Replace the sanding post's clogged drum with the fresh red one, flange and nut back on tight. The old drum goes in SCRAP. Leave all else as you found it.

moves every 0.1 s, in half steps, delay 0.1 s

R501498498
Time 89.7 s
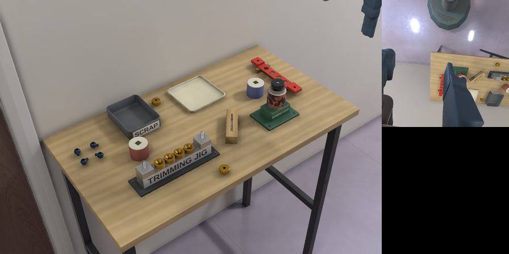C541 R598643491501600499409500459090e636509438

B500504500
B501515500
B502530500
B502543500
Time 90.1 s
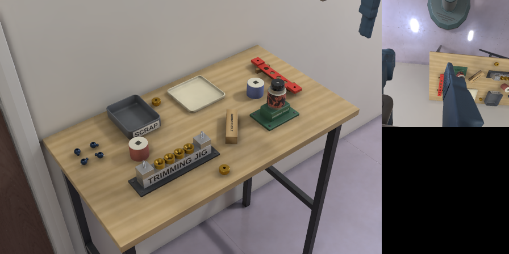C541 R595643490500600499409500459090e633509437

B503552500
B503558500
R503498499 B503559500
B503556500
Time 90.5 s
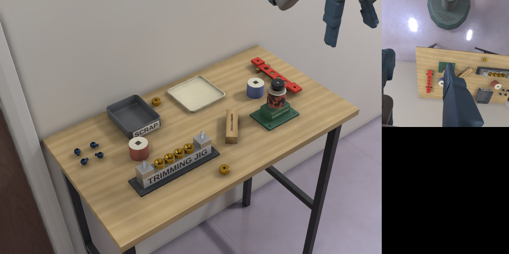C541 R572643481501600499409500459090e613509429

B503549500
B502538500
B501525500
hold
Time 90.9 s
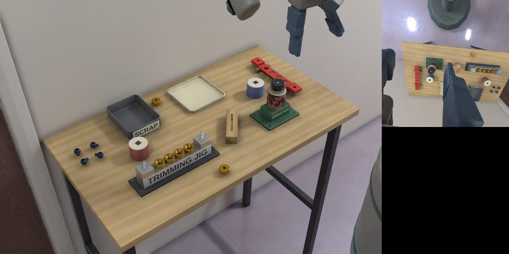C541 R553643474501600499409501459090e594509422

hold
hold
hold
hold
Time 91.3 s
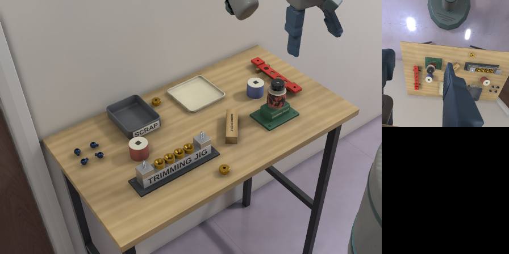C541 R553643474501600499409500459090e591509421

hold
hold
hold
R500498511502502501460
R497498527502504501460
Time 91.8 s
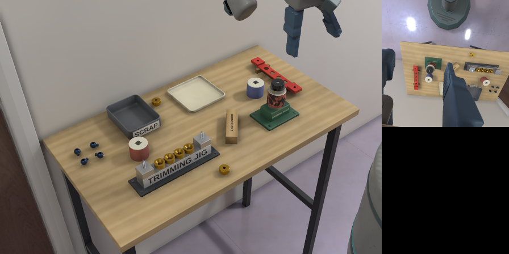C541 R553643474501600499409500459090e591509421

R493498550502510501460
R490502572502516501500
R488514584500524500472
R489530583500528500500
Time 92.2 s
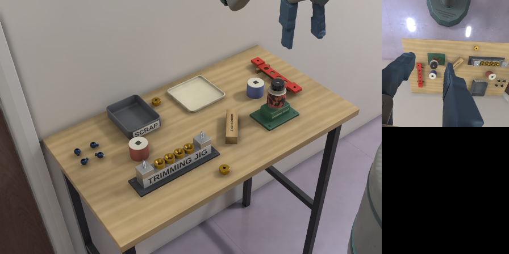C541 R551643484500600500406500466050e589512427

R490550572502532501500
R492566558501534502500
R494580544502532502500
R497588530502530500500
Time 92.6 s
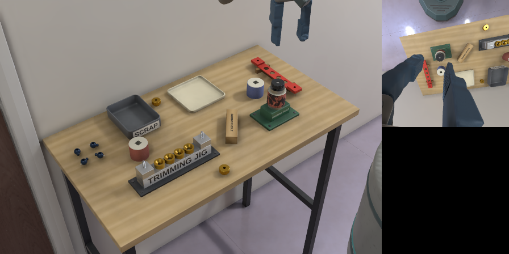C541 R549654501500600499401500489046e583521443

R497586518502526500500
R498578508502520502500
R500558502502512502500
R502534500502506500500
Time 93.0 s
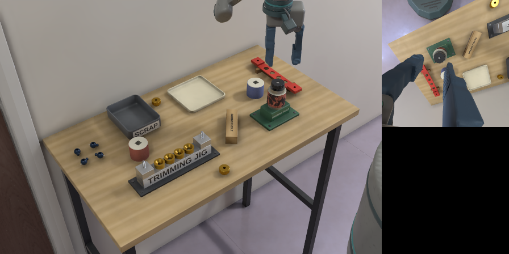C541 R548673506500600499400500509046e577533454

R500514498
hold
hold
hold
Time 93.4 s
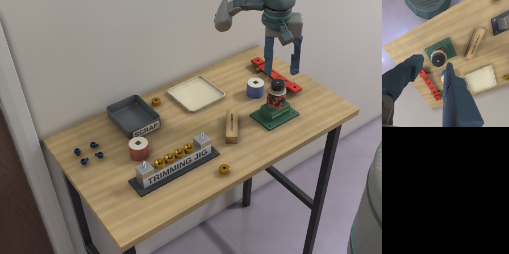C541 R548678506500600500401500512046e575535457

hold
R502496498
R504494498
hold
hold
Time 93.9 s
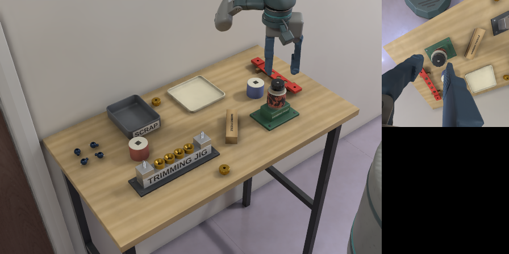C541 R548677506500600500401500512046e576535456

hold
R498520496
R496540496
R496542498
R500530500502500502500
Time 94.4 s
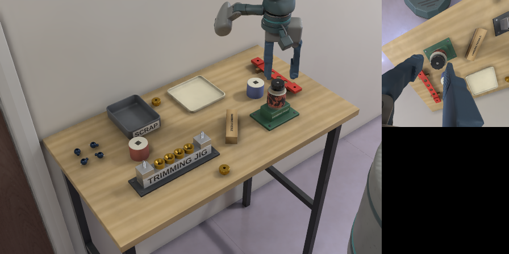C541 R547682505500600500401500512046e574538459

R504522498
R506516497
R506508497
R506502497
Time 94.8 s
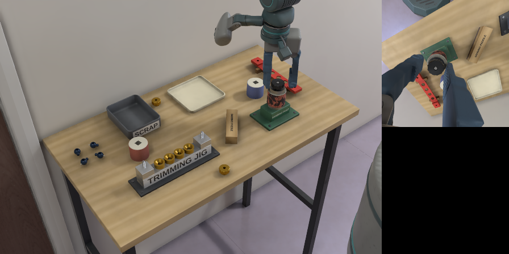C541 R548688505499600500401499512046e573542461

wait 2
R502498500
hold
R502498500500500500474
hold
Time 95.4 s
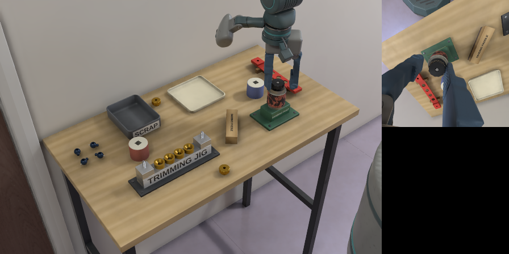C541 R548689505499600500401499512046e573542461

hold
hold
R500496498500498500500
R500496496500484498500
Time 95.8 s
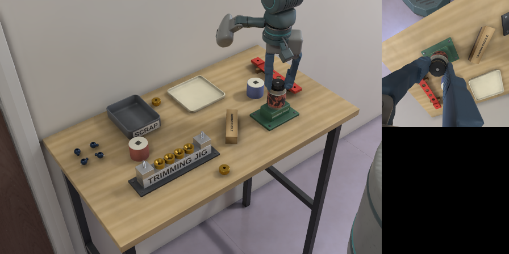C541 R549689505499600500401499512032e573542462

R501496494500468498500
R501496492500448498500
R502496488500430498500
R506496487502410498500
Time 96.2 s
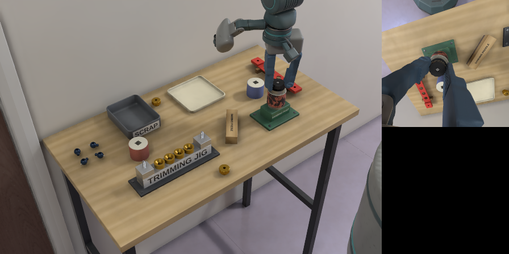C541 R549689504499600500401499489032e573542461

R508496486502394499500
R511496485502386496500
R514496488501386496500
R516496492502386496500
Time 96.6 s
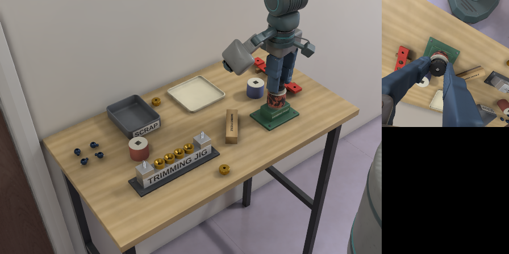C541 R550689502499600500436499423032e574540460

R517496494503386496500
R518496497503386497500
R518496501504386498500
R515496505505386497500
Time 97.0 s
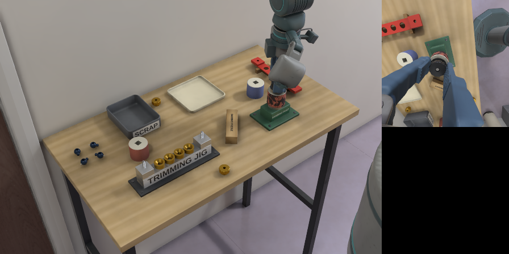C541 R553689501499600499517499401032e576540461

R515496506503386497500
R513496509504386498500
R511496512504386499500
R507496512503386498500
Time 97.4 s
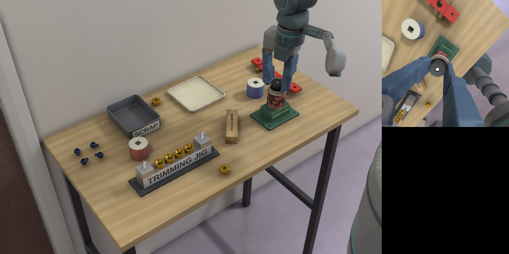C541 R556689503500600499586500449032e577540462

R504496513504392499500
R503496508502432500500
hold
hold
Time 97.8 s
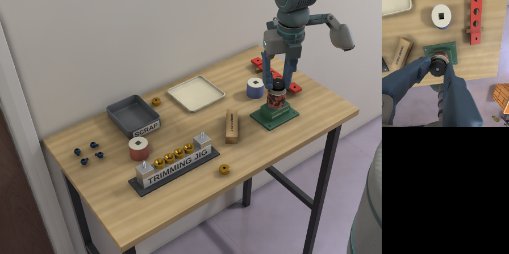C541 R556689506500600499598500520032e578541463

hold
R505496497502510500510
R507496495500526500500
R508496489500562500500
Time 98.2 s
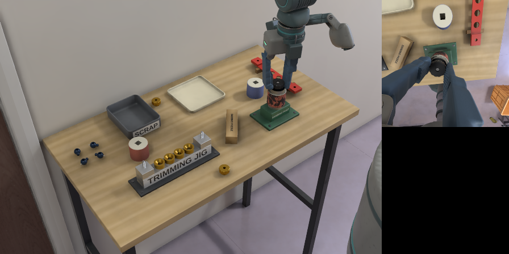C541 R556689506499600500598501518032e578540463

R504498482500598500500
R495498478500614500500
R491498480499618502500
R488498484499618503500
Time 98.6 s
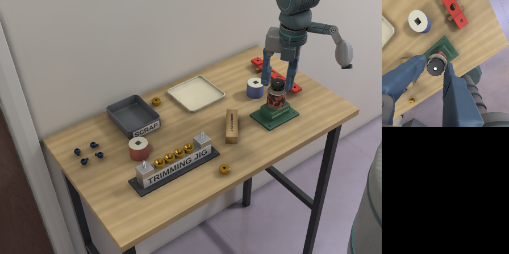C541 R557688503500600500589500455042e577539461

R484498487498616501500
R482496491499616502500
R480496495499616502500
R482498500500616502500
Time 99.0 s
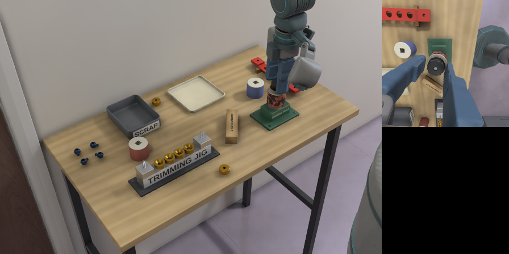C541 R554688500500600500522500402042e575539460

R482498504498616502500
R483498508498616502500
R485498511499616503500
R488498514500616503500
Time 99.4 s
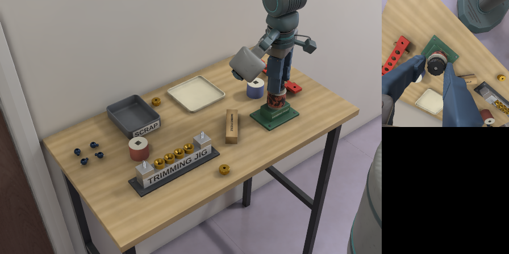C541 R549688501500600500438500421042e573540460

R493498518502616501500
R497496519500616500500
R502496517500616502500
R507496518500616502500
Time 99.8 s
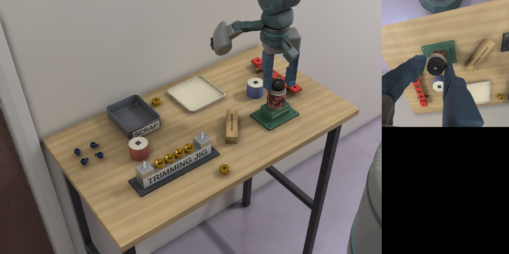C541 R547688505500600500400500498042e572542461

R511498516500616502500
R513498514500616500500
R517498512500616500500
R520498507500616500500
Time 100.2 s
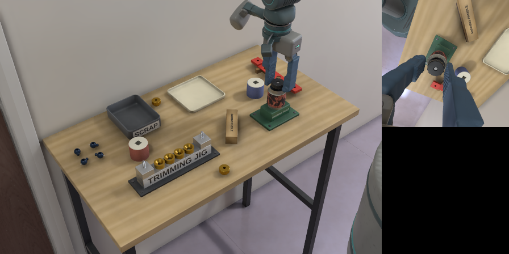C541 R549688509500600499435500576042e574543463

R521498502500616500500
R521496498500616500500
R520498495500614500500
R514498489500604500500
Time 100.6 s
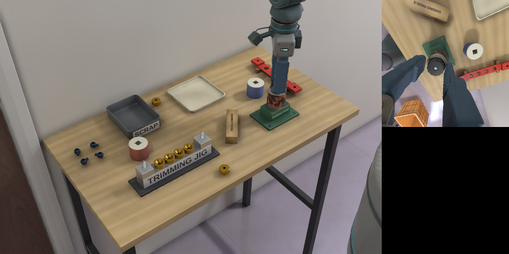C541 R554688510499600500518500598042e577542464

R510498487500586500500
R505496490500550500500
hold
R501498499500502500500
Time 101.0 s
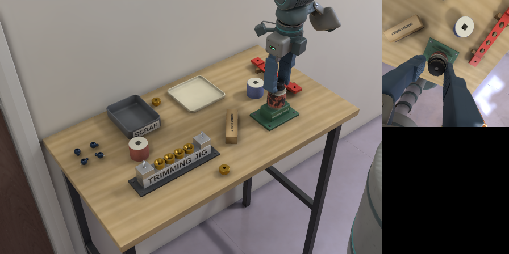C541 R556688508499600500572500569042e578541463

hold
R501498499500500500487
hold
hold
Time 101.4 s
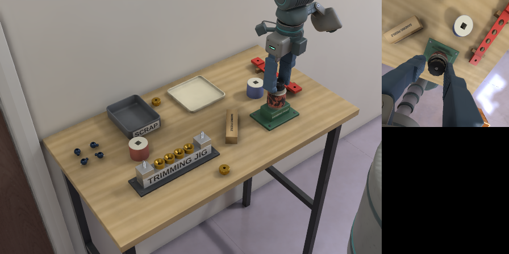C541 R556688508499600500573500569040e578541463

hold
R500496503500492500500
R494498506501450499500
R489498508501406499495
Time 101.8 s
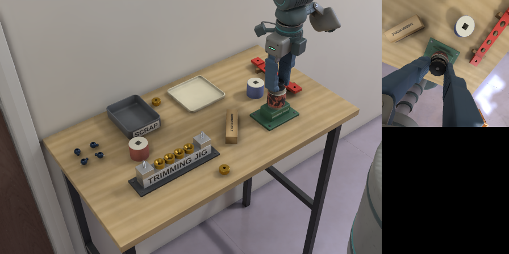C541 R555688508500600500568500574032e577541463

R485498507502386499500
R484498503500384500500
R484498500500384500500
R484498496500384500500
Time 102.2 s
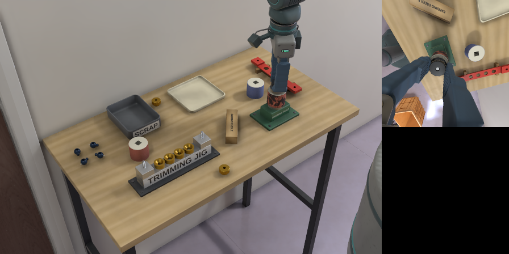C541 R552688509501600500490500599032e576543463

R486498491500384500500
R486498487499384502500
R489498484499384502500
R493498482500384500500
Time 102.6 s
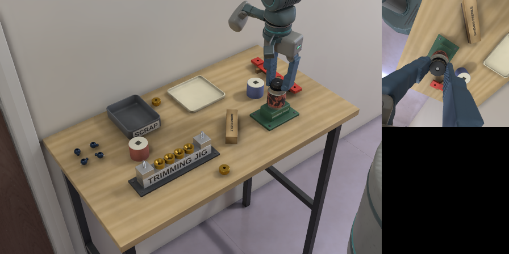C541 R549688507501600500417500555032e574542462

R497498481500386500500
R499498482498386499500
R503498482498384498500
R507498483498384498500
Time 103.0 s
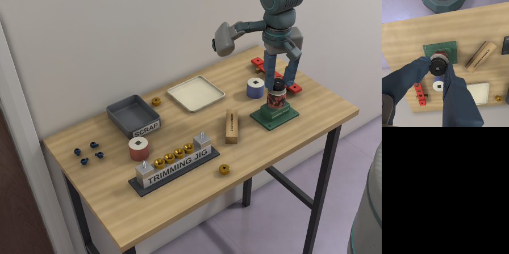C541 R549688504500600500404500471032e573541461

R511498485501384498500
R514498488500384497500
R516498491500384497500
R519498494501384497500
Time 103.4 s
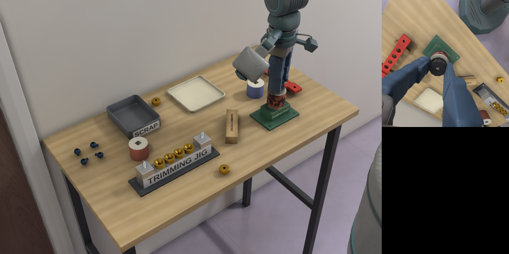C541 R551688501499600500461500408032e574540460

R518498499501384498500
R518498501502384498500
R517498505503384496500
R516498509503384497500
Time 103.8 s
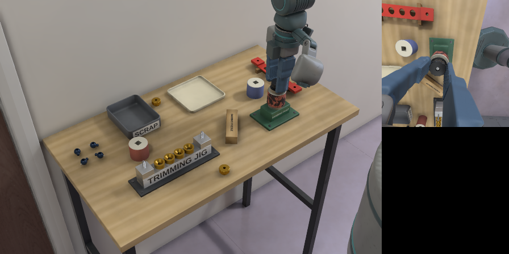C541 R554688501499600499547500412032e576539461

R514498512502384497500
R511498515503386497500
R507498517503386498500
R503496516504392499500
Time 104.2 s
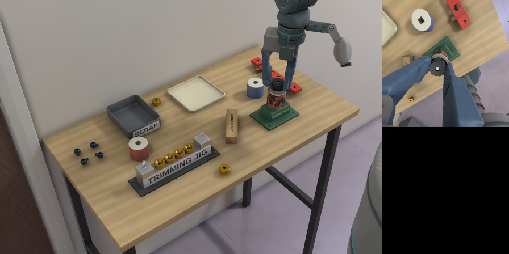C541 R556688504500600499598500479032e577540462

R501496510502432498500
R502498504
R502498500502498500500
hold
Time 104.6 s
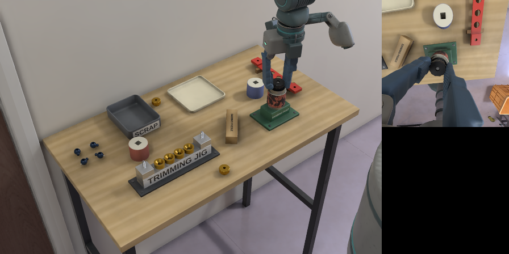C541 R557688505500600499598500521032e578541463

hold
R504498499502510500510
R507498497502526500500
R508498491500564500500
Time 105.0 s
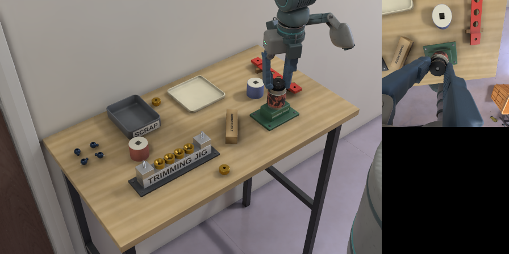C541 R557688505500600500599500516033e578540463

R504498482500600500500
R495496478500614500500
R491496480500616502500
R488498484499618503500
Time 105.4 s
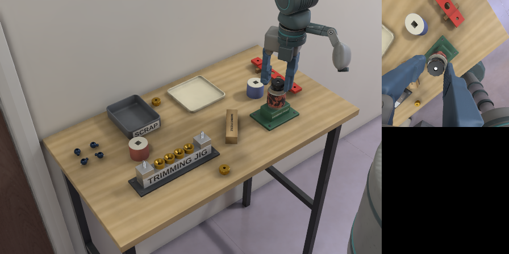C541 R557688502501600500584500446042e577539461

R484498487498618501500
R482498491499616502500
R481498493499616502500
R482498500500616502500
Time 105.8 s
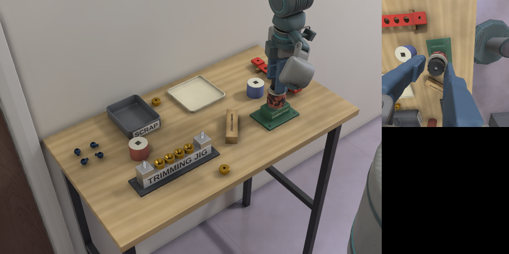C541 R553688500501600500500500400042e574539460

R482496504500616502500
R483496508500616502500
R485498511501616502500
R488498514500616503500
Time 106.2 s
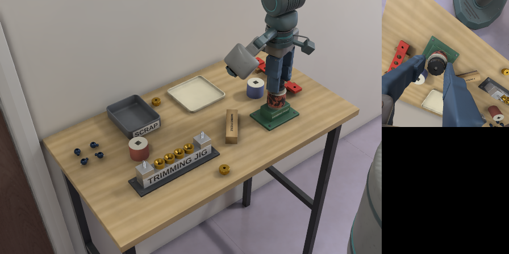C541 R549688501501600500430501429042e573540460

R493498515500616503500
R497498519501616503500
R501498519500616500500
R508496518500616500500
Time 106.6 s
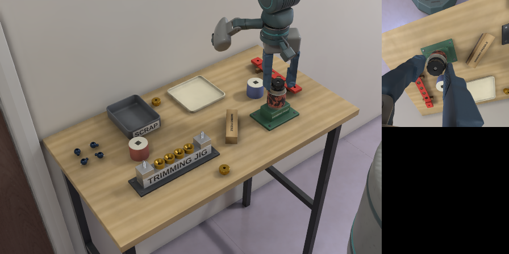C541 R548688505500600500400500509042e572542461

R511496516500616502500
R515498513501616502500
R517498512500616500500
R519498508500616500500
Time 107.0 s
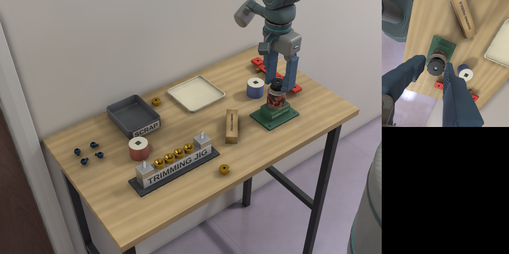C541 R550688509500600499444500583042e574543463

R521498502502616501500
R521498498502616501500
R520496495500614500500
R514498489500604500500
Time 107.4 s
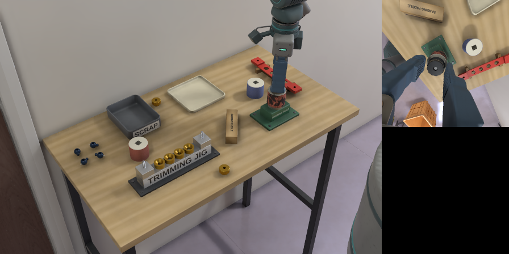C541 R555688510500600500538500592042e577542464

R509498485500586500500
R505496489499550498500
hold
R501498499500502500500
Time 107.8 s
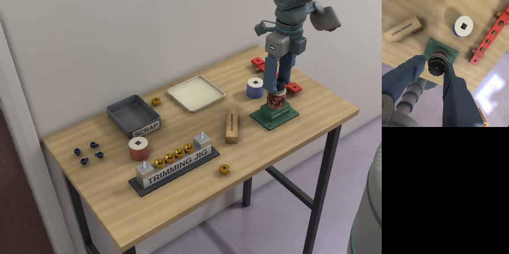C541 R556688508500600500572500569042e577541463

hold
hold
R500498497500498500487
hold
R500498500500500500500
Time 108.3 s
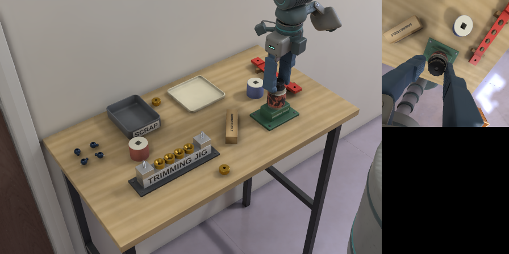C541 R556688508500600500572500569042e577541463

hold
hold
hold
R501498501500492500495
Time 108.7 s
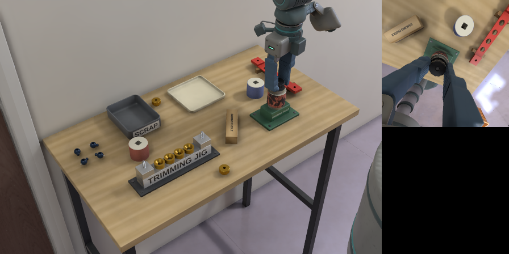C541 R556688508500600500572500569032e577541463

R496498504500452500500
R489498506500408500500
R485496507500386500500
R483496501501384502500
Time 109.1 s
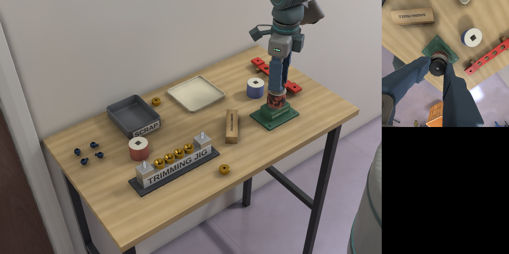C541 R554688509501600500533500594032e576542463

R483496498500386502500
R484496494500386500500
R486496491500384500500
R486496487499384502500
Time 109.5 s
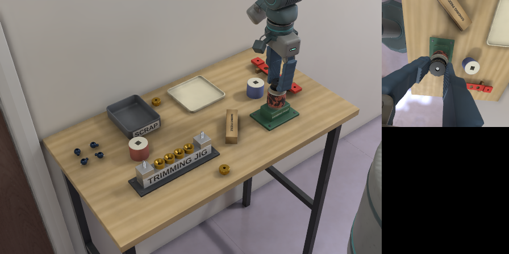C541 R551688508501600500448500585032e574542463

R489498484499384502500
R493498482500384500500
R497498481500386500500
R499498482498386499500
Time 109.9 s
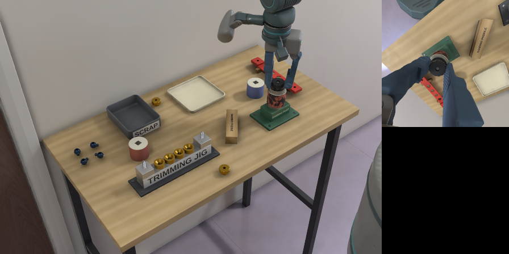C541 R549688506500600501401500514032e573542461

R503498482498384498500
R507498483498384498500
R511498485499384497500
R514496488500384497500
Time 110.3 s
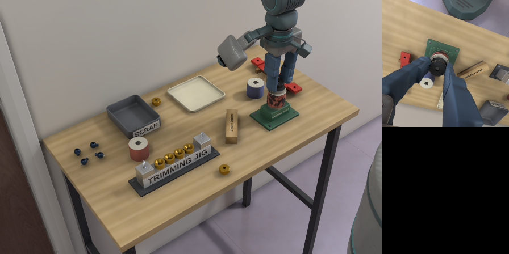C541 R549688502500600500426500433032e573540460

R516496491500384497500
R517496493501384497500
R518496497501384498500
R518496501502384498500
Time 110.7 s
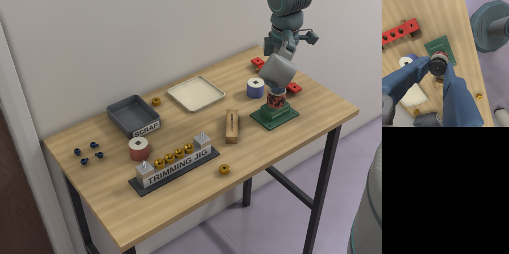C541 R553688501500600500505500400032e575539460

R517496505500384498500
R516496509502384496500
R514496512502384497500
R509496513503384497500
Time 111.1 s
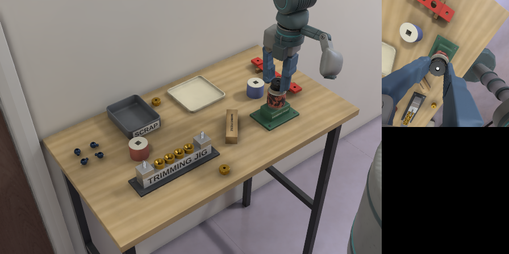C541 R556688502500600499580500440032e577539461

R506496515502386499500
R503496516502394499500
R501496510504432500500
hold
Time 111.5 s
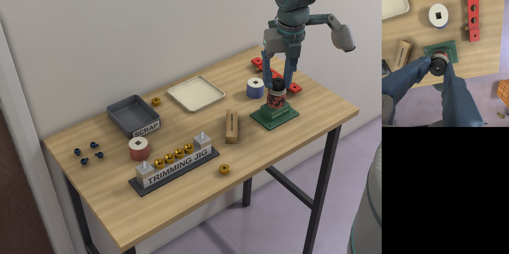C541 R557688505500600499599500517032e578540463

hold
hold
R504496499500510500510
R507496497500526500500
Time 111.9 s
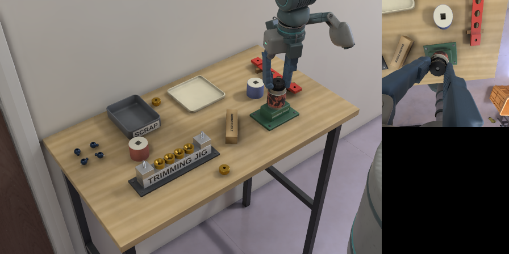C541 R557688505500600500598500520032e578540462

R508496489500564500500
R506498483500600500500
R497498478500614500500
R491498480500616500500
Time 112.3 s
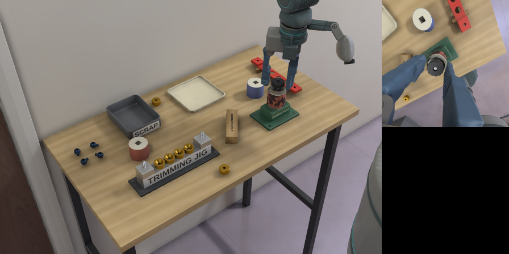C541 R558688503500600500594500465042e578539462

R486498485498616501500
R484498487498616501500
R482498491499616502500
R481498493501616503500
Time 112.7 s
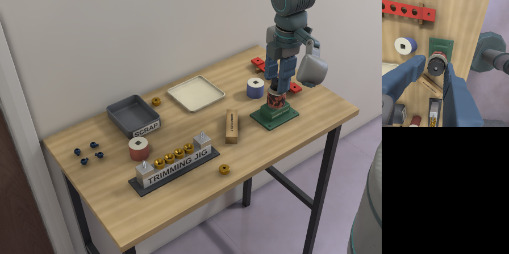C541 R554688500501600500533500406042e576539460

R482498500500618502500
R482496504500618502500
R483496508500616502500
R485498509501616502500
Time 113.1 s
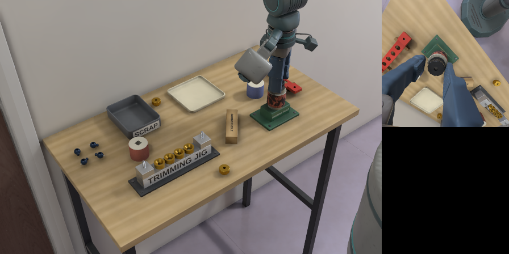C541 R550688501501600500447500415042e573539460

R488498514500616503500
R493498518499616502500
R499498520499616502500
R502498517502616500500
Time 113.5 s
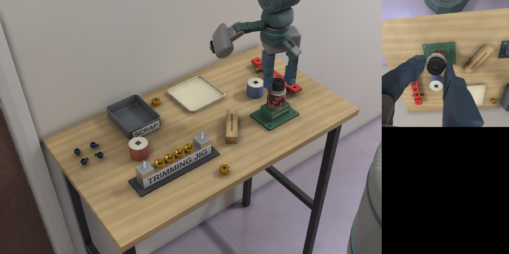C541 R548688504501600499401501487042e572541461

R505496518502616500500
R509496517500616502500
R515498513501616502500
R518498511500616500500
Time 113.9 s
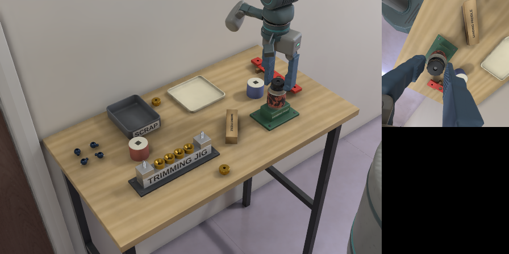C541 R549688508500600499427500568042e573543462

R520498507500616500500
R520498504502616501500
R521498498502616501500
R520496495500614500500
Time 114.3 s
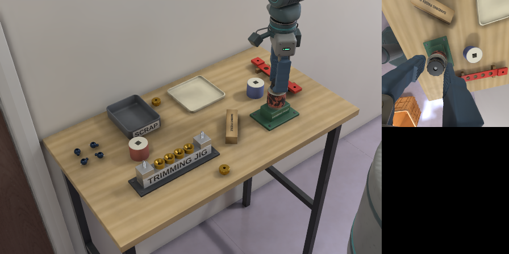C541 R553688510500600500507500600042e576542464

R514496489500604500500
R510498487500586500500
R505498490500550500500
hold
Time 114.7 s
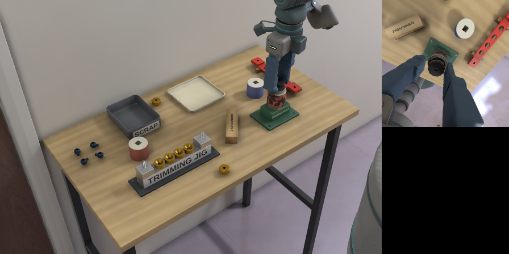C541 R556688508500600500570500571042e577541463

hold
hold
R500498497499500499487
hold
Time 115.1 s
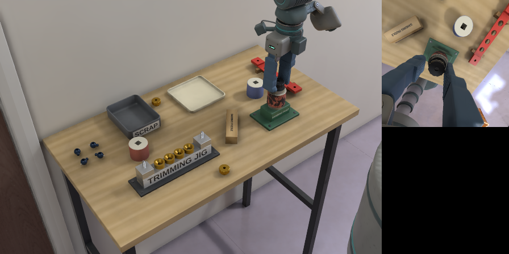C541 R556688508500600500572500569042e577541463

R501498499500500500500
hold
hold
R503498500500500500495
R499498501500474500500
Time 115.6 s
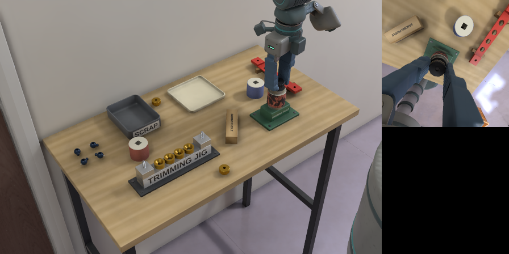C541 R556688508501600500572500569033e577541463

R493498504500426500500
R487496506500394500500
R485496502500386500500
R485496499500384500500
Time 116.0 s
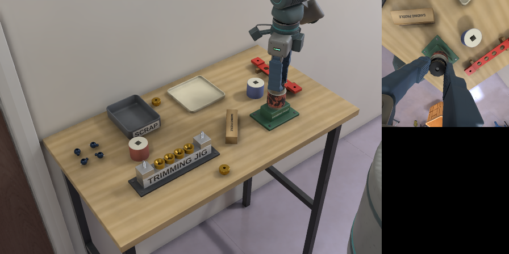C541 R554688509501600500522500598032e576542463

R483496496500384502500
R485496492500384502500
R487498489499386502500
R490498487500386500500
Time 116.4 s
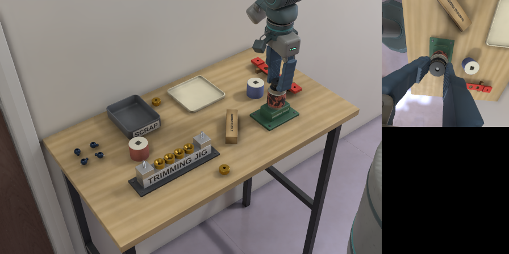C541 R550688508501600500448500585032e574542462

R493498485499384499500
R495498482497384499500
R499496481497384499500
R503496481498384498500
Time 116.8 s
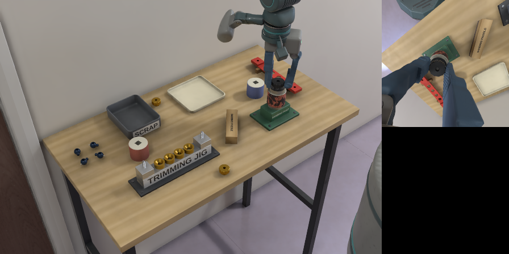C541 R549688505500600500400500503032e573541461

R505496482498384498500
R509496484499384497500
R512496486499384497500
R515496489500384497500
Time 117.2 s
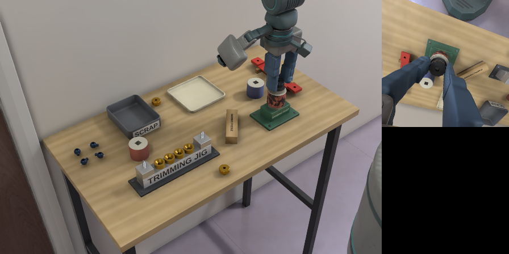C541 R550688502500600500426500433032e573540460

R517496493501384497500
R518496497501384497500
R516496501502384498500
R516496503502384498500
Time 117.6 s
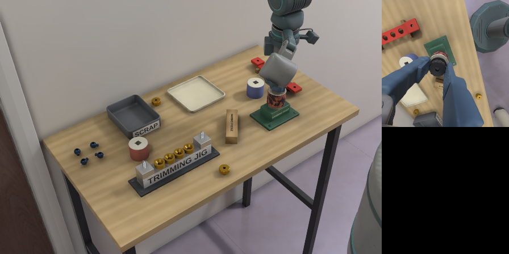C541 R553688501500600500505500400032e575539460

R515496506502384499500
R513496509502384496500
R511496512503384497500
R508496514502384499500
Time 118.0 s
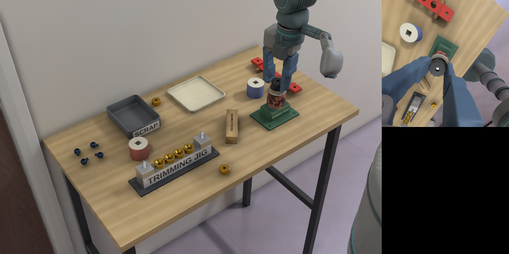C541 R556688502500600499580499440032e577539461

R505496515502384499500
R500496512504412499500
R500496506502458500500
R500496500502490500500
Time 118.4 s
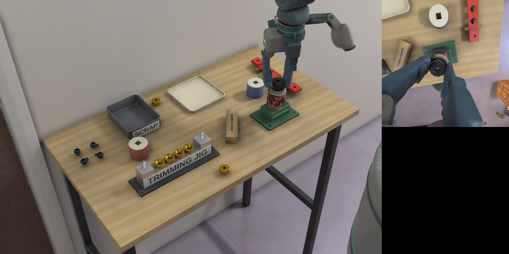C541 R557688506500600499598500519032e578540462

hold
hold
R505496497500510500510
R507496495500526500500
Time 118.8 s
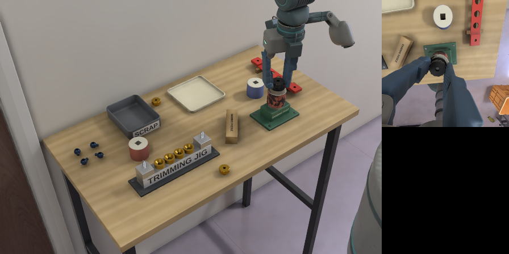C541 R557688506500600500598500521032e578540462

R506496489500564500500
R506496483500598500500
R499498480500614500500
R491498480500616500500
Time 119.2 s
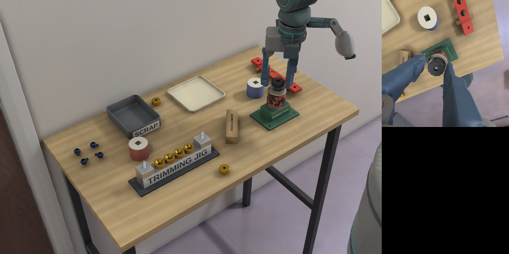C541 R557687504500600500597500476042e578539462

R487498482500616500500
R484498487500616503500
R482498491500618503500
R480498495499618502500
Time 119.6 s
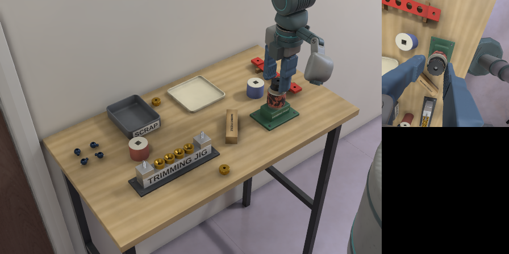C541 R554687500500600500533500406042e575538460

R482498500500616502500
R482498504500616502500
R483498506500616502500
R484498509498616501500
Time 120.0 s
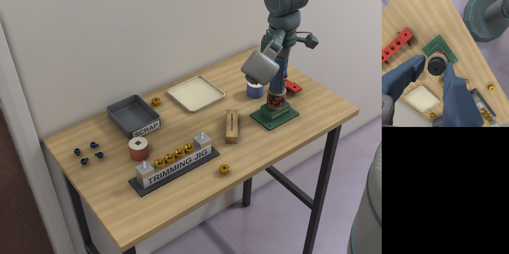C541 R550688500501600500457500410042e573539459

R489498516498616501500
R493498518502616501500
R498496517502616501500
R502496517502616501500
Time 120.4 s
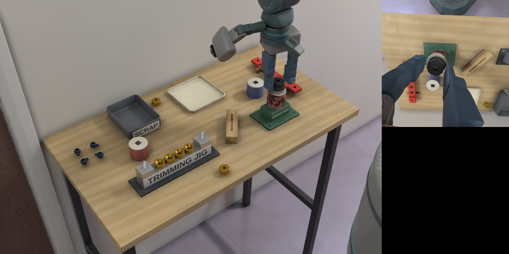C541 R548688504501600499403501476042e572541460

R507498520502616502500
R511498516500616502500
R513496514500616500500
R516496511500616500500
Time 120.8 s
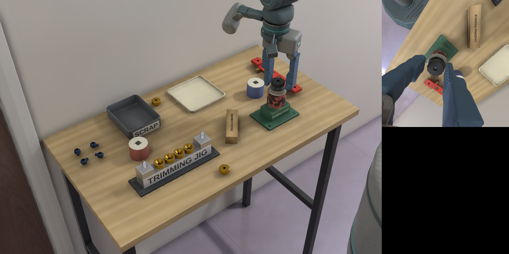C541 R549688508500600499420501560042e574542462

R520498507503616500500
R523498503502616501500
R521498500500614500500
R520498495500614500500
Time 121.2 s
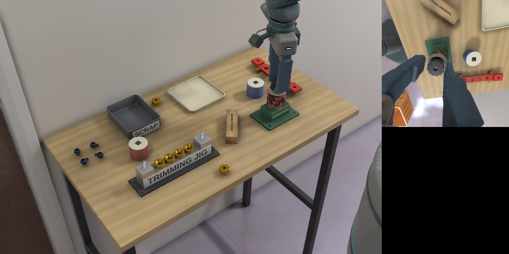C541 R552688510500600500495500600042e576542463

R514498489500604500500
R509496485500586500500
R505496490500550500500
hold
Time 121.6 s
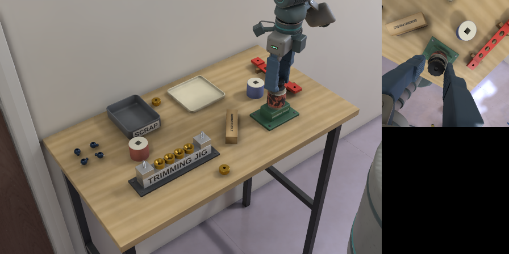C541 R556687508500600500566500575042e578541463

R501500499499502499500
hold
hold
R500496497500498500486
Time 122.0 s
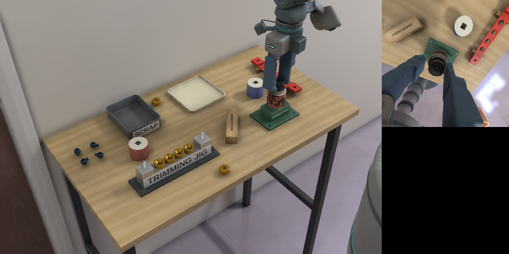C541 R556688508500600499572500569042e577541463

hold
hold
hold
hold
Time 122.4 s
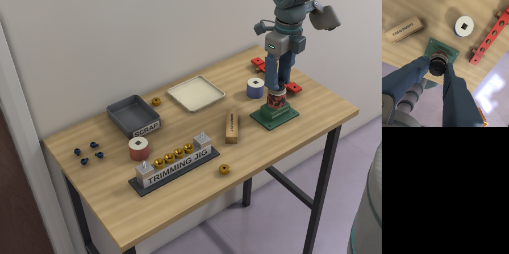C541 R556687508501600499572500570033e577541463

hold
R500498500501492501495
R494498503501452501500
R489498505500408500500
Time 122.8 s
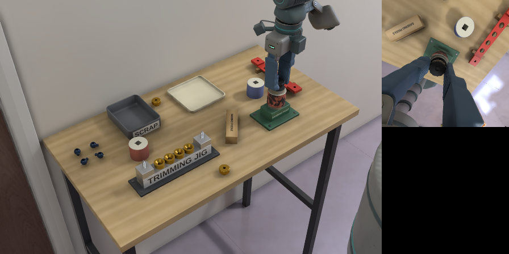C541 R555687508500600500566500575033e577541463

R485498504502388499500
R485498500502384499500
R485498497500384502500
R484498494500384502500
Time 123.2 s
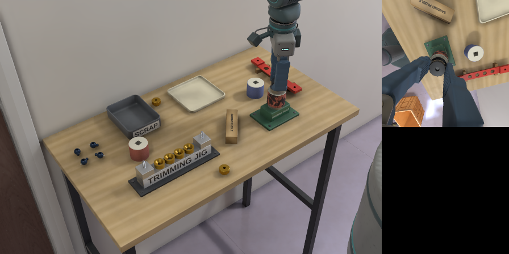C541 R552687509501600500489500599033e576542463

R486498491500384500500
R488498488500386500500
R491498485500386500500
R493498482498384501500
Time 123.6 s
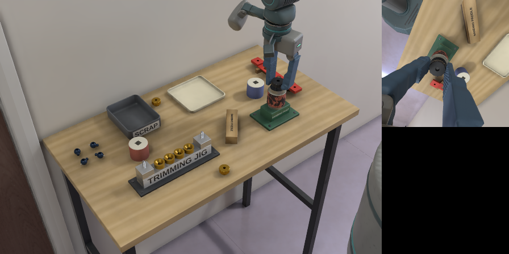C541 R549687507501600501416500555033e574542462

R497498481497384499500
R501498481498384499500
R506498482498384498500
R507498483498384498500
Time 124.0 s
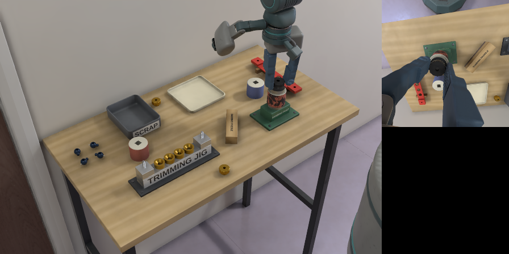C541 R549687504500600501405500470033e573541460

R511498485499386497500
R514498488500386497500
R516498491500384497500
R518498495501384497500
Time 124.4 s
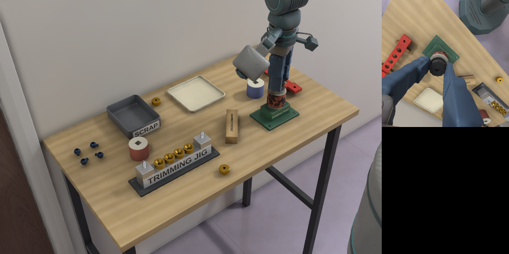C541 R551687501499600500462500408033e574539460

R518498499501384498500
R518496501502384496500
R515496505503384496500
R514494508503384497500
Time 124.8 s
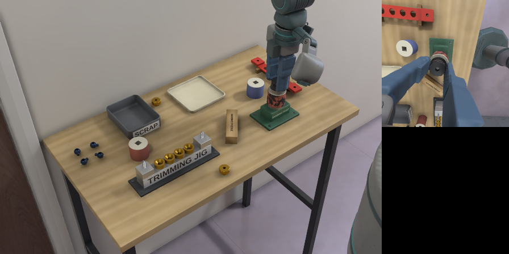C541 R554687501500600499547499412033e576539460

R512494511503384499500
R509494513501384499500
R506494515501384497500
R502494514501394497500
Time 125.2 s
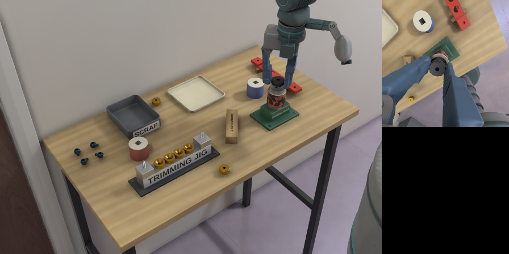C541 R557687504500600500598500480033e578539461

R501496508502436500500
R502498502502478500500
hold
R500496498500500500500
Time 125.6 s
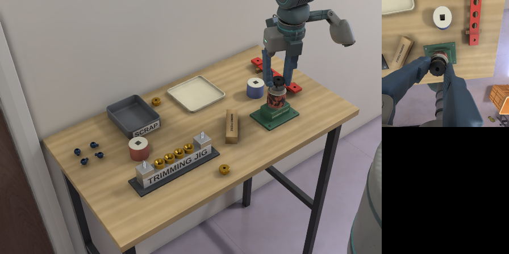C541 R557686506500600500598499520033e578539462

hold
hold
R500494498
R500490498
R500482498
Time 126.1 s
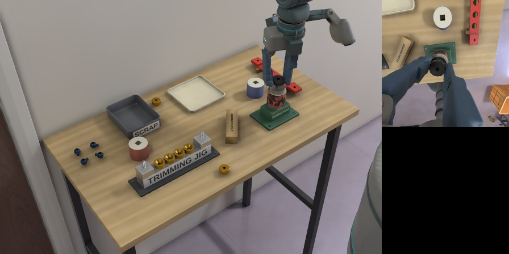C541 R557685506501600500598499520033e578538461

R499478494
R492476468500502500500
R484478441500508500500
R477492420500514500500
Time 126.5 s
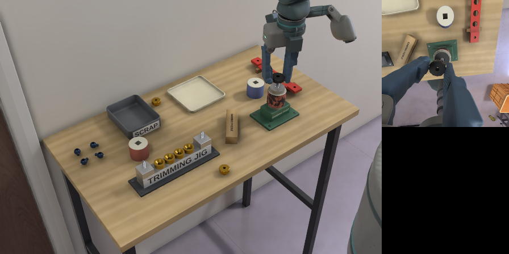C541 R555681501501600501598499519034e578535458

R473512412498518500500
R474536415498520502500
R478554427498522502500
R486572445500520502500
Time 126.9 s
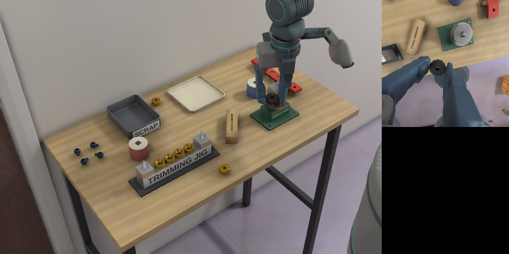C541 R550686484501600500600499504033e572533452

R491582462500518500500
R496580478500514500500
R498570490500510502500
R502552496500506502500
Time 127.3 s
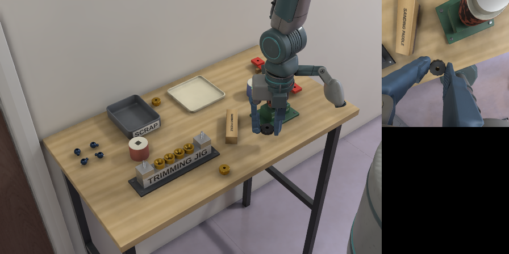C541 R548704476501600500600499492033e562545457

R504536500
R502522500
R502514498
R502508498
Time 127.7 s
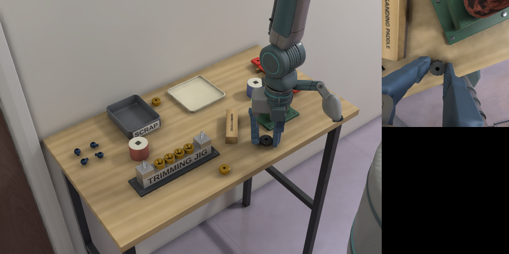C541 R548712476500600500600500490033e559553461

R502504500
R502504500
hold
hold
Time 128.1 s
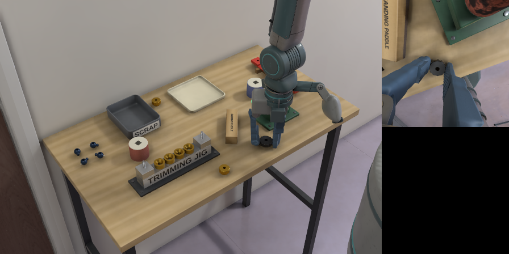C541 R548712476500600500600500490033e559554461

R502498500
hold
hold
hold
R502498498500500500516
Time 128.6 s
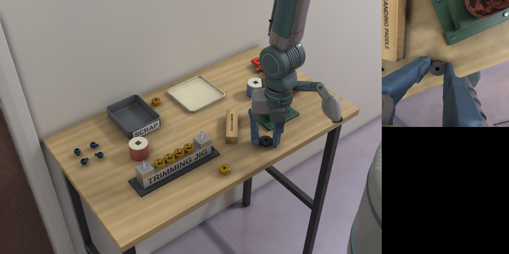C541 R548712476500600500600500490033e559554461

hold
hold
hold
hold
hold
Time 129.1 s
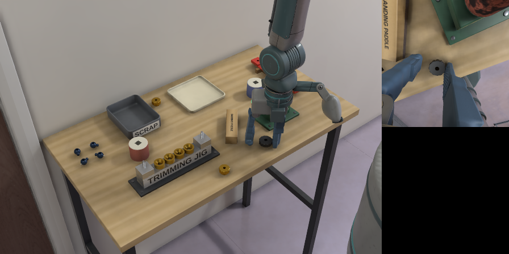C541 R548712476500600500600500490049e559554461

hold
R506500499
R508496499
R508488497
R504478498
R502470498
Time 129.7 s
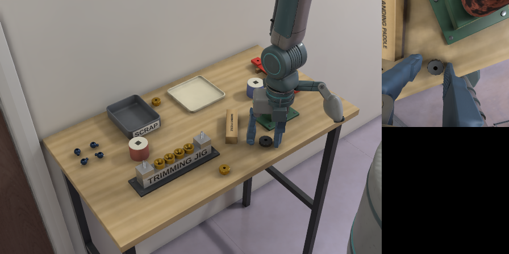C541 R549711476500600500600500490049e559553461

R502454500500504500500
R504430502500518498500
R507408511500534496500
R512400526497548494500
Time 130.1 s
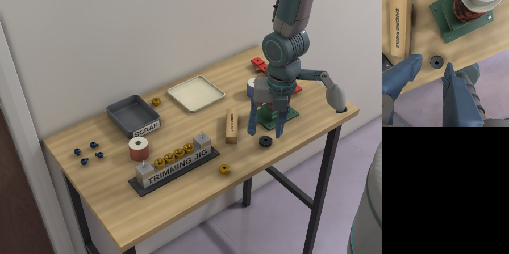C541 R549701477501600500599499484049e563544457

R517406547496556493500
R525428572495560491500
R530456588495556494500
R530490585497544495500
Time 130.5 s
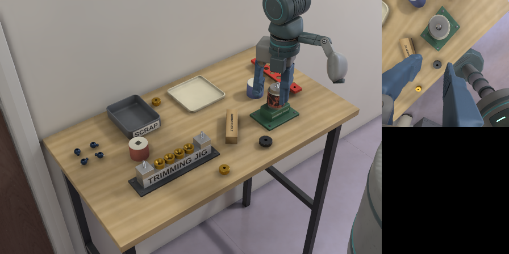C541 R552682486506600497585494447049e573533452

R524518566497530497500
R513536533
R503540508
R498532499
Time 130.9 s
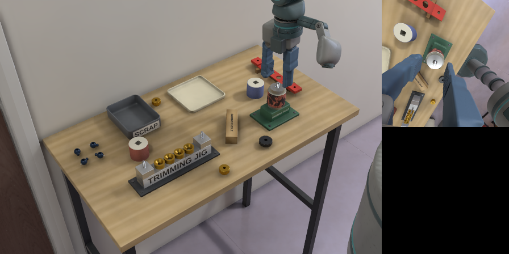C541 R557685501507599492569490429049e576539461

R499522499
R497512500
R496506502
hold
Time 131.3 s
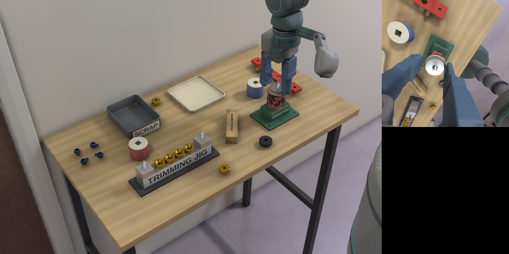C541 R556691501507600493570490429049e574543463

hold
hold
R501496499500500500483
hold
hold
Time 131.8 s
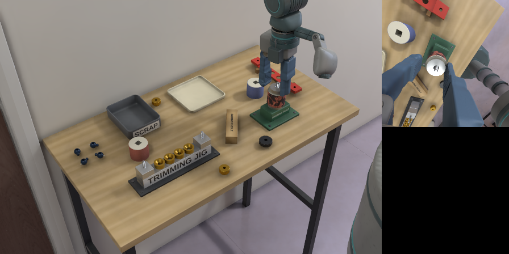C541 R556691501507600493570490429049e574543463

hold
hold
R501498499
R501498499500500500495
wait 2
R501494499
R501490499
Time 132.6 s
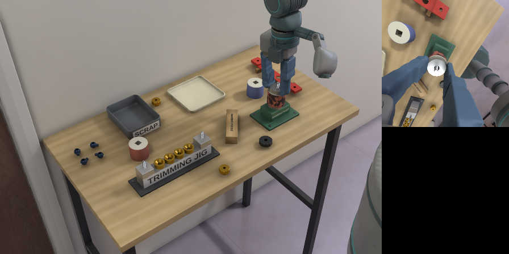C541 R556691501507599493570490429036e574543463

R501482499
R501474499
R501466499
R505460497500502500500
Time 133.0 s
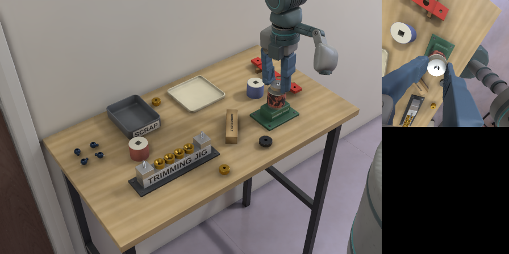C541 R556688501507600493570490429036e575541462

R527460500500510500500
R554462505500520500500
R579482509500532500500
R591508509500542500500
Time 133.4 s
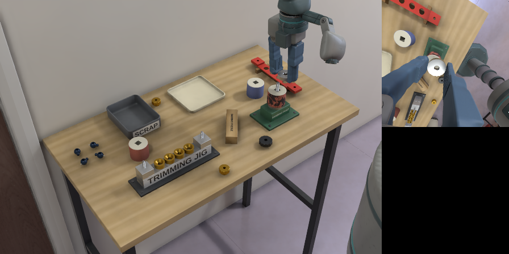C541 R562680502506600493564490424036e580535459

R587538510500548500500
R575560509501550498500
R554578505501546498500
R535586502502542501500
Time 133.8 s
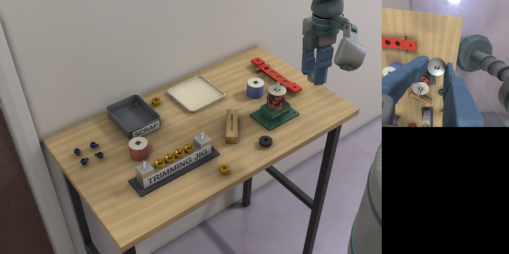C541 R580687504503599491534490407036e590539466

R518584500502534500500
R508574499502524500500
R502554498
R500536498500502500500
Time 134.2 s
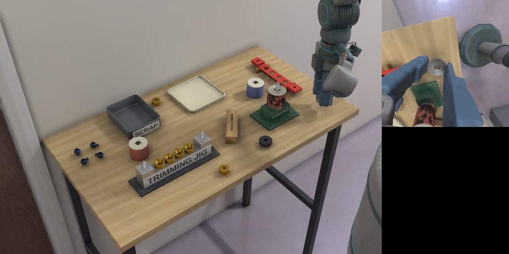C541 R585706505501600490509490401036e592552476

R500522498
R500514498
R500508498
R498504498
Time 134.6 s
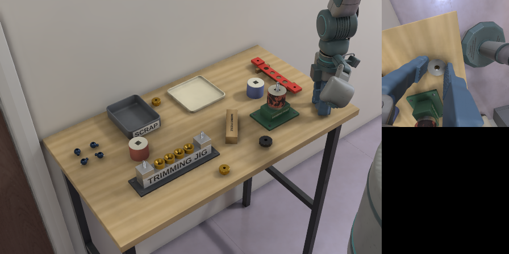C541 R585712505501599490508490401036e592558479

hold
hold
R500498498
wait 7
R500498498500500500524
hold
hold
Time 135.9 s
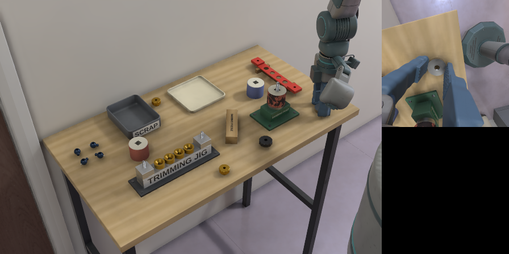C541 R585713504501599490508490401036e592558480

hold
R500498498
R500494494
R500490492
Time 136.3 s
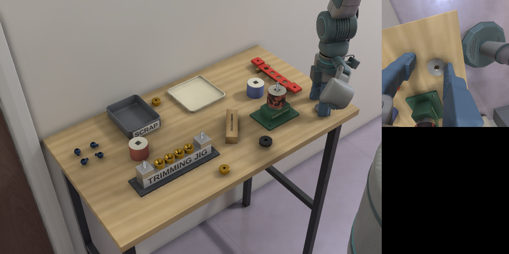C541 R585713504501599490508490401060e592558480

R498478494
R498462496502500500500
R498440496502496500500
R492422496502492500500
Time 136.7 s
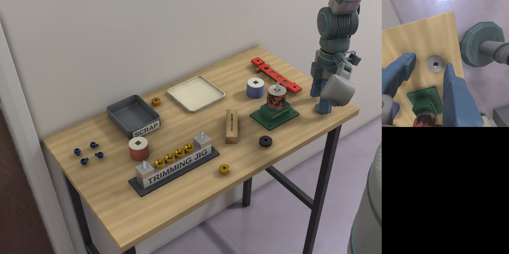C541 R585708504501600491508491401060e592554477

R480410493504488500500
R466408492506484500500
R449418487506482501500
R431434486506482501500
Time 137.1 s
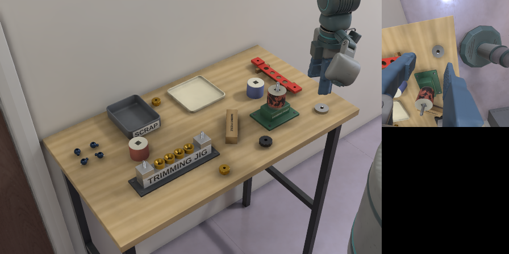C541 R581690503501600494517494402060e591539467

R416456484506482501500
R408478481506484501500
R416500483504488501500
R435516488501492503500
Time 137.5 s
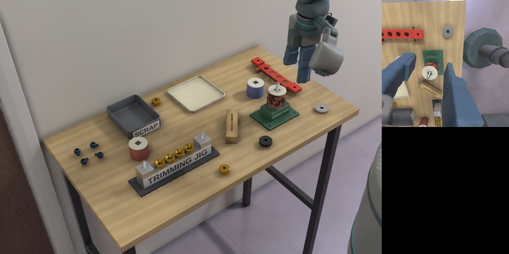C541 R564680500501600499530499405060e583532457

R467534493
R493546495
R503548499
R502542501
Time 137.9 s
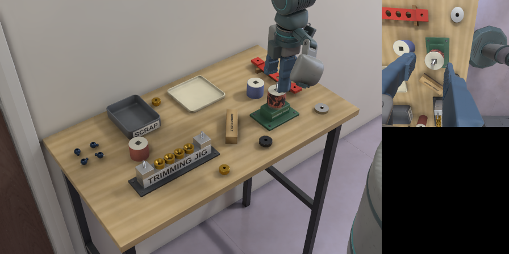C541 R555689498501600500533499406060e575540460

R502532501
R502524501
R501512503
R499504504
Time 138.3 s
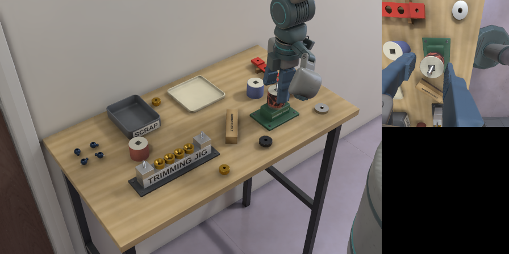C541 R555696498501600500533499406060e573544464

hold
R500498500
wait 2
R501498498500500500482
hold
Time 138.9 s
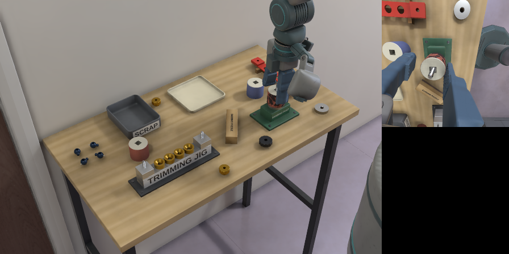C541 R555696499500600500533500406060e573544464

hold
hold
hold
hold
R503498499502500501494
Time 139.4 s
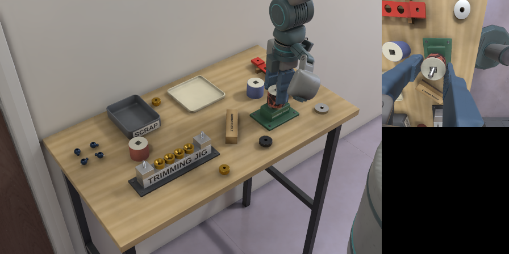C541 R555696499500600500533499406047e573545464

hold
hold
R501492498
R501484498
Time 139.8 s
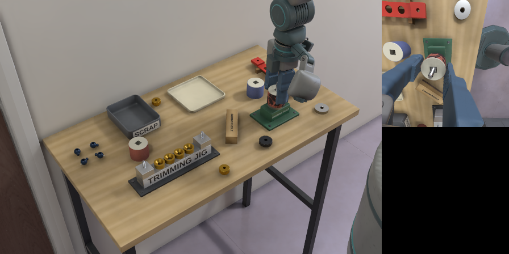C541 R555696499500600500533500406046e573544464

R501472498
R501460498
R501450498
R503442497
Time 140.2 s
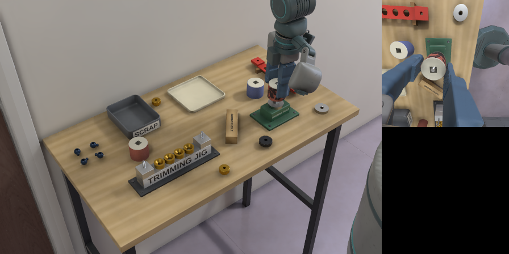C541 R554690499500600500533500406046e575541461

R503440499
R494444498
R461458496498498499500
R425474496500496500500
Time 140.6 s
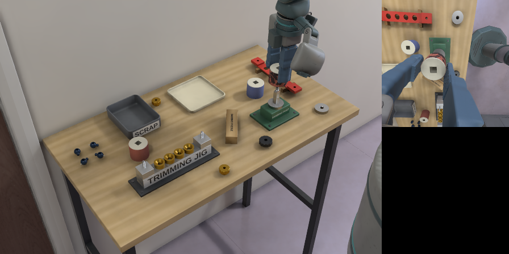C541 R553678499500600500533500406046e578532455

R400486493500494500500
R390494491500492500500
R389498493499492502500
R388498494501490503500
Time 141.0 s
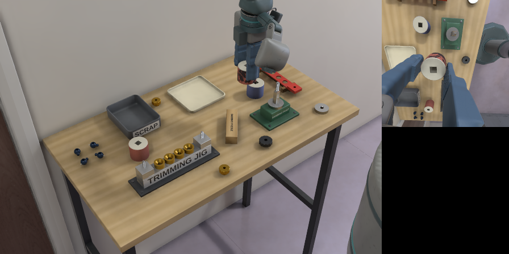C541 R531676498502600500538499407046e568535451

R390500493501490503500
R390502492501490503500
R390504495501488503500
R389508494501488503500
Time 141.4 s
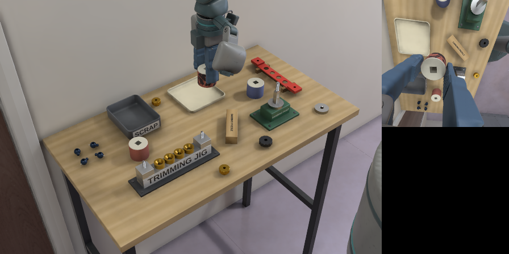C541 R507677497501600500545500411046e556543449

R391512493499490502500
R394516494499490502500
R395524495501490503500
R398534495501490503500
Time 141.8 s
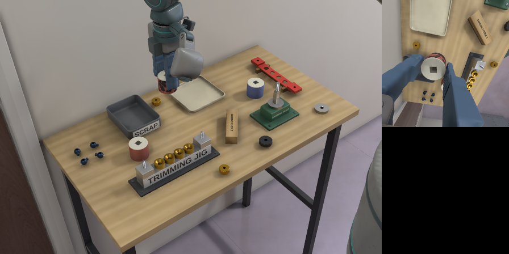C541 R483680496502600499552499414046e543556448

R412550495501492503500
R428560497501494503500
R458554498
R484538499
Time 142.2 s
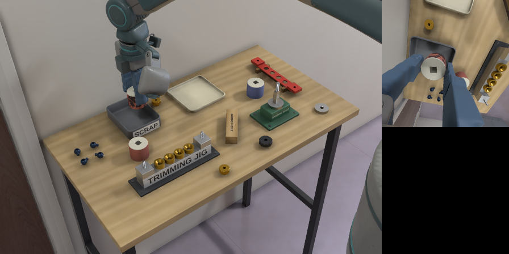C541 R464692495502600499556498417046e532577448

R500516500
R503502499
R503498499502500501500
hold
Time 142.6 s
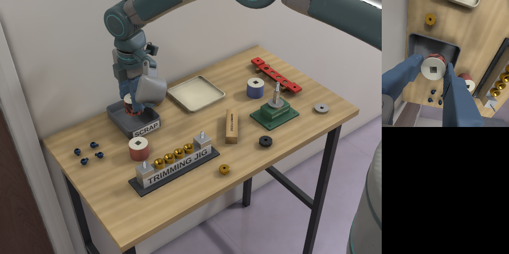C541 R463696495501600500556499417046e531583448

R503496499
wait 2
R504494501
hold
R506496499
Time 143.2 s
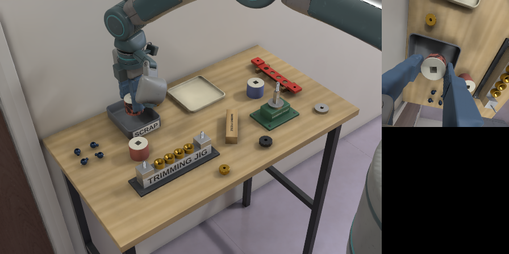C541 R463696495500600500556500417046e531582448

hold
hold
hold
R503506500
R503518500
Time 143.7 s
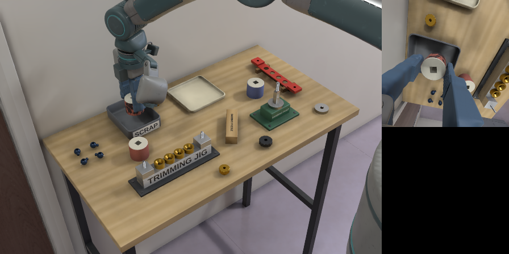C541 R463696495500600500556500417046e531582448

R503530500
R501534498
R502530497
R504522498
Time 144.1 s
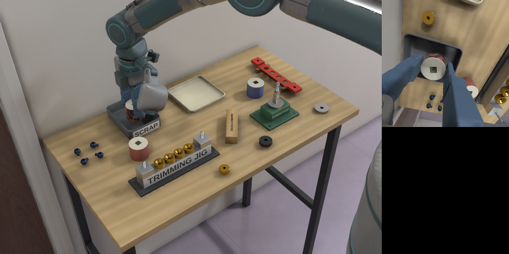C541 R463702495501600500556500417046e530587448

R503514499
R503508500
R504504498
hold
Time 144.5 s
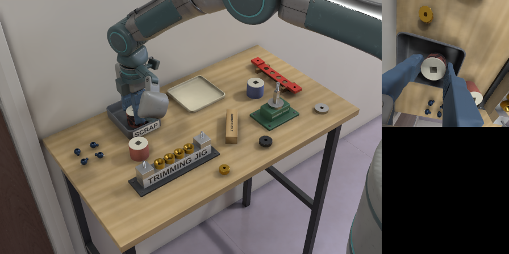C541 R463707495501600500556500417046e530591449

hold
hold
R503500500
R503504500
R503496500
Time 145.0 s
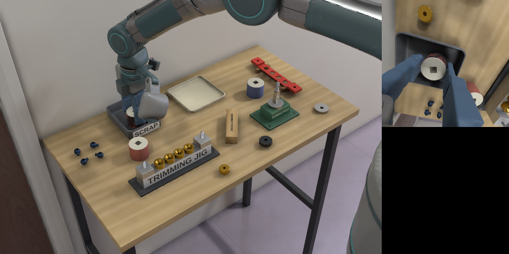C541 R463707495500600500556500417046e530591449

hold
hold
hold
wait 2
R504496498500500500513
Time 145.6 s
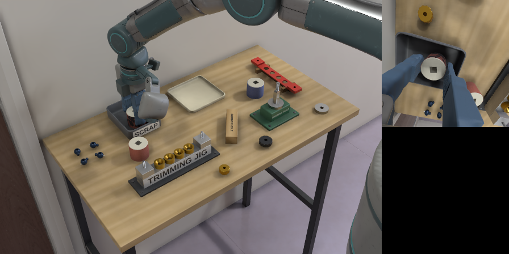C541 R463707495500600500556500417046e530591449

hold
hold
hold
hold
R503494495
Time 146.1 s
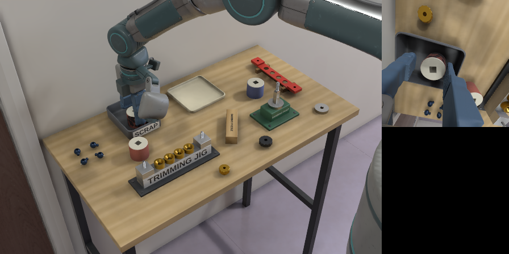C541 R463707495501600500556500417060e530591449

R505492493
R506484495
R505476496
R504466498
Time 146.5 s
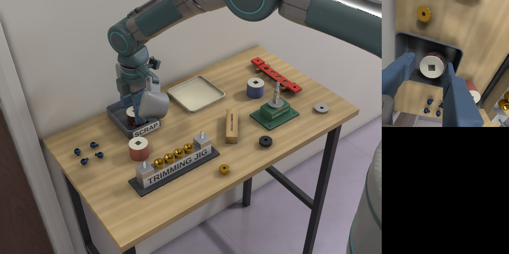C541 R464705494501600500556500417060e530589448

R505462493499496502500
R509464472499482502500
R517468448500464500500
R523478426501444498500
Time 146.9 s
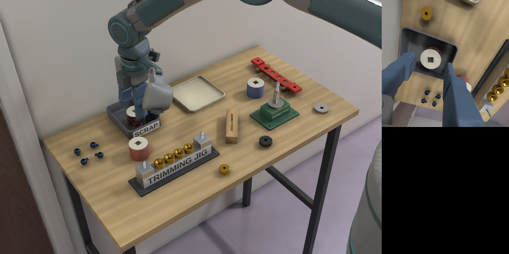C541 R465698490500600500564500423060e531581447

R525488417501432499500
R526498418499434498500
R523504427499444498500
R516510450500464500500
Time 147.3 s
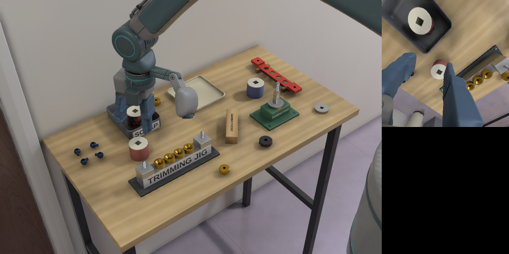C541 R470697473500600500592500461060e531567439

R510510473500482500500
R505506490
R503500495
hold
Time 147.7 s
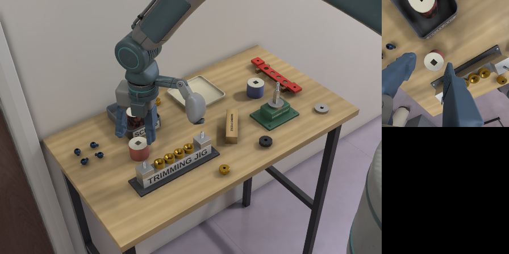C541 R471699468500600500596500473060e530565436

hold
R504518499
R504538501
R502540501
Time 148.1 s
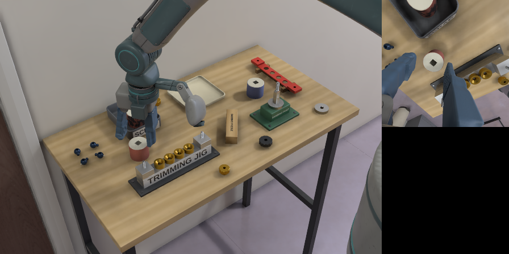C541 R472702468500600500596500473060e529566436

R498526501
R498514501
R498506501
R498500501
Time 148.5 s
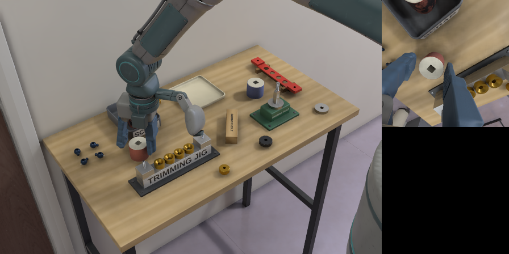C541 R471708468500600500596500473060e528572437

hold
hold
hold
R502496499498500501482
hold
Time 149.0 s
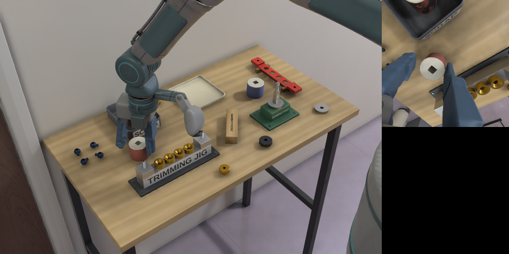C541 R470708468500600500596500473060e527573437

hold
hold
hold
R504498499500500500494
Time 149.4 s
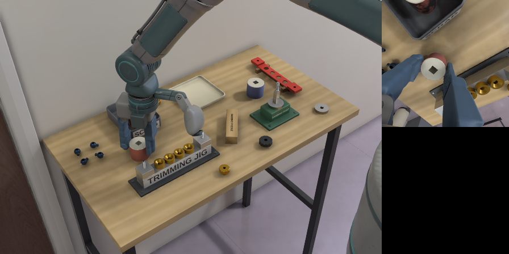C541 R470708469500600499596500473046e527573438

hold
hold
R502492499
R502484499
R502470499
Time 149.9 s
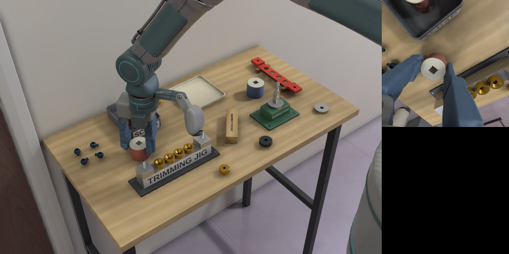C541 R470708469500600499596500473046e528573438

R504456499
R513436503500502500500
R525420508
R548418516500504500500
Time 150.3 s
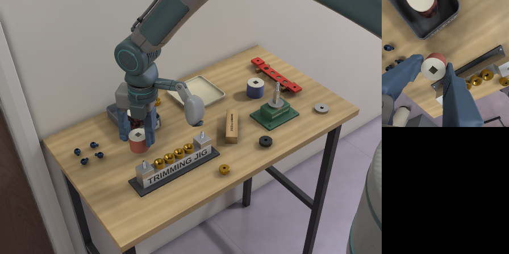C541 R471699469500600499596500472046e530566437

R569428524500506500500
R584442532500506500500
R592454535499506498500
R597466535499508498500
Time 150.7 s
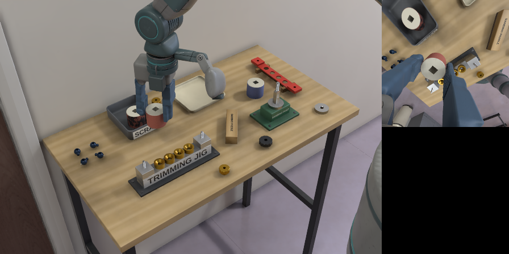C541 R484684474499600500595501469046e540550438

R598474536501508497500
R600480538501508497500
R601482538502508499500
R601486536500508500500
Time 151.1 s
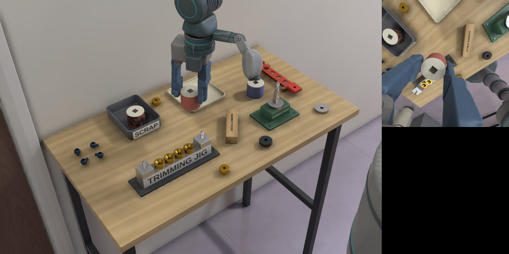C541 R505678482500600500593500464046e552540442

R601490538499508498500
R600494539501508497500
R601494537501508497500
R602496537502508499500
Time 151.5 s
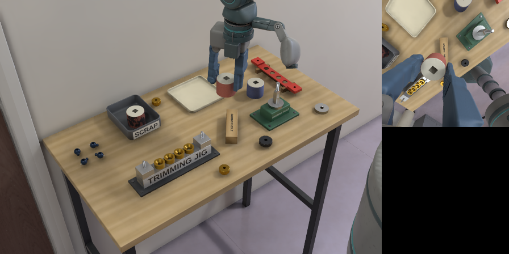C541 R527677490500600499591500458046e564535448

R602498538500506500500
R597502535499506498500
R588504533
R564506523502502499500
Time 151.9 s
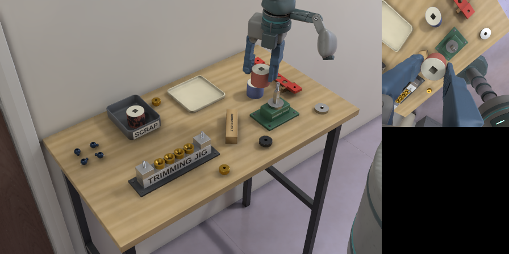C541 R551677499500600499588500453046e578532455

R539508514502502499500
R518504504
hold
hold
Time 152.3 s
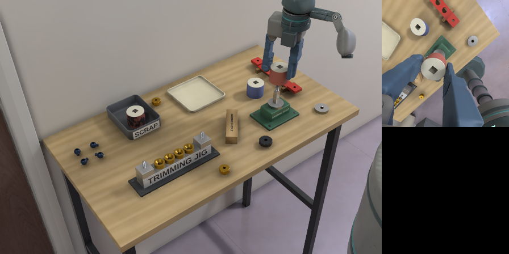C541 R558679502500600499588500452046e581533457

hold
hold
R499498498
R498500496
hold
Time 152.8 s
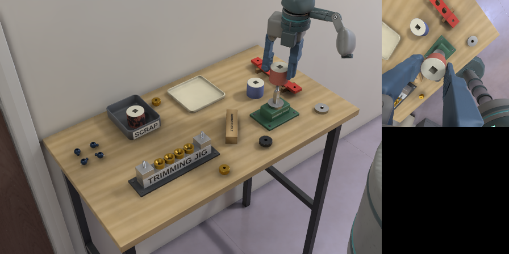C541 R558679502500600500588500452046e580533456

R499498498
hold
hold
R502504499
R504512498
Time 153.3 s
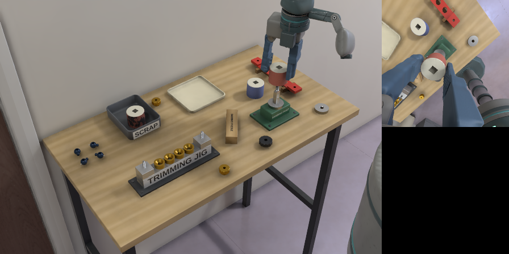C541 R557679502500600500588500452046e580533457

R502520499
R501524497
R501522497
R501518497
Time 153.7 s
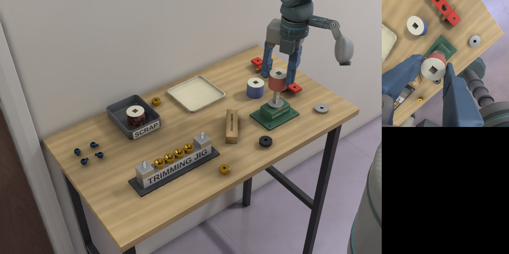C541 R558684502500600499588500452046e579536459

R500514500
R502514499
R502520499
R502524499
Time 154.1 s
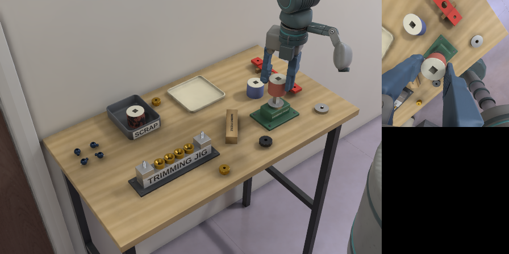C541 R558688502500600499588500452046e578539461

R499526498
R501528497
R502522499
R502516499
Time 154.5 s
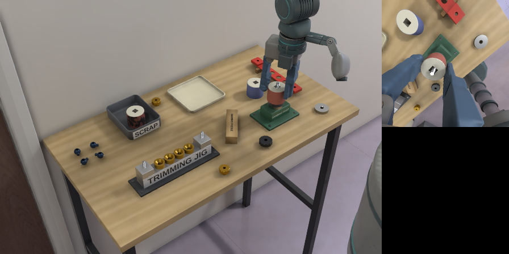C541 R558695502500600499588500452046e576543464

R501508497
R501504497
hold
hold
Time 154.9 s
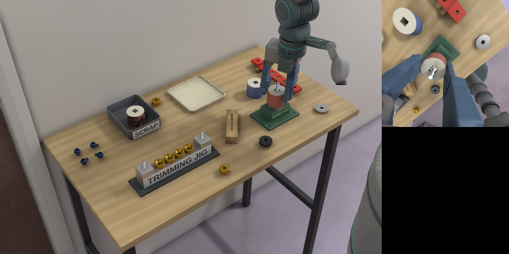C541 R558696502500600500588500452046e576545466

R502498499
hold
hold
hold
R501498497500500500513
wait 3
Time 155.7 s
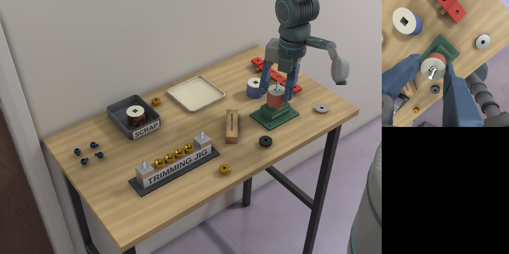C541 R558696502500600499588500452058e576545466

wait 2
R502496499
R504494498
R506486494
R506472494
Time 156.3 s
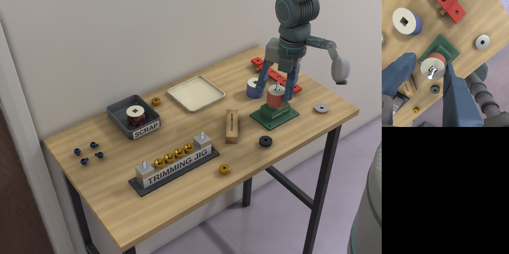C541 R558696502500600499588500452060e576545465

R503454496
R502438499
R513436500500506500500
R544452502499522498500
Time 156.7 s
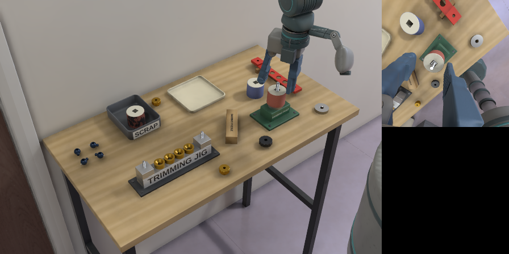C541 R559687502500600500588500452060e579538461

R573478503498540497500
R590508507495558496500
R590536506494572495500
R575562504494580494500
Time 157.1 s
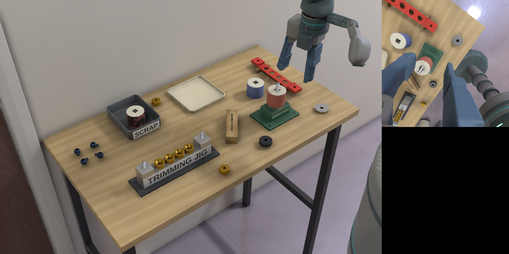C541 R572682502501600498571497429060e587534460

R553578501494576495500
R531586500495566497500
R517578499496550499500
R507556497498530500500
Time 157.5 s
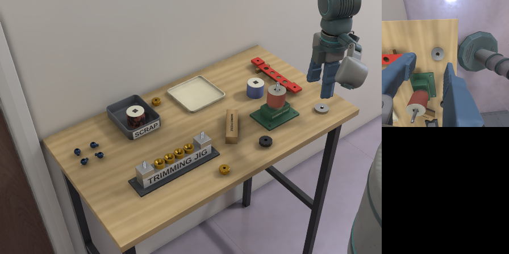C541 R584699503502600492522491403060e592546472

R502530498500514500500
R500510498
hold
hold
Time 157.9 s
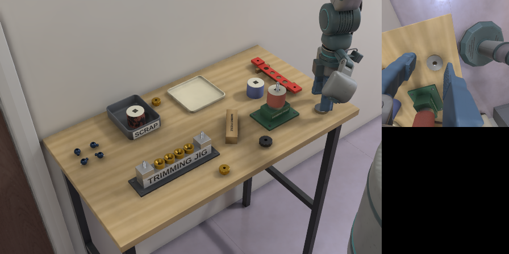C541 R586707503501600490507490401059e593553477

R500512498500500500489
R500524498
R500524498
R500516500
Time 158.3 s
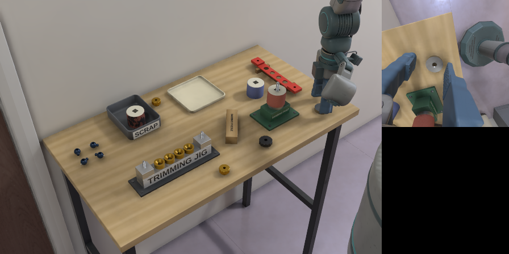C541 R586710503501599490507490401055e592555478

R500510502
R500504504
hold
hold
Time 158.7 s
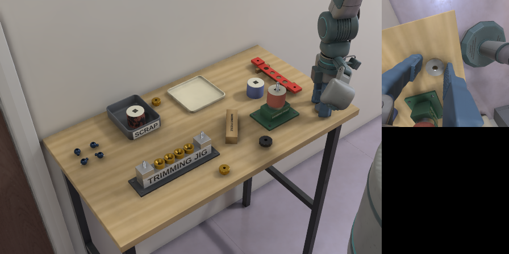C541 R586713504501600490507490401048e592558480

hold
R500500500500500500484
hold
hold
hold
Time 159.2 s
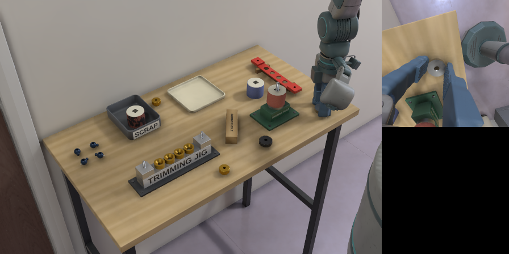C541 R586713504501600491507490401036e592558480

hold
R500498498500500500495
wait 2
R500492498
R500486498
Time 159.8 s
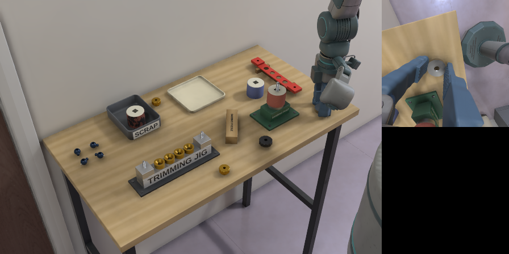C541 R586713504501600490507490401036e592558480

R500472498
R498456498500498500500
R496434496500488500500
R490418496500476500500
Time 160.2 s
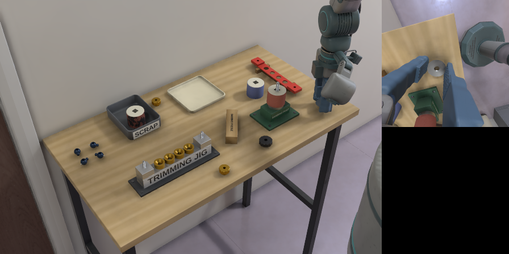C541 R585708504501600490508490401036e593554477

R474408496500462500500
R455408493498452498500
R432424492500446498500
R415446491500446500500
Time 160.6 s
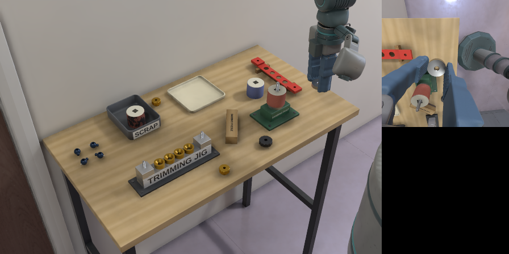C541 R580689504503600491534490406036e590540467

R407470488500452500500
R409488491500460500500
R433504491499474502500
R464512494499488502500
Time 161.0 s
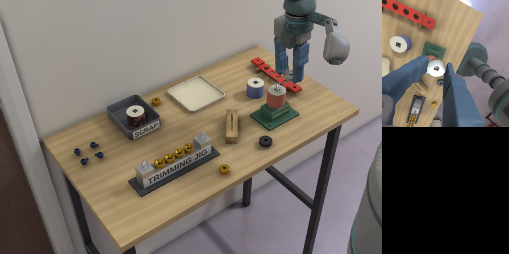C541 R561682502507599493565490425036e579537460

R487508497
hold
R501498498502500501500
hold
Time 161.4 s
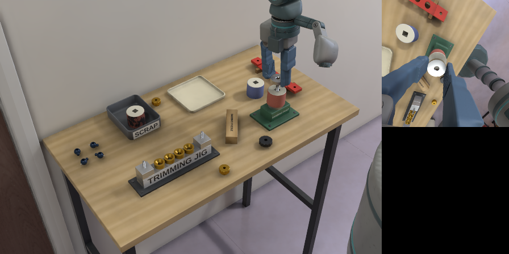C541 R556684501507599493569490429036e576539460

hold
hold
R501500499
R503502500
R503504500
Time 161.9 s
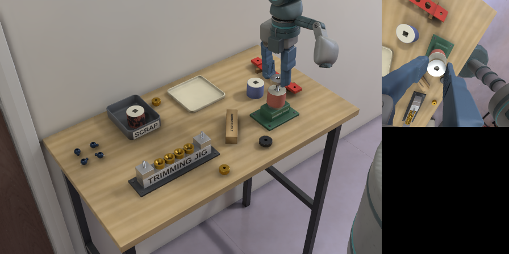C541 R556684502507600493569490429036e576539460

R501504499
R500506497
R501508499
R501508499
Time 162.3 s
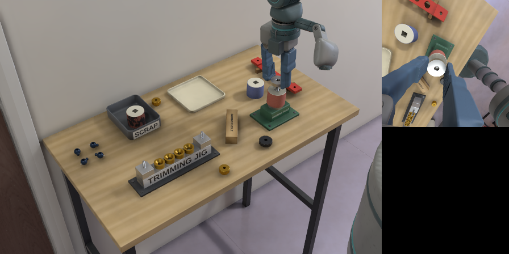C541 R556686502507600493569490429036e575540461

R501508499
R501508499
R501508499
R501508499
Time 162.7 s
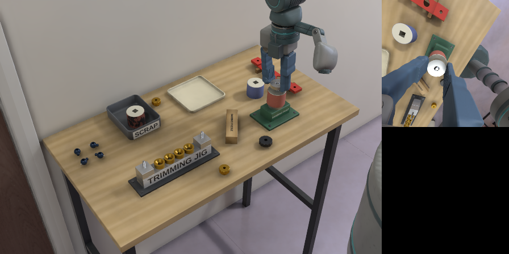C541 R556688502507600493569490429036e575542462

R501508499
R501508499
R501506499
hold
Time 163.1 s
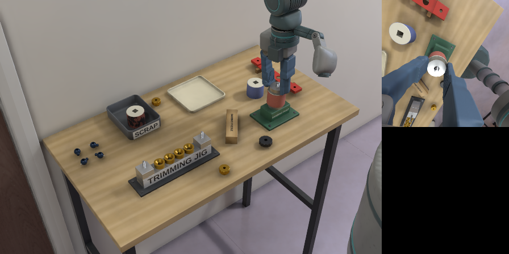C541 R556691502507600493569490429036e574543463

hold
R501498499500500500513
hold
hold
hold
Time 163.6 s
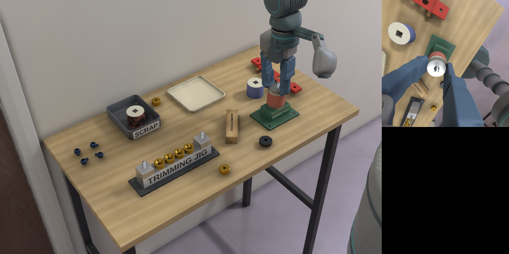C541 R556691502507599493569490429044e574544464

hold
R503496497
R505492494
R505484494
R502476494
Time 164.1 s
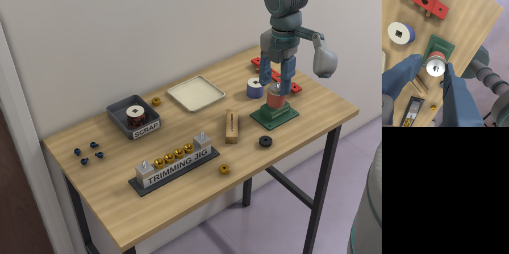C541 R556691501507600493569490429049e574543463

R501466496
R500458494500498500500
R492462469501488501500
R484474443502476504500
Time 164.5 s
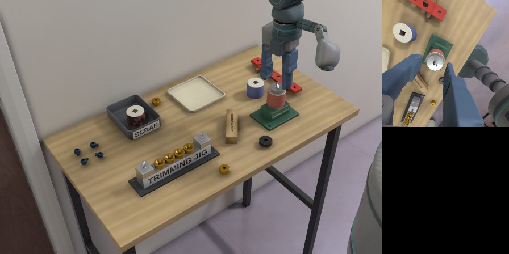C541 R557684500507600493570490429049e576538460

R479498421501462504500
R474522415504452504500
R477550424505446506500
R482568440502446508500
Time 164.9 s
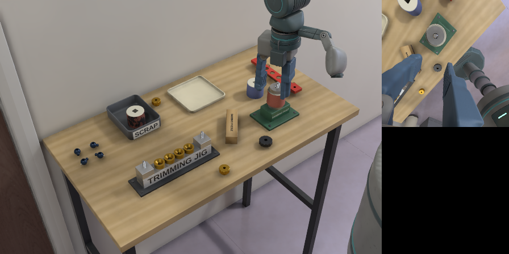C541 R552683485505600497586494450049e572533452

R489580463501452506500
R495578478501460504500
R499558488501474504500
R501534496501488504500
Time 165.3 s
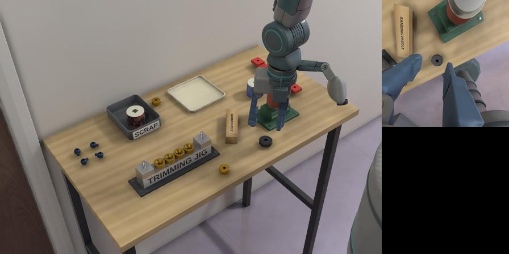C541 R549700477501600500599498485049e563543456

R502514500
hold
hold
R502516500500500500497
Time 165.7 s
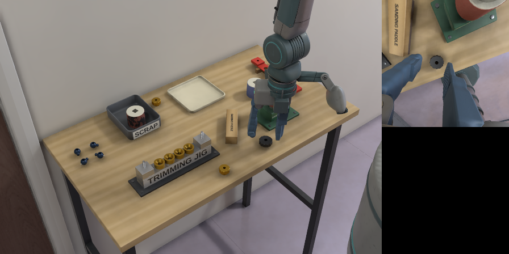C541 R549705476500600500600500490049e562547459

R502532500
R500532500
R498522500
R496512498
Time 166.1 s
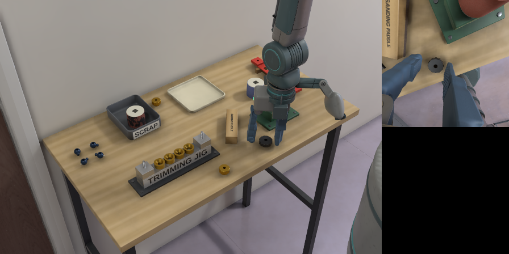C541 R549710476500600500600500490049e560552461

R496504500
R498500500
hold
hold
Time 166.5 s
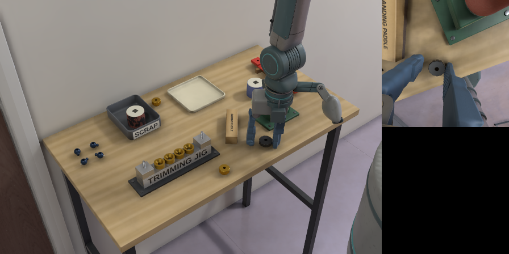C541 R548713476500600500600500490046e559554462

hold
hold
R502498498500500500483
hold
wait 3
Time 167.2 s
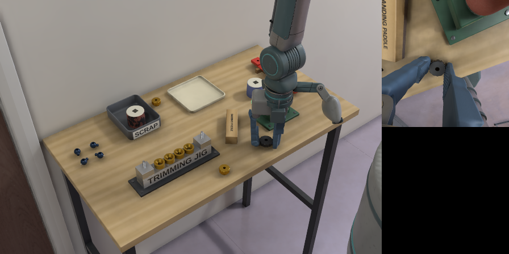C541 R548713476500600500600500490033e559554462

R502498500500500500495
hold
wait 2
R500492500
R500484498
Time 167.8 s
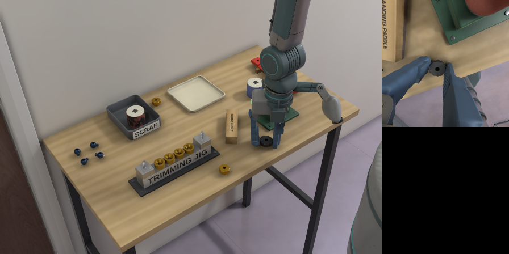C541 R548713476500600500600500490033e559554462

R502472498
R504458500
R504436504500496500500
R505418508500490500500
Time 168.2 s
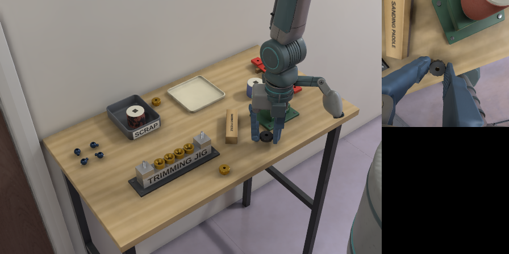C541 R548707476500600500600500490033e561549459

R510408523500484500500
R514408541500480500500
R521426566500476500500
R528448583500476498500
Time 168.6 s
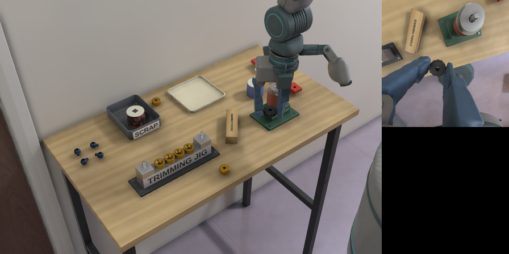C541 R549689482500600500600500501033e570535453

R529472592500480498500
R528490588500484500500
R521504562502488500500
R514510535
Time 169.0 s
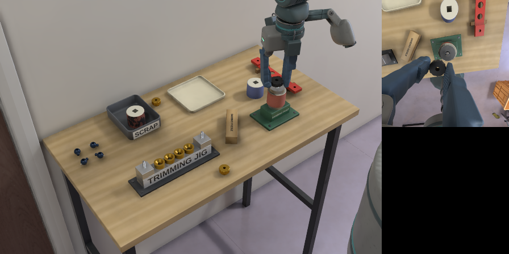C541 R555682501500600499598500517033e578535458

R505508513
hold
hold
hold
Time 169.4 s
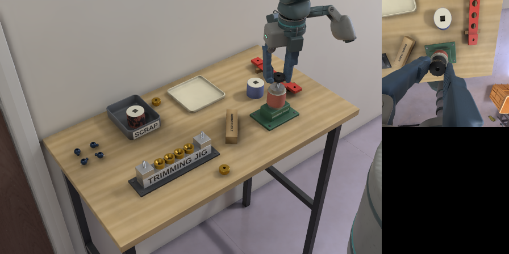C541 R557684506500600500598500520033e579537460

hold
R500502498
R503504496500498500500
R503506496
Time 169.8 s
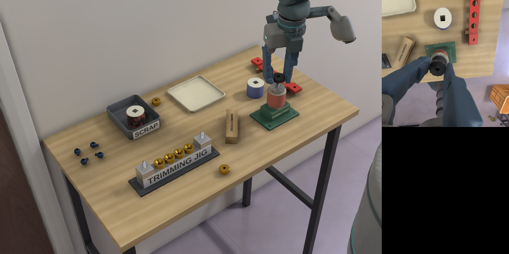C541 R557684506500600500598500520033e579538460

R500506498
R500506498
R500504498
R500504498
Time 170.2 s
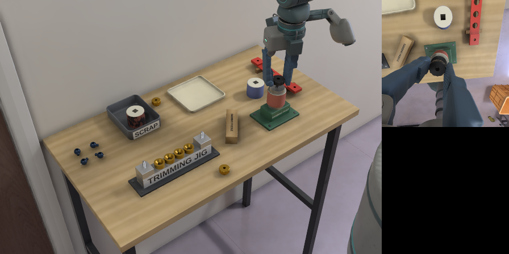C541 R557686505500600500598500521033e578539461

R500506498
R500506498
R500504498
R500502498
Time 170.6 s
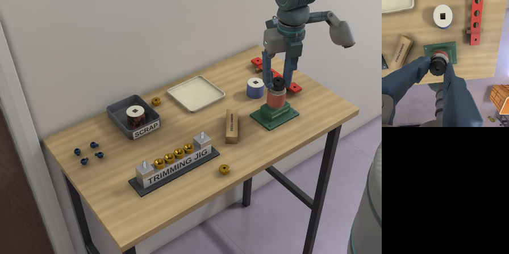C541 R557687505500600500598500520033e578540462

hold
hold
R501502496500524500500
R502500492500552500500
R499500490500580500500
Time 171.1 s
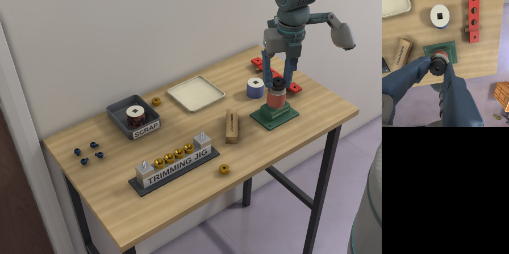C541 R557687505500600500600500508033e578540462

R498500486500600502500
R494500487498610502500
R493500487499612503500
R491500489499612503500
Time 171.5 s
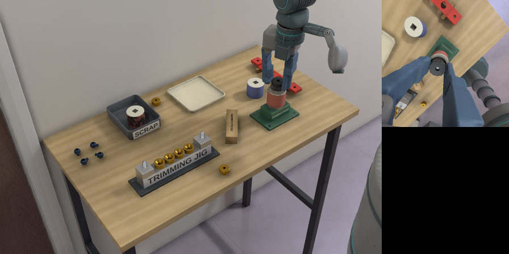C541 R556687502501600500579499438033e577539461

R489500491499612501500
R487500494499614502500
R486500497498614504500
R486500500499612504500
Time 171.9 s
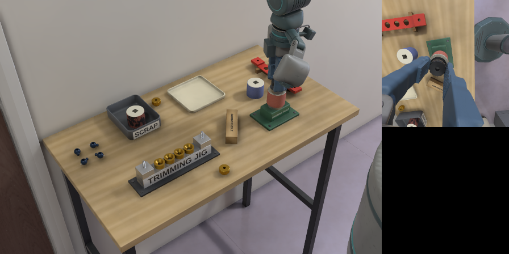C541 R553687501502600500505500400033e575539460

R488500503500612502500
R489500507501612502500
R491500509501612502500
R493500511501612502500
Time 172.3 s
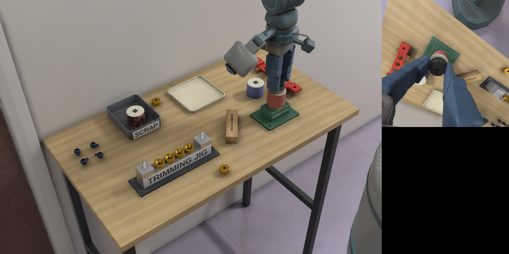C541 R550688502501600499429500430033e573540460

R496500512502614501500
R500500513501614503500
R503500513501612502500
R506500512502612500500
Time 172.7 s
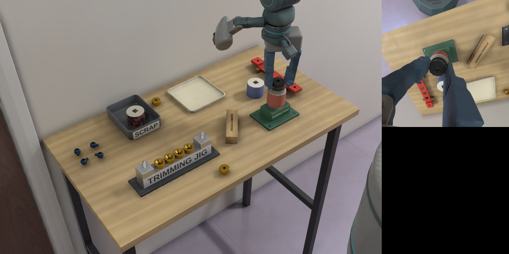C541 R549688505500600499400500507033e573541461

R508500511502612500500
R510500509503614501500
R513500508500614500500
R516500504500612500500
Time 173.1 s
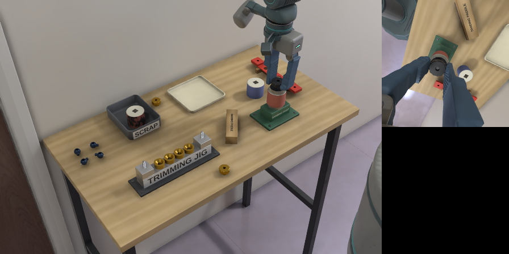C541 R550688508500600499439501580033e574542462

R515500502501612498500
R515500499501612498500
R517500496500612500500
R515500493500612500500
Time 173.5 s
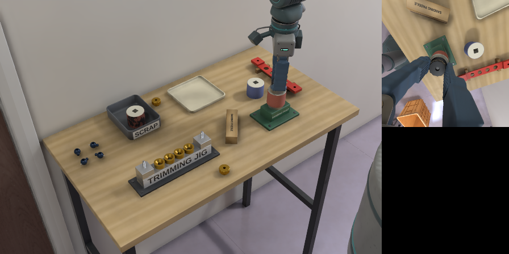C541 R554688509500600500519500598033e576542463

R514500490499604498500
R508500493499566498500
hold
hold
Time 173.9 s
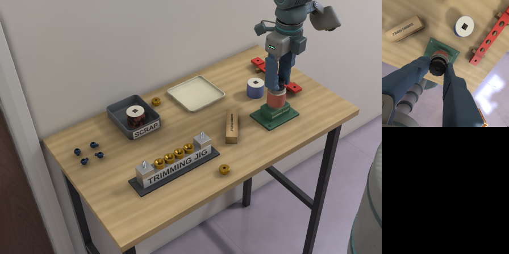C541 R556688508500600500572500569033e577541463

R500500500500500500500
hold
R500500500500498500510
R501500501500490500509
R501498504500476500500
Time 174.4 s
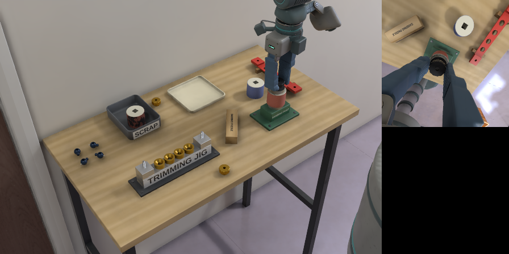C541 R556688508500600499571500570040e577541463

R496496507500438500500
R487496509501402502500
R483496506503386501500
R481496501502384499500
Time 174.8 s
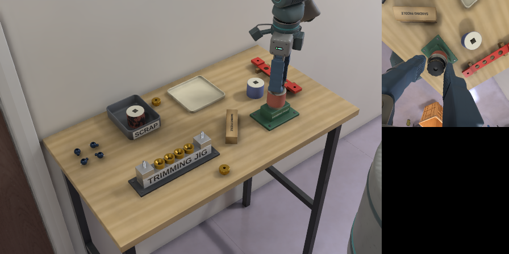C541 R554688510500600499525501597042e577542464

R481498494500384500500
R481498492500384500500
R483498488500384500500
R487498483500384500500
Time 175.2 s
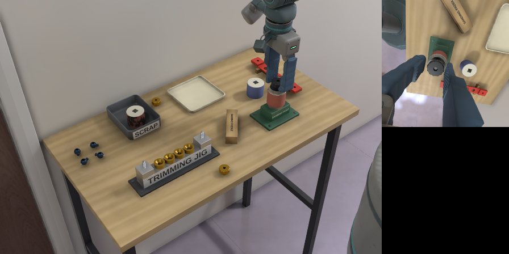C541 R549688509501600500440501580042e574543463

R492498482501384501500
R494496480501384502500
R498496479500384500500
R502498477500384500500
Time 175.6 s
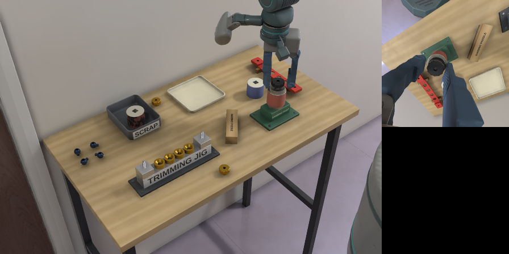C541 R547688505500600500400500505042e573542461

R509498479500384500500
R514498481498384499500
R515498485498384499500
R519498488500384500500
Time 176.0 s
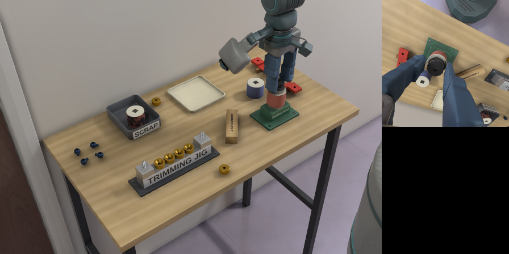C541 R549688501500600500433500426042e573540460

R521498492500384500500
R522498495499384498500
R520498500502384498500
R520496505502384498500
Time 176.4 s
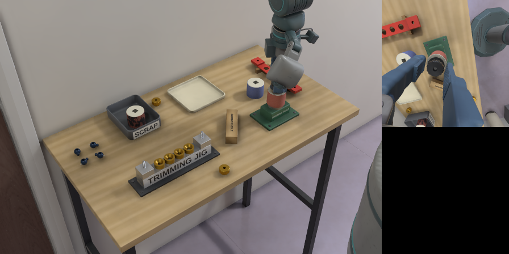C541 R553688500500600499515499401042e575539460

R518496509500384500500
R517498511498384499500
R513500516501384498500
R508498517502386499500
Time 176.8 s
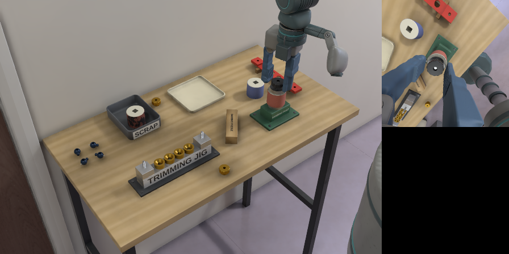C541 R557688502500600499586500448042e577539461

R502496514502396499500
R497496513502412500500
R496498506502448500500
hold
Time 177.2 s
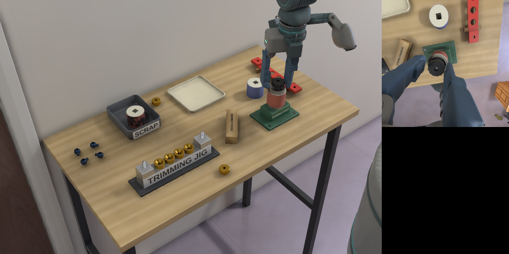C541 R557688506500600500598500518042e578540462

R500498498500498498500
hold
R500498498500502500500
hold
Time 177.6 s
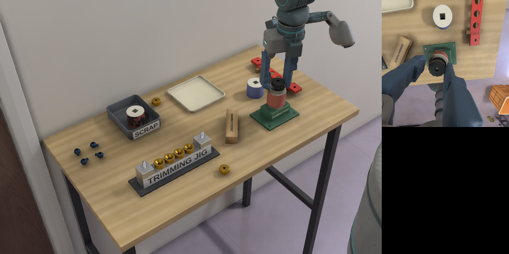C541 R557688506501600500598499521042e578540462

hold
R502498498500500500487
hold
hold
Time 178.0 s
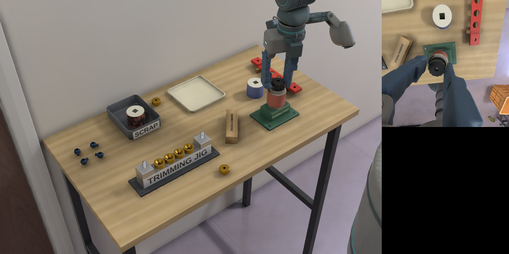C541 R557688506500600500598500520034e578540462

hold
R502496498500508500500
R502496492500548502495
R501496486502592502500
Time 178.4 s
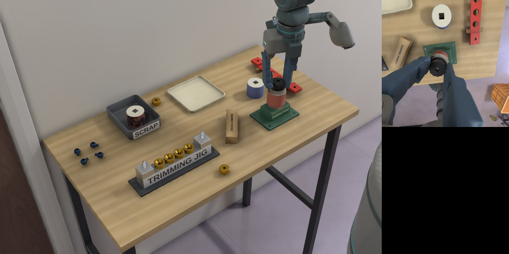C541 R557688505501600499599499514033e578540462

R497496484500614502500
R496496484498616502500
R492496486499616503500
R489496488499616503500
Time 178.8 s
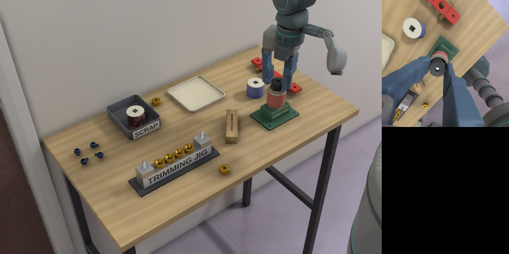C541 R556688502501600500576499435033e577539461

R487496490499616504500
R485496493500616504500
R486496497501616504500
R486496501500616502500
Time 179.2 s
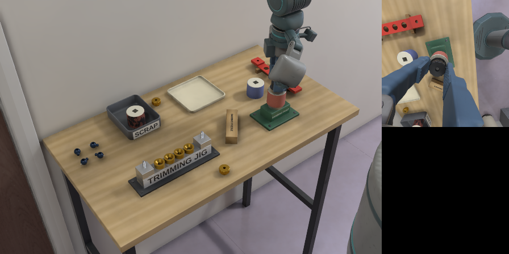C541 R553688501501600500498500400033e575539460

R487496506500616502500
R488496508501616504500
R490496511502616503500
R493496513501616501500
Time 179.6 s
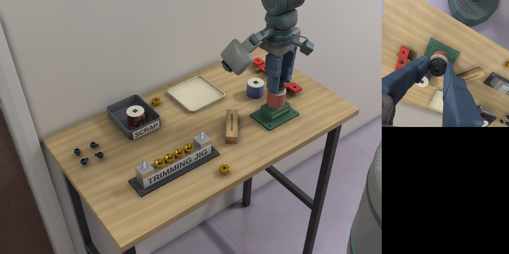C541 R549688502501600499422500438033e573540460

R498496515501616503500
R501496515501616503500
R504496515502616500500
R507496513502614500500
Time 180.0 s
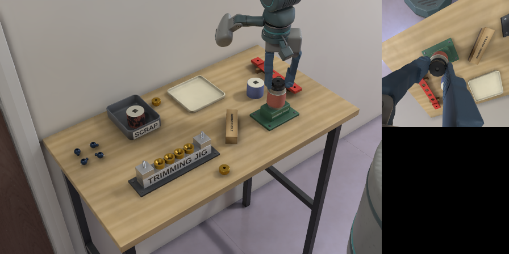C541 R549688506500600499402500521033e573542461

R510496511501614502500
R513496511500616500500
R517498506501616499500
R517498504501616498500
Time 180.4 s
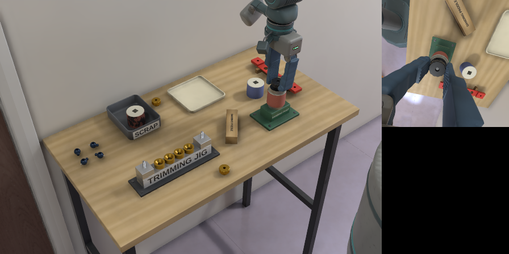C541 R551688508499600499454501589033e575542463

R517498500500616500500
R519498497500614500500
R518498493500614498500
R516498491499608498500
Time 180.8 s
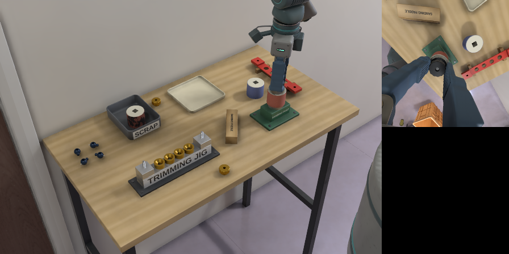C541 R554688509499600500539500592033e577542463

R510498492497568499500
hold
hold
R501496499500500500500
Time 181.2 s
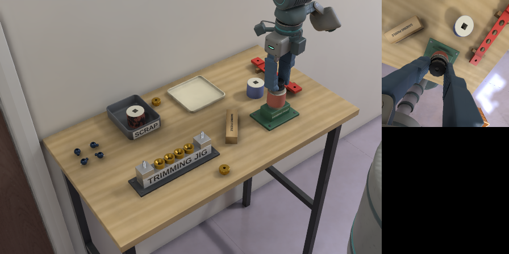C541 R556688508500600500572500569033e577541463

hold
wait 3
R503496503500490500510
R503496506500474500509
R497496508500438500500
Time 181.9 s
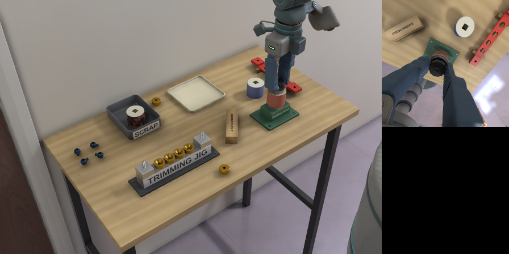C541 R556688508500600500566500575042e577541463

R488498508500402500500
R481498507500386500500
R481498501502384499500
R481498494502384500500
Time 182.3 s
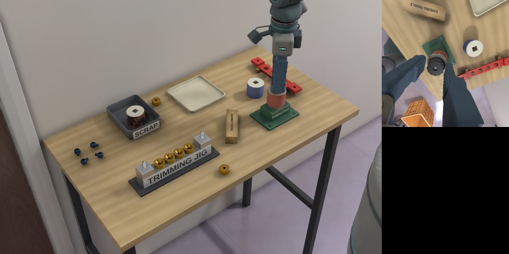C541 R553688510501600499503501600042e576543464

R483498490500384500500
R483498488500384500500
R486498485499384502500
R491498481500384500500
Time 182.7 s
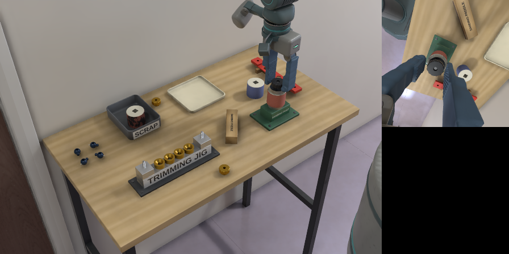C541 R549688508501600500424501566042e574543463

R495498479501384502500
R498496479500384500500
R503496479500384500500
R507498480500384500500
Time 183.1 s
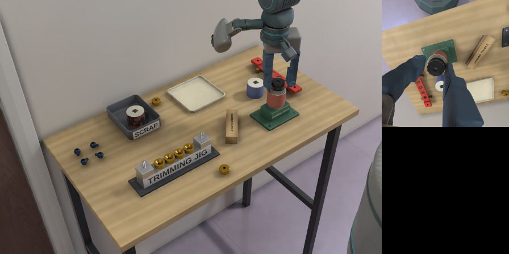C541 R548688504501600500401501483042e572541461

R514498481500384500500
R516498484498384499500
R518498486499384499500
R520498493500384500500
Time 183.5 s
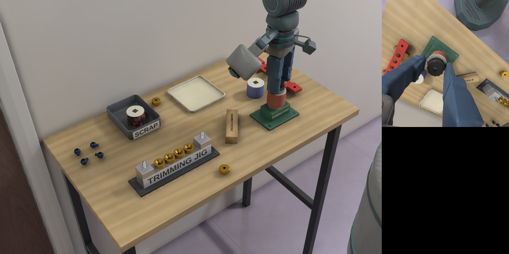C541 R550688500500600500451500413042e573540460

R522498495500384500500
R522498500502384498500
R522496505502384498500
R518496509501384498500
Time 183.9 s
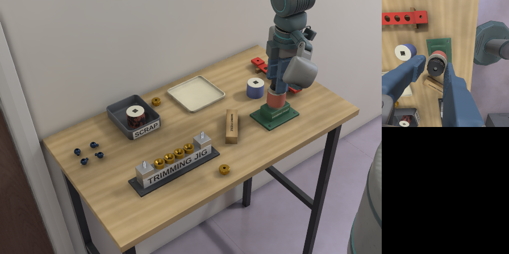C541 R554688500500600500536500407042e576539460

R517498511499384497500
R511498515501382498500
R508498517502384499500
R503498516502396499500
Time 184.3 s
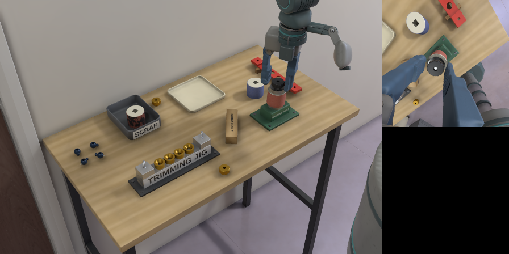C541 R558688504500600500598500479042e578539462

R497498513500414500500
R496498506500450500500
R500498500502482498500
hold
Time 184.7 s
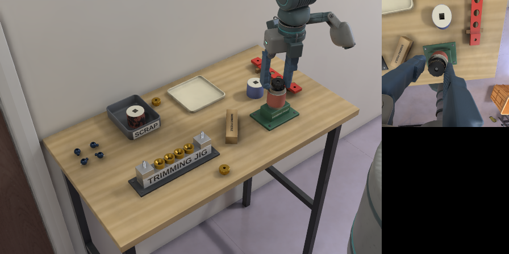C541 R557688506500600499598500520042e578540463

R500496498500502500500
hold
hold
R500498498500500500487
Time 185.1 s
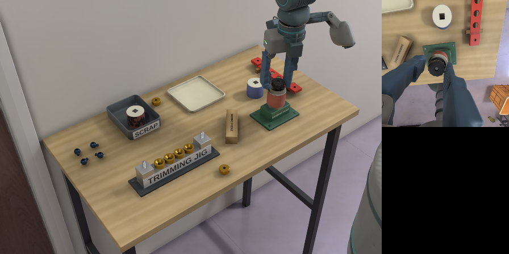C541 R557688506500600500598500520042e578540463

hold
hold
hold
R503498497500508500500
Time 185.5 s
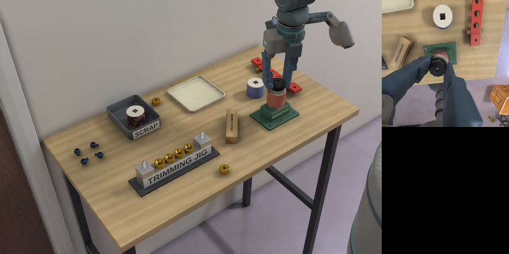C541 R557688506500600500598500520033e578540463

R502498490500550500500
R501498484502594502495
R497498482500612502500
R495498483498614502500
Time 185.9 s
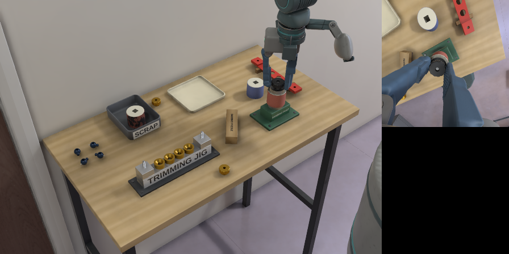C541 R557688504500600501596500473032e577540462

R492498484497616503500
R488498486498616504500
R487498490499616501500
R485498493499616502500
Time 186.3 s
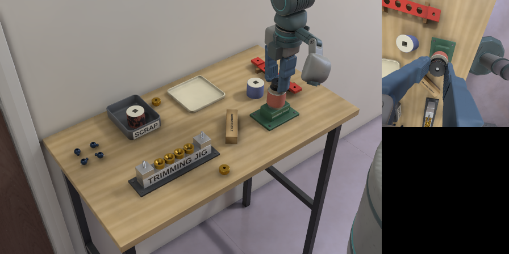C541 R554688501501600500541500409032e576539460

R484498497501616504500
R484498500500616504500
R484498504500614504500
R486498507501614502500
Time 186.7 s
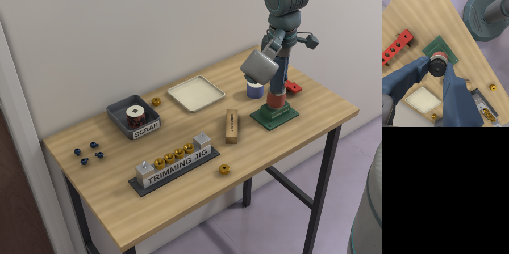C541 R551688501501600499455500410032e574540460

R489498512501616502500
R491498514501616501500
R495498516502616501500
R498498516501616503500
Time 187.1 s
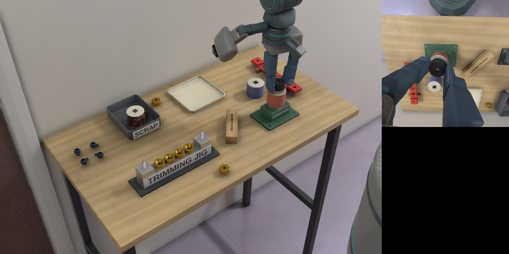C541 R549688504501600499403501477032e573541461

R504498517502614502500
R508498515502614502500
R511498513503616501500
R514498512503616501500
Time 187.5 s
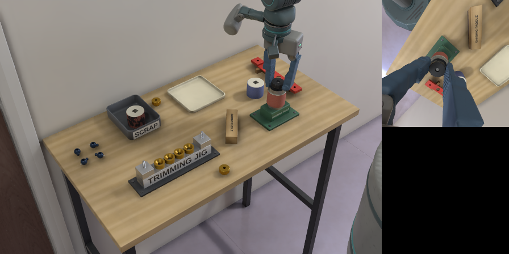C541 R549688507500600499420501561032e574542462

R517498509501614499500
R518498505500614500500
R519498501500616500500
R521498497500616498500
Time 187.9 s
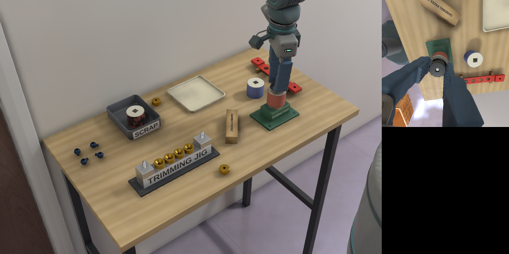C541 R552688509499600499496500600032e576542463

R520498493500616498500
R518498490499606498500
R512498493499566498500
hold
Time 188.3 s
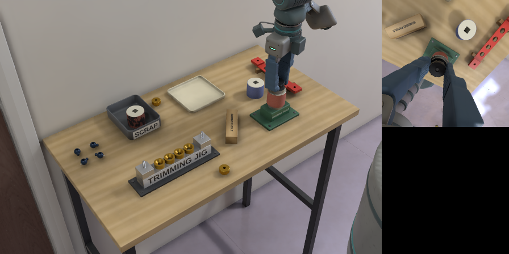C541 R555688508500600500572500570032e577541463

R503498497500502500500
R503498497
hold
R504498498500498500510
R504498501500490500500
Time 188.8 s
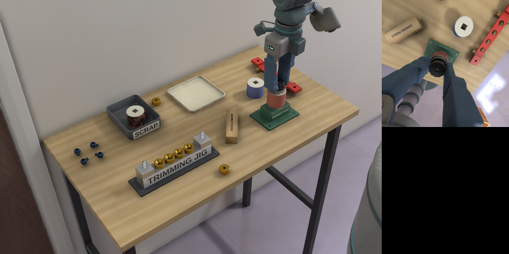C541 R555688508500600500573500569032e577541463

R503498503500474500500
R494498506500436500500
R487498509502402499500
R483496506502386499500
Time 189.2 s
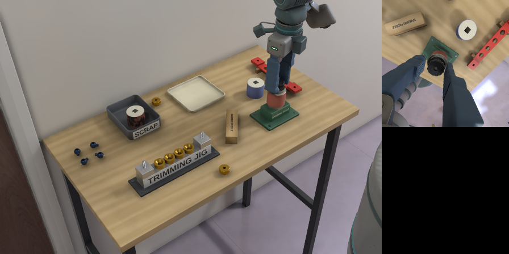C541 R555688509500600500554500584042e577542464

R481496501500384500500
R481498495500384500500
R483498493500384500500
R483498486502384501500
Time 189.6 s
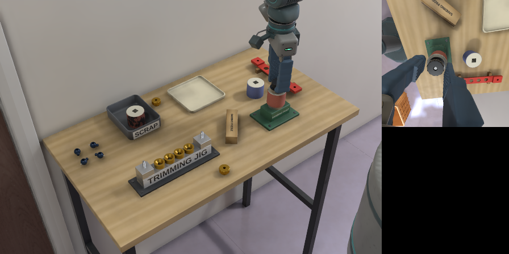C541 R551688510500600500470500596042e575543463

R487498483502384501500
R491498481500384500500
R494498480500384500500
R498498479500384500500
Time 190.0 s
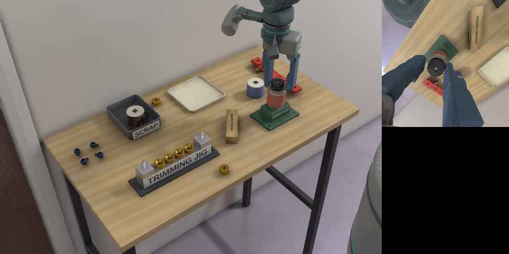C541 R548688507500600500407500538042e573542462

R503496479500384500500
R509496481500384500500
R512498481500384500500
R516498484501384498500
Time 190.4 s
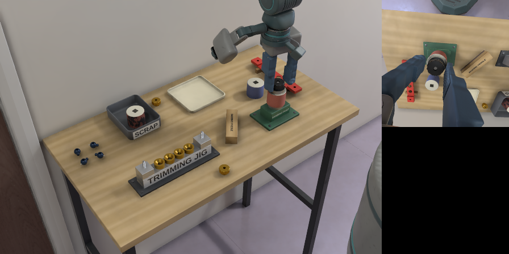C541 R548688502500600500412500452042e573541460

R519498488501384499500
R521498492499384498500
R522498495499384498500
R520498500500384498500
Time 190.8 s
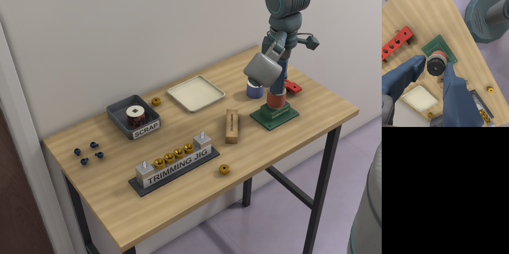C541 R552688500500600500481500402042e574539460

R520498505500384498500
R518498509501384498500
R517496511501382498500
R514496514501382498500
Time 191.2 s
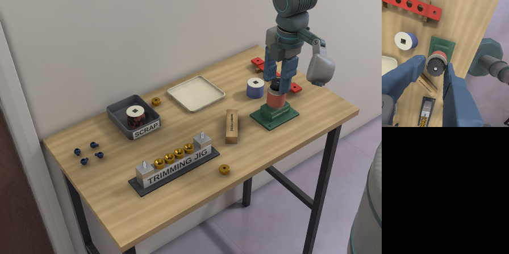C541 R556688501500600500564500423042e577539461

R509498518500386500500
R501498517500396500500
R497498513502414498500
R496498504502450498500
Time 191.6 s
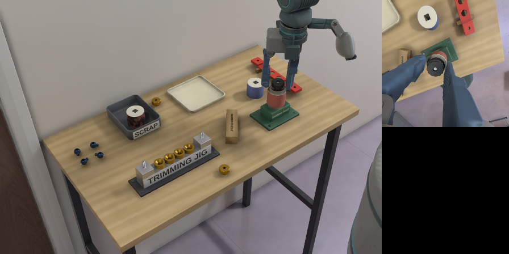C541 R558688505499600499600501498042e578540463

R498498500502482500500
hold
R502498498500502500500
hold
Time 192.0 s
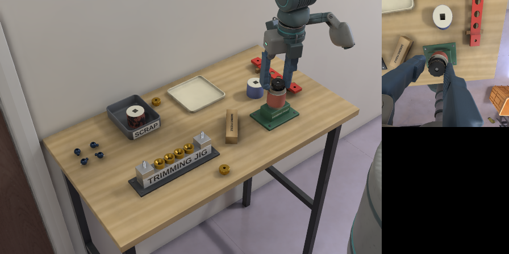C541 R557688506500600500598500521042e578540463

hold
R500496498500500500487
hold
R500498498
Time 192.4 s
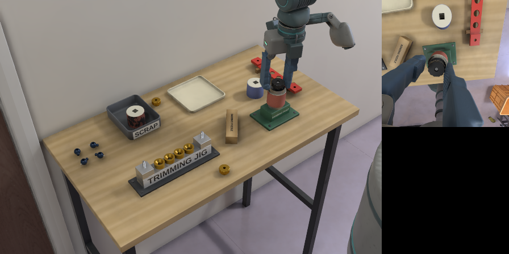C541 R557688506500600500598500520040e578540463

hold
R505498497500508500500
R502498490500550500496
R501498484500594500500
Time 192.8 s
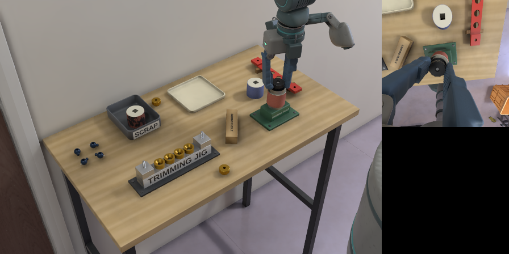C541 R557688506500600500598500518032e578540463

R499498482500612502500
R495498483498614502500
R492498484499616503500
R488498486498616504500
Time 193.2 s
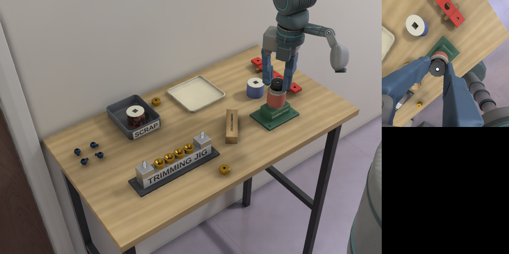C541 R556688503501600501583500444032e576539461

R486498489499616504500
R485498493500616504500
R484498497499616504500
R484498500500616504500
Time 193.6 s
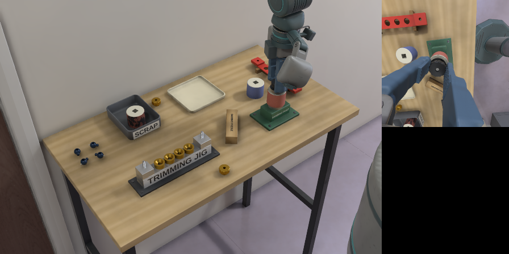C541 R553688501501600500509500400032e575540460

R484498504500616502500
R486498507501616502500
R490498511502614503500
R493498513503614503500
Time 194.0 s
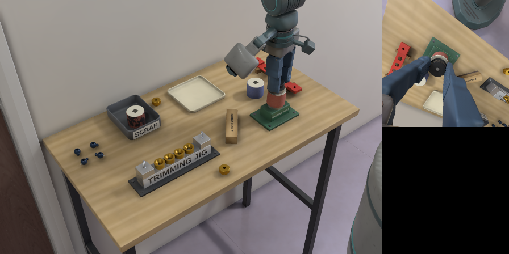C541 R550688502501600499429500430032e573541460

R496498514501616503500
R499498515501616503500
R502498514502616502500
R507498515502616502500
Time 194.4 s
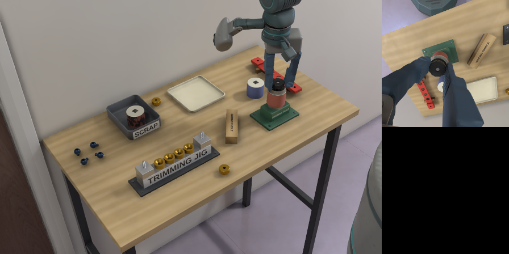C541 R549688506501600499402501521032e573542462

R511498513503616501500
R513498511503616501500
R515498507501616501500
R517498504500614500500
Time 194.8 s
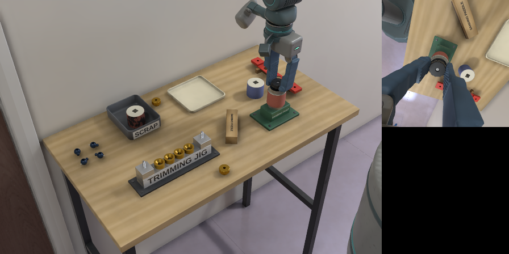C541 R550689508500600499445501583032e574543463

R519498501500614500500
R519498497500616498500
R518498493500616498500
R516498491499606498500
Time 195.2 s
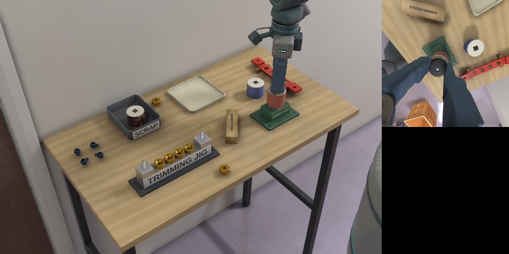C541 R554689509499600500529500596032e576542464

R509498492500566500500
R505498496500524500500
hold
hold
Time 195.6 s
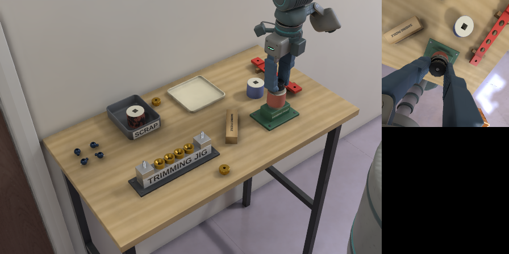C541 R555689508500600501573500569032e577541463

R504498501499490499510
R503498506499474499500
R497498508500438500500
R488496508500406500500
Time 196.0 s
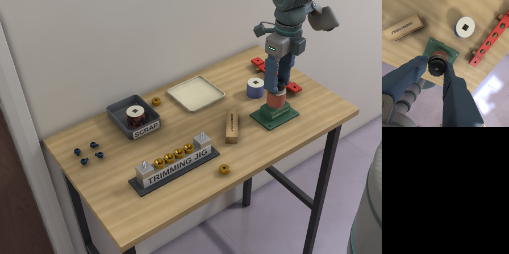C541 R556689508500600500566500575042e577542464

R484496505502392499500
R481498501502390499500
R481498497500390500500
R482498493500392500500
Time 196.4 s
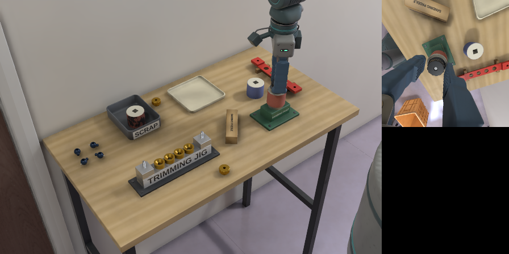C541 R552689510500600500496500600042e576543464

R484498490500392500500
R487498485500390500500
R491498483500390500500
R493496482500390500500
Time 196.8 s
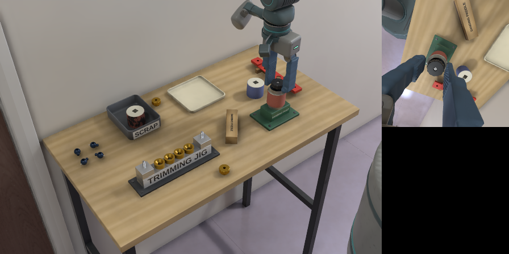C541 R549689508501600500423501564042e573543463

R496496480500390500500
R500498479500392500500
R505498480500392500500
R509498481500390500500
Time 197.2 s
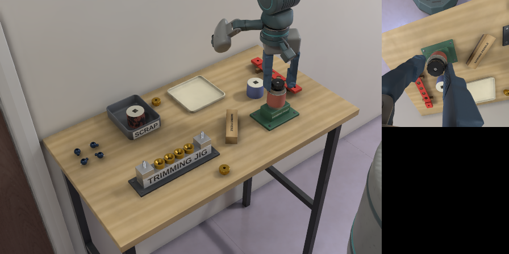C541 R548689504501600500401501487042e572542461

R512498483500390500500
R516498486498392499500
R517498491499400499500
R516498499500414500500
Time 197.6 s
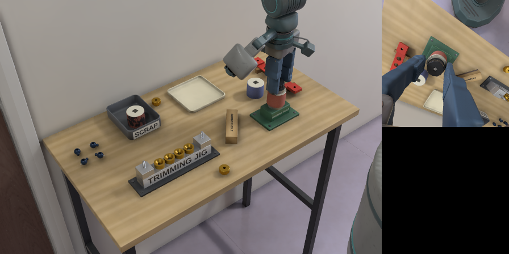C541 R550689500500600500451500413042e573540460

R511498500500450500500
R504496499500484500500
hold
hold
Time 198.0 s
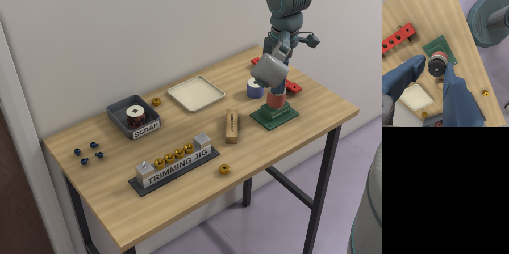C541 R552689501500600500481500402042e574540460

R502498498500500498478
hold
hold
hold
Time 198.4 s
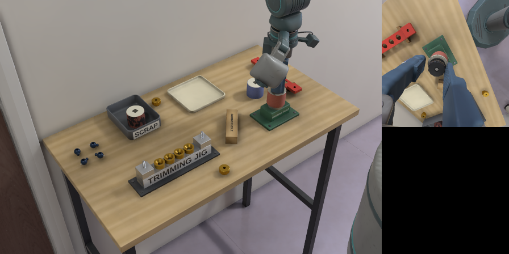C541 R552689500501600500481500402042e574540460

R501498496
hold
R499498496500508500500
R496498499500548502500
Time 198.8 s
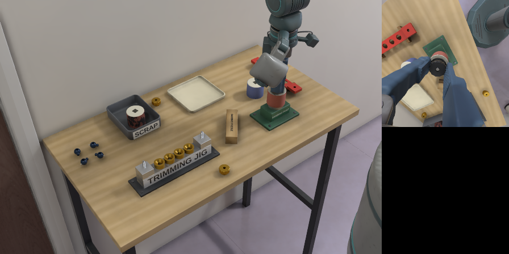C541 R552689501501600500481500402032e574540460

R490498502500588502500
R487498507501608502500
R489498509501612502500
R491498511501610501500
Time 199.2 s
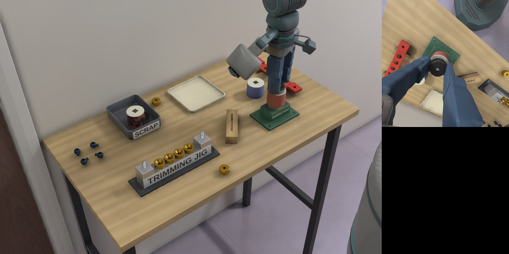C541 R550689502501600500432500427032e573541460

R494498513500610503500
R499498513501610503500
R501498515502610502500
R504498514500610502500
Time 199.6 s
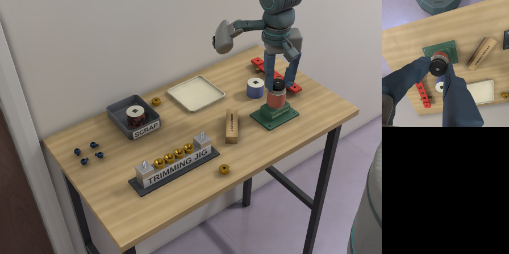C541 R549689505501600500400501502032e573542461

R507498513500608502500
R509498509503596501500
R508498507503580500500
R507498504501564501500
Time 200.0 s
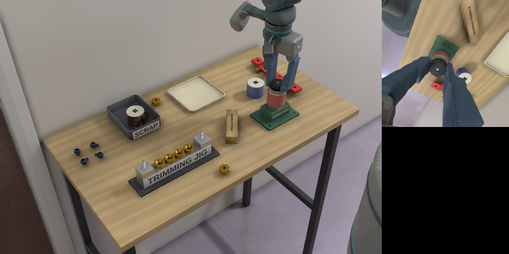C541 R550689508500600499431501572032e574543463

R508498503502554501500
R508498502500548500500
R506498501500540500500
R504498499501524498500
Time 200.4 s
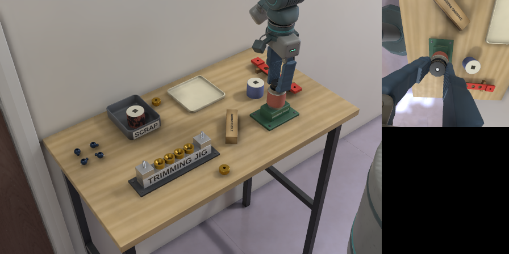C541 R551689509500600500466500594032e575543463

hold
R502498501500506500500
hold
hold
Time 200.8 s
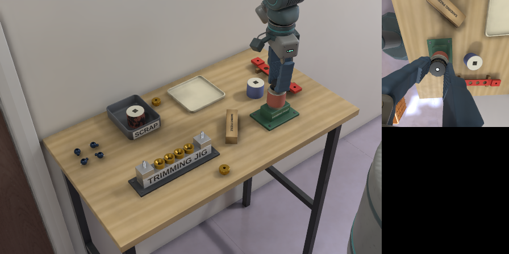C541 R552689509500600500475500597032e575543463

R500498500500504500528
hold
hold
hold
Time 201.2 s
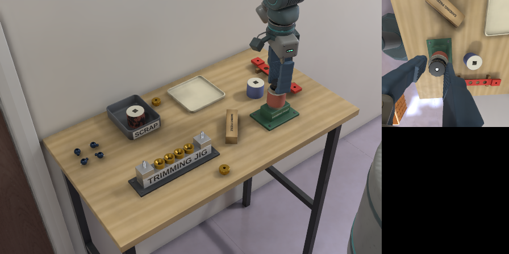C541 R552689509500600500476500597050e575543463

hold
R502494500
R501488504
R499474506
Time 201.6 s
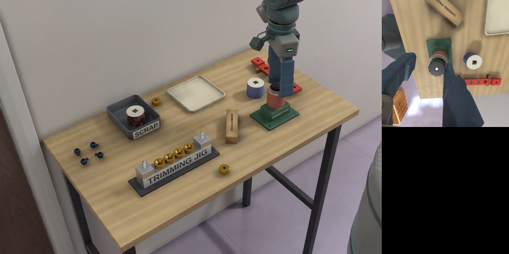C541 R552688510500600500476500597060e575543463

R500460502
R500440500
R502426499
R500420498
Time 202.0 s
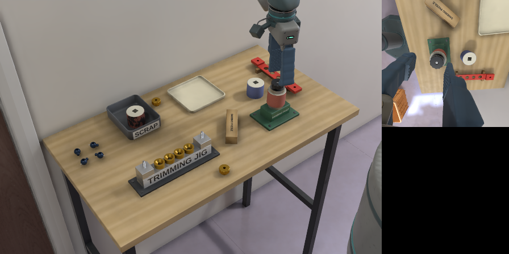C541 R551678510500600500476500597060e577538460

R500424498
R500440498
R500458498
R500478498
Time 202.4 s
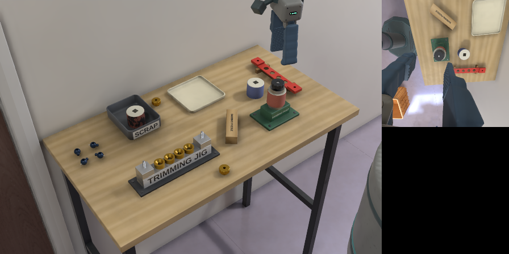C541 R551664510500600500476500597060e581529453

hold
hold
R502498499
hold
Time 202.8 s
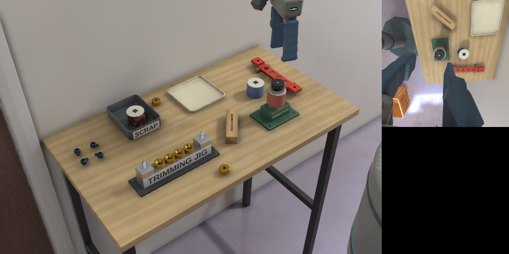C541 R551663510500600500476500597060e581528452

hold
hold
hold
hold
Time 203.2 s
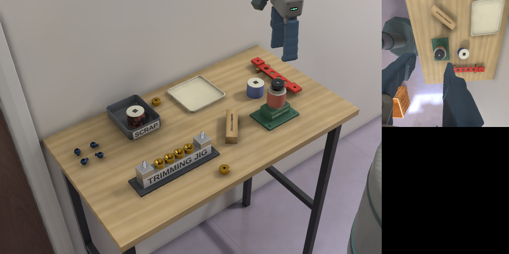C541 R551663510500600500476500597060e581528452

done
